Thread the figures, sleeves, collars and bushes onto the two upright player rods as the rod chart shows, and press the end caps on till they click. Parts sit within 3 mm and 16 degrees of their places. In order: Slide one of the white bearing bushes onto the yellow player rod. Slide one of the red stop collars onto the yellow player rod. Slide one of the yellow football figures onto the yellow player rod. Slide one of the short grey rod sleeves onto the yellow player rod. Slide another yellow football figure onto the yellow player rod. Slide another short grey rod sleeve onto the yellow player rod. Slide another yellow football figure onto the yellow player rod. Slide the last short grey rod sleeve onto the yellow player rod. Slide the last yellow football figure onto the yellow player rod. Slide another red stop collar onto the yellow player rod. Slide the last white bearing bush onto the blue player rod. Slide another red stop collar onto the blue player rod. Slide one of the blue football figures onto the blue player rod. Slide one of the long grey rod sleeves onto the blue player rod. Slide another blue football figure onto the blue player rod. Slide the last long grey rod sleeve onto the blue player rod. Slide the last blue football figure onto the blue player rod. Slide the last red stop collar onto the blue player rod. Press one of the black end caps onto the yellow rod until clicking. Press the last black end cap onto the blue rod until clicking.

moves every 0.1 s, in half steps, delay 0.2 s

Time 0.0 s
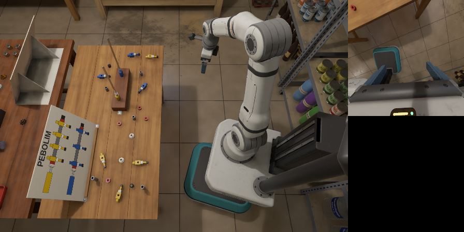C565 R538731432500600500529500596110e560615362

hold
B500500497
B500500489
B500500475
R502500501 B500500459
B500500444
R502500501 B500500430
R502500501 B501499417
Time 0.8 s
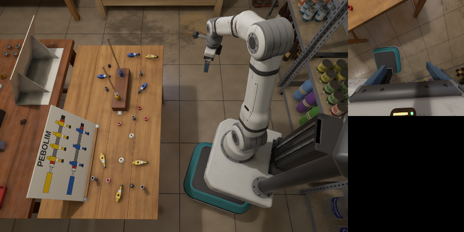C565 R543731434500600500534500594110e562615362

B501499404
R502500501 B501499395
B501498386
R502500499500502500500 B501497381
B501497381
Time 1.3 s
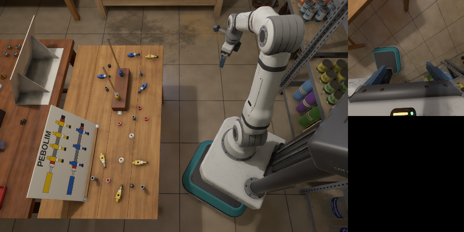C565 R568731440500600500553500585110e570615366

R499500502 B499499383
B500497385
B501494394
B498497406
B495499418
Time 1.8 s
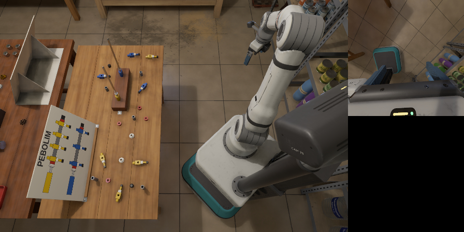C565 R604730440500600501577499564110e583615369

R499492489 B499494434
R501506511 B499494448
R498504506 B498496465
R494494490 B499495477
R498500501500498500500
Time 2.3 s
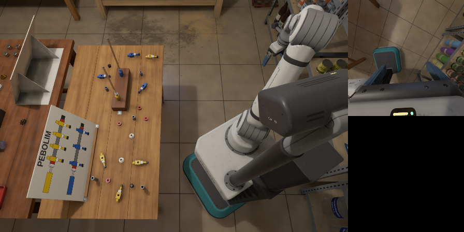C565 R625731435500600499587500549110e592615368

hold
hold
hold
hold
hold
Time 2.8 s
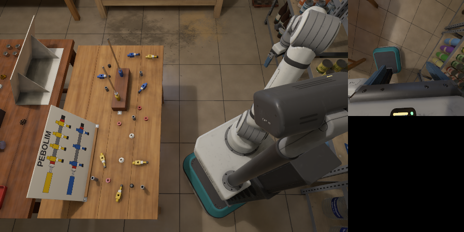C565 R627731434500600500588500547110e593615368

hold
R500500500
hold
hold
B502500500
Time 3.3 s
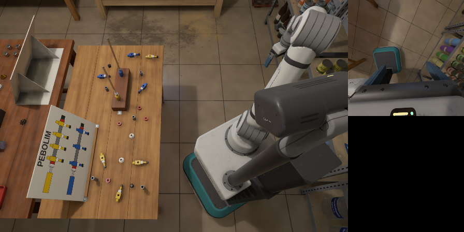C565 R627731434500600500588500547110e593615368

B507500499
B514500498
B521500497
B530500498
B537501499
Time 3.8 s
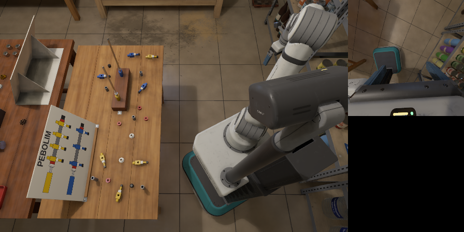C565 R627731437500600500589500546110e592615371

B542501498
B547501495
B551501492
B553501490
B553501488
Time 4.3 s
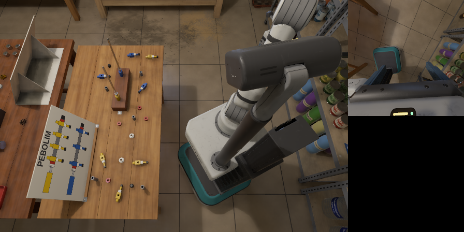C565 R620731453500600500589500545110e584615389

B552501487
B549500486
B545500487
B540500489
B534500493
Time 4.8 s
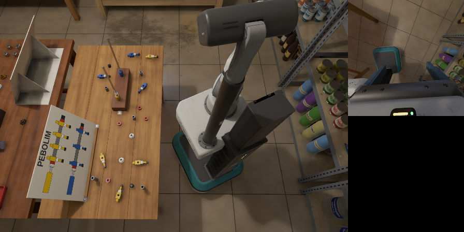C565 R611731478500600500591500542110e574615412

B526499495
B518499497
B510499500
B503499504
B500499510
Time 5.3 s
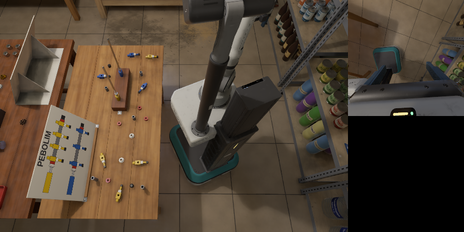C565 R607731490500600500592500539110e568615426

B500499520
B500499532
B499499544
R498500499 B499499555
B499499566
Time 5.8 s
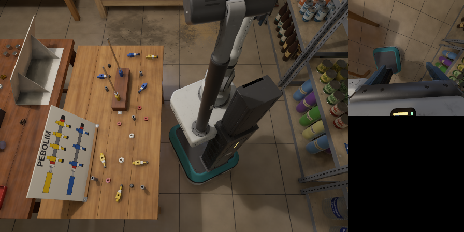C565 R603731492500600500590500543110e567615428

B500499579
R498500501 B500499588
B501500597
B501500605
B500500613
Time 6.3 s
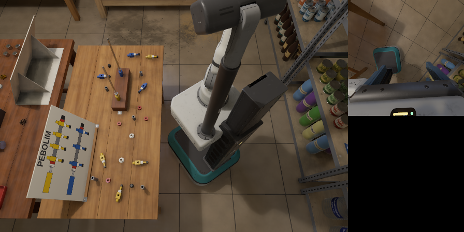C565 R584731498500600500582500558110e560615429

R500500500500498500500 B500500617
B501502620
B501503623
B499501624
B501504621
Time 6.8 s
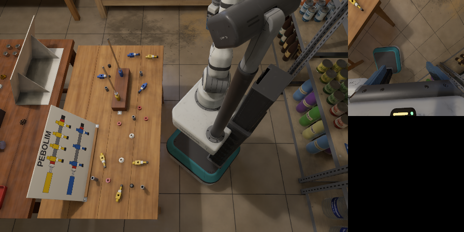C565 R554731502500600500564500577110e547615429

B504507614
B500502606
B498502605
R509500505 B501508591
B500507588
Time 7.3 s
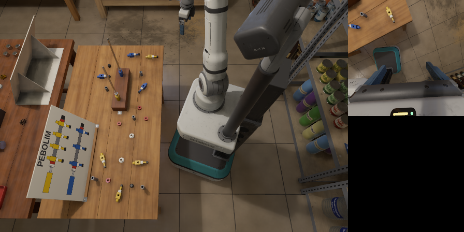C565 R512731496500600500532500595110e533615425

B498505584
B500509575
R493500494 B500510567
B498508559
R510500509 B499509550
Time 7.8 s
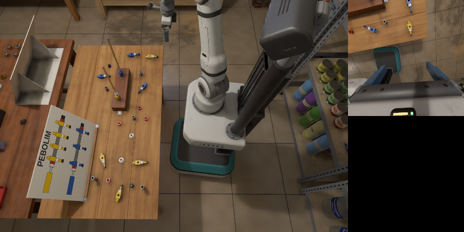C565 R486731483501600500510500599110e523615419

R502500501500502500500 B499511537
B498510528
hold
hold
R498500499
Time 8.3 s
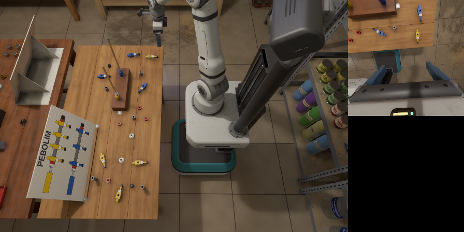C565 R477731476500600500500500600110e519615415

hold
hold
R501498498
hold
hold
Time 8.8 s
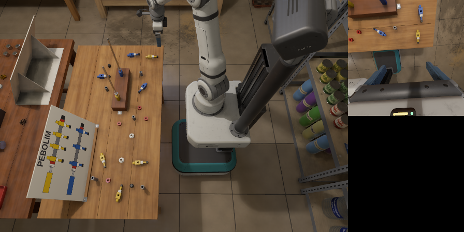C565 R477731476500600500499500600110e519615415

hold
B500500500
R500506500
R500518500e500518500
R500534500e500536500
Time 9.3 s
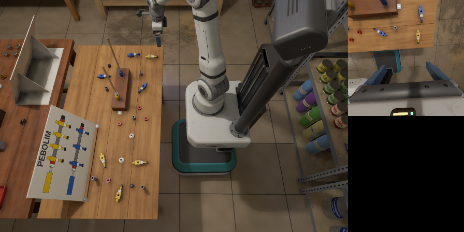C565 R477731476500600500499500600110e519615415

R500548500e499546502
R500550500e497546503
R500548500e498544501
R500544500e500544500
R500544500e500544500
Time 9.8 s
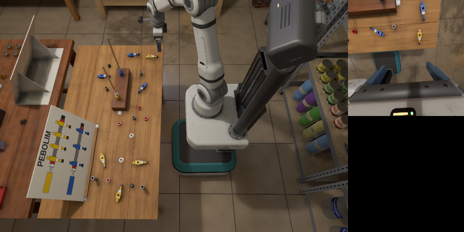C565 R477742476500600500499500600110e519623416

R500544500e500544500
R500538500e501542498
R500526500e504538493
R500512500
R500502500
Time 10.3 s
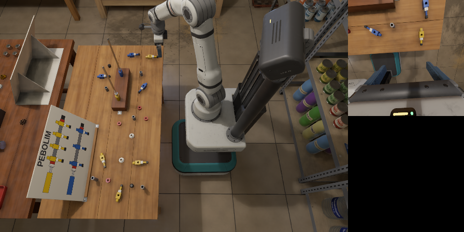C565 R477752476500600500499500600110e518635416

hold
hold
hold
R486488484502498501460
R468474464505496504460
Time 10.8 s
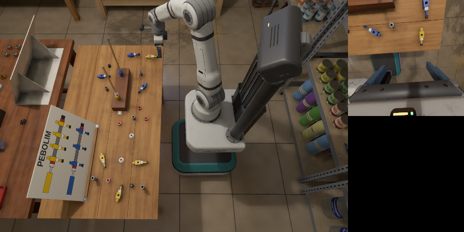C565 R477753476500600500499500600110e519637415

R449460438507494506460
R439452423508492508460
R432448408509488511460
R429446399509488513460
R428448393506488514500
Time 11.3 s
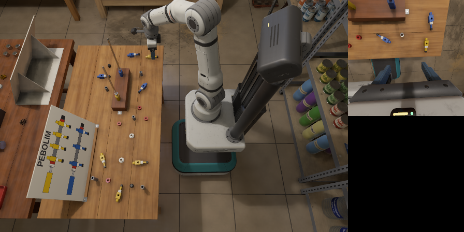C565 R466744462496600506494494600080e522634405

R429452389506488516500
R435458384503486518500
R438460381501486519500
R438464379499486518500
R439468375499486518500
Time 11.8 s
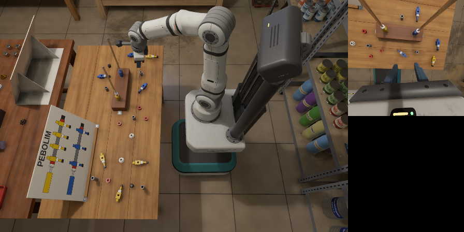C565 R450733436483598511486487598044e531631390

R442474372497486520500
R447478369495484519500
R450482368493484519500
R450488366491486518500
R455496363489486518500
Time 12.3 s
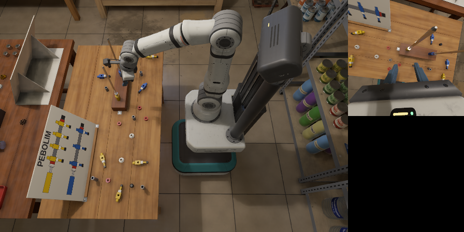C565 R434725400465593506475484595044e538630386

R458504361487484517500
R462514361486484515500
R466524362486486513500
R471536365486486513500
R477546367485486510500
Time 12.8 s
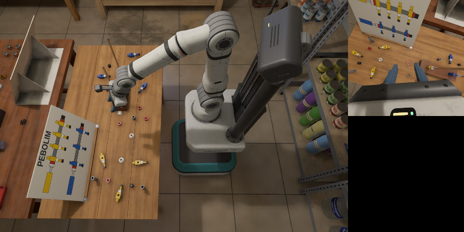C565 R423725365452587492465489593044e534631385

R483562375485488508500
R489578383487490509500
R498596398488490507500
R505608414488490505500
R513622439493494504500
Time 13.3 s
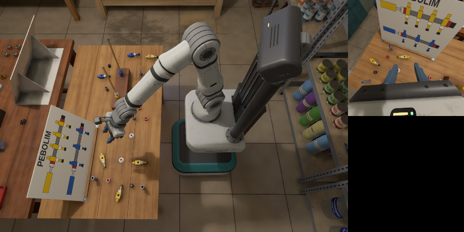C565 R419741333447581477456496590044e518633376

R522626458495496503500
R524606480
R520576495498498501500
R513540504
hold
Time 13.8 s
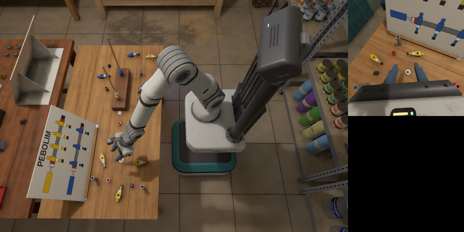C565 R423769321446579471452499588044e498642362

hold
R500500500
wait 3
R496512501
R493524502
R491542502501500498500
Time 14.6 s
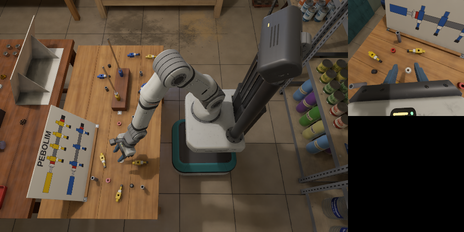C565 R424773321446579470452500588044e495645360

R493554502
R495566503
R498570501
R500564500
R500554500
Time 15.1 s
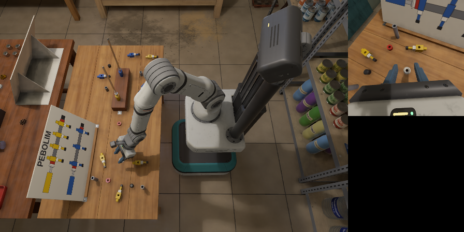C565 R422784322446579471452500588044e486652356

R502532501
hold
R500500500
hold
hold
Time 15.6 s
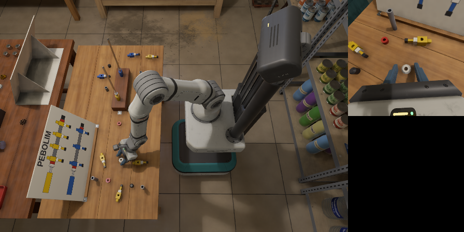C565 R422796322446579471452500588044e478660352

hold
hold
R500502500
R502504501
hold
R500502500
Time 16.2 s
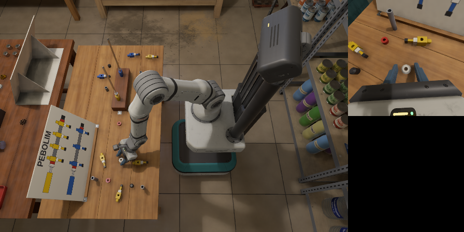C565 R422796322446579471452500588044e477660352

hold
R500500500
R500500500500500500460
R500500500500500500460
R500500500500500500460
R502498501500500500460
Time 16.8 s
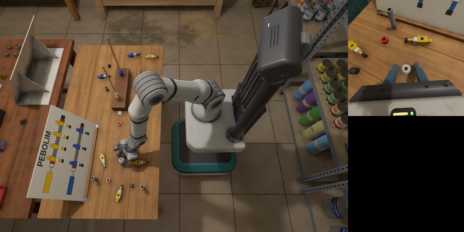C565 R422796322446579471452500588044e477660352

hold
R500500500
hold
hold
R500500500
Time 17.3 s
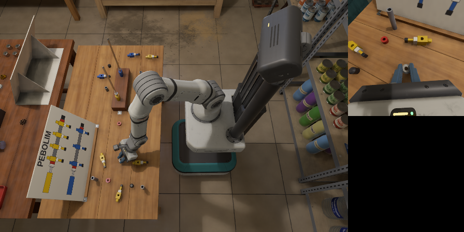C565 R422796322446579470452500588018e477660352

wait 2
R490474506
R480446513500504500500
R463416527500508500500
R449400540500512500500
R441388554500516500500
R444384565500518500500
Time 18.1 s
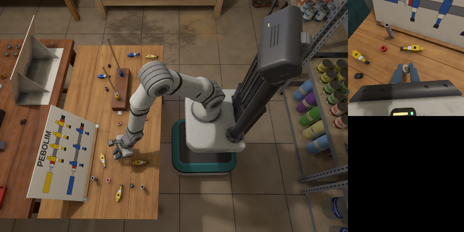C565 R417784326445579473455500589018e482654357

R449382571501518502500
R457386573501518502500
R469402566502514501500
R479420559500510500500
R483430553500510500500
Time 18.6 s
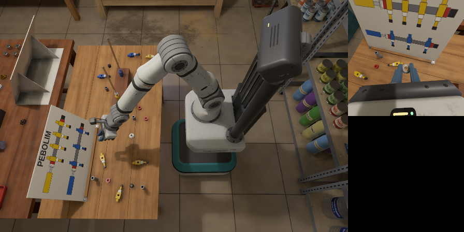C565 R404754343441579481469499595018e498641371

R486420558500512500500
R490400572500514500500
R497384584500516500500
R507378587500516500500
R517380588500518500500
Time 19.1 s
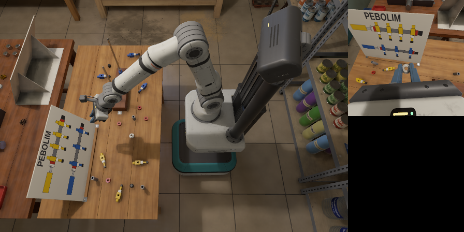C565 R400731359440579488479500598018e511635379

R526380586500518500500
R533384582500516500500
R540392573500516500500
R539410561500514500500
R533434545500510500500
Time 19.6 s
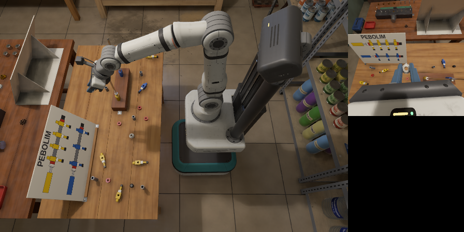C565 R406700381438579496494500600018e531631385

R519460528
R507482512
hold
hold
R500502500500502500500
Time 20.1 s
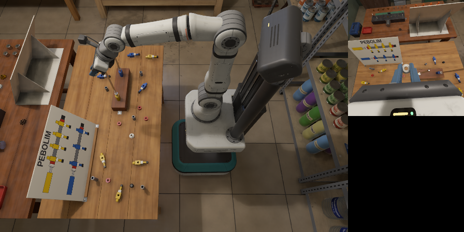C565 R412688389438579499500501600018e541630385

hold
hold
hold
R500506521
R502512544502500499500
R503526563
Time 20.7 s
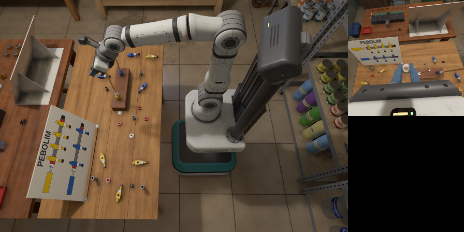C565 R412688390438579500501501600018e541630385

R503536571
R501546577
R502552573
R501548548
R503538519
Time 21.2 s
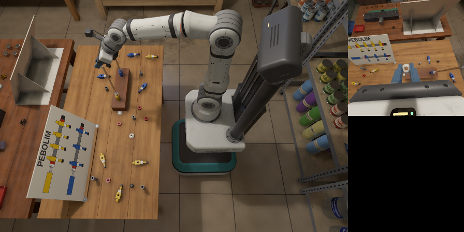C565 R412696405439579500500500600018e538630386

R501520502
hold
hold
hold
hold
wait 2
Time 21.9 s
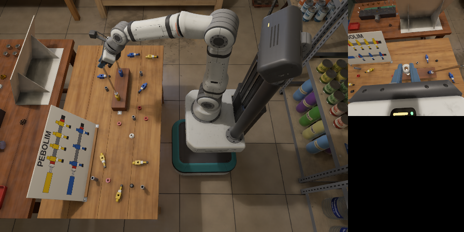C565 R412704411439579501501499600018e535631387

R502500501
R502502501499498502500
R502506501
R502510501
R500512500
R500512500
R500512500
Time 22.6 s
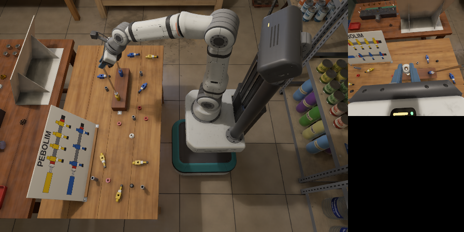C565 R413705411438579500500500600018e535631387

R500512500
R500508500
R500504500
hold
hold
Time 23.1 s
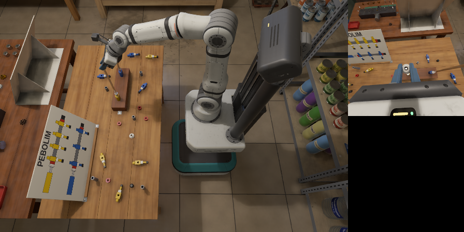C565 R413708411438579500500500600018e534631387

R500526500
R500556500
R500588500
R500604500498502499500
R500612500
R500610500
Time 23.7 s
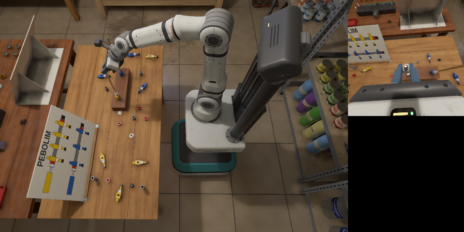C565 R413718411438579500500500600018e530631388

R500592500
R500574500
R500562500
R500560500
R500560500
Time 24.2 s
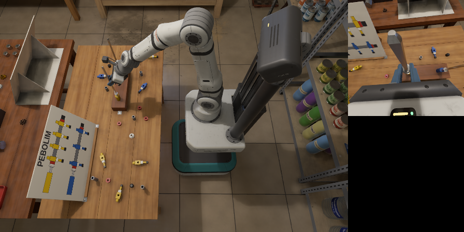C565 R413744411439579500501501600018e515634393

R500562500
R499560502
R499554502
R501544502502500501500
R500524500
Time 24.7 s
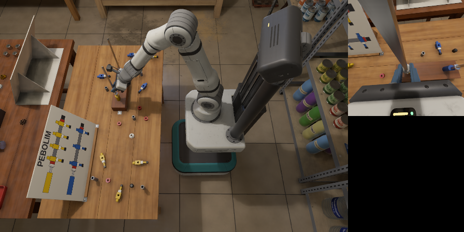C565 R413760411439579500500501600018e502638396

hold
hold
hold
R499500502500500500526
hold
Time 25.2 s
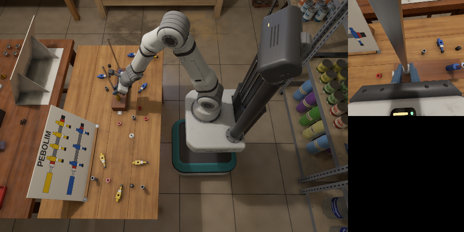C565 R413766411439579500500500600018e497641397

hold
hold
hold
hold
hold
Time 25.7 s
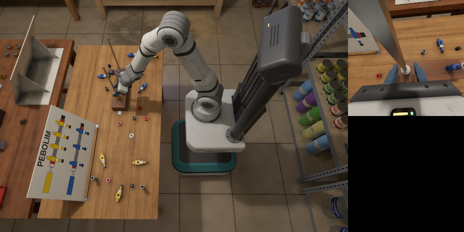C565 R413766412439579500500500600044e497641398

hold
R511486497498500499500
R523472492
R535466485499500496500
R541476480499498489500
R538494475500500484500
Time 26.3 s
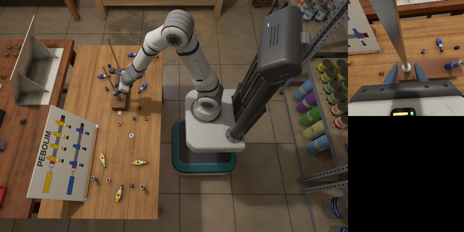C565 R416762410439579500501501600044e501639397

R534512474503502480500
R524526473507504481500
R515530477510504486500
R505526481511502491500
R498518485507502496500
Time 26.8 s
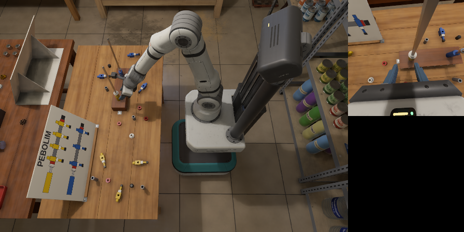C565 R424763404450587503502497600044e507636392

R494516486506502500500
R490514483505500504500e482508491
R489512478505498505500
R482514474504498507500
R471526456501496511500
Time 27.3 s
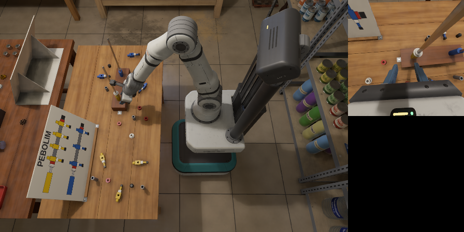C565 R424766401452587510503490599044e504639389

R465520440498494514500
R467518431493492517500
R471524419487488517500
R477532419484488512500
R488534439485490508500
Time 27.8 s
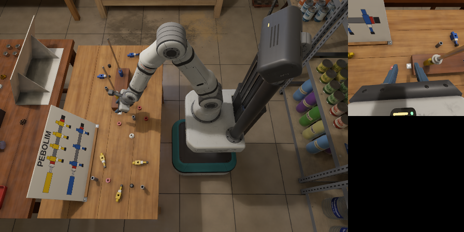C565 R417772387443582506499492600044e495641385

R496526463491494504500
R500512485
hold
hold
hold
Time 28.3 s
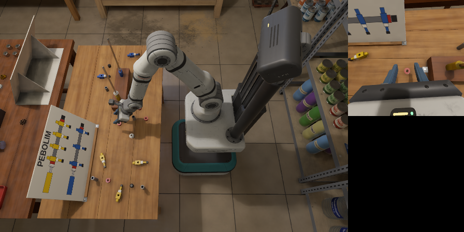C565 R414778376439579496493500600044e487646381

R500500500
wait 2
R500522500499500502500
R500548500
R498570499
R498574499
R500564500
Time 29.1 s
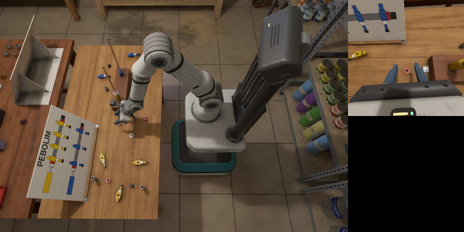C565 R414783376438579495493501600044e482649381

R502548501502498501500
R502524501
R500508500500500500500
hold
hold
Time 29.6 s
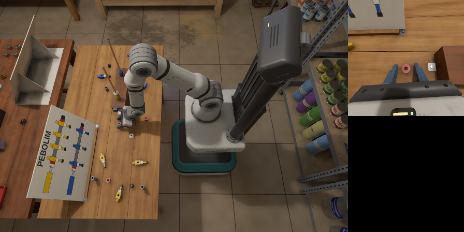C565 R414797376438579495492500600044e469660380

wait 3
R500500500500500500460
R500500500500500500460
R500498500500500500460
R500498500500500500460
hold
hold
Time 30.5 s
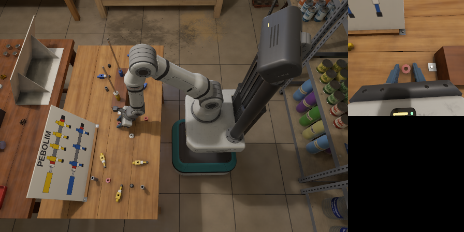C565 R414797376438579495493500600031e469660380

hold
hold
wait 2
R494476500
R485446500
R481410501
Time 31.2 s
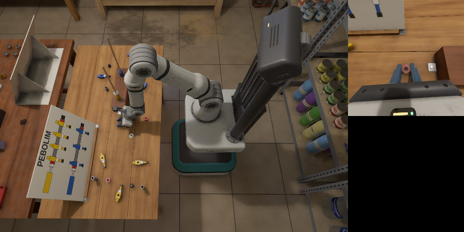C565 R414797376438579495493500600023e470660380

R481388501
R482372503
R488366507500502500500
R492362512
R498360516502502501500
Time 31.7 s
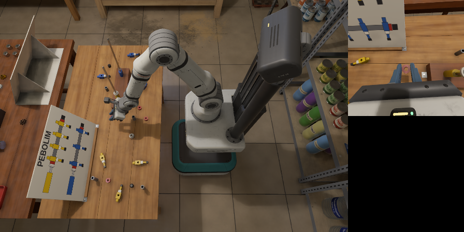C565 R409774376438579495493500600023e489645382

R504362524502502499500
R505364533501504498500
R506368545501504498500
R507374556500506500500
R507382571500506500500
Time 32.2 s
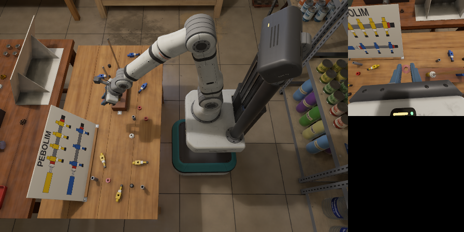C565 R409734383439579498496499600023e518633385

R506390583501506498500
R508406590500504500500
R511428588499504502500
R509464571499504502500
R507498548
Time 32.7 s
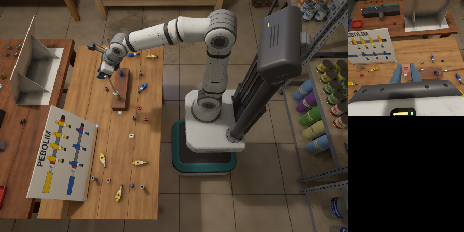C565 R412706403439579500500500600023e534631386

R502510523
R502506509
hold
hold
hold
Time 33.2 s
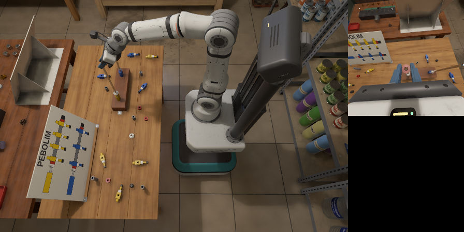C565 R413704411438579501501500600023e535631387

hold
R499502498
R499506498
R500510500
R500512500
R500512500
R500510500
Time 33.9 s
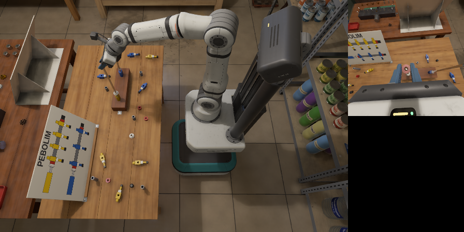C565 R413706411438579501501500600023e535631387

R500510500
R500508500
hold
hold
hold
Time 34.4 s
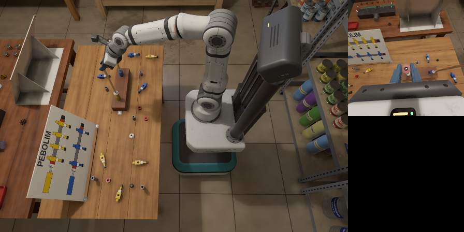C565 R413709411438579501501500600023e534631387

R500526500
R500554500
R500582500
R500598500
R500606500
R500606500498500501500
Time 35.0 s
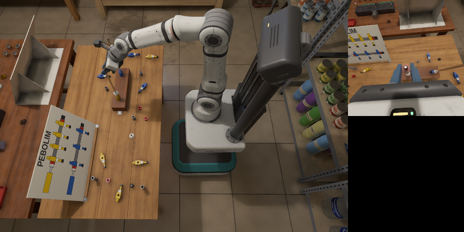C565 R413718411438579501501500600023e530631388

R500590500
R501572502500500500500
R500560500
R500560500
R498560499
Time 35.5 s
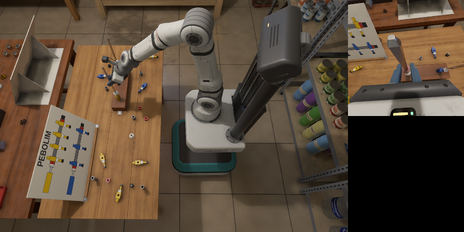C565 R413743411438579500501501600023e515634392

R500560500
R500556500
R499550502
R499538502
hold
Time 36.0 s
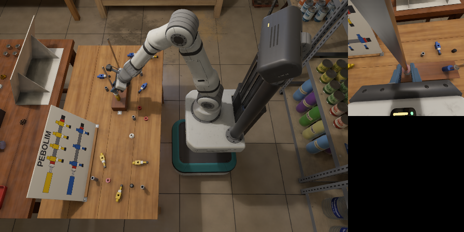C565 R413759411439579500501501600023e503638396

R500504500
hold
hold
R500498500500502500521
hold
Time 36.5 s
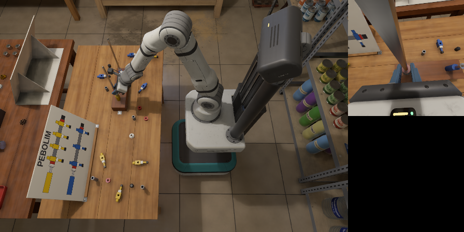C565 R413764411439579500501501600023e499640397

hold
hold
hold
hold
hold
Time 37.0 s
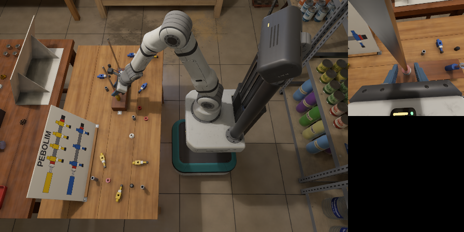C565 R413764411439579501502501600044e499640397

hold
R511486497
R522472494496500499500
R529468487492502498500
R525476484488504497500
R519488478487506496500
R511498476485508494500
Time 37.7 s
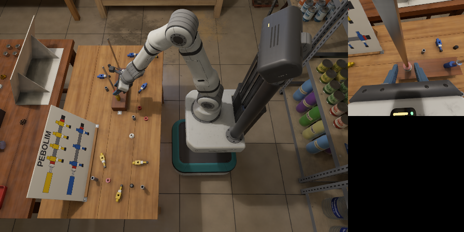C565 R416759410439579499502503600044e505637395

R504506472484510491500
R498514468480510490500
R492520456476512489500
R485522442473512486500
R473520418467510483500
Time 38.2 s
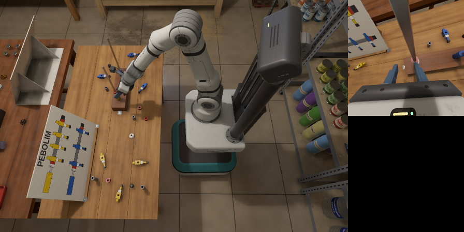C565 R419759403444582492510517598044e507637394

R465516397464506480500
R464516376464504471500
R469516365468504466500
R479518365476508460500
R492522371486510454500
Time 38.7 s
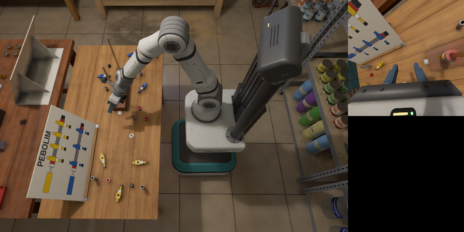C565 R412764380457586473523540589044e496641390

R503526385499514452500
R508528398509518453500
R509528415523524456500
R507528429533528464500
R500526442542534474500
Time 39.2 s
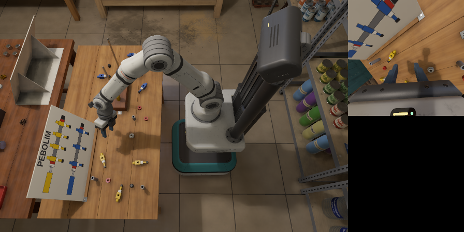C565 R410770349490594469547532582044e482649377

R491520450550538485500
R479516455554542501500
R469512456556544516500
R460508456552544531500
R459508455545542540500
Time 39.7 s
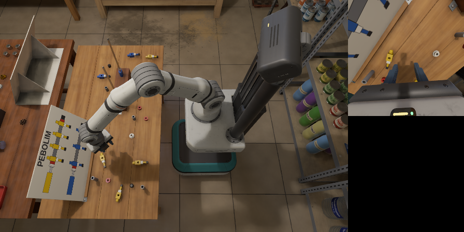C565 R409776334505600508574492567044e474660358

R465508461533532538500
R473508472521522531500
R485504486510510517500
hold
hold
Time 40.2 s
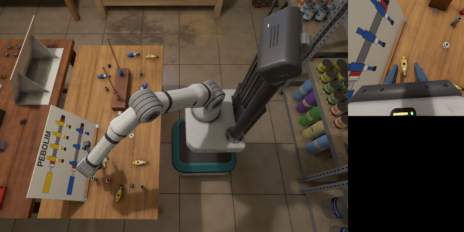C565 R401778323487590541592496538044e472672340

hold
hold
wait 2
R500522500
R500546500
R498568499
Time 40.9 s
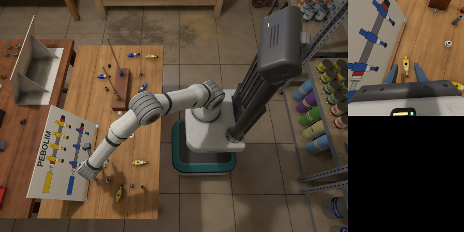C565 R399779322483588544593500536044e472673339

R498572499
R498564499
R500546500500498500500
R500524500
hold
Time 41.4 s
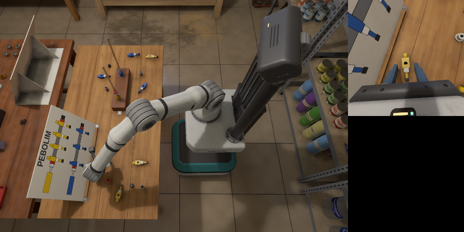C565 R399794322484588544593500536044e468682336

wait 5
R500500500500500500460
R500500500500500500460
R500500500500500500460
R500500500500500500460
R500500500500500500467
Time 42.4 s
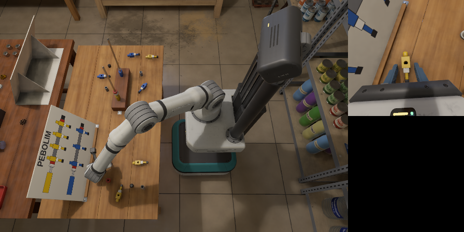C565 R399797322483588544593500537042e467683336

hold
hold
hold
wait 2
R498474506498498499500
R497446518497496497500
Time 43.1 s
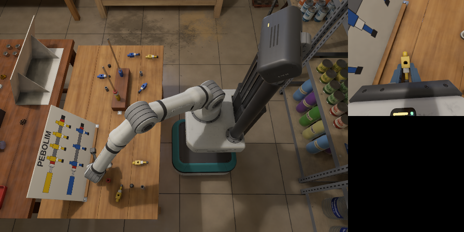C565 R399797322483588544593500537021e467684336

R494418538496490493500
R492404558493486488500
R494396573490480485500
R498392582488478484500
R503394586489476487500
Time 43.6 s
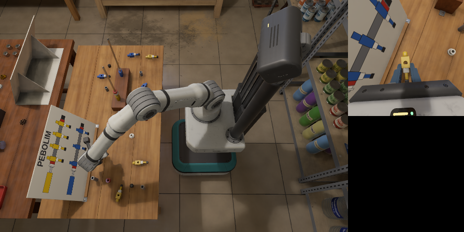C565 R398783329485590540590497543021e470672344

R506396589489474489500
R514400591488470492500
R520402593485468494500
R526404594487468496500
R529406595488466499500
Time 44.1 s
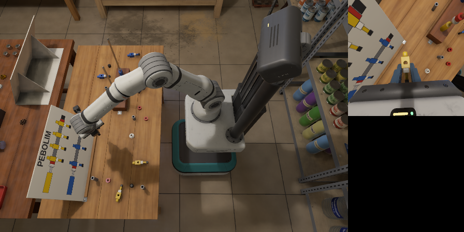C565 R399753354487596524575494566021e482652364

R534408593491464504500
R541408592492462506500
R545408592495460509500
R547410592496460513500
R547410592501458519500
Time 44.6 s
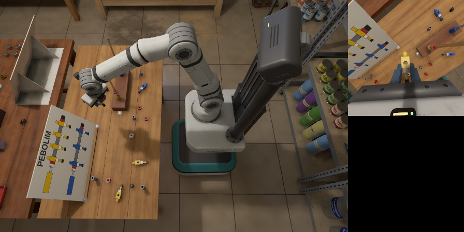C565 R408729379479597509551503586021e503638381

R544412593504456522500
R533416590510456524500
R519428586514460523500
R502462567514470518500
R491496545511482511500
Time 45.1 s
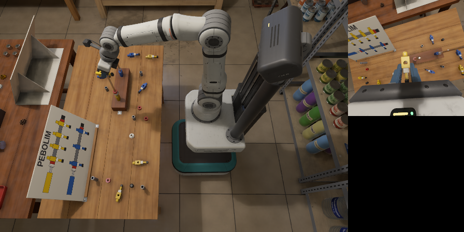C565 R418706403460592500514506599021e529631387

R492510523507492506500
hold
R502500501
hold
hold
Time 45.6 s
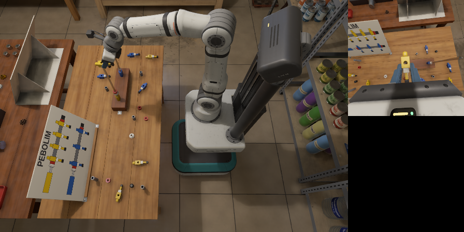C565 R417704411453588501502500600021e533631387

hold
hold
R500502500
R498506499500498500500
R500508500
R500510500
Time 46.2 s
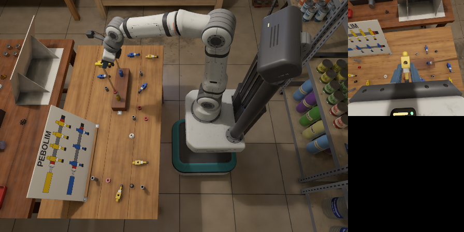C565 R417704411453588501502500600021e533631387

R500510500
R500512500
R500512500
R500510500
R500506500
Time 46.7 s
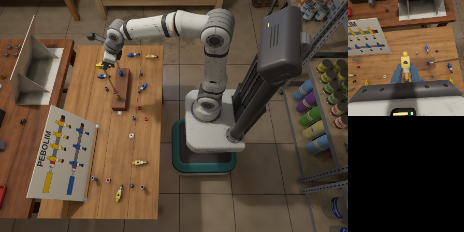C565 R417707411453588500501500600021e532631388

hold
hold
hold
R500524500
R500550500
R500578500
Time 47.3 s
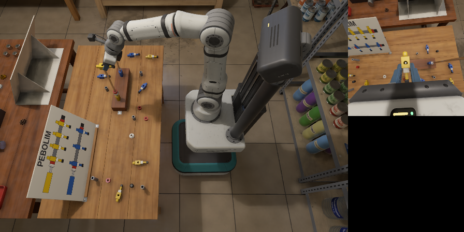C565 R417709411453588500501500600021e531631388

R500592500
R500602500
R500604500
R502604501500502500500
R502602501
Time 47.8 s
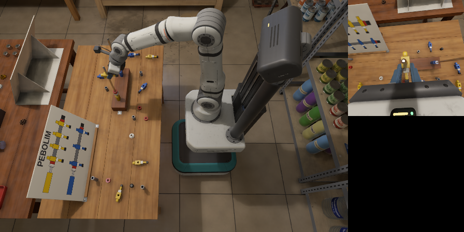C565 R417728411453588500501500600021e524632390

R500598500
R500588500
R500568500
R502546501
R502524501
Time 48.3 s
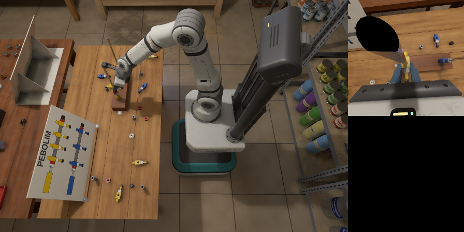C565 R417754411453588501502500600021e508636394

hold
hold
hold
hold
R500498500500500500523
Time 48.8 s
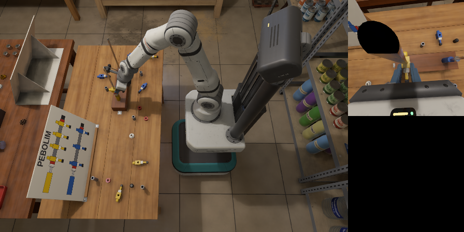C565 R417761411453588501502500600021e503638395

hold
R500500500
hold
hold
hold
hold
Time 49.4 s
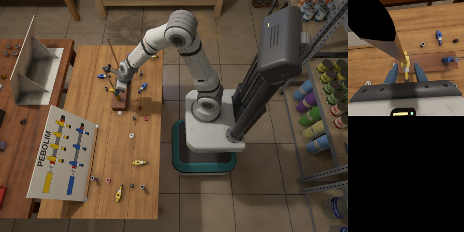C565 R417761411453588501502500600044e503638395

hold
R512478503
R523458508500502500500
R530452527502510501500
R532464550504518501500
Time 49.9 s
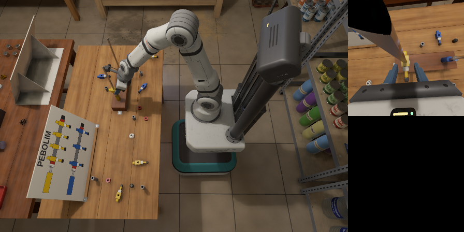C565 R418758412453588501502500600044e505637395

R532488579505528504500
R535512605507536504500
R536534622509542507500
R541548628508544508500
R548558624507544510500
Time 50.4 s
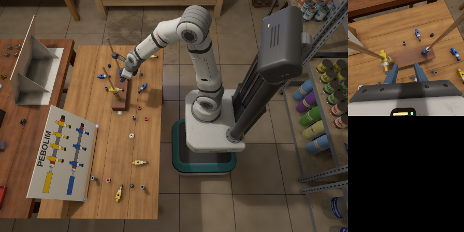C565 R427754430452587515524497597044e514635396

R553562615505540512500
R552566596503534513500
R547564576501528513500
R534556549501520511500
R520546524500512506500
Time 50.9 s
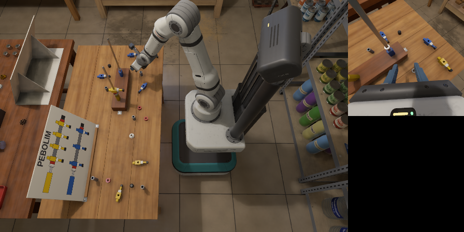C565 R437767456453582533554497584044e505640409

R510526509501506502500
R503510503
hold
hold
hold
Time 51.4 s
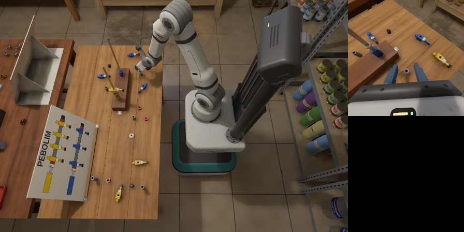C565 R442777463452579538562500578044e500645417

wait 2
R500522500
R500546500
R500568500
R501574498
R501564498
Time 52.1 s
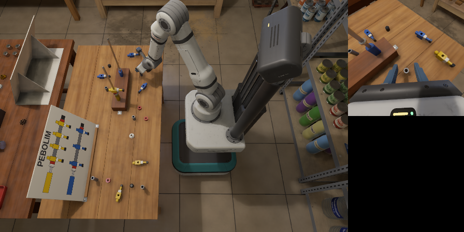C565 R442783463452579538562500578044e496648420

R501546498499502502500
R501524498
hold
R500500500
hold
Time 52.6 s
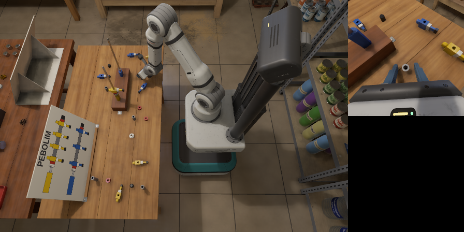C565 R442795463452579538563500578044e486658428

hold
hold
hold
R500500500500500500460
R500500500500500500460
R500500500500500500460
R500500500500500500461
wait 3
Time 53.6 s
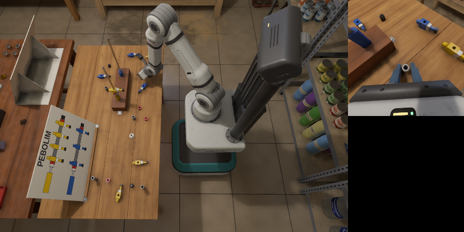C565 R442795463452579538563500578021e486658428

hold
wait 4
R495474505
R488446507500498500500
R478414506501496498500
R470396504501496498500
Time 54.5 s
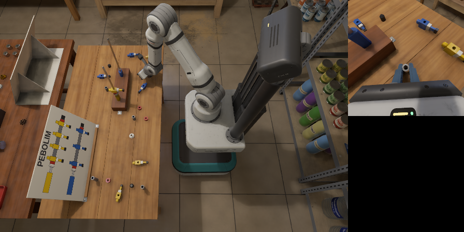C565 R442794463452579538563500578016e487657427

R464380496501492498500
R461372485502490499500
R458372472502486499500
R455376460500484500500
R457382453498482499500
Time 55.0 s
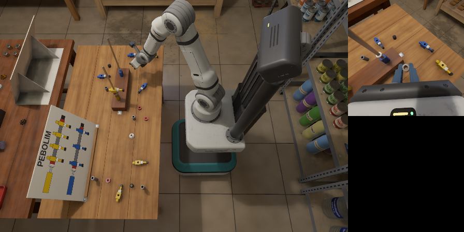C565 R434766463451579537558498581016e503641412

R458388443499480498500
R459394432500476500500
R460398427500474500500
R464402419498472501500
R468406414498472501500
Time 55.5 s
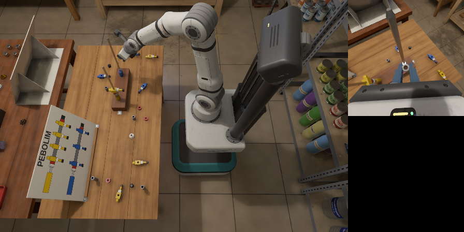C565 R423736450446580528544498590016e520633397

R470410408498470501500
R473414405498468501500
R478424407498468501500
R482438414499470502500
R486460430499476502500
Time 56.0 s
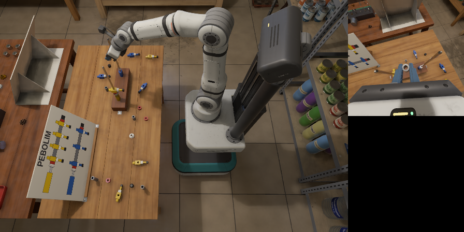C565 R415712427441579513520499598016e531631389

R491482450498482501500
R495494474
hold
hold
hold
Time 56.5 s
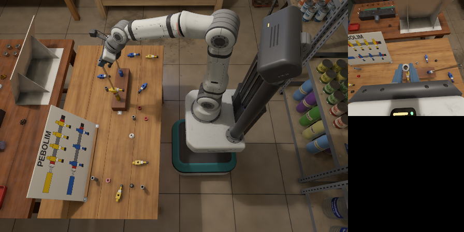C565 R413702411439579501501500600016e536631387

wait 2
R500502500
R500504500
R500508500
R500510500
R500512500
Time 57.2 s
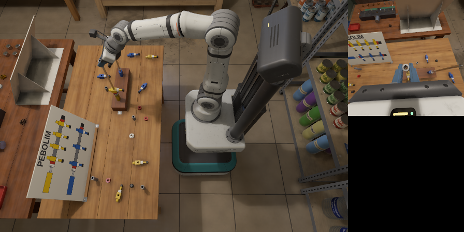C565 R413703411438579501501500600016e535631387

R500512500
R500512500
R500512500
R500508500
R500504500
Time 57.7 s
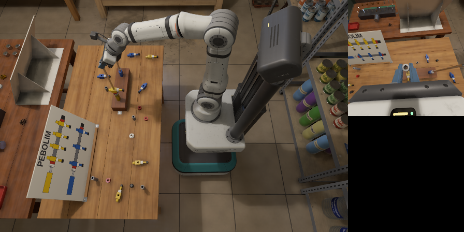C565 R413706411439579501501500600016e534631387

hold
hold
hold
R500526500
R500556500
R498588499
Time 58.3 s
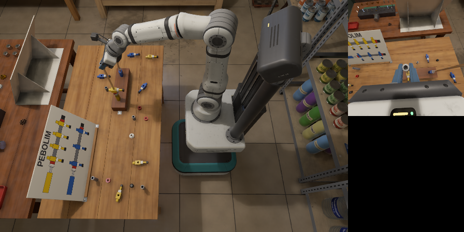C565 R413707411439579501501500600016e534631387

R500604500
R500612500499500502500
R500610500
R500594500
R500572500
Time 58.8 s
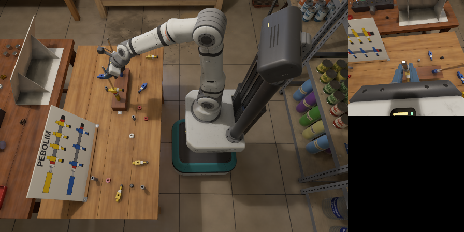C565 R412729411438579501501500600016e524632390

R500560500
R500554500
R500550500
R502534501
R499514502
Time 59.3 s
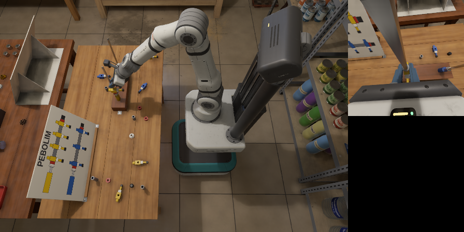C565 R413748411438579501501500600016e511635394

hold
hold
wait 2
R500500500500500500528
hold
hold
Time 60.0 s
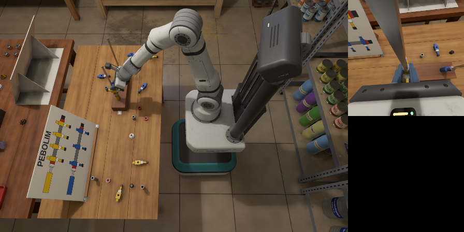C565 R413753411438579501501500600016e507636395

hold
hold
hold
hold
hold
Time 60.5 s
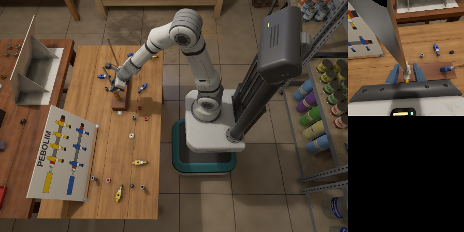C565 R413754411438579501501500600042e507637395

hold
hold
R507480496499500502500
R516460494497498503500
R532440490496496505500
R541432487497496503500
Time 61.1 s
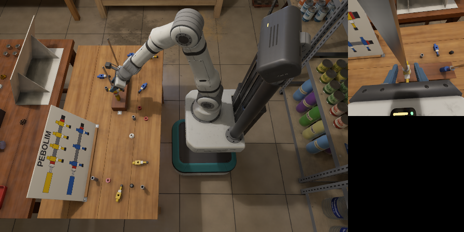C565 R413751411438578500501500600044e509636394

R548430478501492498500
R546440463502488494500
R512470427504474493500
R471500388505460491500
R448522367505454491500
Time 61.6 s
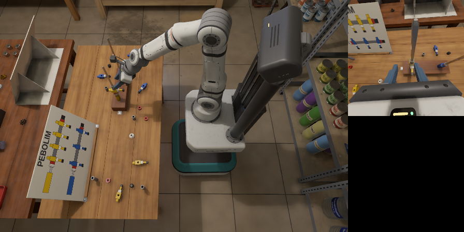C565 R424735404438578495493501600044e529631389

R446528365502454494500
R454530360501456496500
R458534360501456496500
R467538358501456498500
R477540359501458498500
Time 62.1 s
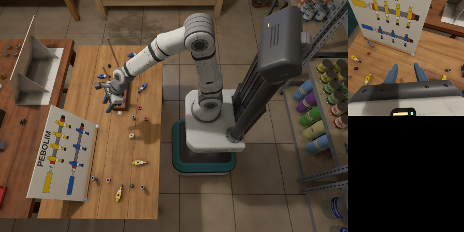C565 R412740370448582476456499590044e517633386

R488542357501460498500
R494544357501460498500
R503546357501460498500
R512550360501460498500
R520554362498462499500
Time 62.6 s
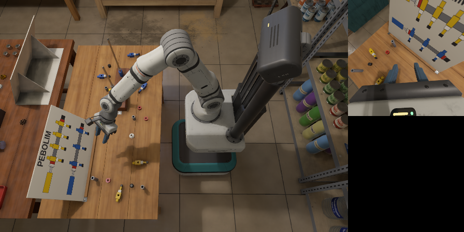C565 R409751334462584461427499568044e500639376

R527556366498464499500
R535560368500464500500
R540562372500464500500
R545562384500468500500
R545560398499472498500
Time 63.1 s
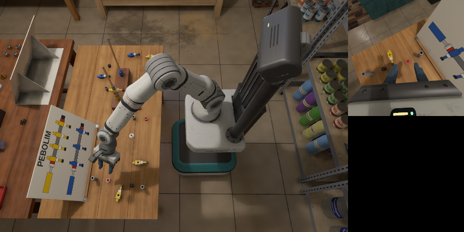C565 R416766300478585452408499540044e488649360

R539550421498478499500
R528536445498484499500
R516518473500492500500
R507506490
hold
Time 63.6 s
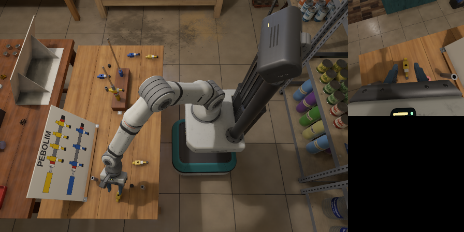C565 R425778279489585448402500521044e483658346

hold
hold
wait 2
R498522501
R497548503
R497568503
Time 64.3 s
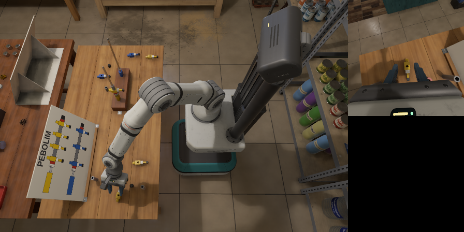C565 R426779278489585448402500521044e483659345

R499572504
R499564504
R499548502
R499524502
hold
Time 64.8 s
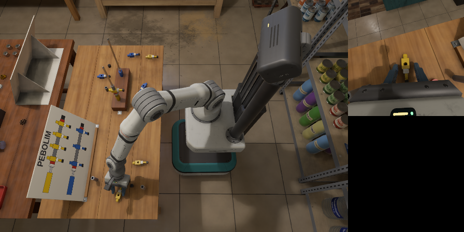C565 R425795279489585448402500521044e476668340

hold
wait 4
R501500498498500499460
R500500500498500499460
R500500500500500500460
R500500500500500500463
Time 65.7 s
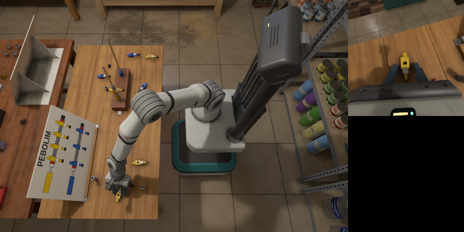C565 R425797279489585448402500521044e475670340

hold
hold
hold
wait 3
R496476505500502500500
R492448514500504500500
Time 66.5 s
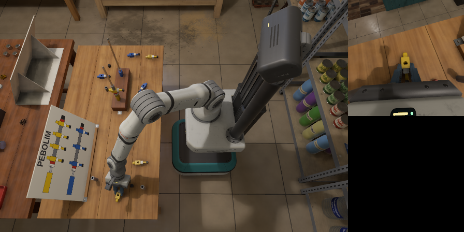C565 R425797279489585448402500521021e474670340

R482420534498510499500
R474408555499514498500
R467402574499520498500
R468402586499524498500
R470404593499526496500
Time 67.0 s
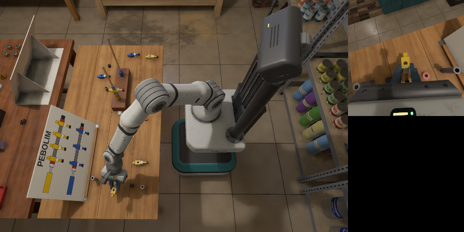C565 R421783286486584448404501527021e479661347

R472408600499526496500
R475412605499528496500
R478416608499530498500
R483420612501530498500
R487422615501530498500
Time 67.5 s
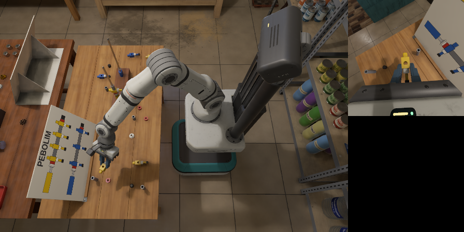C565 R413758310477584451413504548021e491646365

R490424618501532496500
R494428619501534496500
R498430620502536499500
R500430620502536499500
R501430621502536499500
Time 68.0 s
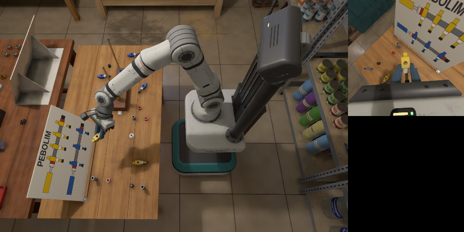C565 R410738340466584459430507571021e506637379

R503432623504538499500
R507432624504540499500
R511432625504540499500
R513434626506540500500
R515436625506542502500
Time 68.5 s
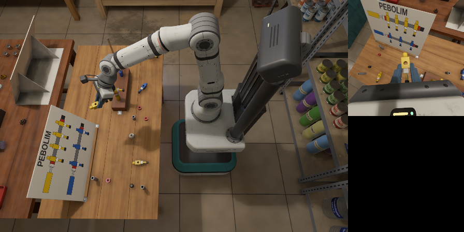C565 R410720372455585474457505590021e522632386

R519444619506542502500
R521454610506538502500
R518474586506530502500
R513494558504520501500
R505504528502512501500
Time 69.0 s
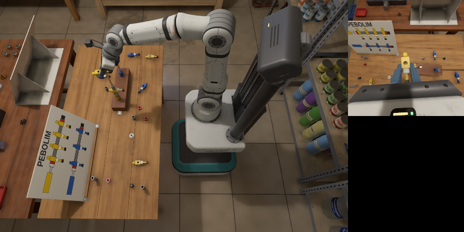C565 R415705403448585495492501600021e533631387

R499502510
R499500502
hold
hold
R500502500
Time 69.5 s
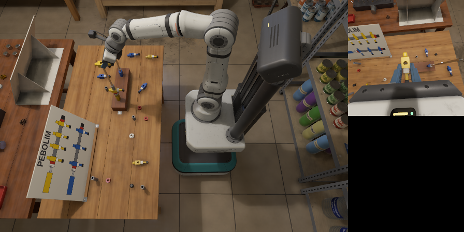C565 R416704411447585501502500600021e535631387

R498504499
R498506499499498502500
R500510500
R500510500
R500510500
R501512498
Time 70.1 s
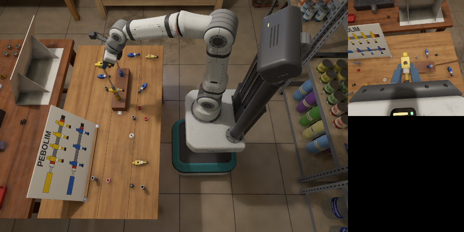C565 R416706411447585501501500600021e534631387

R502512501
R500508500
hold
hold
hold
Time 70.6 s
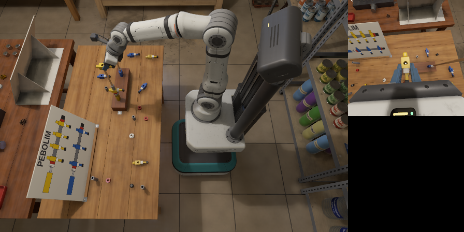C565 R416708411447585501501500600021e534631387

R500522500
R500546500
R500572500
R500586500498502499500
R500594500
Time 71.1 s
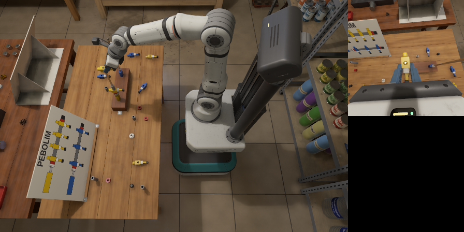C565 R416715411447585501501500600021e532631388

R500596500
R502590501501500498500
R502580501
R500560500
R500542500
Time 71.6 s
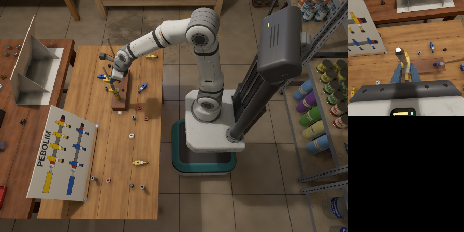C565 R416739411448585500502500600021e521633391

R502522501
hold
hold
hold
R500500500500500500523
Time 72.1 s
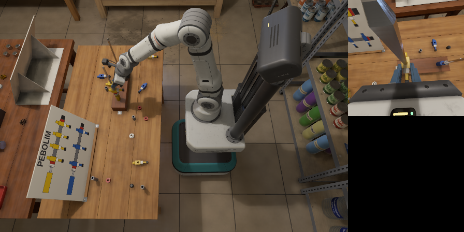C565 R416746411448585501502500600021e514634392

hold
hold
hold
hold
hold
hold
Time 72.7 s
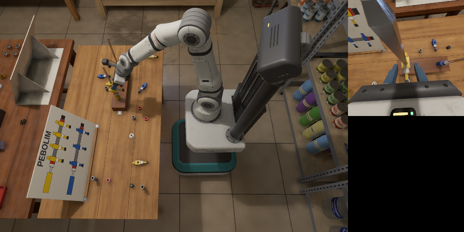C565 R416746411448585501502500600044e514634392

hold
R509478496499500502500
R522454494498500501500
R542430485497500503500
R554424471495504505500
R552446440487512511500
R541484412479522517500
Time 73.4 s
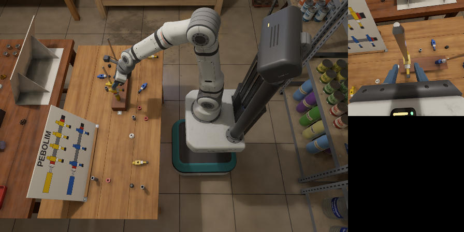C565 R421738410446584499502502600044e524632390

R512536404477534516500
R488568416478542512500
R482570445486536506500
R491552473496526501500
R501538488501520496500
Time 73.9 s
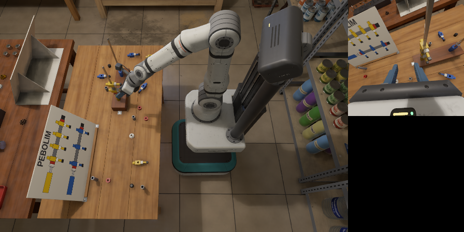C565 R429736392437578499520517597044e534631386

R501538490502518494500
R498540491501518496500
R505552491503524497500
R519580493511534491500
R531598494518538486500
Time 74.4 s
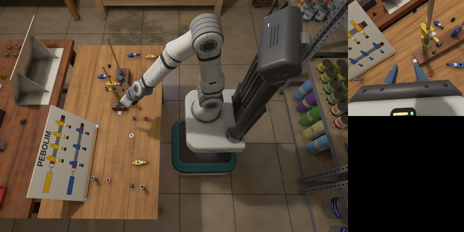C565 R427750386439578512542520589044e522632384

R538594498520536487500
R537574502517526490500
R526554503512516493500
R514536502507508496500
R506518502
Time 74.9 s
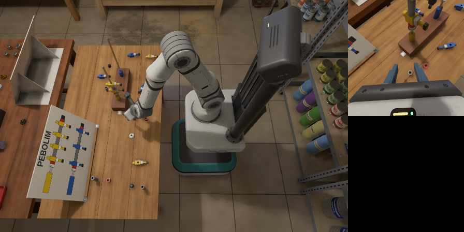C565 R434772385453579539567504574044e499640373

hold
hold
hold
hold
hold
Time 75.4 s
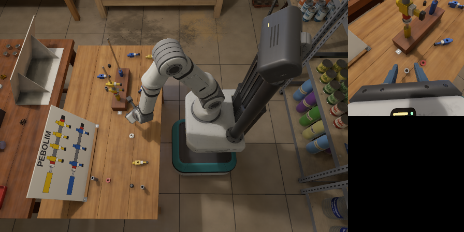C565 R436777385456579543570500572044e494643370

hold
R501522498
R500548500
R498568499
R498572499
R500564500
R500548500
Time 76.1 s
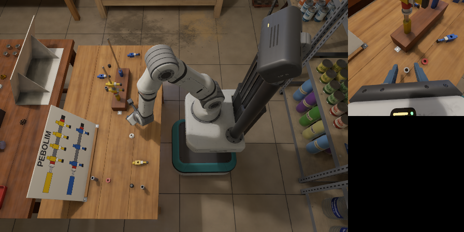C565 R436785385456579543570500572044e485649367

R502524501
hold
R500500500
hold
R500500500
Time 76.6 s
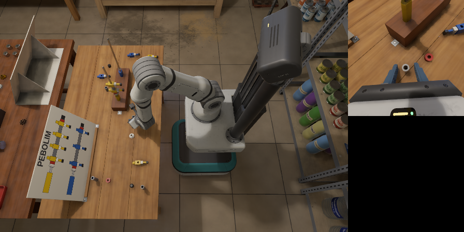C565 R436795385456579543570500572044e476657364

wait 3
R500500500500500500460
R500500500500500500460
R500500500500500500460
hold
R500500500500500500466
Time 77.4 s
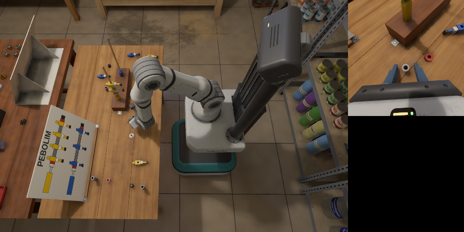C565 R436795385456579543570500572039e476657364

hold
hold
hold
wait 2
R492472498498500501500
R479442492493498502500
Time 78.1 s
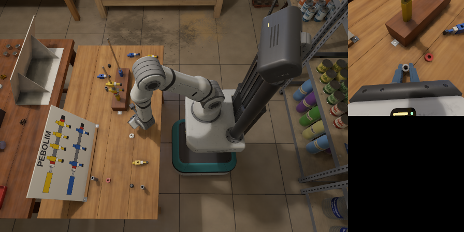C565 R436795385456579543570500572016e476657364

R458414480486492506500
R433400471480486511500
R416388466475480516500
R411380469474474518500
R413374478478468519500
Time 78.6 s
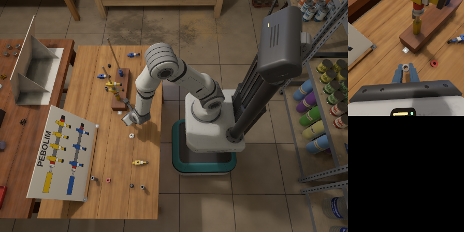C565 R427780381450580533566509575016e489646371

R420370488483466518500
R437376501489468516500
R454384510496470513500
R466406511499474510500
R480438511501484504500
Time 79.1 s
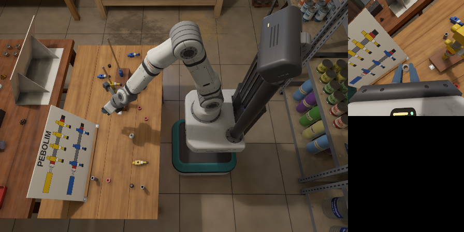C565 R407748376434575504541532586016e509636382

R493466510502492501500
R497476510504496501500
R497476510504496501500
R497476510502494501500
R497476510502494501500
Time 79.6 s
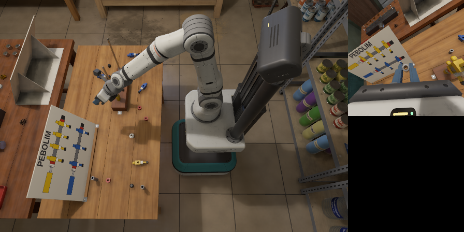C565 R402733380430572494526533591016e517633385

R497476510504494501500
R497478510504494501500
R497478510502494501500
R503456528506488500500
R508426552515480498500
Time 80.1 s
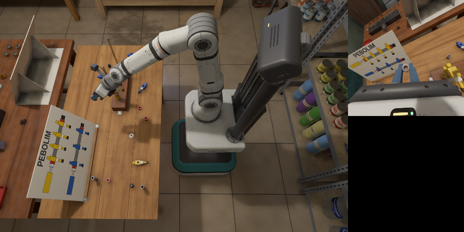C565 R401727382430571493522531593016e520633386

R521410574522478496500
R533416584527482493500
R539432584527486491500
R542448580525490491500
R536470566519494491500
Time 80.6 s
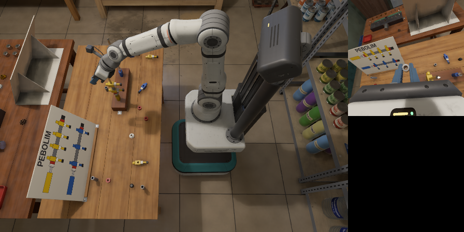C565 R405709396433574492507516598016e530631387

R526492549515496492500
R515504527510498494500
hold
hold
R500500500
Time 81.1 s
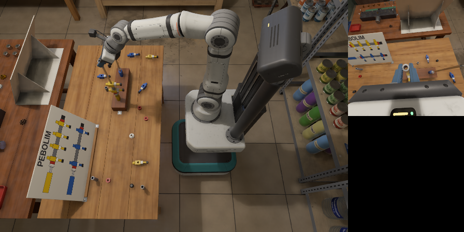C565 R413702411439579501501500600016e535631387

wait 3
R500502500
R500504500499500502500
R500508500
R500510500
R500512500
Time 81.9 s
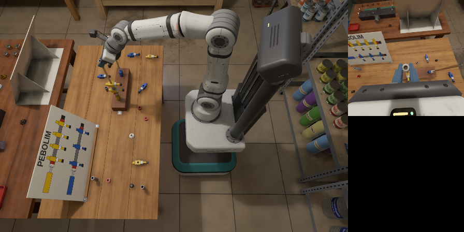C565 R413703411438579501502500600016e536631387

R500512500
R500510500
R501510498
R501508498
hold
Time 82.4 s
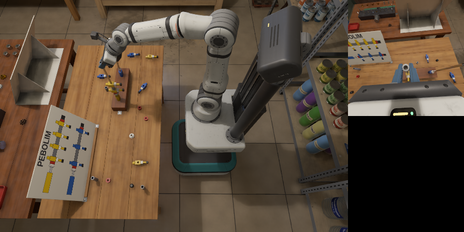C565 R413706411438579501502500600016e535631387

hold
R499524502
R499554502
R500584500
R500596500
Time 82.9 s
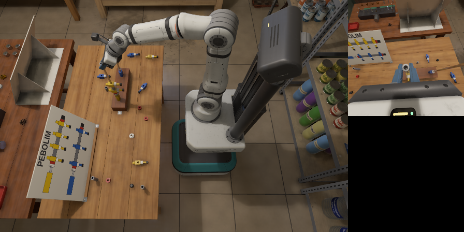C565 R413708411438579501502500600016e534631387

R500600500
R500594500
R502574501
R502550501
R502526501
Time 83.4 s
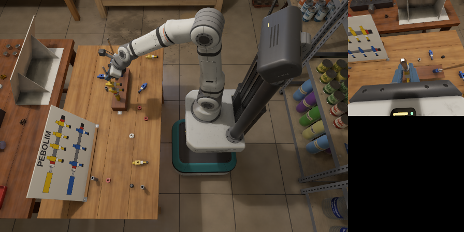C565 R413732411438579501502500600016e523632390

hold
hold
hold
hold
R500500500500500500528
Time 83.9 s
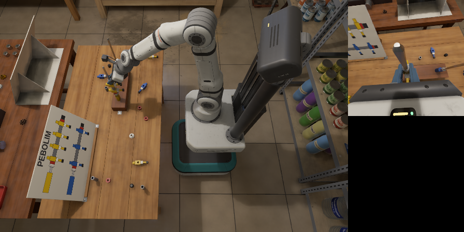C565 R413739411438579501502500600016e518633391

hold
hold
hold
hold
hold
hold
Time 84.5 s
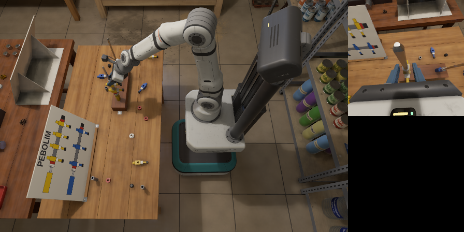C565 R413739411438579501502500600039e518633391

hold
R511478497498498499500
R525454491498496501500
R548432476497496503500
R560430457495496503500
R559448423491496502500
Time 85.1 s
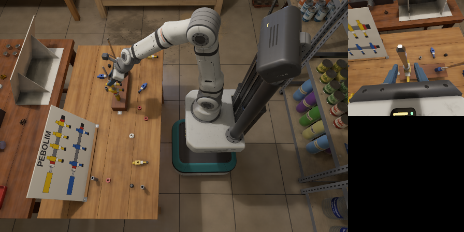C565 R415735411438578499500501600044e523632390

R549478393489494503500
R527510375487494503500
R510530368485494502500
R499546369485494500500
R499552371488494499500
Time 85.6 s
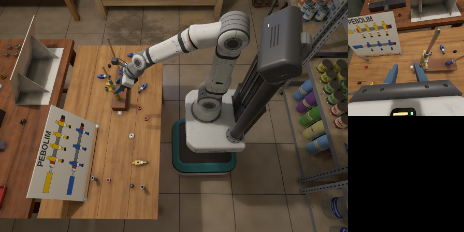C565 R428725389436576491496508600044e544631385

R500558375491496495500
R504560381493498494500
R507554402497500495500
R510544426500500494500
R513538439502500494500
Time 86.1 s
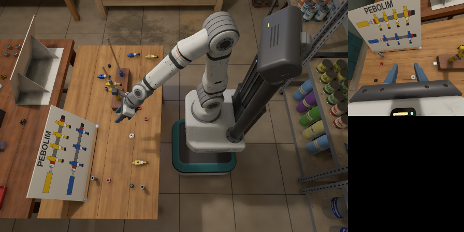C565 R428737360437576483493517598044e532631384

R516544436504500493500
R526560422507500491500
R539576413509500490500
R549584414513502491500
R555584424515502492500
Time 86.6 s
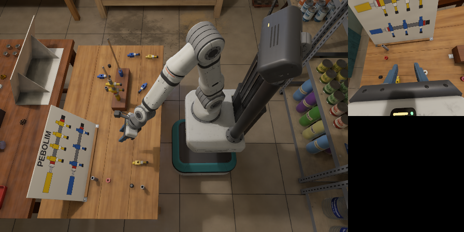C565 R433752339442580485495515599044e520633375

R555580438514502494500
R546572455514500496500
R533560472509500496500
R521542485505500497500
R510520494
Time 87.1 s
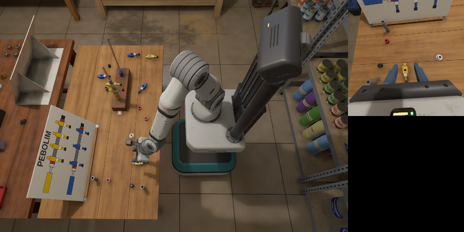C565 R446773321447584496497502600044e509641354

hold
hold
hold
hold
hold
hold
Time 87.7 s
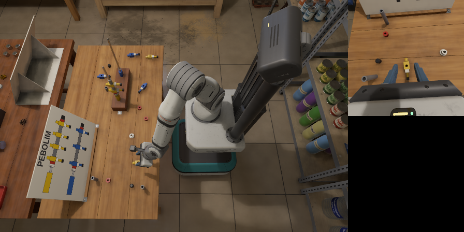C565 R449779319448585498497500600044e506644349

R500522500500498500500
R500548500
R500568500502498501500
R500572500
R500564500499498502500
R498548499
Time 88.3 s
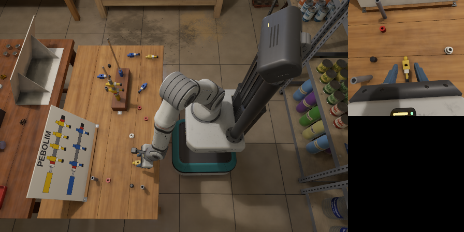C565 R449787319447585498496500600044e501649343

R500524500
hold
R502500501
hold
hold
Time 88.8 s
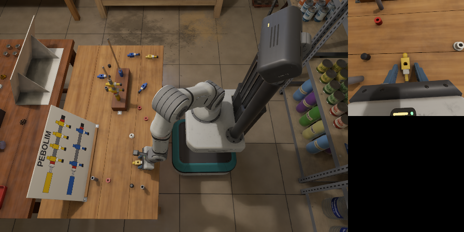C565 R449797318447585497495500600044e494657336

hold
hold
R500500500500500500460
R500500500500500500460
R500500500500500500460
R500500500500500500467
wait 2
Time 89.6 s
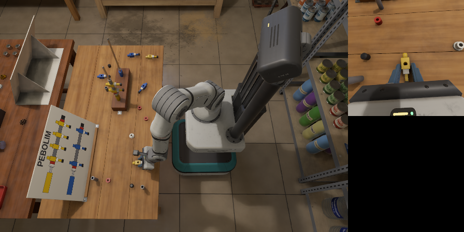C565 R449797318447585497495500600023e494657336

hold
hold
R496478501
R489456503498500499500
R477432508492500498500
R465418513488500497500
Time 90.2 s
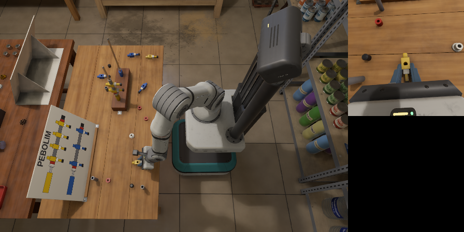C565 R448795318447585497495500600021e495656336

R451408520484498498500
R444402528482496499500
R442402538481498501500
R443404546483498501500
R446408553487496503500
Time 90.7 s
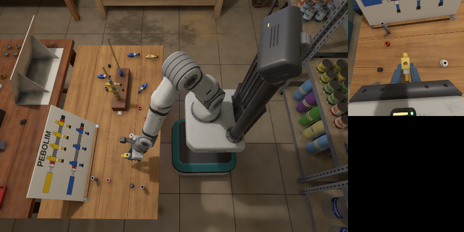C565 R437772324449585485494513599021e503642357

R448414558491496504500
R460430555495498505500
R474450547
R480458540499500502500
R481460538
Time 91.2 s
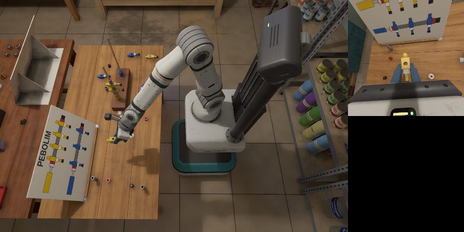C565 R424751337447581476490522597021e514635374

R478452550499500502500
R471434575501500502500
R466418599505500504500
R471414612508500502500
R476418616510502503500
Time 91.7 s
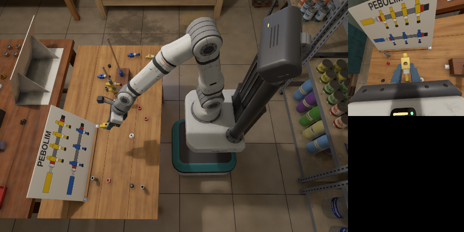C565 R418737352446581476490522597021e521633381

R483420620512504501500
R491424622515506500500
R496426626515508498500
R502432625518510497500
R510440621518512495500
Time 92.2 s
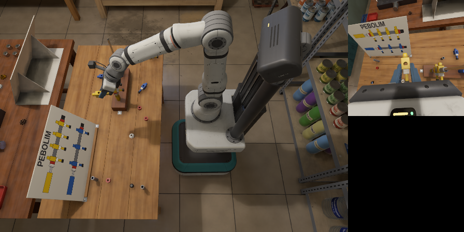C565 R413716383445582485492513599021e531631386

R514454606516512496500
R513478580511508497500
R510496553507506496500
R503504526
hold
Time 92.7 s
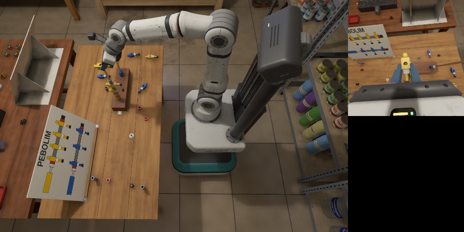C565 R416704408446584498500502600021e535631387

hold
hold
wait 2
R501502498501500502500
R501506498
R500508500
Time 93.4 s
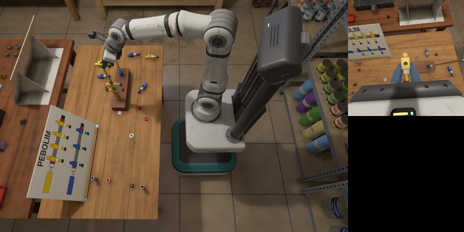C565 R416705411447585501501500600021e534631387

R500510500
R500512500
R500512500
R500512500
R500508500
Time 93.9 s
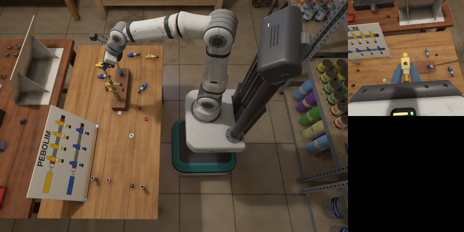C565 R416707411447585501501499600021e534631387

R500504500
hold
hold
hold
R500528500
R500560500
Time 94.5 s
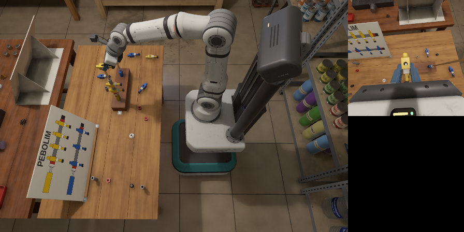C565 R416709411447585501501500600021e533631387

R500586500498500499500
R500592500
R502580501
R500558500
R502530501
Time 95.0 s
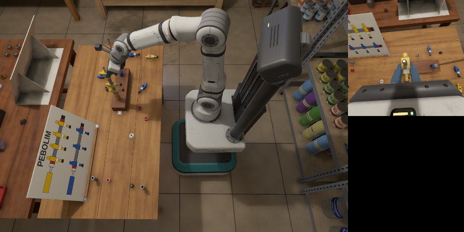C565 R416724411447585500501500600021e527631389

hold
hold
R500498500501500498500
hold
hold
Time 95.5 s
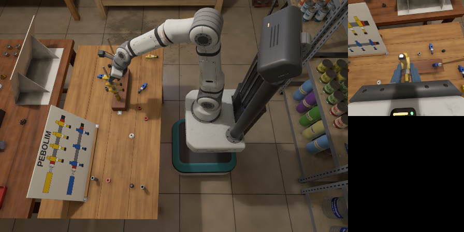C565 R416732411447585500501500600021e523632390

hold
R500500500500500500523
hold
hold
hold
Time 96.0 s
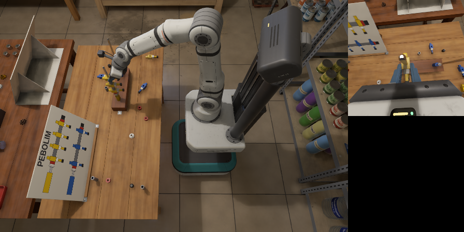C565 R416732411447585501501500600025e523632390

hold
hold
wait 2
R513478499502498501500
R526452503508494500500
R546428521522488496500
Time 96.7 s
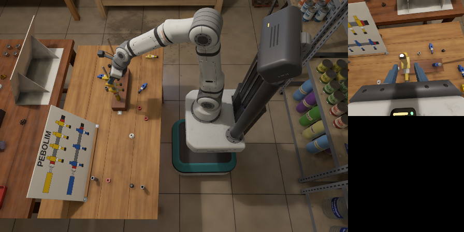C565 R416732411448585501501500600044e523632390

R552424544536482491500
R531442575555476488500
R497470601570470488500
R454500605575460490500
R426522595573454491500
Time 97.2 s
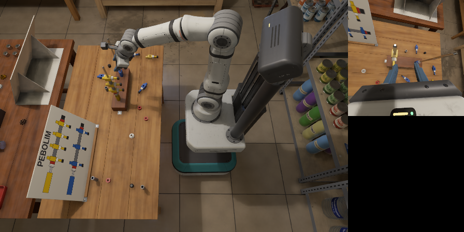C565 R425716422450585520485469594044e537631386

R409550572556454493500
R403574550537458496500
R410598531515468498500
R423612514498478501500
R435622503482490505500
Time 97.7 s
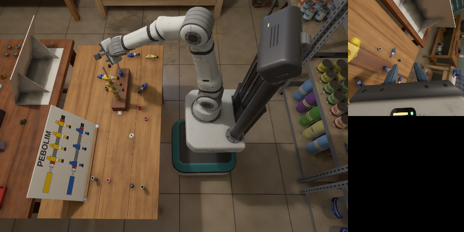C565 R407725441444573539455434560044e516634393

R443622495469500508500
R456608486462512510500
R469590483456522510500
R479578480450530509500
R488576476442540507500
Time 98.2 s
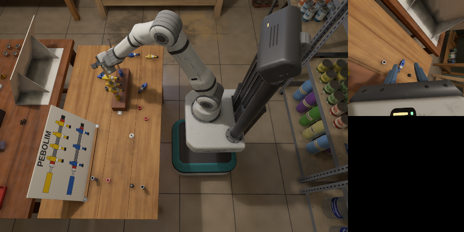C565 R390756441438576521456445571044e491645404

R495568474438548506500
R502556478443550505500
R507540483453542505500
R507528490465534505500
R505516495479522502500
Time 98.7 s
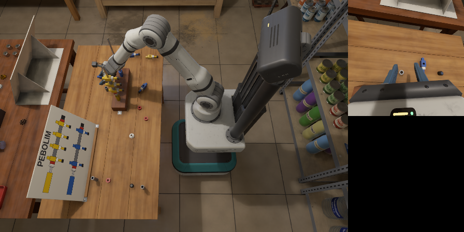C565 R388774435439579506492486599044e480654409

R503506497489510501500
hold
hold
hold
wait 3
R502524501
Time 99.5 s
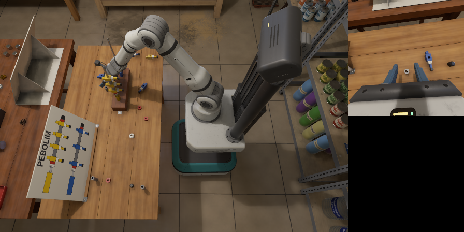C565 R389776434438578503505500600044e478656410

R502548501
R502570501501500498500
R501572498
R502564499
R502548499
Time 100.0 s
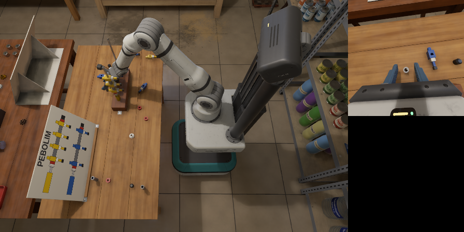C565 R390785434438579503505500600044e473661412

R502524501
hold
hold
hold
R500500500
hold
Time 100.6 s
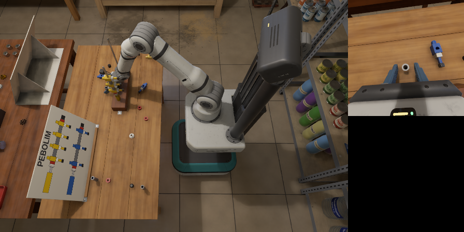C565 R390795434439579503505500600044e468667414

hold
R500500500500500500460
R500500500500500500460
R500500500500500500460
hold
R500498500500500500465
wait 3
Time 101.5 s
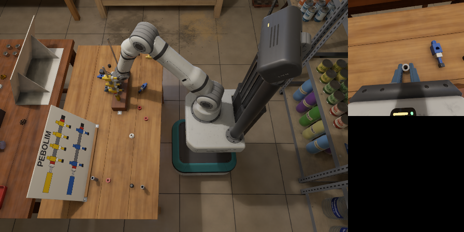C565 R390795434439579503505500600017e468667414

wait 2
R491476510504502501500
R480448521508502502500
R471416531513504506500
R466396538515506506500
R464378540517508507500
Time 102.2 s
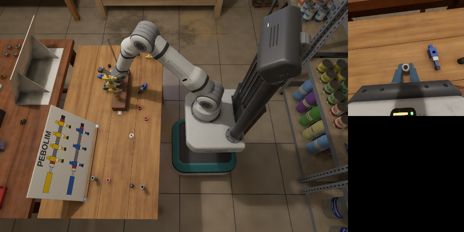C565 R388790436438578506506497600016e470665414

R466366538517508507500
R473362530517508507500
R477358523516508509500
R483358516514508508500
R489360509514508508500
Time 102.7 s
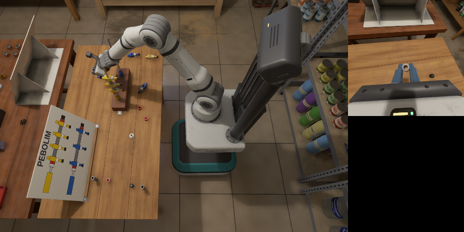C565 R379759445434572521513484598016e481653408

R494362498513508506500
R502362486511506505500
R508364473507504506500
R515370463505502505500
R521380446503500503500
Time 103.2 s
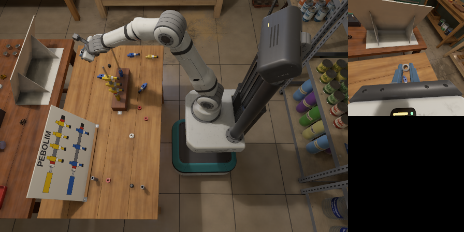C565 R377723446432565534521473594016e496642400

R528390431502498501500
R535406412497494497500
R541424397491488493500
R553450386487482488500
R565474385482478484500
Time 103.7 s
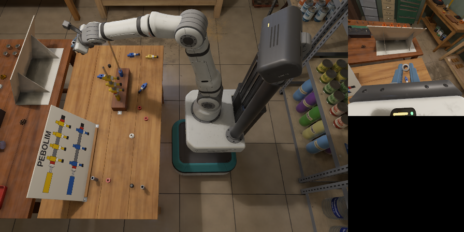C565 R383693430430563534521472594016e513634391

R589502413472478482500
R605524452466480480500
R593550495469490485500
R566570523477498492500
R534576526487502496500
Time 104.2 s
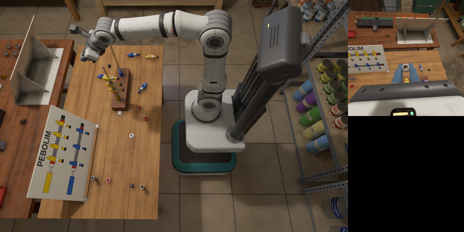C565 R403688407435576510502489599016e532631387

R516560517
R507532506
R504512501
hold
hold
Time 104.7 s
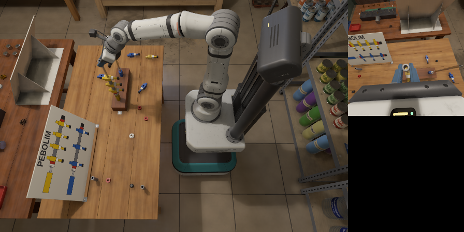C565 R413702411438579501501500600016e536631387

hold
R499500502
R498502501
R498504501
R498508501
R500512500
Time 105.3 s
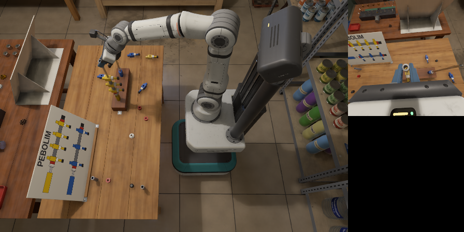C565 R413703411438579501501500600016e535631387

R500512500
R500512500
R500512500498502499500
R500510500
R500504500500500500500
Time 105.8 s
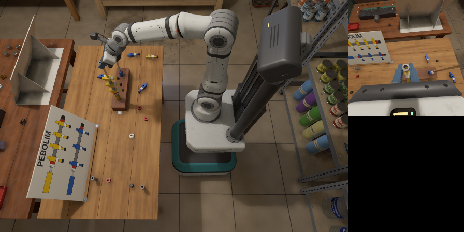C565 R412706411438579501501500600016e534631387

hold
hold
R500522500
R500546500
R500564500
R500570500
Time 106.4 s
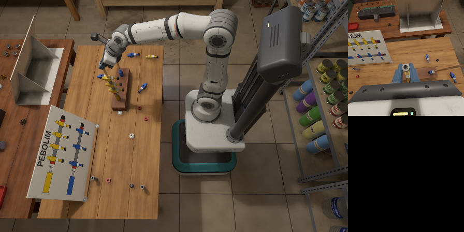C565 R413708411438579501502500600016e533631387

R502560501
R500544500
R500522500
hold
hold
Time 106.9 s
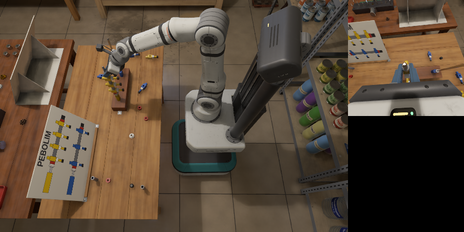C565 R412723411438579501502500600016e527631389

hold
R500500500500500500528
hold
hold
hold
hold
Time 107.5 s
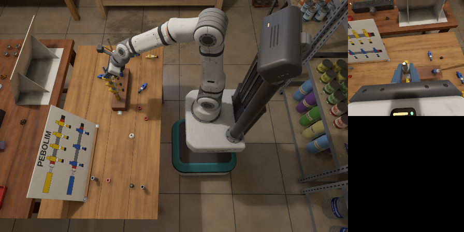C565 R413725411438579501502500600023e527632389

hold
hold
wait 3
R516482502
R533466507501500498500
R548462520501498496500
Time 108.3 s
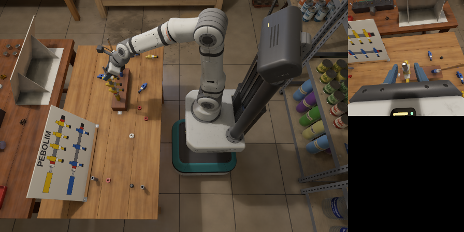C565 R413725411438579501502500600044e527632389

R551476533502498494500
R547494548502498494500
R543510560502496492500
R537528577503496490500
R532542594501496490500
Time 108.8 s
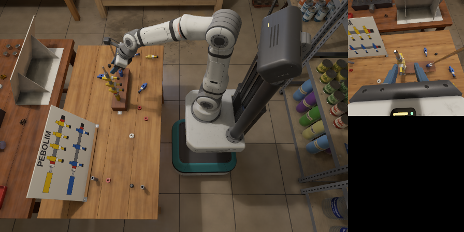C565 R422718416441580501501499600044e537631387

R530556608500496492500
R528564616500496494500
R528570616500498494500
R530572616
R535574612501500498500
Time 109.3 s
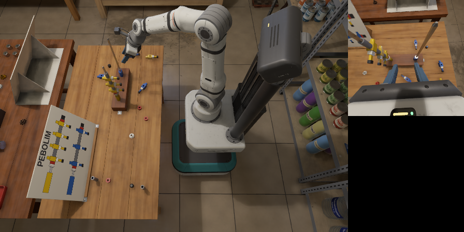C565 R432730443447585499496499600044e527632395

R540576609501500498500
R543580606
R547582600500500500500
R552586596
R556588588499502502500
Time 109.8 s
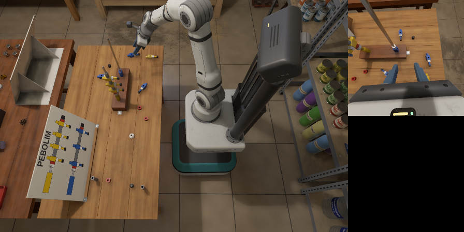C565 R441749471449586497495500600044e515639417

R555586578
R551580564501502502500
R538568544
R525552528502502501500
R511528511
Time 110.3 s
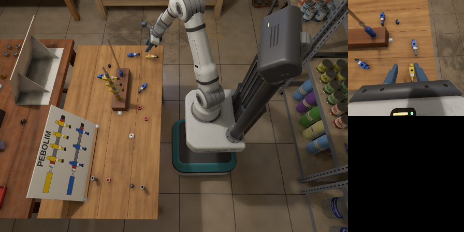C565 R454769492448585497495501600044e513651440

hold
hold
R500498500
hold
hold
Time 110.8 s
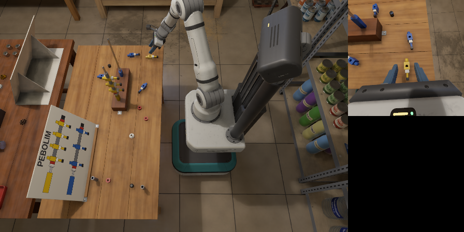C565 R458779497447585498496500600044e513655445

R500500500
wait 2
R500522500
R500548500500502500500
R499570502
R502574501500502500500
R502564501
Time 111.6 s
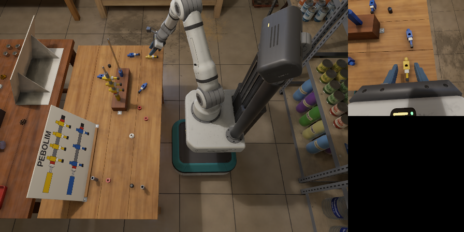C565 R458785497447585498497500600044e512658448

R502548501
R500524500
R500508500
hold
hold
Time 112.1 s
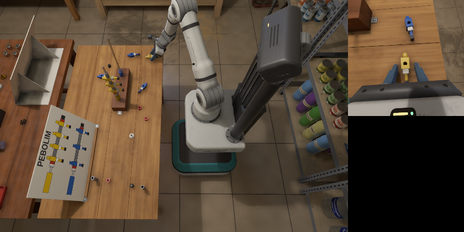C565 R458797497447585498497500600044e508666455

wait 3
R502500501500500500460
R502500501500500500460
R500500500500500500460
hold
R500500500500500500465
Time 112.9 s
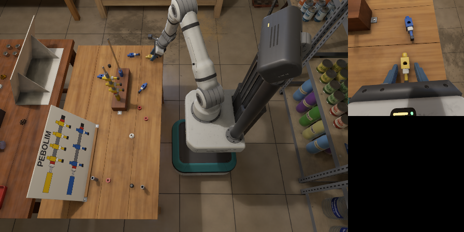C565 R459797497447585498497500600044e508666456

hold
hold
hold
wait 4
R493476494
R485448487
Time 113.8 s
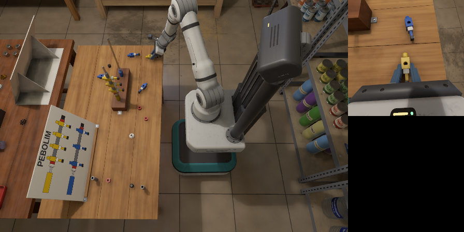C565 R459798497447585498497500600021e508666456

R473422472498498499500
R460410456496496499500
R451402438497496497500
R446400425495496496500
R446402418495496496500
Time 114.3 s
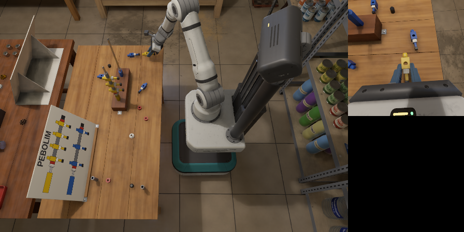C565 R453783492448585497496501600021e509657446

R449408415495496496500
R450410411497498495500
R453412408497498495500
R456412405
R459414403499498498500
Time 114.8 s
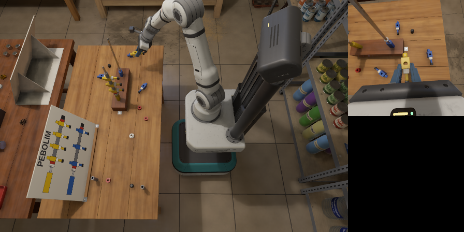C565 R440759471451587494494504600021e510642422

R460414404501500498500
R462412404
R462410404502502501500
R462410406502502501500
R463408409501504502500
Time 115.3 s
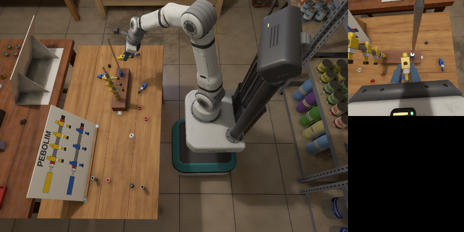C565 R429736445453588494494504600021e519634401

R466410414501506504500
R471420425503506505500
R476436437503504505500
R480452451501504504500
R484462460500504506500
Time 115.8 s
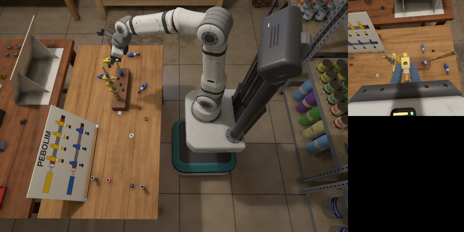C565 R420713422451587499498501600021e531631389

R486478467500504506500
R487490471
R493498481499502502500
hold
hold
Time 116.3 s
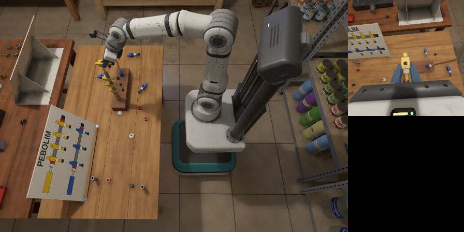C565 R416704412447585501502500600021e534631387

hold
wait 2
R499502502
R499504502500498500500
R499508502
R502510501
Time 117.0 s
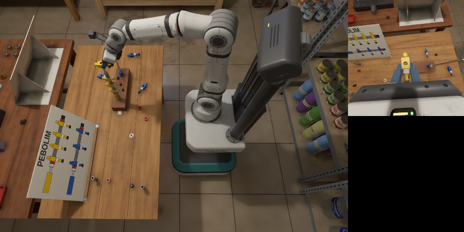C565 R416705411447585501502500600021e534631387

R500512500
R500512500
R500512500
R502510501
R500506500
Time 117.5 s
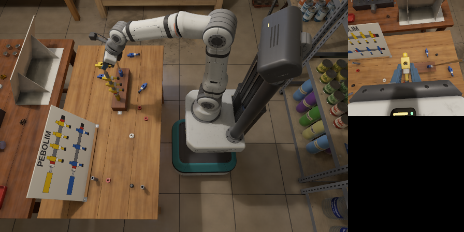C565 R416707411447585501501500600021e533631387

hold
R500500500
hold
R500502500
R500520500
R500538500
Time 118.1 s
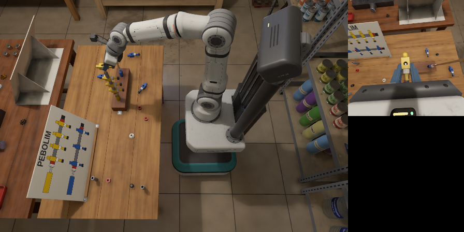C565 R416709411447585501501500600021e533631387

R500544500500502500500
R500536500
R502520501
hold
R500500500
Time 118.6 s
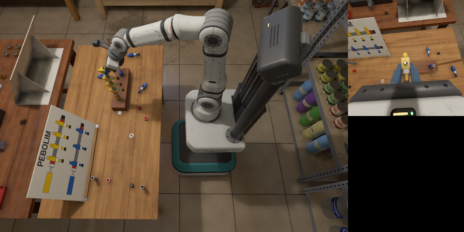C565 R416717411447585501502500600021e530631388

hold
R500500500500500500523
hold
hold
hold
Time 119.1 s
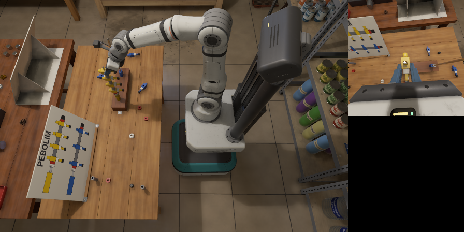C565 R416718411447585501502500600021e530631388

hold
hold
hold
hold
R511478499
R526452495500498500500
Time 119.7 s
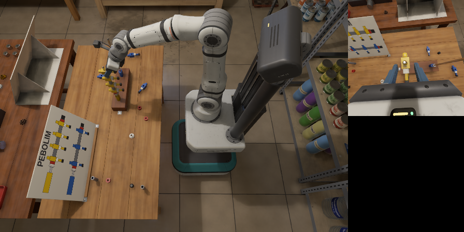C565 R416718411447585501502500600044e530631388

R544430475500496500500
R549430451500492500500
R521472419502486501500
R484522394501482502500
R453558385501480502500
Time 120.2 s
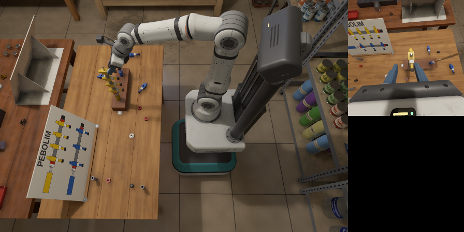C565 R424704405446584499498499600044e542631385

R444568389501482502500
R444570389499482502500
R446570389499482504500
R451570387499482504500
R456572384499482504500
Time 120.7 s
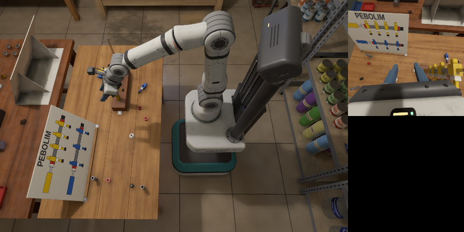C565 R413719376446584492482498598044e532631385

R460574383499482504500
R466576383499482504500
R475576381497482503500
R484578379497482503500
R492580381497482503500
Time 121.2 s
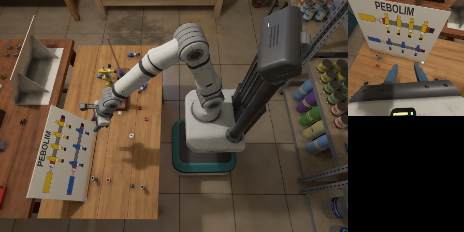C565 R403738346445582483467497594044e511635378

R498580381497482503500
R506582383495482503500
R513586385497484503500
R516582397497486503500
R520576408498486501500
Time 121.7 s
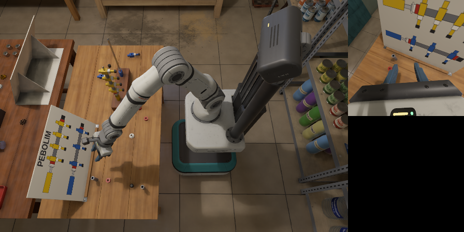C565 R402759316447580473453498588044e494644363

R522570421496488501500
R519562439496490501500
R515546463498494499500
R509524484
hold
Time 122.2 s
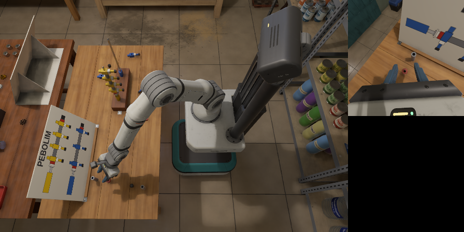C565 R407777296449579466444500583044e485656349

hold
hold
hold
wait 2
R500522500
R500546500
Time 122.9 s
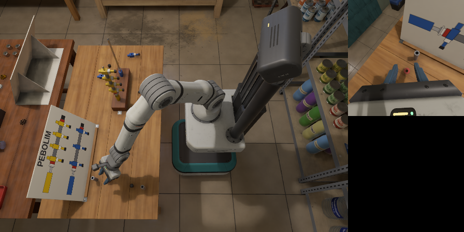C565 R408779295450579465444500583044e484657347

R500568500
R500572500499500502500
R500564500
R501546498
R500524500
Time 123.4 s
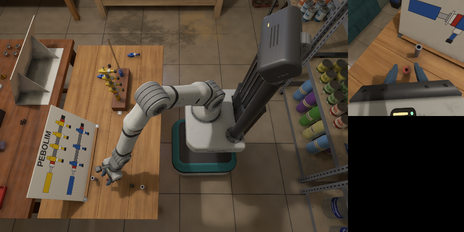C565 R408791295449579465443500583044e478665343

R502508501
hold
hold
hold
hold
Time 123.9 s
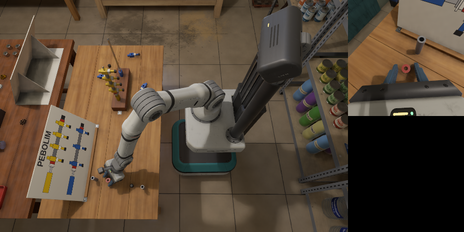C565 R408797295449579465444500583044e475669341

hold
R500500500500500500460
R500500500500500500460
R500500500500500500460
R500498500500500500462
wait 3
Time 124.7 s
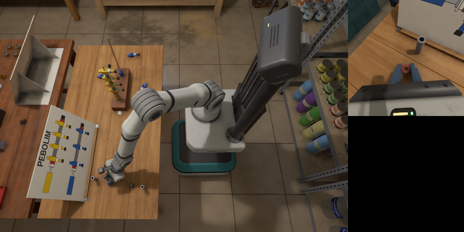C565 R408797295449579465443500583024e475669341

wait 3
R495474509500502500500
R489444524500504500500
R482416549500508500500
R475404574502512501500
R474398594502514501500
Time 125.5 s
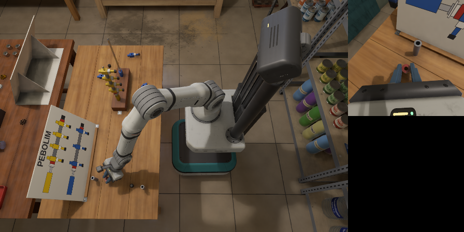C565 R407792297448579466445500583022e477665343

R474398607502516501500
R478402616504518499500
R482408617504518499500
R489422605502516499500
R494438590500514500500
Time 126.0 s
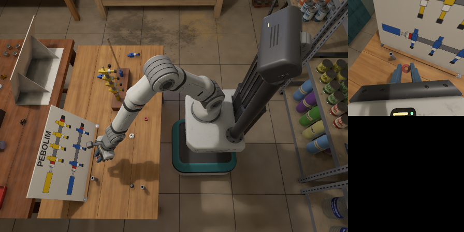C565 R400766321444579474456498590022e488649361

R497444584500512500500
R500438596500514500500
R505428607501516498500
R510424613501516498500
R514426614500516500500
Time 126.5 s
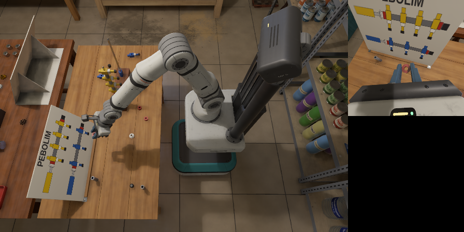C565 R399748345442579482468497595022e500639374

R516426613500518500500
R519424611500518500500
R519422609500518500500
R524422608500516500500
R527422605500516500500
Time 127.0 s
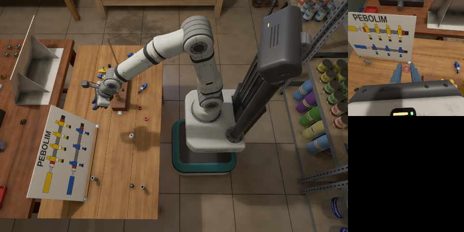C565 R402728374440579491482498598022e517633384

R529422604498516499500
R529428595498514499500
R528440585499512502500
R522466564499510502500
R514488546500508500500
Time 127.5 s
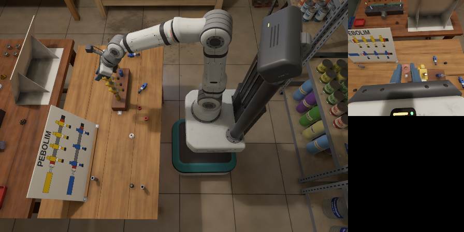C565 R409709401439579497496500600022e532631387

R506500524
hold
hold
hold
hold
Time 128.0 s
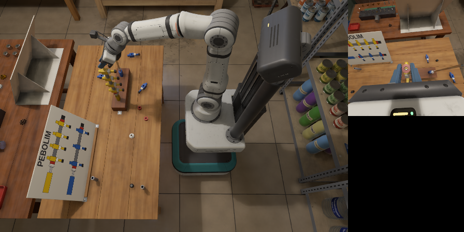C565 R413704411438579501501500600022e535631387

hold
R501502498
R501506498
R500508500
R500510500
R500512500
R500512500
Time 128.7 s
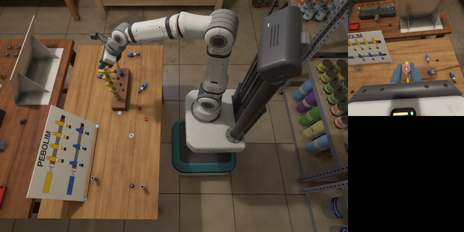C565 R413705411438579501501500600022e535631387

R500510500
R500508500
R500506500
hold
hold
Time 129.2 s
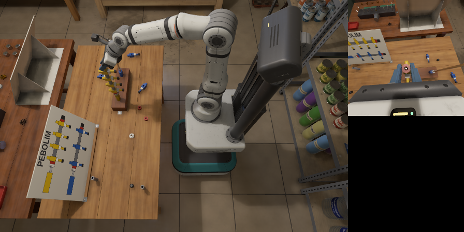C565 R413708411439579501501500600022e534631387

R500502500
R500512500
R500522500
R500518500
hold
hold
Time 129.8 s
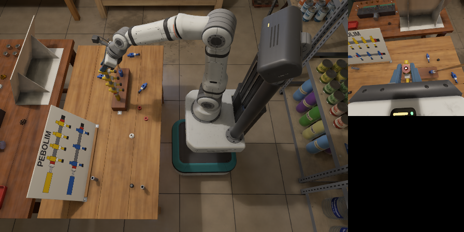C565 R413711411439579501501500600022e533631387

hold
R500500500500500500522
hold
hold
hold
hold
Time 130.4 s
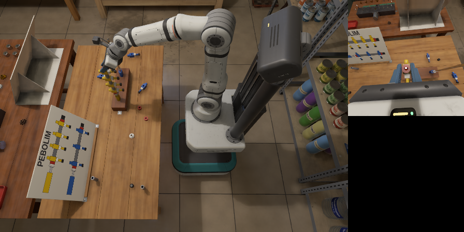C565 R413712411438579501501500600027e532631388

hold
hold
hold
R518478497502500501500
R532460488504498499500
R537462471513494499500
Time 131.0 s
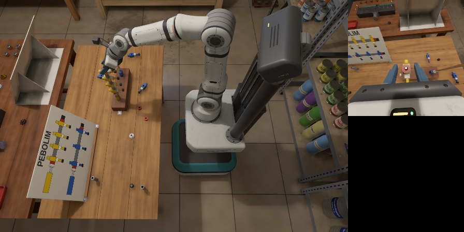C565 R413712411439579501501500600044e532631388

R527486456521490498500
R509516444523488498500
R497536443520486502500
R493552444515484504500
R493562444511482505500
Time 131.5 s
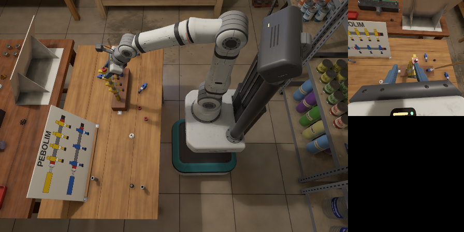C565 R419708401439578508494485599044e543631385

R497576437509480505500
R500590427505478504500
R506604419499474502500
R515614417496472501500
R522618421492474498500
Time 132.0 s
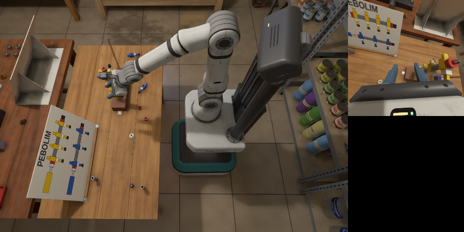C565 R418727384434575503477476594044e535631385

R529616425489476495500
R536616429486480492500
R541616437482482491500
R541608449482486491500
R539596459484490489500
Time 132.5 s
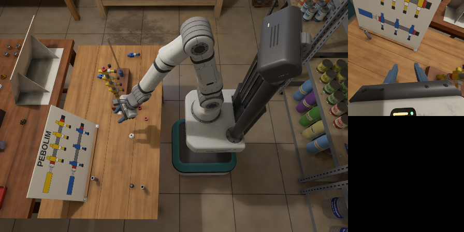C565 R424754367438577485458484590044e516634382

R533576472488494490500
R523554484491496493500
R512528495
R504508499
hold
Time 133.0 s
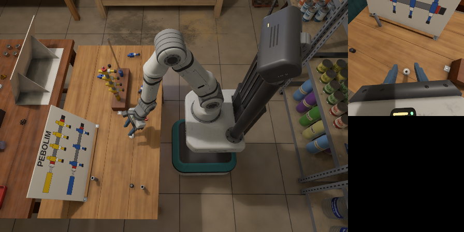C565 R434777357446579470450499587044e494642379

hold
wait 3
R500524500
R498548499
R496568499498500499500
R499574498
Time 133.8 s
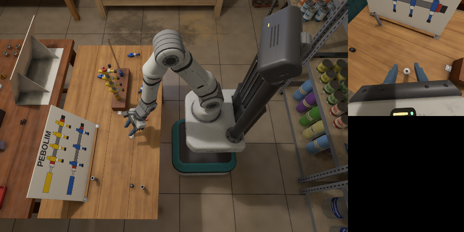C565 R434779357446579470450499587044e491643378

R500564500
R500548500
R502524501
hold
hold
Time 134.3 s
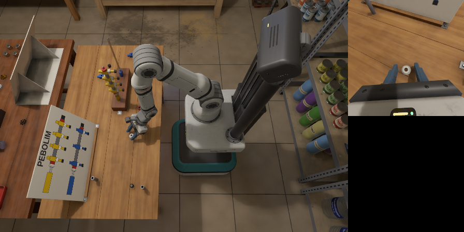C565 R433796357446579469450500587044e473656376

hold
R500500500
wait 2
R500500500500500500460
R500500500500500500460
R500500500500500500460
hold
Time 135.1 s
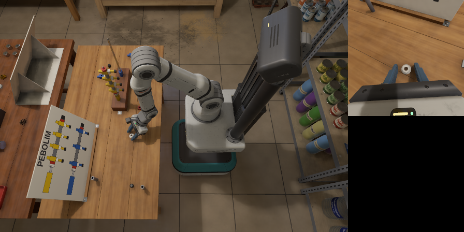C565 R434797357446579469450500587044e472658376

R500498500500500500465
hold
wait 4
R500500500500500500519
hold
hold
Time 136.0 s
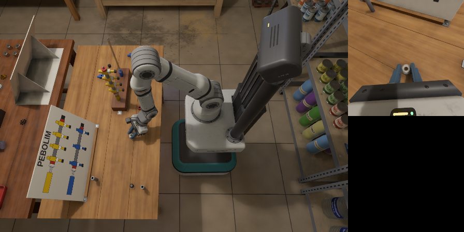C565 R434797357446579469450500587024e472657376

hold
hold
hold
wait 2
R501476498
R499448498
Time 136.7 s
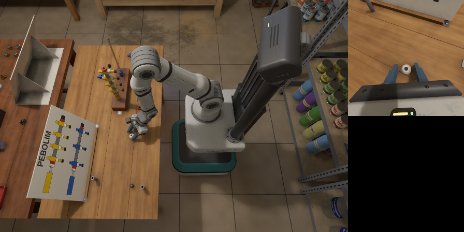C565 R434797357446579469450500587043e472657376

R501420498
R501414498499500498500
R502434501501500498500
R501464504
R499488502
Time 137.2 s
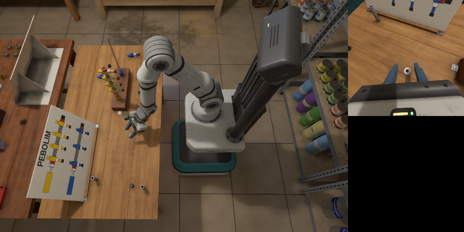C565 R434783356447579469450501587043e487646378

R499496502
hold
hold
hold
hold
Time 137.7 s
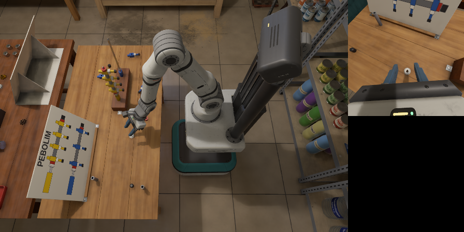C565 R434778357447579469450500587043e493643379

hold
R500522500
R500548500
R498568499502500501500
R498572499501500502500
R501562498
R502548501
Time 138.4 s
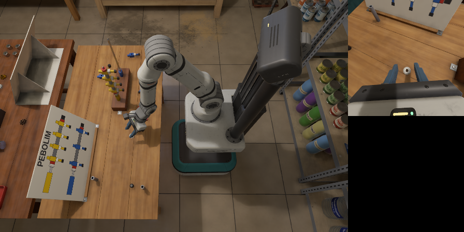C565 R434786357447579470450500587043e483648377

R502524501
R502508501
R500500500
hold
hold
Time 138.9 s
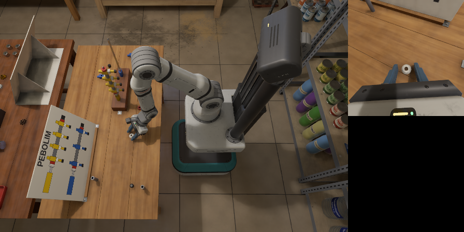C565 R434797357446579470450499587043e472657375

hold
hold
R500500500500500500460
R500500500500500500460
R500500500500500500460
R500498500500500500461
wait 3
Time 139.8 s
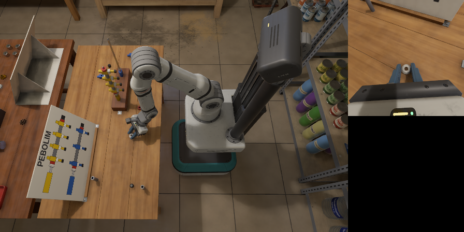C565 R434797357446579470450499587021e472657375

hold
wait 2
R484480504502500501500
R469458508505500504500
R454432514509502505500
R445416518513504506500
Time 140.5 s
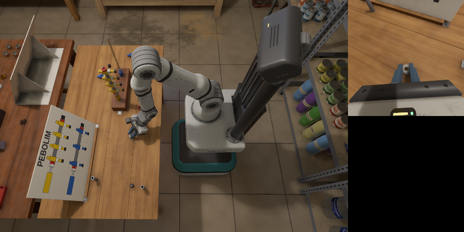C565 R433795357446579470450499587017e474656376

R441398525515506506500
R443388532514508508500
R449382540512510508500
R457380544513510506500
R466380547511512505500
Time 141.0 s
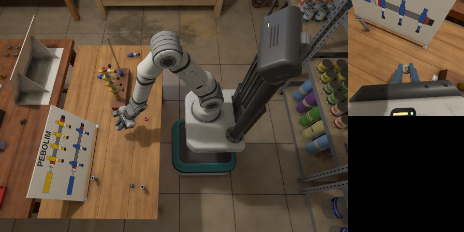C565 R419773362441578481454487588017e493642379

R473380551511516505500
R479378559510516503500
R487378563508518502500
R496380567504518501500
R503382569502520499500
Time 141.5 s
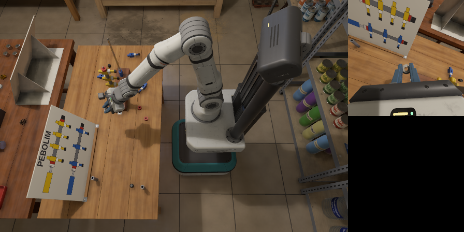C565 R410741375436577495465476591017e516633383

R509386573499520498500
R514390577497520497500
R516396583493520496500
R516404590489520495500
R512418599485520496500
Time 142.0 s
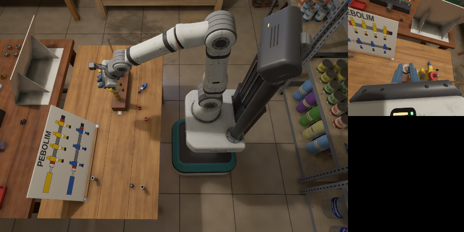C565 R411711393437578507481476595017e535631386

R507432608480518498500
R500450610479516500500
R496468603481514503500
R494482581484510504500
R494492559490506506500
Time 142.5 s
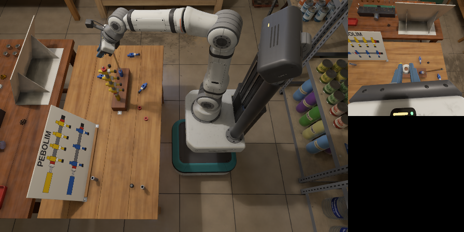C565 R414691419440580504496492600017e536631387

R497496532
R499500510499502502500
R500500500
hold
hold
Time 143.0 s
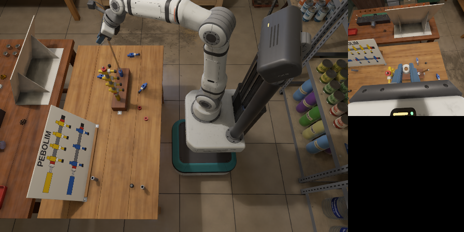C565 R413688432438579501501500600017e532631390

hold
hold
R500506521
R501512542
R501526563
R500536573
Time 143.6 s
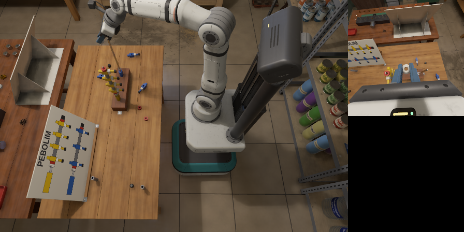C565 R413689435438579501502500600017e531631390

R501546577
R501552571
R502548546
R501536519
R501518504
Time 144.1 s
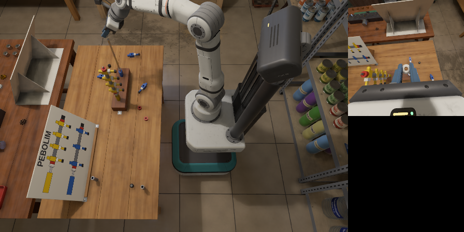C565 R413700453438579501501500600017e523633397

R502506501501500498500
hold
hold
hold
hold
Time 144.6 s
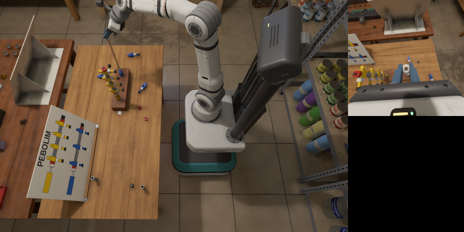C565 R413704454439579501502500600017e521633399

hold
R500500500
R500502500499500502500
R502504499
R502508499
R500508500
R500510500
R500508500
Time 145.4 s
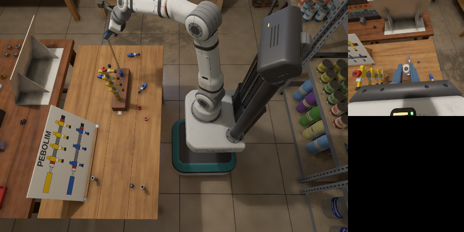C565 R414705454438579501502500600017e522633399

R500508500
R500510500
R500510500
R500506500
hold
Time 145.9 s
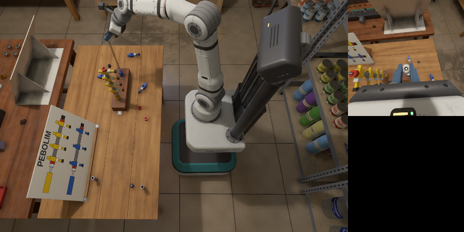C565 R413707454438579501501500600017e521633400

hold
R502500501
hold
R500514500
R500540500
R500572500
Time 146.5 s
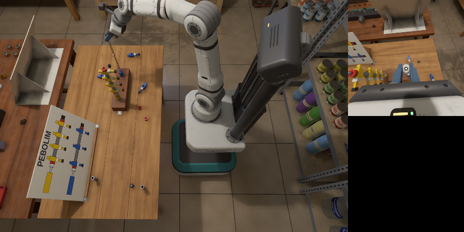C565 R414708454438579501502500600017e521633400

R500594500
R500608500
R500614500
R499616502
R499614502
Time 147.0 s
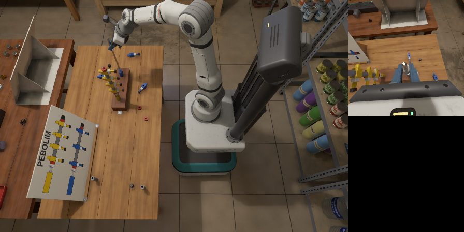C565 R413727454438579501501500600017e515636404

R500610500
R500606500
R502590501502502501500
R500566500
R502538501
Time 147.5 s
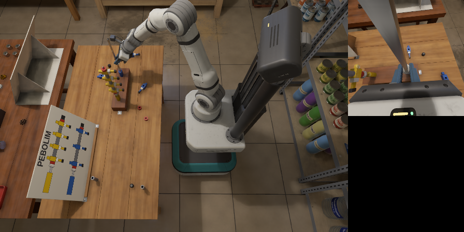C565 R413757454438579500501501600017e501643415

R500516500
hold
hold
hold
hold
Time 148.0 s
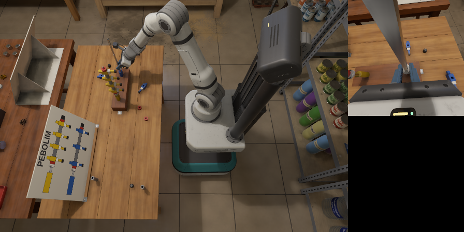C565 R414766454438579502502500600017e496647418

R500500500500500500526
hold
hold
hold
hold
hold
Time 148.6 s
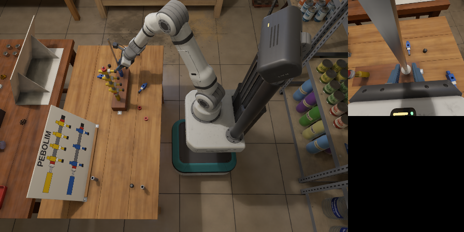C565 R413766454438579502502500600036e496647418

hold
hold
R516484494499500498500
R533472484497502497500
R553472459494510492500
R563490432492518485500
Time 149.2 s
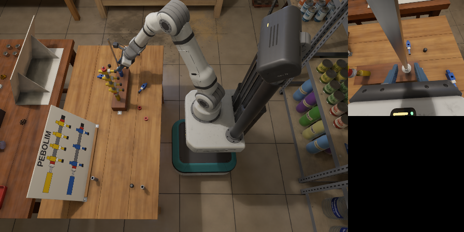C565 R414766454439579501502500600043e497646418

R564512412491526481500
R565530402491532479500
R562542397494540478500
R558544398498548479500
R549542408502552484500
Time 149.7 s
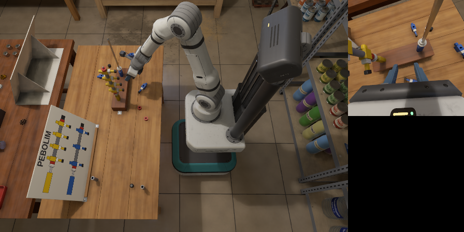C565 R431766434452587507524505597043e506638405

R542536418508554492500
R531528428516554502500
R523518434520552512500
R513512446518544517500
R506512458515534521500
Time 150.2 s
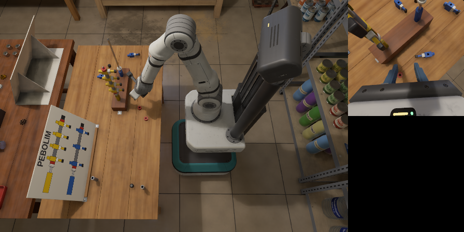C565 R442774411467588534566496575043e503638390

R500516471510520517500
R499520483506510510500
R500514494503504505500
R499506498499502502500
hold
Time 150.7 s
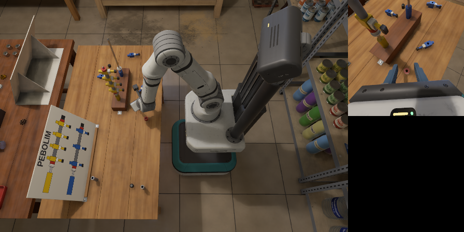C565 R443778403464579550581499559043e493643378

R500498500
hold
hold
hold
R499524502
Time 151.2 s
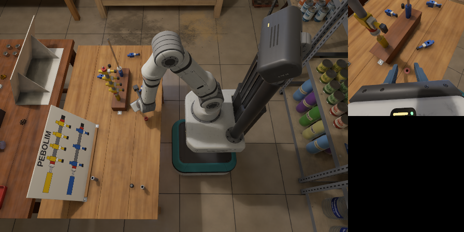C565 R443778403464579550581500558043e492643378

R499548502
R498568501
R498572501502500501500
R499564502
R500548500
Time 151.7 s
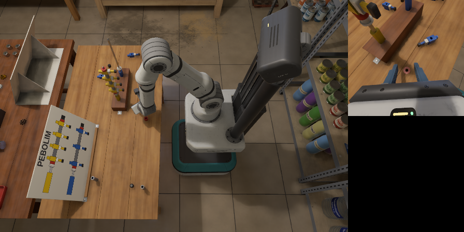C565 R443789403464579550581500558043e483649377

R500524500
R502508501
R500500500
hold
hold
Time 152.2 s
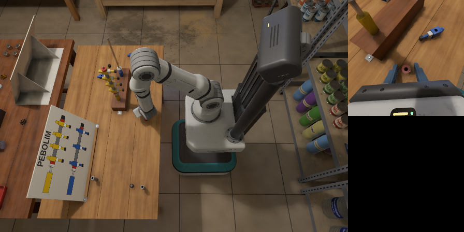C565 R443797403464579550581500558043e472658375

hold
hold
R500500500500500500460
R500500500500500500460
R500500500500500500460
R500500500500500500467
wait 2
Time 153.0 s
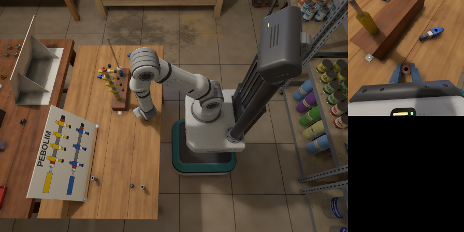C565 R443797403464579550581500558023e472658375

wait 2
R486478492496500505500
R467456485490500512500
R449428475484500518500
R438410470481498524500
R435392465480496526500
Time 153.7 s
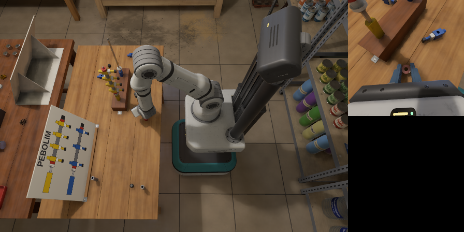C565 R440793401461579548581505558023e476655375

R435382465480494528500
R436376468480492526500
R440374471480488526500
R443370474483486524500
R448368479485482523500
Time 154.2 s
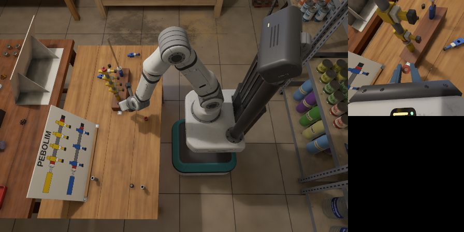C565 R423766393442575532575532558023e500639380

R449366488490480520500
R452366501495476519500
R452368516500472515500
R456378531507470512500
R467410536510476507500
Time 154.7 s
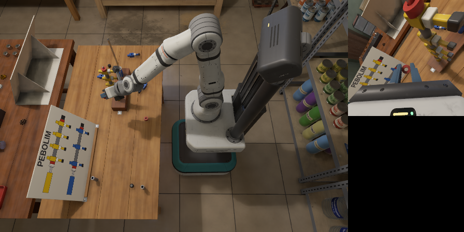C565 R410731389425565513556552564023e524632385

R480444536512482501500
R485462533513486499500
R486466536513486499500
R488466542513486499500
R491464570520480495500
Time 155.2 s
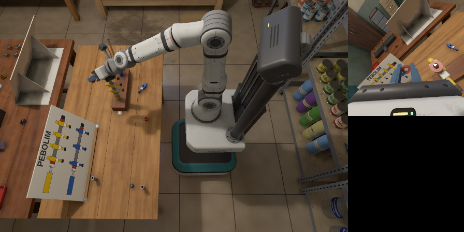C565 R402710397421561502539548578023e530631387

R495460600529472492500
R505466622533470486500
R518478628533472484500
R531488625532474482500
R541498621528476481500
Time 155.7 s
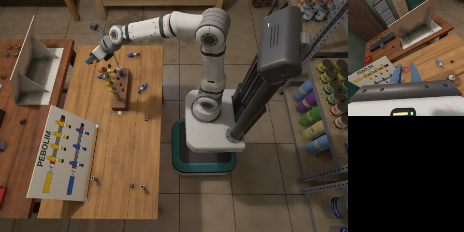C565 R400701418424565498523529593023e528631390

R545506612524480482500
R546514596519484483500
R537522568514488487500
R526526542508492492500
R513520520
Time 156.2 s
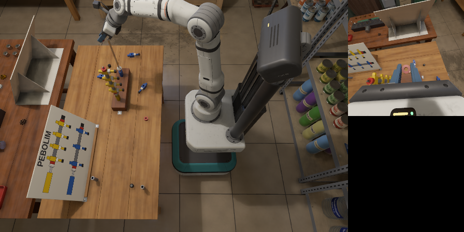C565 R410701448436576500505504600023e523633397

hold
hold
hold
hold
hold
R499502498
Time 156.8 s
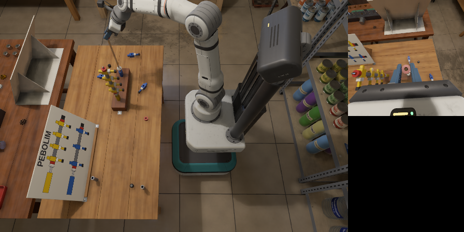C565 R414704454438579501502500600023e522633399

R499504498501498498500
R498508499
R500510500500500500500
R500512500
R500510500
R500512500
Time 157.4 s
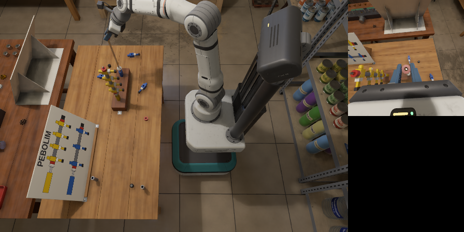C565 R413706454439579501501500600023e521633400

R500512500
hold
hold
hold
R500526500
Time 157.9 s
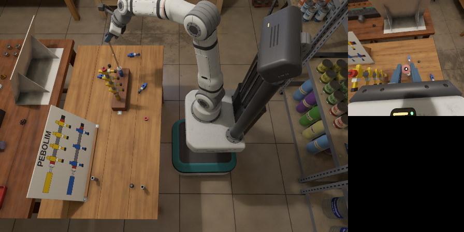C565 R413709454439579501501500600023e520634400

R500554500
R500582500
R500598500
R500608500
R499610502
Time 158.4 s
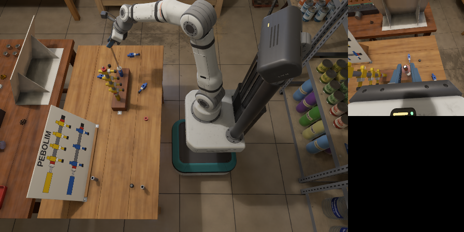C565 R413721454439579501501500600023e518634402

R502610501502500501500
R502608501
R500604500
R500594500
R500574500
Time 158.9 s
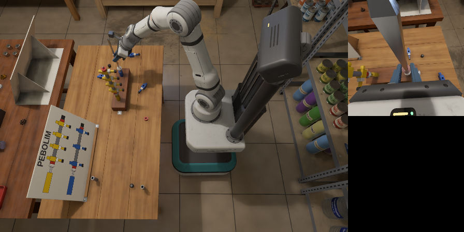C565 R413750454438579501501500600023e506640411

R502550501
R502524501
R500508500
hold
hold
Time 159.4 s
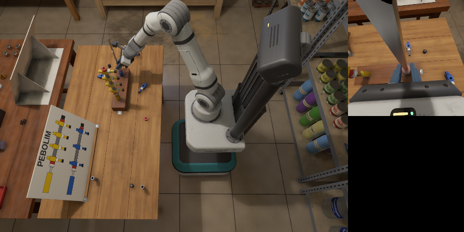C565 R413764454439579501501499600023e497646417

R500498500500500500521
hold
hold
hold
hold
hold
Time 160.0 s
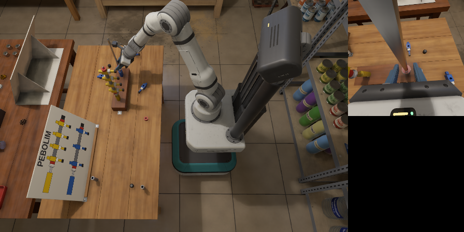C565 R413764454439579501501499600043e497646417

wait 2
R513476499499500502500
R525448499497500503500
R540416492495502505500
R547398486489504501500
R547384472480510498500
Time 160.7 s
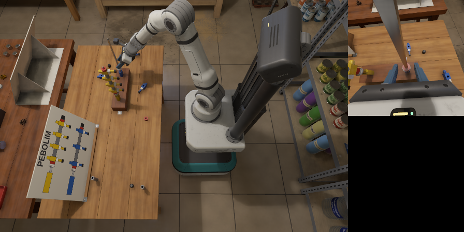C565 R417757454437578500501501600044e501643415

R540378461472514496500
R522384450463522492500
R507394446457530484500
R498408449456536477500
R493418459458542474500
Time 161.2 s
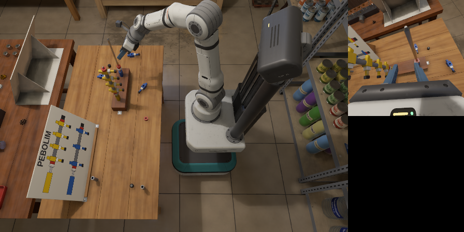C565 R426730446438578492512520597044e522633400

R487432473459548468500
R477444485460554464500
R463460498465562461500
R454470508470570460500
R446482516474576459500
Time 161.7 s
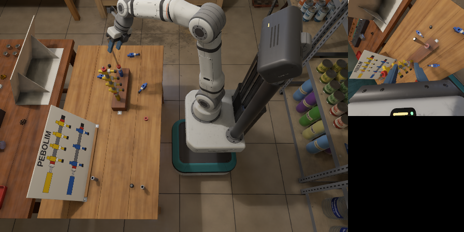C565 R423710437454587484556543571044e524632396

R438494520478580459500
R424518527485584458500
R413544530489588459500
R408574530493584465500
R413596528497576468500
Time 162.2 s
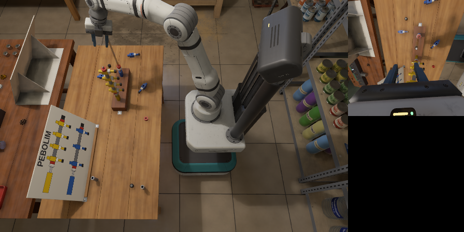C565 R406708442481598488598519500044e503640405

R425610525500570471500
R433620523501566473500
R444626522507564475500
R453628520509564475500
R464632519513566477500
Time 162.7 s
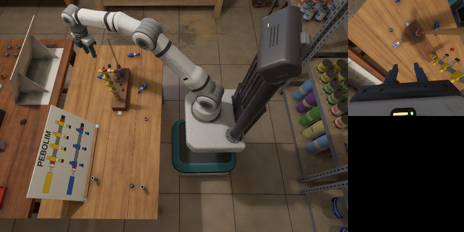C565 R386735449503600492579492439044e472664415

R477632525517570478500
R492626529520570479500
R502612530522566481500
R507588527519554485500
R509560521515538490500
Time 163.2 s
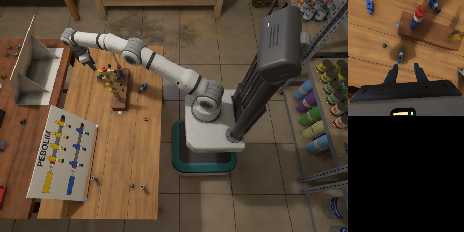C565 R380768455522598498527492404044e453694420

R507530512507520496500
R505508505
hold
hold
hold
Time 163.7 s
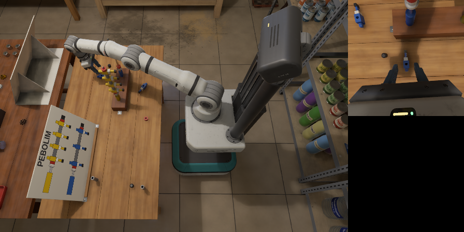C565 R381779458527596501504500400044e450707423

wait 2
R498522499
R498548499501502498500
R498570499
R498572501
R499562502501500502500
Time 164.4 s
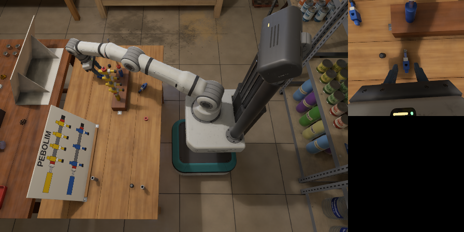C565 R381786458528596501503500400044e449711423

R499546502
R500524500
R500510500500500500500
hold
hold
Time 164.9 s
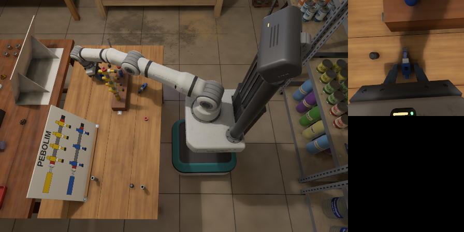C565 R381798459528596501503500400044e448718423

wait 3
R500498500500500500460
R500498500500500500460
R500500500500500500460
R500500500500500500460
hold
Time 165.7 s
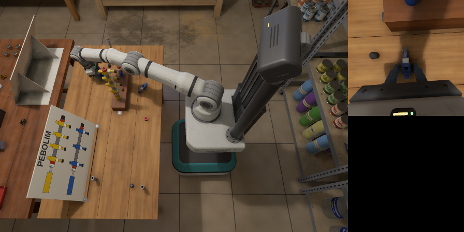C565 R381798459528596501503500400036e448719423

hold
hold
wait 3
R498474501499494502500
R493444502501486504500
R488408505502476507500
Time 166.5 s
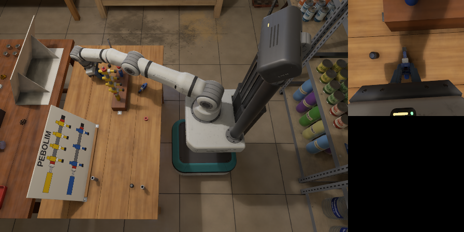C565 R381798459528596501503500400021e448719423

R485390508504468507500
R488374521508460508500
R496368536512458508500
R513372556518468503500
R528382570521480500500
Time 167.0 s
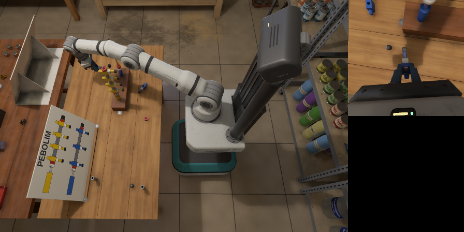C565 R377775461521597510526504404021e451702421

R543396585522492496500
R555406594521502493500
R564418599521508491500
R571428601519512491500
R581442604518514488500
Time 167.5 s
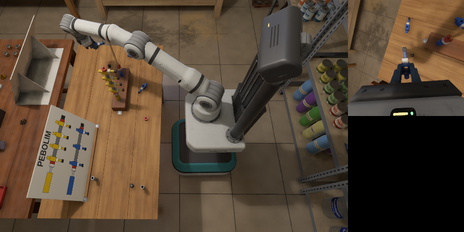C565 R385745480519594529541520411021e459686423

R582466606516516488500
R574514598507512490500
R563562586499506489500
R551602570490502491500
R539620554485498494500
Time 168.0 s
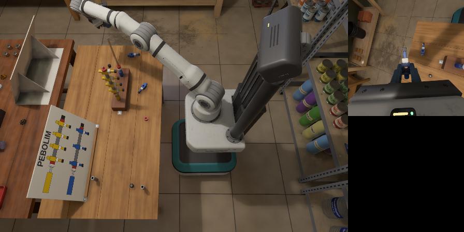C565 R405735507531587539533528410021e465685434

R527628539482494497500
R514632523481490501500
R496634501478486504500
R478632481478482506500
R460616464479478507500
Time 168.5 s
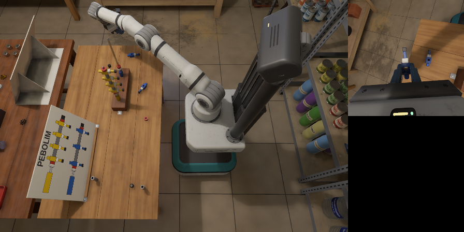C565 R414765520534590528537514408021e465700445

R450598455481478509500
R454568458485482508500
R465546468490486507500
R481522480
hold
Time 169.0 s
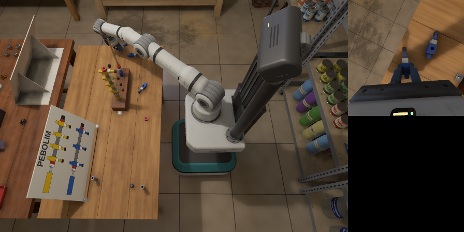C565 R405794512526595516552501414021e461716446

hold
hold
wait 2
R500502500
R500506500
R500510500
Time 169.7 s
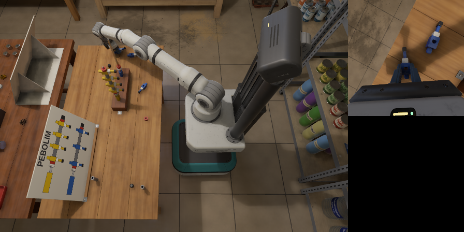C565 R403796509523596515555500416021e461716445

R500510500500498500500
R500510500
R500500500500500500500
hold
hold
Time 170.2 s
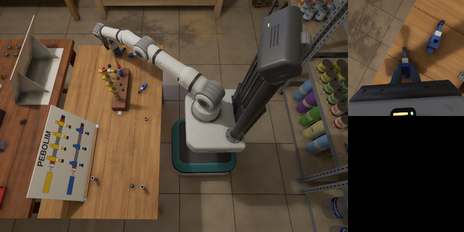C565 R402798509523596516555500417021e460718445

hold
hold
hold
R502500501500500500523
hold
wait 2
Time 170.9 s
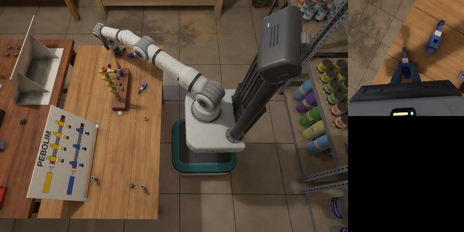C565 R403798509523596515555500416021e460718445

hold
hold
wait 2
R497484497492484500500
R496470493483464501500
R496466491474438505500
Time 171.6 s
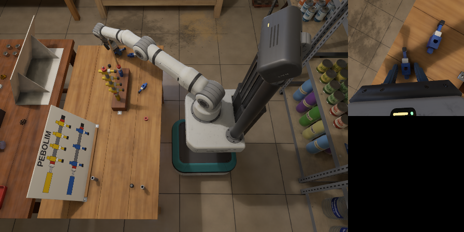C565 R403798509523596515555500416044e461718445

R501472490467420507500
R500478492466406511500
R502480492467400516500
R502480492469398522500
R502480494474398526500
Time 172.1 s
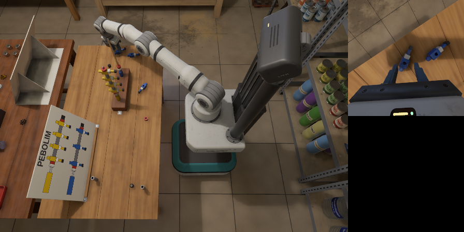C565 R402791507514599503592489461044e464711448

R501482496481398530500
R501482496486398536500
R501480498489400539500
R499478502494400542500
R501478502502402544500
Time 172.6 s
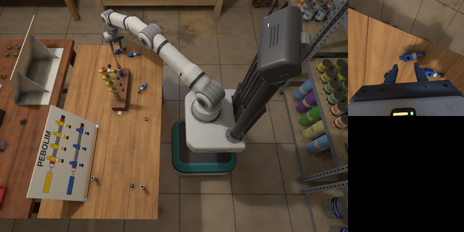C565 R402787505495599486586512550044e470703452

R503478505509404548500
R502476509515408550500
R501478511519412551500
R501480513523418550500
R503484511526426547500
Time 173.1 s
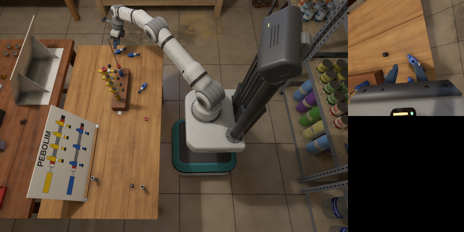C565 R402781506473593475508528596044e477696455

R504492509523444536500
R502502509518462526500
R503506505509480513500
R501502502
hold
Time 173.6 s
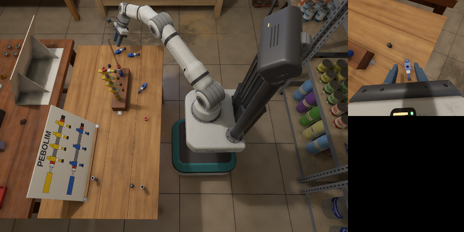C565 R403778509457585471448502585044e482693458

hold
hold
hold
hold
R502524501
R504548501
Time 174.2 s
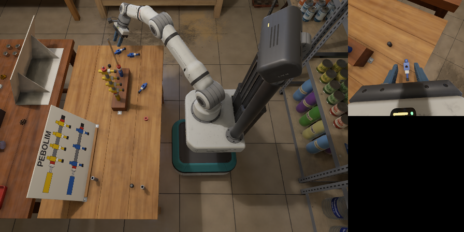C565 R403778509456585471445500584044e482693458

R504570501499500502500
R503574503
R504564501
R502548501
R502524501
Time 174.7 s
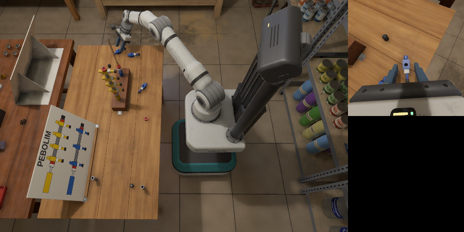C565 R404793510455585471445500583044e481700461

hold
hold
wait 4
R500500500500500500460
R500500500500500500460
R500500500500500500460
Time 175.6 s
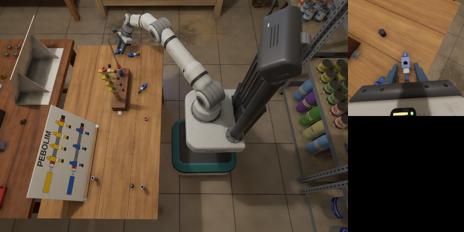C565 R404797510455585471445500584044e481704462

R500500500500500500460
hold
hold
hold
hold
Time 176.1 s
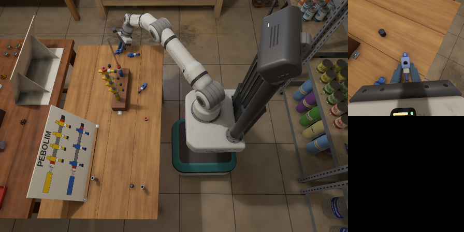C565 R404797510455585471445500584021e481704462

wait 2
R499474498
R495444495501502498500
R489408487501506498500
R486390477501510496500
R486374469501512496500
R488368461501514496500
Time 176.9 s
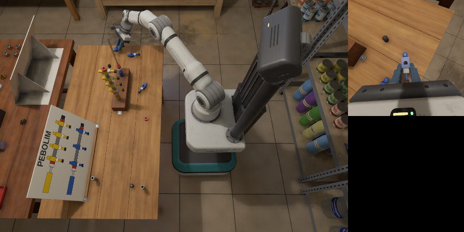C565 R403787509455585472447500585021e481697459

R490368456501514496500
R493372450501516496500
R499374444501518498500
R505376437501518498500
R511378432501518498500
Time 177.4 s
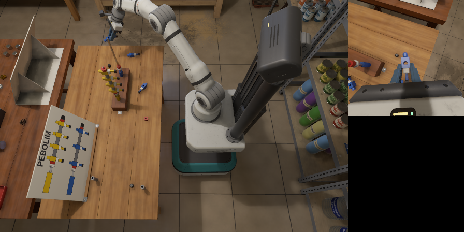C565 R400754499455587479458500591021e485672445

R514382427501520498500
R522388423500520500500
R527392418499520502500
R534398414499522504500
R541406412499524504500
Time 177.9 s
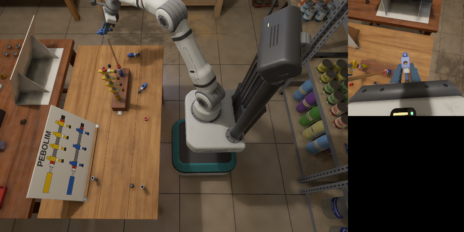C565 R403723481452587489475499597021e497649425

R550424410497524503500
R552450417497524503500
R540490440497518503500
R524518465499510502500
R510524488
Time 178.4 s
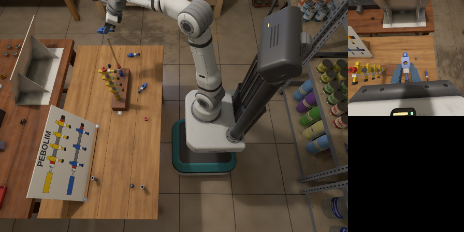C565 R414701458448585499497499600021e518635403

hold
hold
hold
hold
hold
R500500500
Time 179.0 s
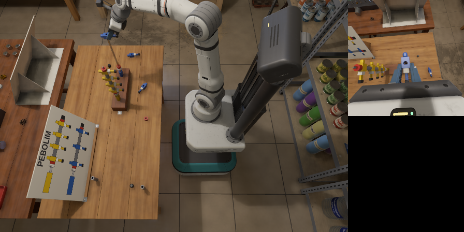C565 R417704454447585501501500600021e522633399

R498504501498500499500
R498506501
R498510499
R500510500
R500512500
R500512500
R500512500
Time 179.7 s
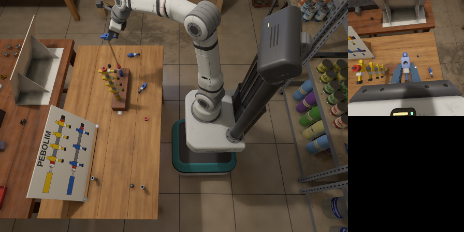C565 R417706454447585500501500600021e521633400

hold
R502502501
hold
R500500500
hold
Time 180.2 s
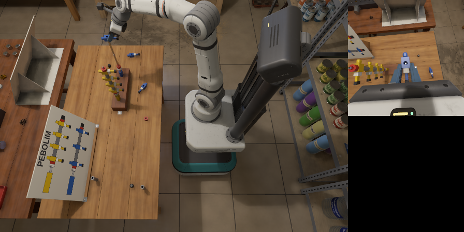C565 R417708454447585500501501600021e520634400

R500514500
R500536500
R500562500
R500584500
R500598500502502501500
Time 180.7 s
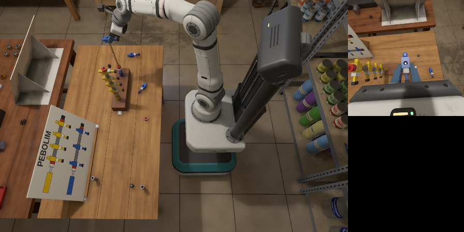C565 R417710454447585500501500600021e520634401

R500604500
R500606500
R500606500
R502602501
R502594501
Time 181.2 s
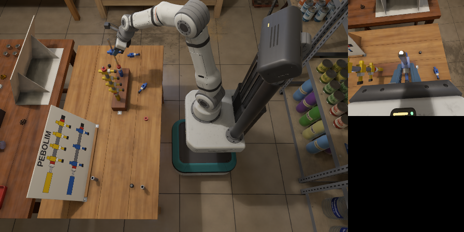C565 R417737454447585501502500600021e512637406

R502578501
R500558500
R500534500
R500514500
hold
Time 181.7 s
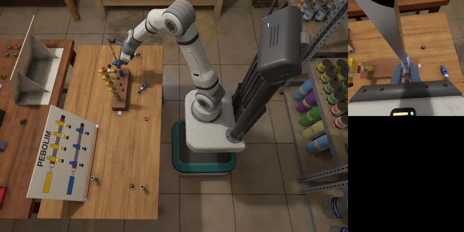C565 R417759454447585501502500600021e501643414

hold
R500498500500500500523
hold
hold
R500500500
hold
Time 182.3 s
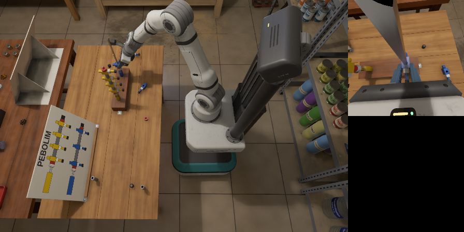C565 R417761454447585501502500600021e500644415

hold
hold
hold
R510476501499500502500
R522448502
R541416503
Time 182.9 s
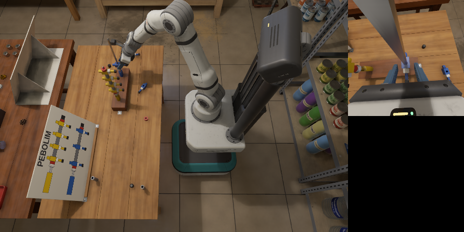C565 R417761454447585501502500600044e500644415

R550400508501500502500
R548386522505504504500
R537378537509508505500
R516374548512510508500
R494378550514508510500
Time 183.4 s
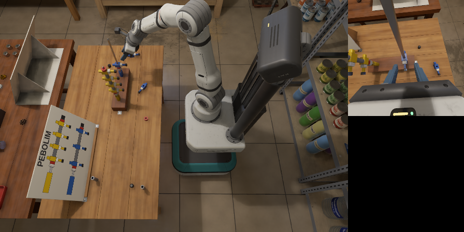C565 R427740456445583503503498600044e516636406

R475388539514506510500
R463400521511504511500
R451412497511500511500
R442422478509496511500
R429442455508490508500
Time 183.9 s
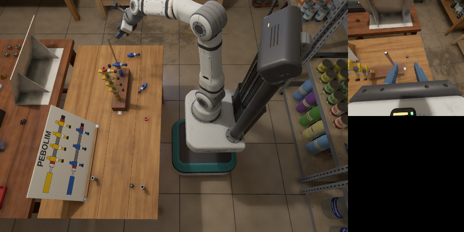C565 R424710466439577516510488599044e526632398

R419464434506486508500
R410488415507482506500
R408504399506480502500
R412514392506478502500
R417518388508478502500
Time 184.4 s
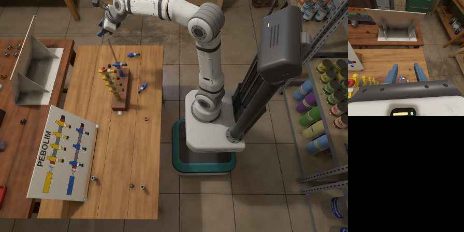C565 R406697453432572515502481598044e523633396

R425520383508478502500
R428520380506478502500
R434522378503478503500
R440524373503480503500
R449530370503482503500
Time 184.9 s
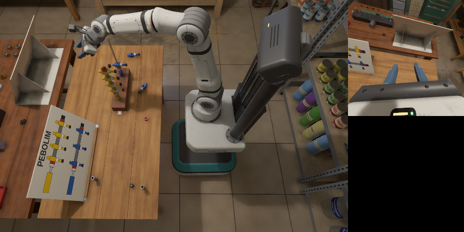C565 R385701423429570506484475595044e512635394

R456536369499482502500
R465546372496484499500
R474558377495488496500
R483566377493492496500
R491570377491492495500
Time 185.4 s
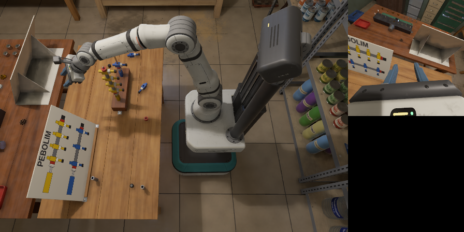C565 R372710390428570495469474591044e502638388

R499572379491492493500
R502574380491494493500
R509574380491494493500
R515574380492492492500
R523572380492492492500
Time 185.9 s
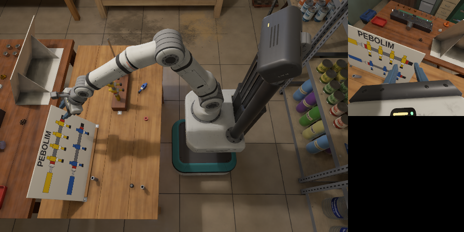C565 R370728358432572486462481591044e492643378

R529572381492492492500
R535572383491492493500
R538572386491494493500
R543576390494494492500
R547580393494492492500
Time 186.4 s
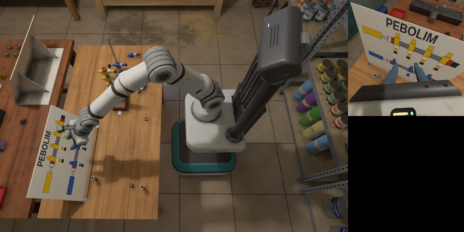C565 R376747327439576477455491589044e485650366

R547580405494492492500
R545574419495494495500
R538558438497496495500
R529542456497498497500
R515522475499498498500
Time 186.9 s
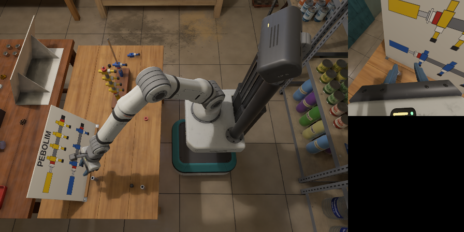C565 R388768302445578470450498586044e480658352

R507508490
hold
hold
hold
hold
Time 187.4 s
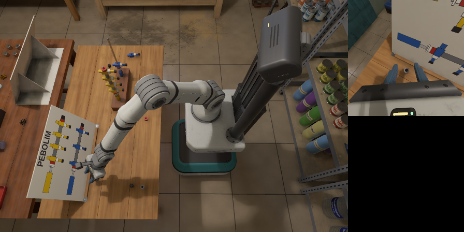C565 R392774296447579468448500586044e479661348

hold
R500522500
R500546500
R500568500
R499572502
R501564502
R500548500
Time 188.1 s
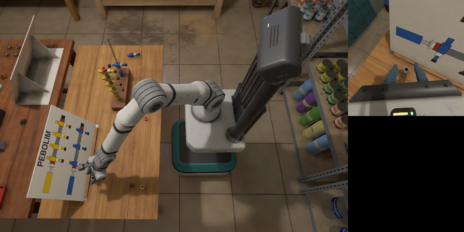C565 R392782296447579468448500586044e475665346

R500524500
hold
hold
hold
hold
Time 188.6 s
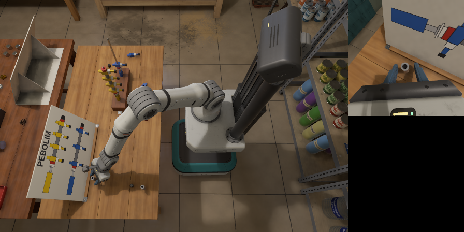C565 R392792296447579468448500586044e471671344

hold
hold
R500500500500500500460
R500500500500500500460
R500500500500500500460
R500500500500500500463
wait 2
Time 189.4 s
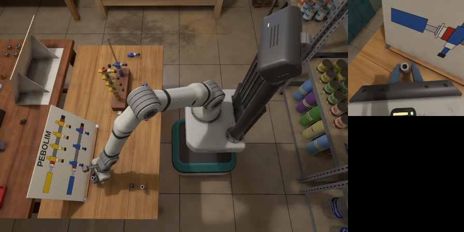C565 R392792296447579468448500586023e471671344

hold
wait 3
R492474514502504501500
R483450531502506501500
R474432555502508501500
R469432574502510501500
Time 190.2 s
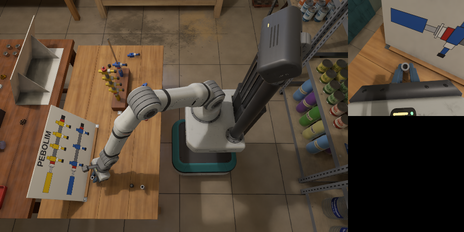C565 R391791297447579469449500586017e471670344

R470440570502508499500
R481458553502506499500
R487474538502506501500
R488482534502504501500
R489480532502504501500
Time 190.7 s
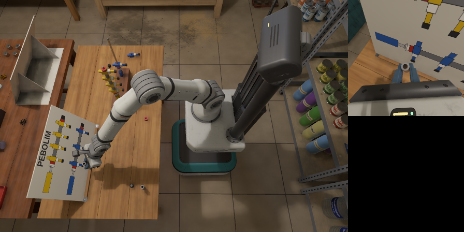C565 R384775312445579474455498589017e475661354

R489478530502504501500
R492478529502504499500
R490474537502506499500
R485456568502510499500
R480436600502512499500
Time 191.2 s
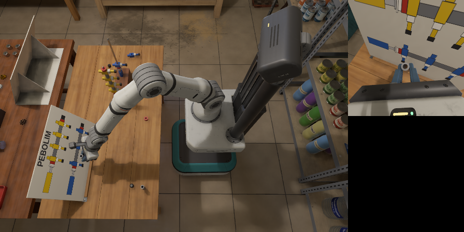C565 R382770320444580477458497591017e476658359

R484428618502514499500
R487428619502514499500
R494430619502514499500
R500430620503512497500
R506432620501512496500
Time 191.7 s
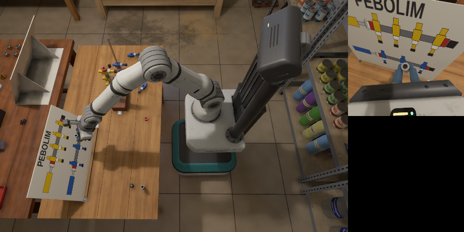C565 R378757341443581483467496594017e482650371

R512432620501514498500
R519432619501514498500
R525432617501512498500
R530432616499512498500
R535432614498512499500
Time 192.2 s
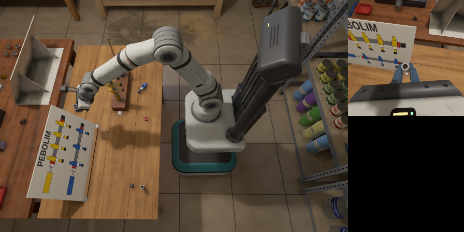C565 R379737375443582491479496598017e493642383

R539432613500510500500
R546434610500510500500
R551434608498510501500
R555434607498510501500
R558434604499510502500
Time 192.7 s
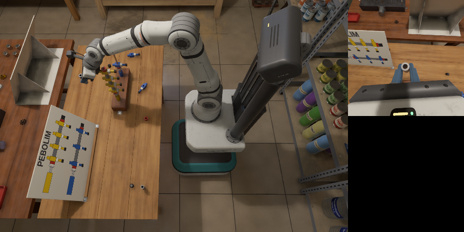C565 R389719405443582496488497599017e507636392

R561434602499508502500
R563438603499508504500
R562444605499508504500
R556456605499508504500
R544474595499508504500
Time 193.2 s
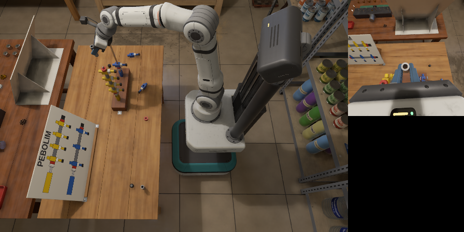C565 R404702432441581498496499600017e520633395

R526502570501506504500
R513522541501504502500
R503520518
hold
hold
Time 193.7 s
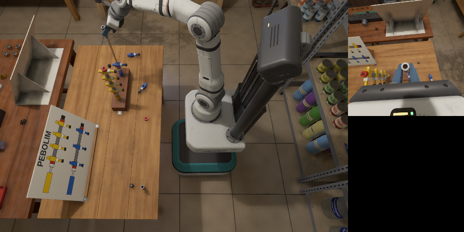C565 R414698453438579501502500600017e523633398

R500500500
hold
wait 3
R500502500
R500506500
R500508500498500499500
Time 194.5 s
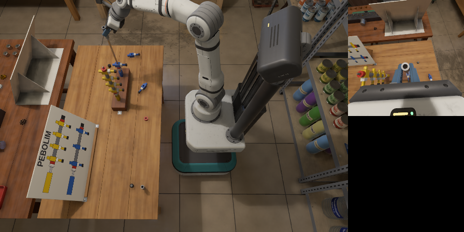C565 R414700454438579502502500600017e523633398

R500510500
R500510500
R500512500
R500512500
R500510500
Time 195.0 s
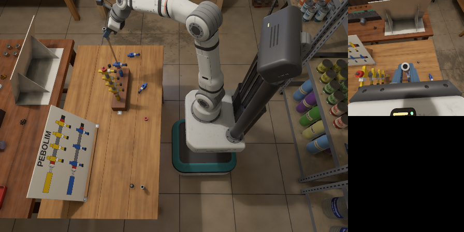C565 R414702454438579501502500600017e522633399

hold
hold
R500506500
R500528500
R500556500
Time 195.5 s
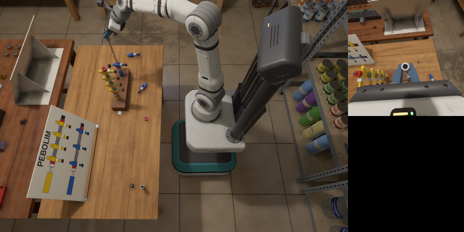C565 R414704454438579501502500600017e522633399

R500586500
R500604500
R500614500
R499614502502498501500
R502610501
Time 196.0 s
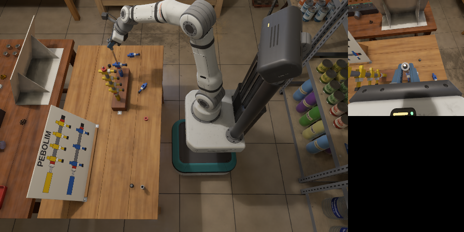C565 R413723454438579501502500600017e517635402

R502602501
R502580501
R500556500
R500528500
hold
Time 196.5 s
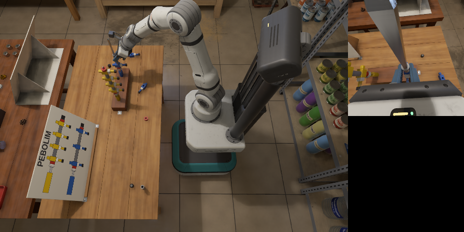C565 R414749454438579501501500600017e506640411

hold
hold
hold
R500498500500500500527
hold
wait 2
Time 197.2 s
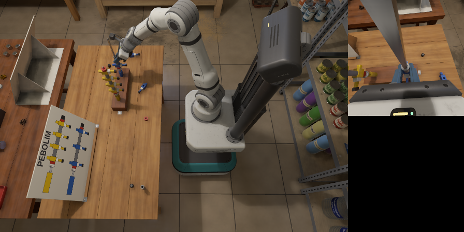C565 R414751454438579501501500600019e504641412

hold
hold
hold
hold
R522484504
R544474512499500498500
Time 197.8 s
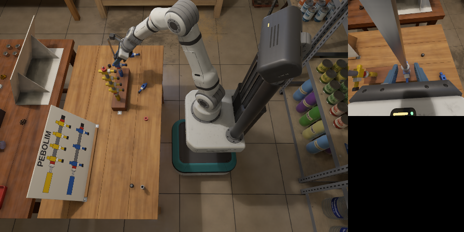C565 R414751454438579501501500600044e504641412

R566492537500496492500
R575526567500492485500
R557556595498490485500
R533568611499488489500
R508574621500488494500
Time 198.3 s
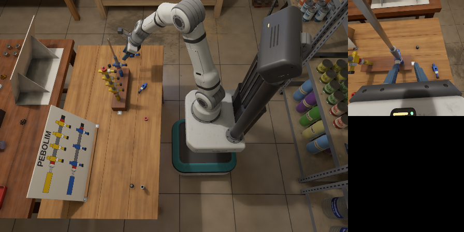C565 R427751464444583498497500600044e510640414

R495572621501490496500
R492570612502490499500
R491568599502492501500
R493562571501494502500
R495550540
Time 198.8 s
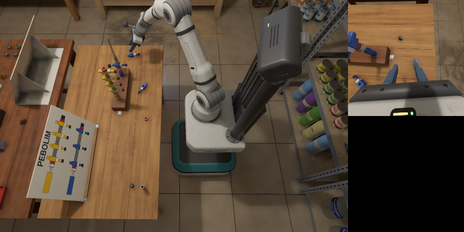C565 R428770494448585493487501599044e500656439

R498528516
hold
hold
hold
hold
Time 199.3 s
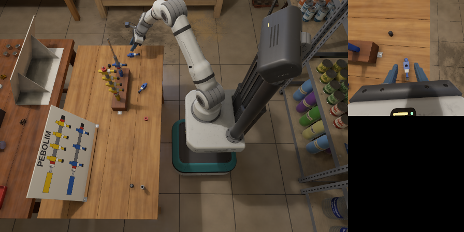C565 R428779501447585492485500599044e497666449

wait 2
R500522500
R500546500
R498568499
R498572499
R500564500
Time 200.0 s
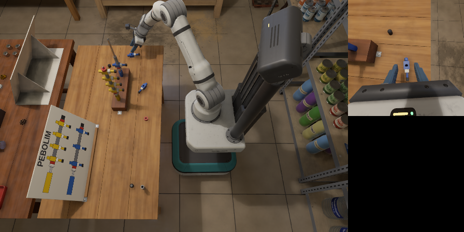C565 R427783501447585492485500599044e496669451

R502546501501502498500
R502524501
hold
hold
hold
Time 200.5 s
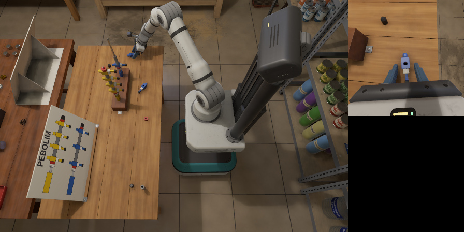C565 R427797501448585492486500599044e492677455

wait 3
R500500500500500500460
R500500500500500500460
R500500500500500500460
R501498498500500500460
hold
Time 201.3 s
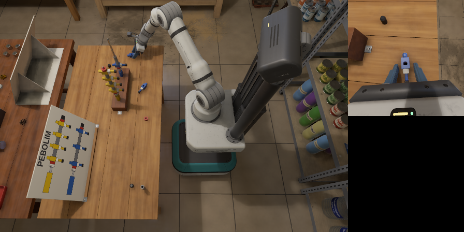C565 R427797501448585492486500599036e492677455

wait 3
R500500500
hold
hold
R494472498
R488442497501498502500
R479406492501498504500
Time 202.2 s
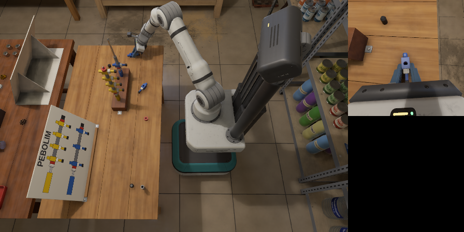C565 R427797501448585492486500599021e492677455

R471386486
R463372475499498504500
R462368466
R464366459
R467366453498500501500
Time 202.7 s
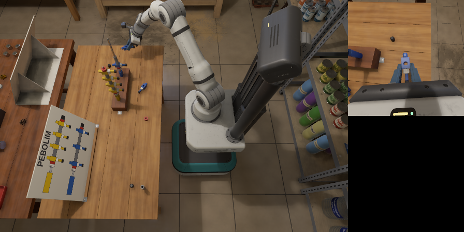C565 R421773498446584492485499599021e495664445

R471368446
R477372442499502502500
R483374433500504500500
R489376426498504499500
R499380421499508498500
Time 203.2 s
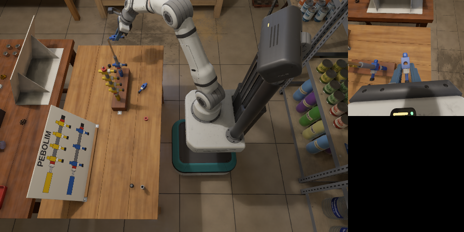C565 R413739486445583492485500599021e502648428

R507388417499510498500
R515400411501512496500
R519420416501514496500
R519460433501514498500
R515494454499510498500
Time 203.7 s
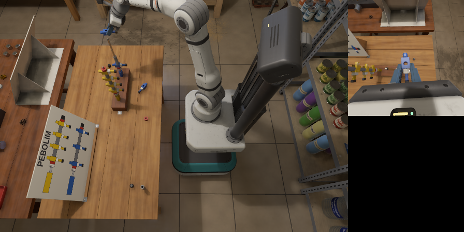C565 R413711467445584496492500600021e514637408

R508508477499506498500
hold
hold
hold
hold
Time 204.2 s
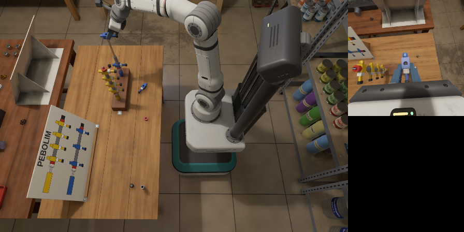C565 R417704454447585501502499600021e521633399

hold
R500500500
R501502498
R501506498499500502500
R501508498
R500510500
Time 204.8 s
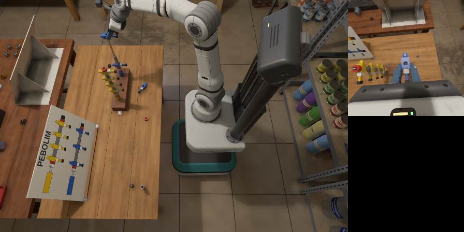C565 R417705454447585501502500600021e521633399

R500510500
R500512500
R500512500
R500510500
R500506500
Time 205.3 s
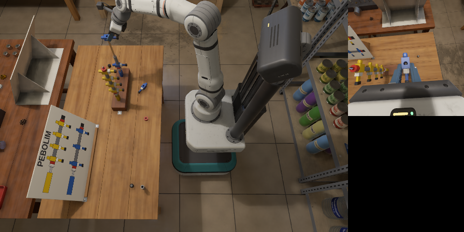C565 R417708454446584501502500600021e521633399

hold
hold
hold
R500524500
R500550500
R499578502
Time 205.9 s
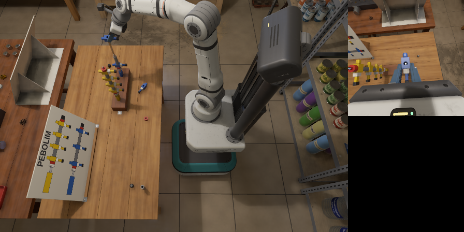C565 R417709454446584501502500600021e521634400

R500592500
R502596501499500498500
R502588501
R502568501
R500548500
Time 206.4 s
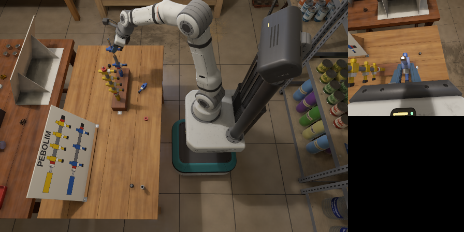C565 R417731454447585500501500600021e515636404

R500524500
hold
hold
hold
hold
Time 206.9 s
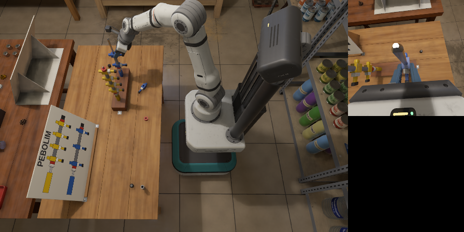C565 R417739454447585500501500600021e510638407

hold
R500498500500500500523
hold
hold
hold
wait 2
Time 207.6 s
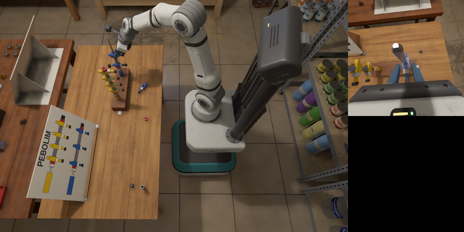C565 R417739454447585500501501600036e510638407

hold
hold
R510476501499500502500
R520448502
R535416500499498502500
R543400493499496502500
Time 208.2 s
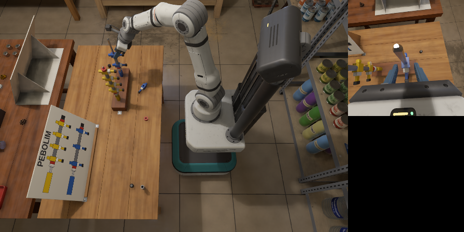C565 R417738454447585500501501600044e511637407

R554390478499494502500
R561388461500494500500
R560398436501494498500
R551414413501492496500
R535444389502488494500
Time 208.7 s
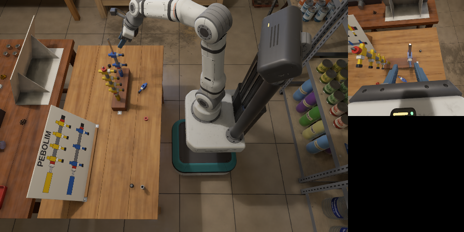C565 R431709449446584498498501600044e529632395

R517474372502486494500
R494506365502484494500
R479530367503484497500
R467546372502484499500
R463554373502482499500
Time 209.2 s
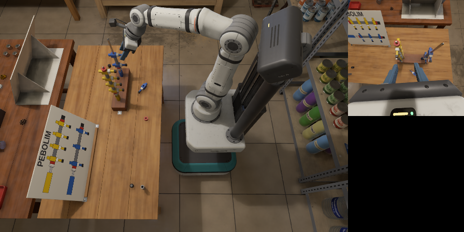C565 R436701418449586495487498599044e548631381

R460558375502482501500
R462562377501482502500
R466564376499482502500
R471564374499482502500
R478564371499482504500
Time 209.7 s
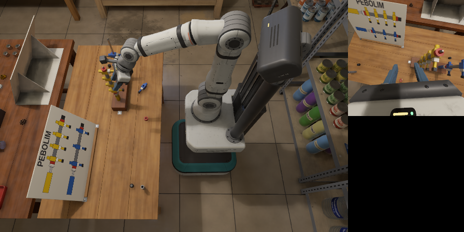C565 R427715387450586490472495596044e545631385

R486564372499482504500
R494564372499480504500
R501566371499480504500
R509566372498480506500
R518564370496480505500
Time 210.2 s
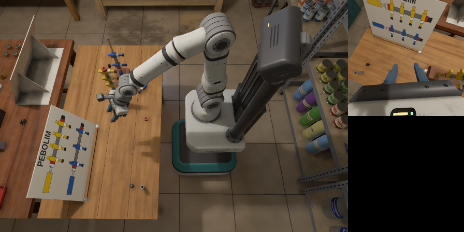C565 R424731354450585483458494590044e531631384

R528564371495480503500
R536566373495478503500
R545566377495478503500
R552566380493478502500
R557562387493480502500
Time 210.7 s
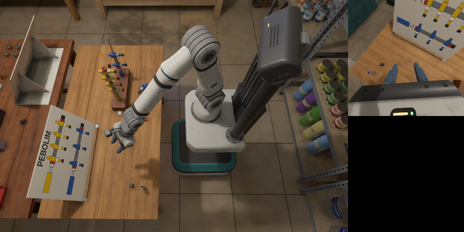C565 R430747322451583472443494582044e518634374

R560558396493482502500
R564556404494482500500
R567556411494482500500
R563556422494484500500
R557552437494486498500
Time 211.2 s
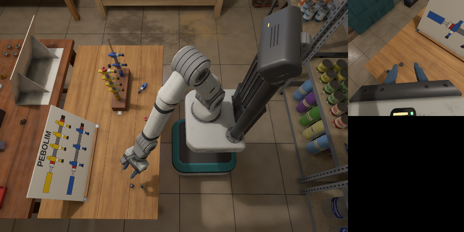C565 R444762297456580460430497571044e510639359

R545544457496490499500
R530534473496492499500
R516520488
hold
hold
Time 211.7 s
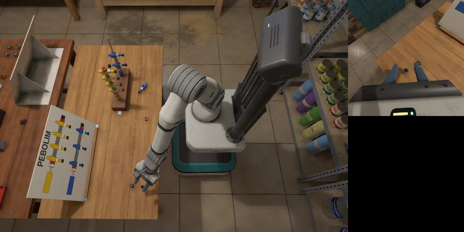C565 R455773284460579453423500564044e507645346

hold
hold
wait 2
R500522500
R500546500
R498568499
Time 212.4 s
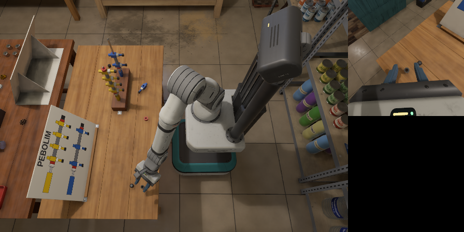C565 R455774284460579453423500564044e507645346

R500572500
R500564500
R500546500
R500524500
hold
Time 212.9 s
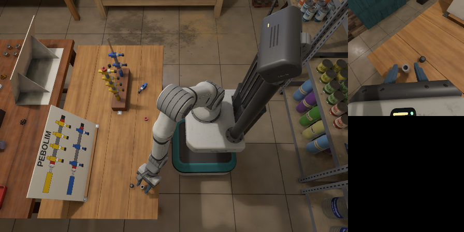C565 R455790284461579453423500564044e498655335

hold
R500500500502500501500
hold
hold
hold
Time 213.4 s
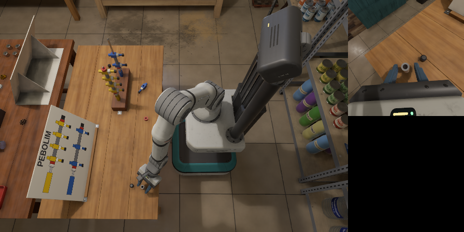C565 R455792284460579453423500564044e497657333

R500498500500500500460
R500498500500500500460
R502500501500500500460
R502500501500500500467
R500500500
hold
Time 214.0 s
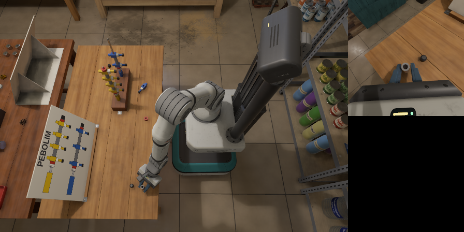C565 R455792284460579453423499564020e497657333

hold
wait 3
R483480508500504500500
R464458517502508501500
R436442534504512501500
R413438550504516501500
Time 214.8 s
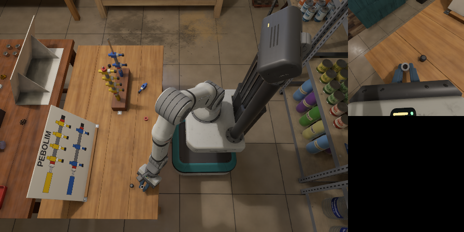C565 R455792284460579453423499564017e497656334

R396436567504520501500
R395436579506522502500
R399436586506522502500
R404438591504522499500
R408440599504522499500
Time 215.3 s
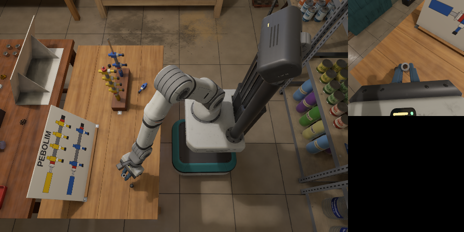C565 R432775298453580463434496575017e496648350

R415440605504522499500
R422440607502520499500
R429440611501520498500
R437442613501518498500
R445442615500518500500
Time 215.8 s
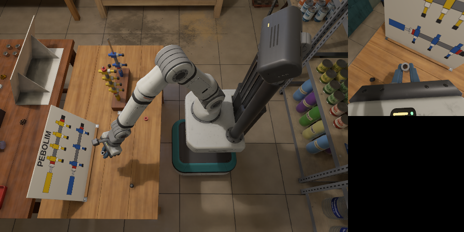C565 R409759323448582475450494586017e497643365

R453440616500518500500
R461440618501516498500
R467440619501516498500
R471440619498516499500
R479438619498516499500
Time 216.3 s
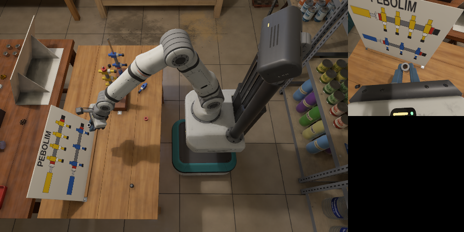C565 R395744353446582483463495593016e500639377

R487438621498514499500
R493436621500514500500
R500436620499514502500
R508436619498514501500
R515436618498512501500
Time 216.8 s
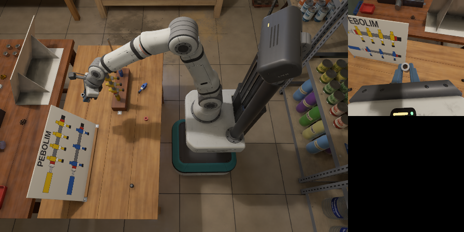C565 R390728384445583489476497597016e506637387

R523438619498512501500
R527438618499512502500
R534438615499512502500
R541440613499512504500
R549444613499512504500
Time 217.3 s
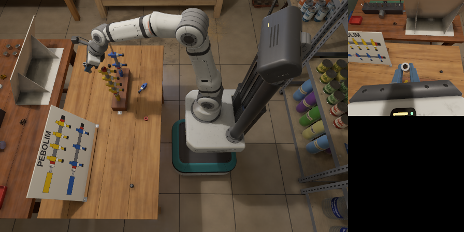C565 R394711415442581493487499599016e513635394

R556450611499512504500
R558462604501512504500
R558478591501510502500
R542502564499508502500
R527520539500506500500
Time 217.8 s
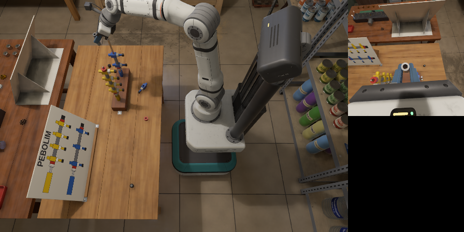C565 R407697444439579498497500600016e521633397

R512522516
hold
R500500500
hold
hold
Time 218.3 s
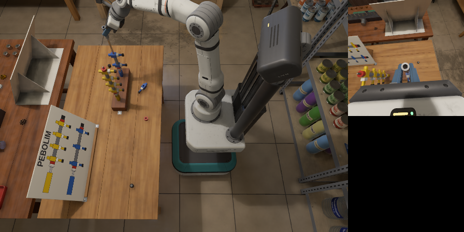C565 R414700454438579501502500600016e522633399

hold
hold
R500504500
R500506500
R500508500
R500510500
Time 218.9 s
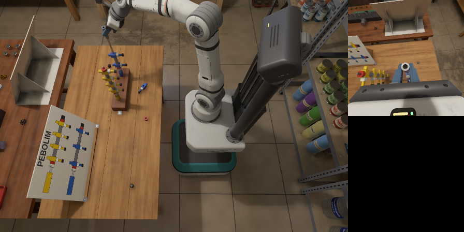C565 R413700454439579501502500600016e522633399

R500512500
R500512500
R500510500
R500510500
hold
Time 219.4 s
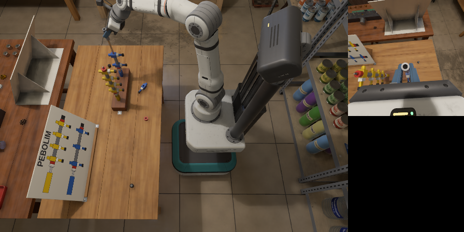C565 R413703454439579501502500600016e522633399

hold
hold
R500520500
R500544500
R500566500
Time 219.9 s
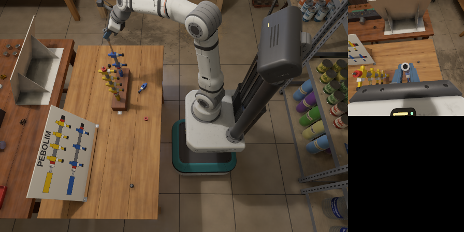C565 R413704454438579501502500600016e522633399

R500576500
R500578500
R500572500502500501500
R502556501
R502538501
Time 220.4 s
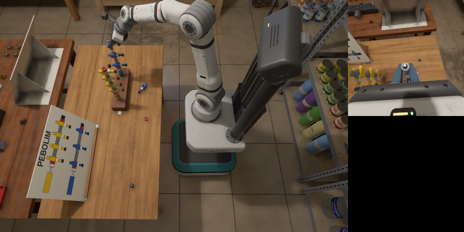C565 R413722454439579501501500600016e517635403

R500518500
R500506500
hold
hold
R500500500500502500527
hold
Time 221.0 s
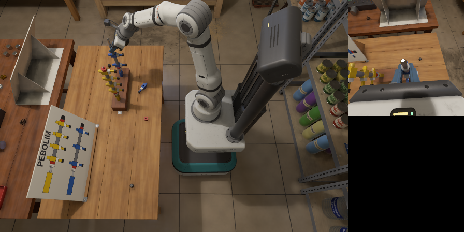C565 R413729454438579501501499600016e514636405

hold
hold
hold
hold
hold
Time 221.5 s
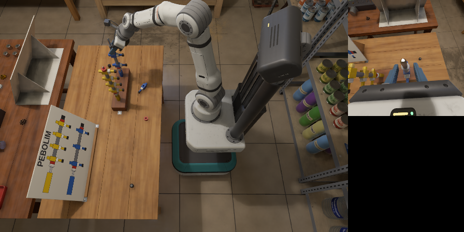C565 R413729454438579502502499600044e514636405

hold
R520482502494506500500
R543468502487516496500
R566472502472536490500
R577492501457556484500
R577514501448572477500
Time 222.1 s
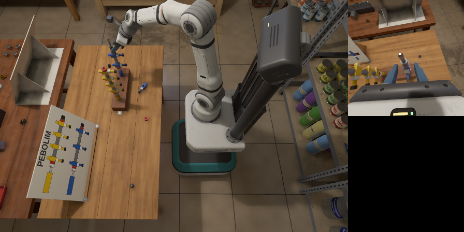C565 R419725454440580502510506599043e518635403

R573530498447580475500
R564544495452586472500
R557552491456588471500
R548560484461588470500
R541568480467588470500
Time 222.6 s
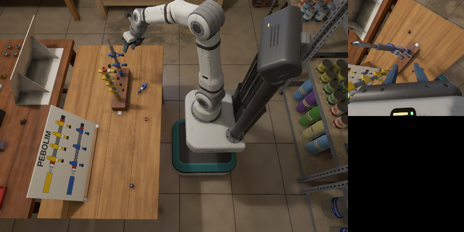C565 R438731454458591500573534560043e524633400

R532576474474586468500
R526584468478584467500
R517596461486582469500
R512608458492576471500
R507614458498562477500
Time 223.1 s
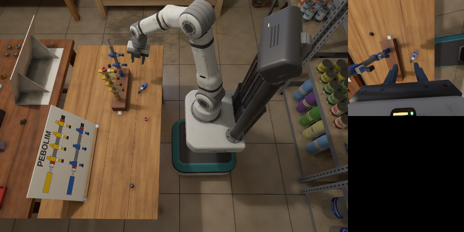C565 R447751447484599498597516483043e517635403

R505610466500546484500
R505590476500528492500
R504564487501512496500
R502532494
R501510498500502500500
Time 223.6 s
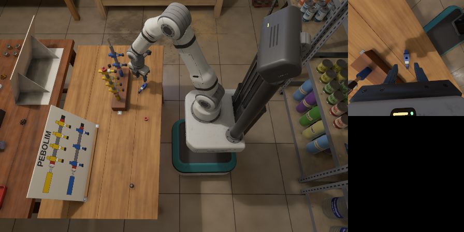C565 R448777439500600500583501444043e498643410

hold
hold
hold
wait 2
R500522500
R499548502
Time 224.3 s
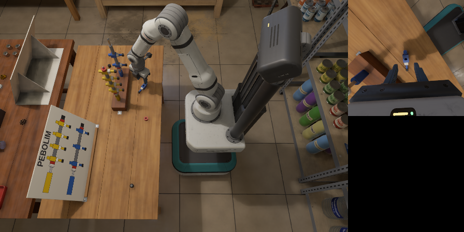C565 R449780438500600501582501443043e495645411

R499568502
R498572499498498499500
R499564498
R500548500
R500524500
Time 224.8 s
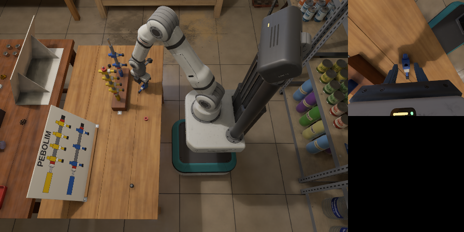C565 R448794438500600500582500443043e487651416

hold
R500500500
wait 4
R500500500500500500460
R500500500500500500460
R500500500500500500460
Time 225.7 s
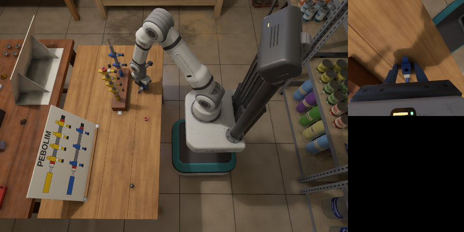C565 R448799438500600500582500443043e483655419

R500498500500500500461
hold
hold
hold
hold
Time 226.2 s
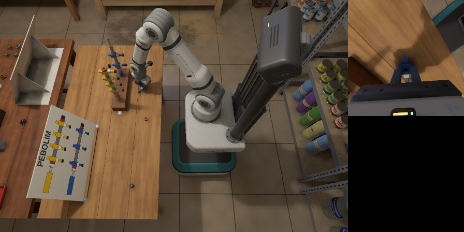C565 R448799438500600500582500443021e483655418

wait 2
R495476503
R490448506
R488414507500498500500
R488394507500496500500
R491376504500494500500
R496370501500490500500
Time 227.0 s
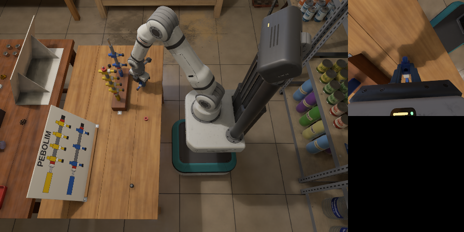C565 R447789439500600500583500444021e488650415

R503366497500484500500
R507366496498476499500
R508366494498462499500
R501368498500448500500
R486376504500426500500
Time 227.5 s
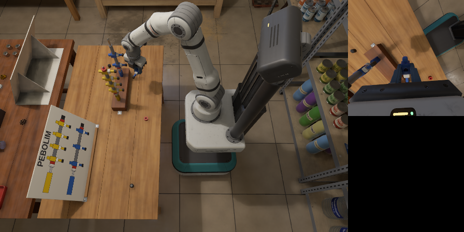C565 R446755439500600500589500454021e509637403

R469386514501410498500
R449400525501402498500
R437408532500400500500
R432414535500398500500
R430420536500398500500
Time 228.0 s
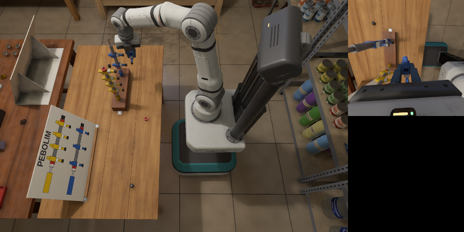C565 R441724442500600500598500519021e518634398

R430428534500398500500
R431438533500400500500
R438460530500406500500
R447486525499418502500
R464518517499442502500
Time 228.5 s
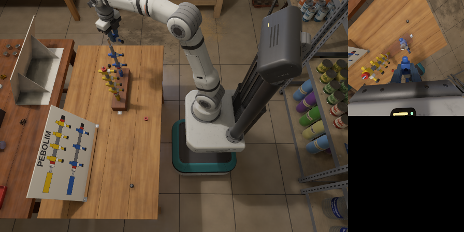C565 R424703450500600500545500589021e505639405

R481536509500468500500
R493530504500486500500
hold
hold
hold
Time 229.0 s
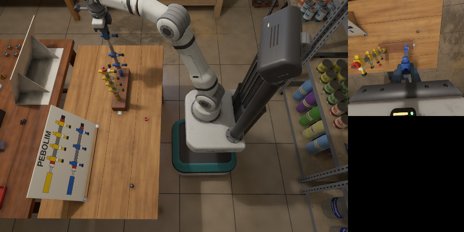C565 R415706454500600499502501600021e497643409

hold
hold
R500502500502500501500
R500506500
R500508500
R500510500
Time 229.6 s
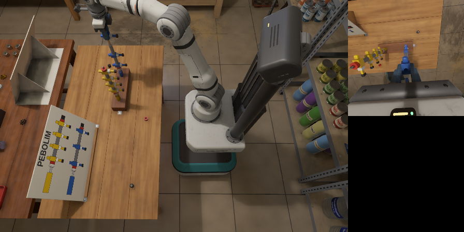C565 R415706454500600500502500600021e497643409

R500510500
R501510498
R500510500
R500510500
hold
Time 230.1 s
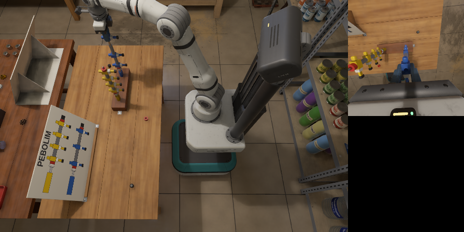C565 R415709454500600500502500600021e497643409

hold
hold
R500520500
R500538500
R500544500
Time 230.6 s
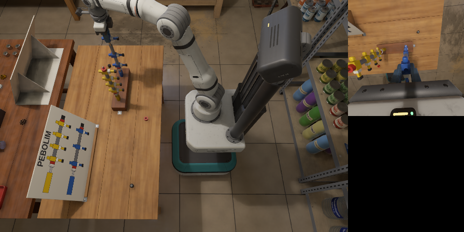C565 R415710454500600500502500600021e497643409

R500534500
R502520501
hold
R500500500
hold
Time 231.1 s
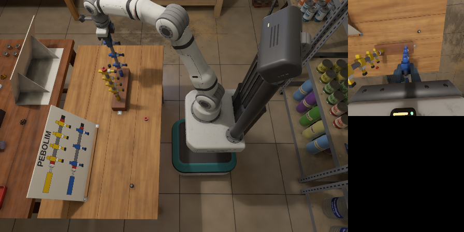C565 R415719454500600500502500600021e496644409

R500500500500500500523
hold
hold
hold
hold
hold
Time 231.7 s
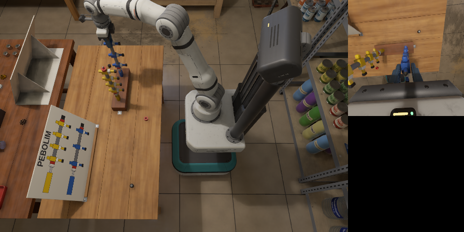C565 R415719454500600500502500600031e496644409

hold
hold
R498476499
R494450498
R490432493497500503500
R486430484494500507500
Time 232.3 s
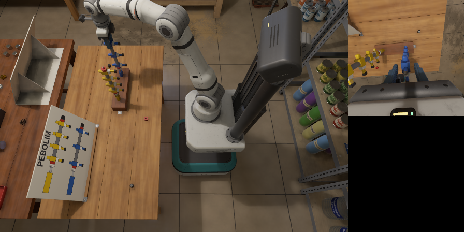C565 R415717454500600500502500600044e496644409

R481434472490498512500
R471442455489496516500
R455456429483494524500
R440470404476494533500
R429488383471496538500
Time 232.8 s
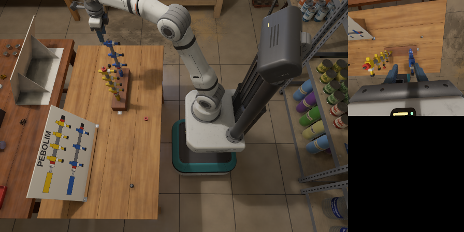C565 R411700448492600494500506600044e498643408

R422500370468498539500
R423514366467502536500
R428524366468508535500
R438534366466516532500
R445544368465524528500
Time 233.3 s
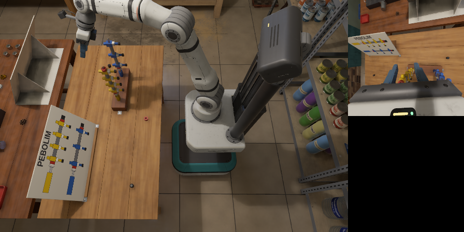C565 R393698418463588470492529595044e501640401

R460560377469532521500
R476578385471538513500
R500596402478544504500
R525612424485548496500
R552622448493548488500
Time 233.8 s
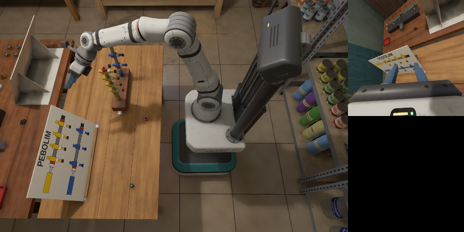C565 R380711385438568460504553585044e503638392

R570624466501546482500
R586620482506542479500
R597614494511538476500
R605602504513534475500
R606592509515530475500
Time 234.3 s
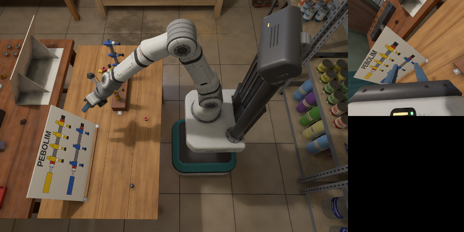C565 R394741372434573484543554572044e504637384

R612584517518528474500
R618580523520526472500
R623570528522524473500
R624562531524522473500
R617552533523520475500
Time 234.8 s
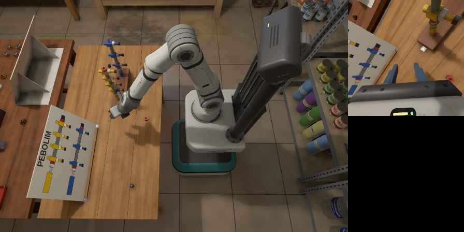C565 R422764375451586513571531563044e504637378

R607544532523518477500
R582534527517514482500
R557526520512508487500
R528516510506504493500
R510508503
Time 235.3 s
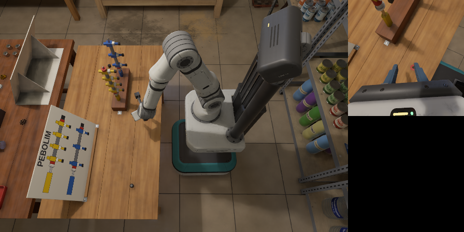C565 R450777383472589537585504553044e502639373

hold
hold
hold
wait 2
R500522500
R500546500
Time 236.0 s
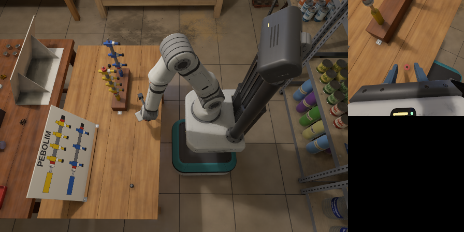C565 R454779385476589540586500552044e500640372

R500568500502500499500
R499572502
R500562500
R500546500
R500524500
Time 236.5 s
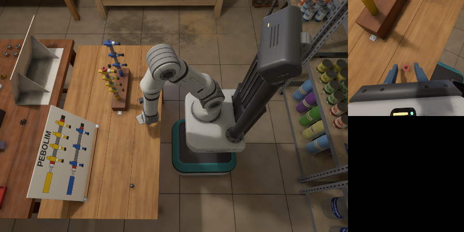C565 R454789385476588541586500552044e486648367

hold
hold
hold
hold
hold
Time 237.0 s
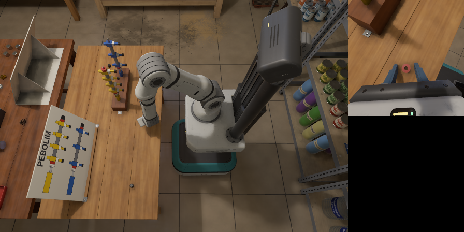C565 R454798385476588540586500552044e480653365

hold
R500500500500500500460
R500500500500500500460
R500500500500500500460
R500500500500500500467
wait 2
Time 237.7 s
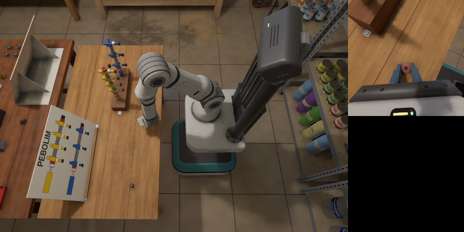C565 R454797385476588540586500552023e480653365

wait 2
R483482493496500505500
R463460483492500512500
R445436474488500521500
R433420471486498527500
R426402469484494529500
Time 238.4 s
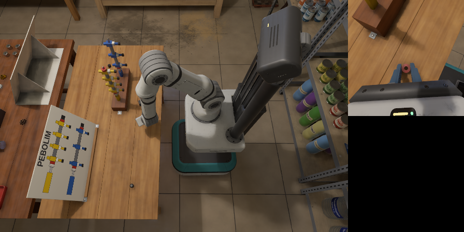C565 R450794383472588538586504551023e483650366

R424390468481492530500
R426384473481490530500
R429380478483490531500
R433376486486486529500
R439374489488482528500
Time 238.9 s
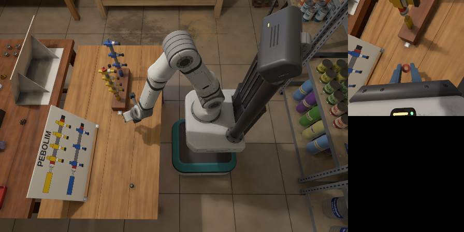C565 R432768375449583523578533553023e504638375

R444372499491478525500
R448372508495474524500
R450372521502470523500
R455376535507466521500
R460386555515464513500
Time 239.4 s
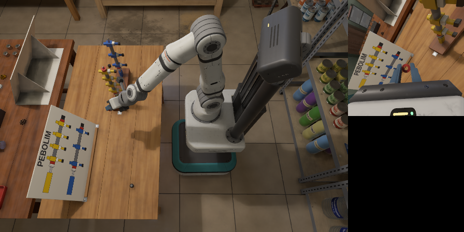C565 R416736374429570504558555560023e526632383

R465400573525462509500
R474420592531462500500
R482440607535462493500
R491458620535466487500
R495472627533472484500
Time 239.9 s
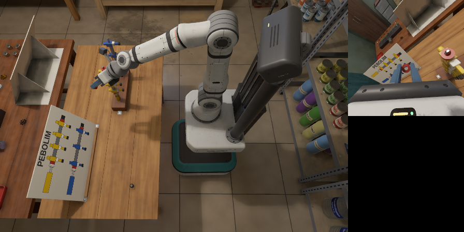C565 R406708389424564490529548583023e535631386

R505480630530478481500
R511486630528480481500
R520492630527484478500
R526498630525486478500
R529506620520490479500
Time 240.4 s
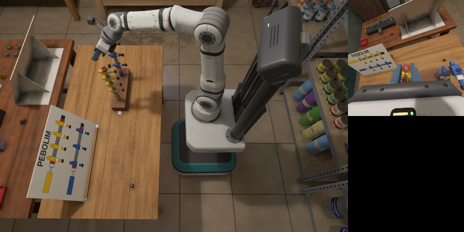C565 R406700422436577491509519598023e527632391

R529514606516492480500
R521522574511496484500
R514526546507498490500
R507518521
hold
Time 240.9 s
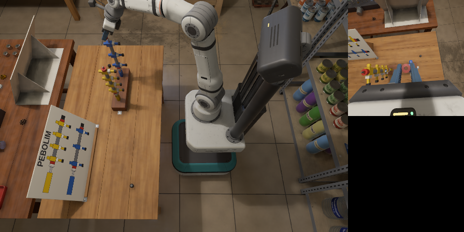C565 R413702451452587499502502600023e518634400

hold
hold
hold
hold
R498500499
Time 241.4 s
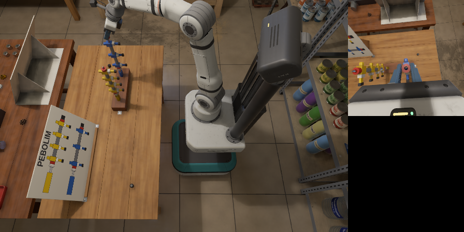C565 R414705454453588501502500600023e517635401

R498502499
R498506499
R500510500
R500512500
R500512500
R500510500
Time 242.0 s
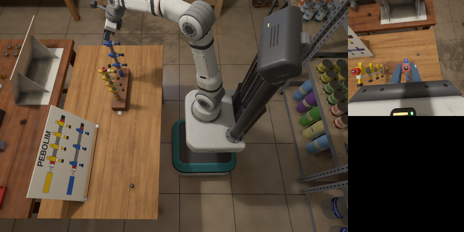C565 R414706454453588501502500600023e517635402

R500510500
R500510500
hold
hold
hold
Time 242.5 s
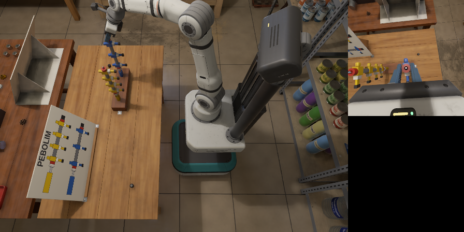C565 R414709454453588501502500600023e516635402

R500512500
R500522500500498500500
R500520500
hold
hold
hold
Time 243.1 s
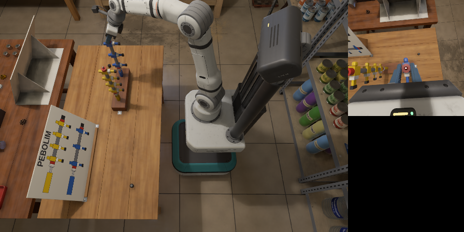C565 R414712454453588500501500600023e515635402

R500500500500500500521
hold
hold
hold
hold
hold
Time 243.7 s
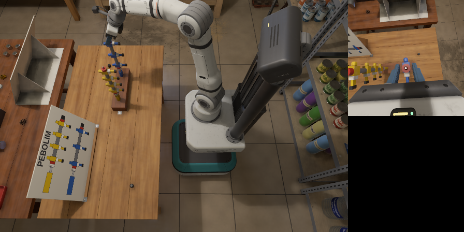C565 R414712454453588500501500600038e515635403

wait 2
R508478492
R514456481501498502500
R512446464501496502500
R502454447500492500500
R490466431500490500500
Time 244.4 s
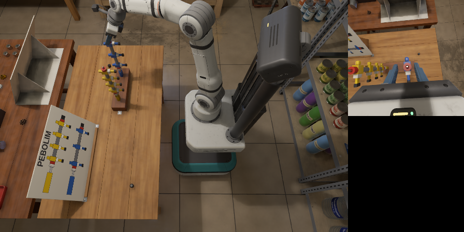C565 R415708452453588500500500600044e518634401

R484476417502490501500
R473490395502488501500
R464504378502486501500
R460520368501484502500
R462532367501484502500
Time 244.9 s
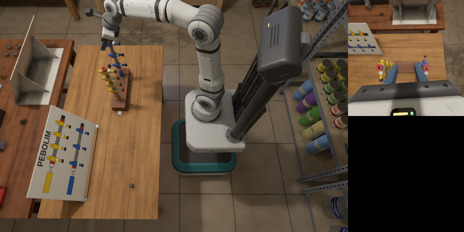C565 R413700433452588498492498600044e523632394

R464542369501486502500
R465552372501486502500
R469556373501486504500
R477560373499486504500
R484564373499486504500
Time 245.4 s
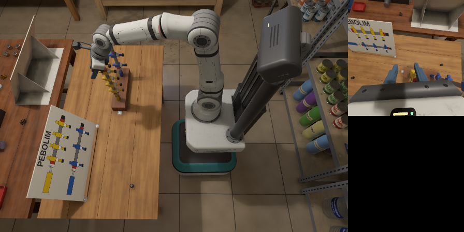C565 R403709399451587493479496598044e520633388

R490566373499486504500
R498568373499484504500
R504568374499484504500
R512570377499484504500
R520570377498484506500
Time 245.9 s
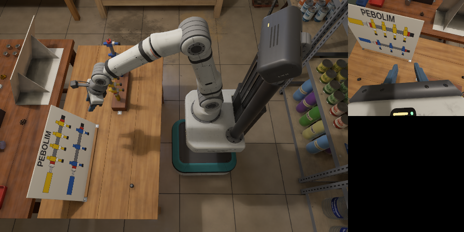C565 R400725365450585487467495594044e513634382

R528570377496484505500
R536572379497484503500
R543572383495482503500
R551570385495482505500
R560570390495482505500
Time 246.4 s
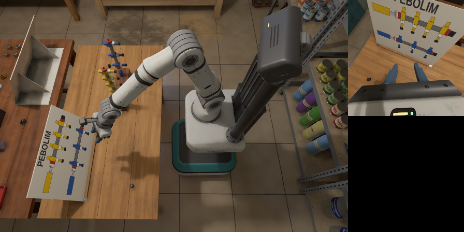C565 R405743333449583479454494589044e505638372

R566570390495482503500
R573572394493482502500
R580572398493482502500
R584570409494482500500
R580566423494482500500
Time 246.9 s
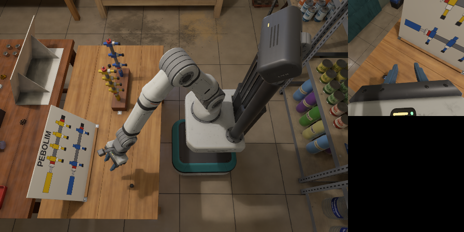C565 R421762305451581467441497580044e500643358

R563556445496486501500
R543544466496492499500
R521524485498496499500
R507510496
hold
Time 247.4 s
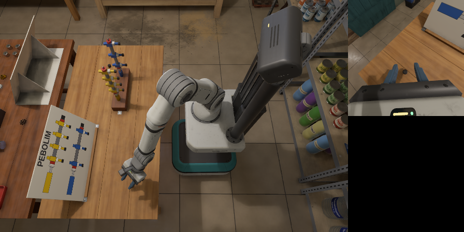C565 R439777288455579458431499572044e498649345

hold
hold
hold
hold
R500522500
R500548500
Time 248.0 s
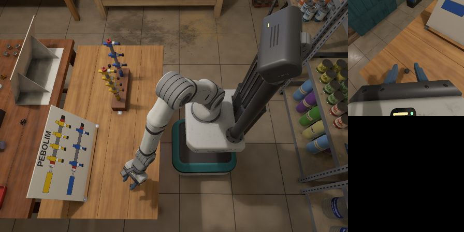C565 R440778287455579457430500572044e498650344

R500570500
R500574500
R500564500
R500546500
R500524500
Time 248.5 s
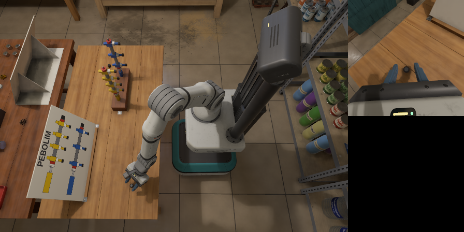C565 R440791287455579457430500572044e491658337

hold
hold
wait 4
R500500500501500498460
R500500500501500498460
R500498500500500500460
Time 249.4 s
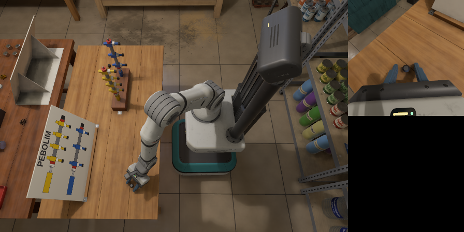C565 R440797287455579457430500572044e488663334

R500498500500500500465
hold
hold
hold
hold
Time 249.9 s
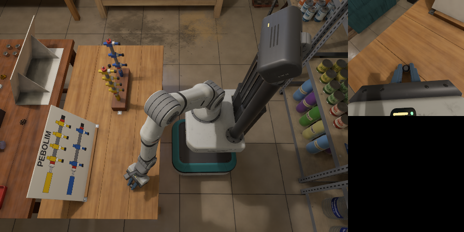C565 R439797287456579457430500572019e488662334

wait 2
R491476510500502500500
R478450521499506502500
R458424544499510502500
R445414563502516501500
R435408584504520501500
R436408594504520501500
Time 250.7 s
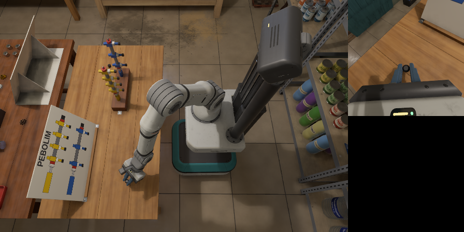C565 R433786294453579459434500575019e490656341

R440410602502522501500
R445412607502522501500
R452414613502522501500
R458416615502522501500
R467428603502520499500
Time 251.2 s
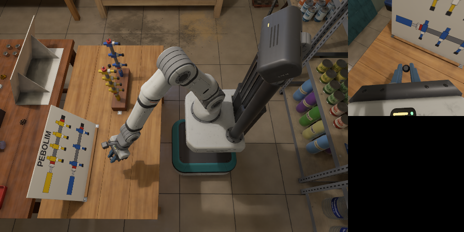C565 R418762319446579471449498586019e498643361

R478442587501516498500
R483448583500514500500
R484440593500516500500
R489432605500518500500
R494428610500518500500
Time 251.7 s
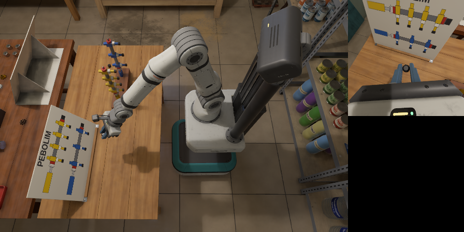C565 R411745343443579480464497593019e509636375

R500428612500518500500
R504428611500520500500
R511428611500520500500
R513426610498518499500
R515426610498518499500
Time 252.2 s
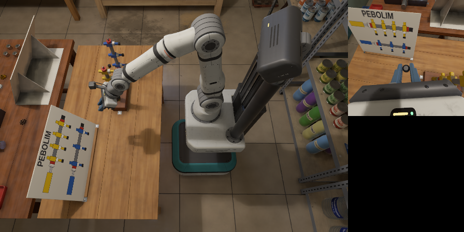C565 R410726371440579489480498598019e524632384

R515426608500518500500
R512428605500518500500
R507436600499516502500
R500452589499514502500
R494480565500510500500
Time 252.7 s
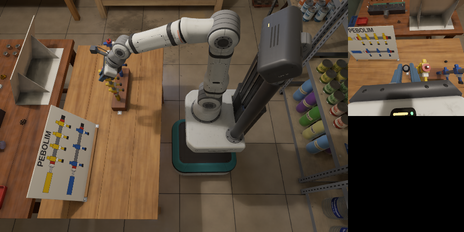C565 R414707399439579497495500600019e536631386

R491506541500508500500
R493512519
hold
R502500501
hold
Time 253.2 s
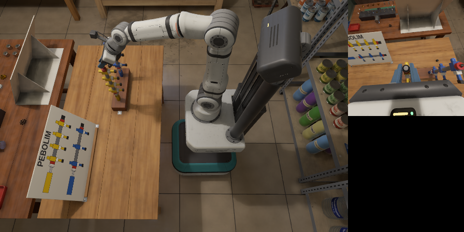C565 R413704411438579501502500600019e535631387

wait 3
R498504499
R498508499
R500510500
R500510500
R500510500
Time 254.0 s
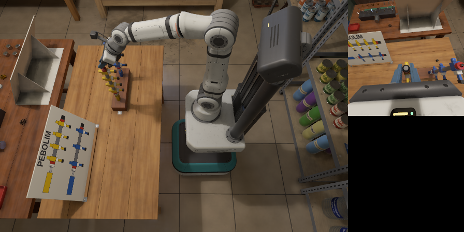C565 R413705411438579501502500600019e535631387

R500510500
R500510500
R502510501
R500498500
hold
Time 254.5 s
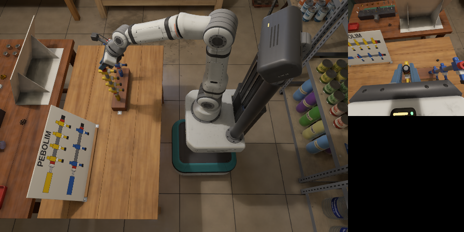C565 R413707411438578501502500600019e534631387

hold
hold
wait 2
R500502500
R500506500
R500510500
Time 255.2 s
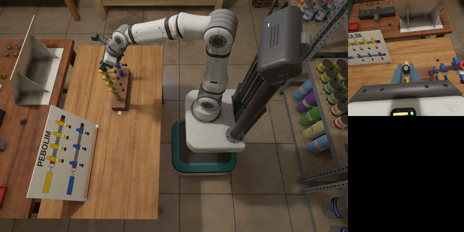C565 R413707411438579501502500600019e534631387

R500512500
R502514501
R500518500
R500520500
hold
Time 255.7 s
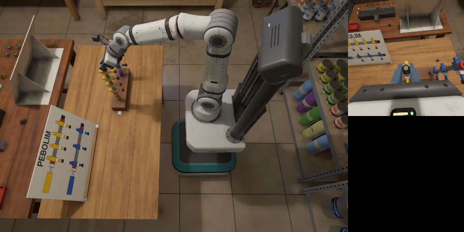C565 R413708411437578501502500600019e534631387

hold
R498502499501500498500
hold
hold
hold
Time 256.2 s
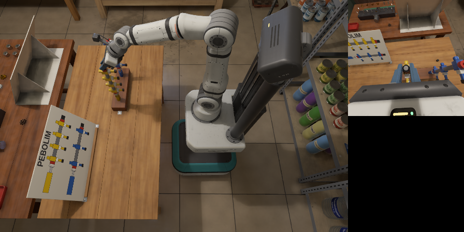C565 R413708411437578501502500600019e534631387

hold
hold
R500498500501500498500
R500494500
R498492499
hold
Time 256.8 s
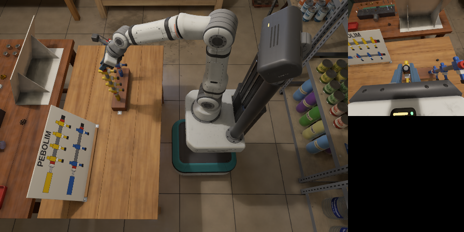C565 R413708411438579501502500600019e534631387

hold
hold
hold
R502502501
R502504501
R500504500
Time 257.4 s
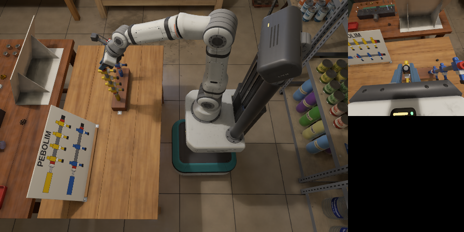C565 R412707411438579501502500600019e534631387

hold
hold
R502500501500498500525
hold
R500500500500500500500
hold
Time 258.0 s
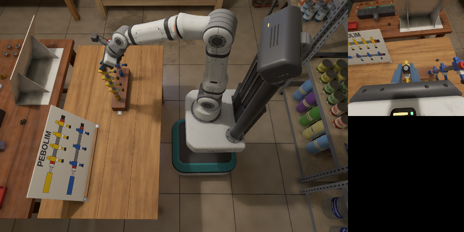C565 R413708411438579501501500600019e534631387

hold
hold
hold
hold
R516480500
R529460506499496498500
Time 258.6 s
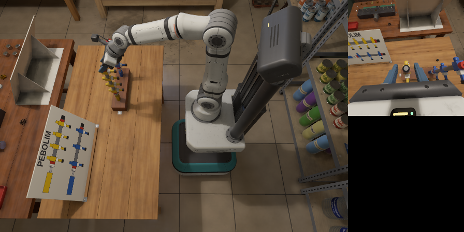C565 R413708411438579501501500600044e534631387

R526452526500488492500
R504462551502480486500
R470478570500474484500
R444488580499470487500
R429500590498468491500
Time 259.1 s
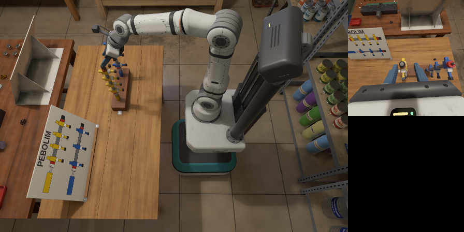C565 R417700417443582497494499600044e535631387

R423508599498466493500
R425520604497466497500
R431534605496466501500
R442550602495466505500
R451564601496466507500
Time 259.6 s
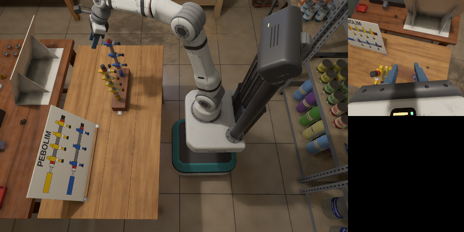C565 R399700440454586480465503594044e507638405

R461582595495468509500
R470596585495472509500
R479608575497476510500
R484614564497480510500
R490622551497484510500
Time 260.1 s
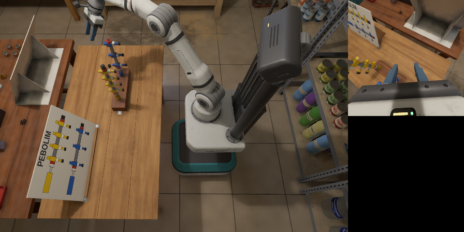C565 R387719465458583463439504579044e485660429

R497628541498486508500
R502630530500490506500
R507630521501494504500
R510624509501496502500
R512610501
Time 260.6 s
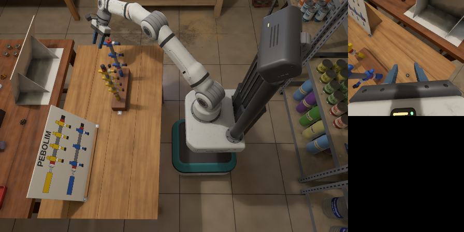C565 R385751478459579455427501569044e476680444

R511586497
R511562497
R507532498
hold
hold
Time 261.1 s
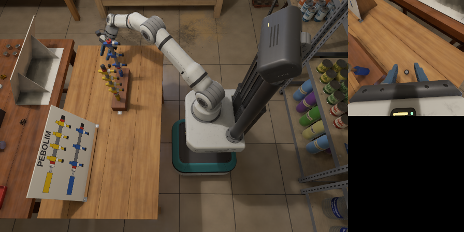C565 R388777479459579454426500567044e473690448

hold
hold
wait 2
R502522501
R502548501
R501570502
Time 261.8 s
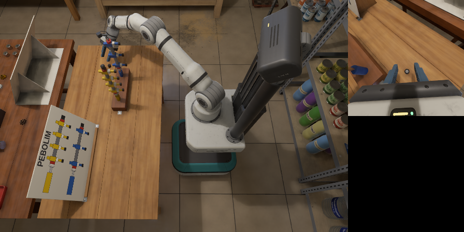C565 R388778479459579454426500567044e473690448

R501572502
R504562501
R501546502
R502524501
R500508500
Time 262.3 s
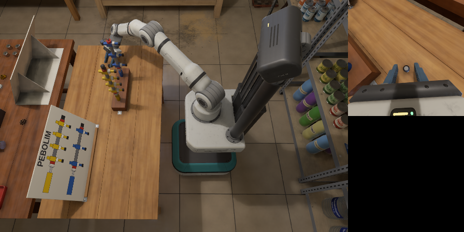C565 R389795479459579454426500567044e471699451

hold
R500500500
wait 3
R500500500500498500460
R500500500500498500460
R500500500500500500460
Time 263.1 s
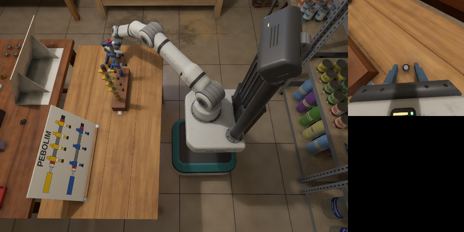C565 R389797479459579454426500567044e470701451

R502498501500500500463
hold
R500500500
hold
hold
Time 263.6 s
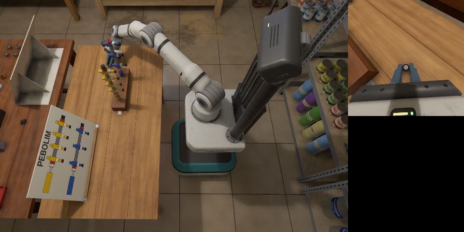C565 R389797479459579454425500567019e470701451

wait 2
R500472500501502498500
R498440501501504498500
R496402501502508499500
R494382498502510499500
R496366493503514497500
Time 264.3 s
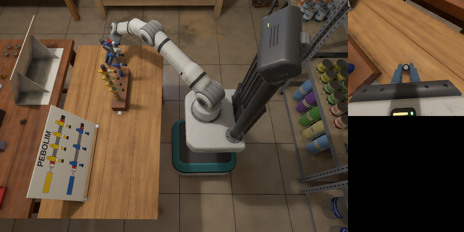C565 R389789479459579455427500568019e471697450

R499360489503518497500
R504358485503522497500
R510358480503524497500
R515360475503526497500
R523362471502528499500
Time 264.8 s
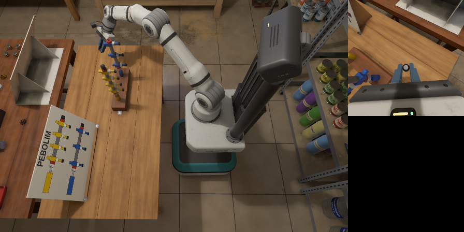C565 R388754477454581465439500579019e479674441

R531366463502532499500
R539370457502534501500
R549378449499538502500
R561388446497542503500
R570410443497546503500
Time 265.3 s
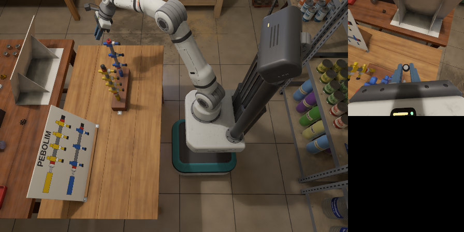C565 R396719468446582481464498593019e495650423

R574436444496544505500
R560476457496534505500
R541506472497522503500
R518516488
R505506495500504500500
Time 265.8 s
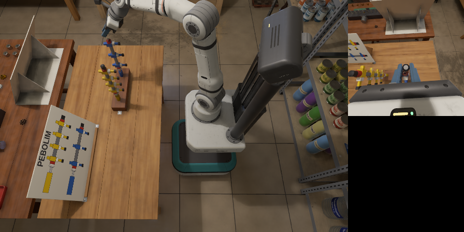C565 R413702455439579500499500600019e519634401

R502500501
R500500500500500500500
hold
hold
hold
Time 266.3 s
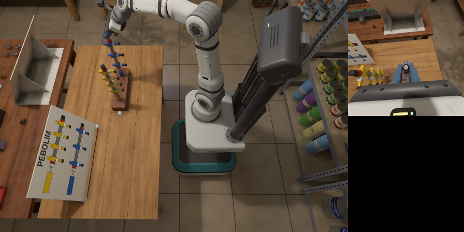C565 R414704454439579501502500600019e522633399

hold
R499502502
R499506502499498502500
R499510502
R500510500500500500500
R499510498
R501512498
R500512500
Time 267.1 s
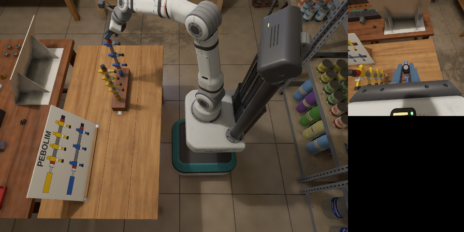C565 R414706454438579501501500600019e522633399

R499510502
R500510500
R500500500
hold
hold
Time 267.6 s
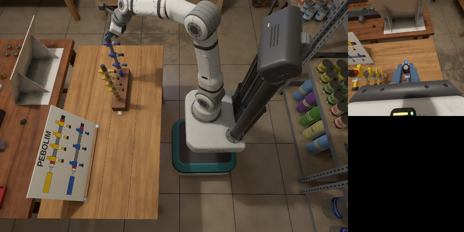C565 R414708454438578501502500600019e521633400

hold
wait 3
R502504501
R502508501
R500512500
R498516499
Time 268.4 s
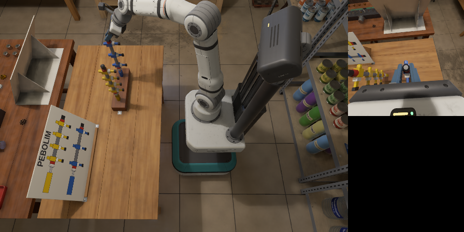C565 R414708454438579501501500600019e521633400

R498520499
R498526499
hold
R498502501501500498500
R498502501499500498500
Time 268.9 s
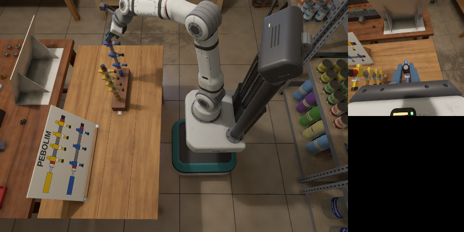C565 R414708454437578501502500600019e521633400

hold
R501502498
hold
hold
hold
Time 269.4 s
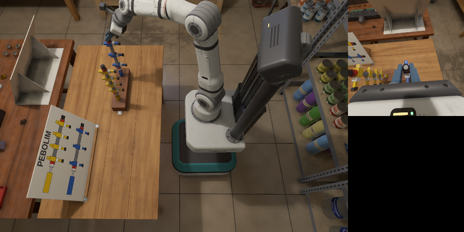C565 R414708454437578501502500600019e521633400

R500498500499500498500
R500494500
R500492500
hold
hold
hold
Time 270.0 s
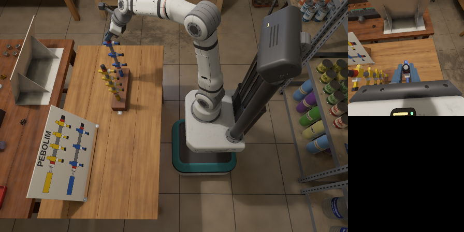C565 R414708454438579501502500600019e521633400

hold
R501502498
R501506498
hold
hold
hold
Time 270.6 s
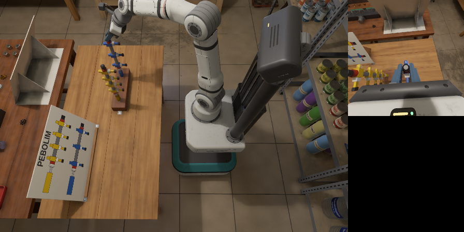C565 R414708454438579501502500600019e521633400

R500500500500500500525
hold
hold
hold
hold
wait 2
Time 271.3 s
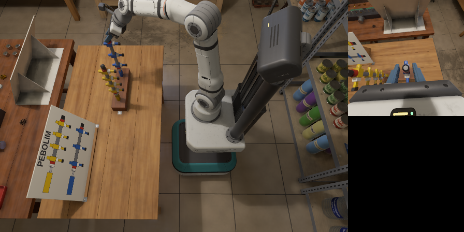C565 R414708454438579501502500600039e521633400

hold
R515482500
R532462498
R548440499
R557428497
R561422498
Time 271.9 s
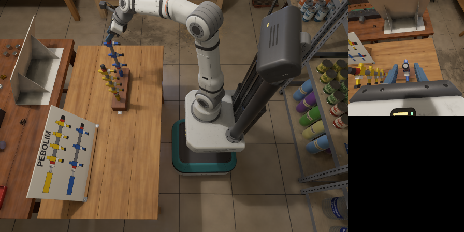C565 R417705454438579501502500600044e524633398

R563420497
R561422498
R558426500
R548438499
R535454500
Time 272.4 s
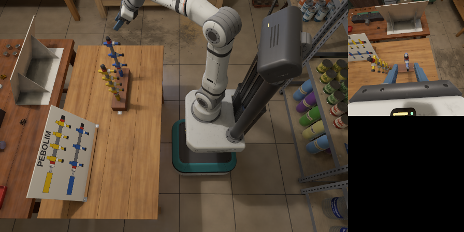C565 R432685454438578501502500600044e536631389

R519476499
R506492500
hold
hold
hold
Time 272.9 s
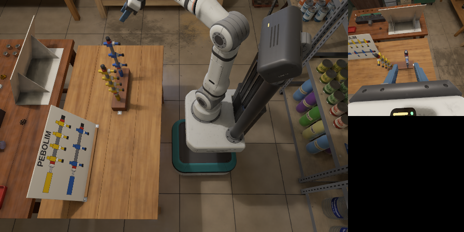C565 R440675453438579501502500600044e541631385

hold
hold
hold
hold
hold
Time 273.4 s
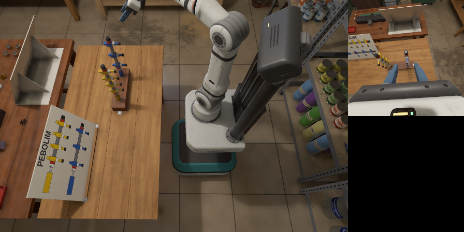C565 R440675453438579501502500600044e541631385

hold
hold
hold
hold
hold
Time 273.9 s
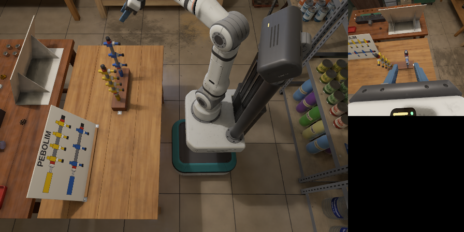C565 R440675453438579501502500600044e541631385

done
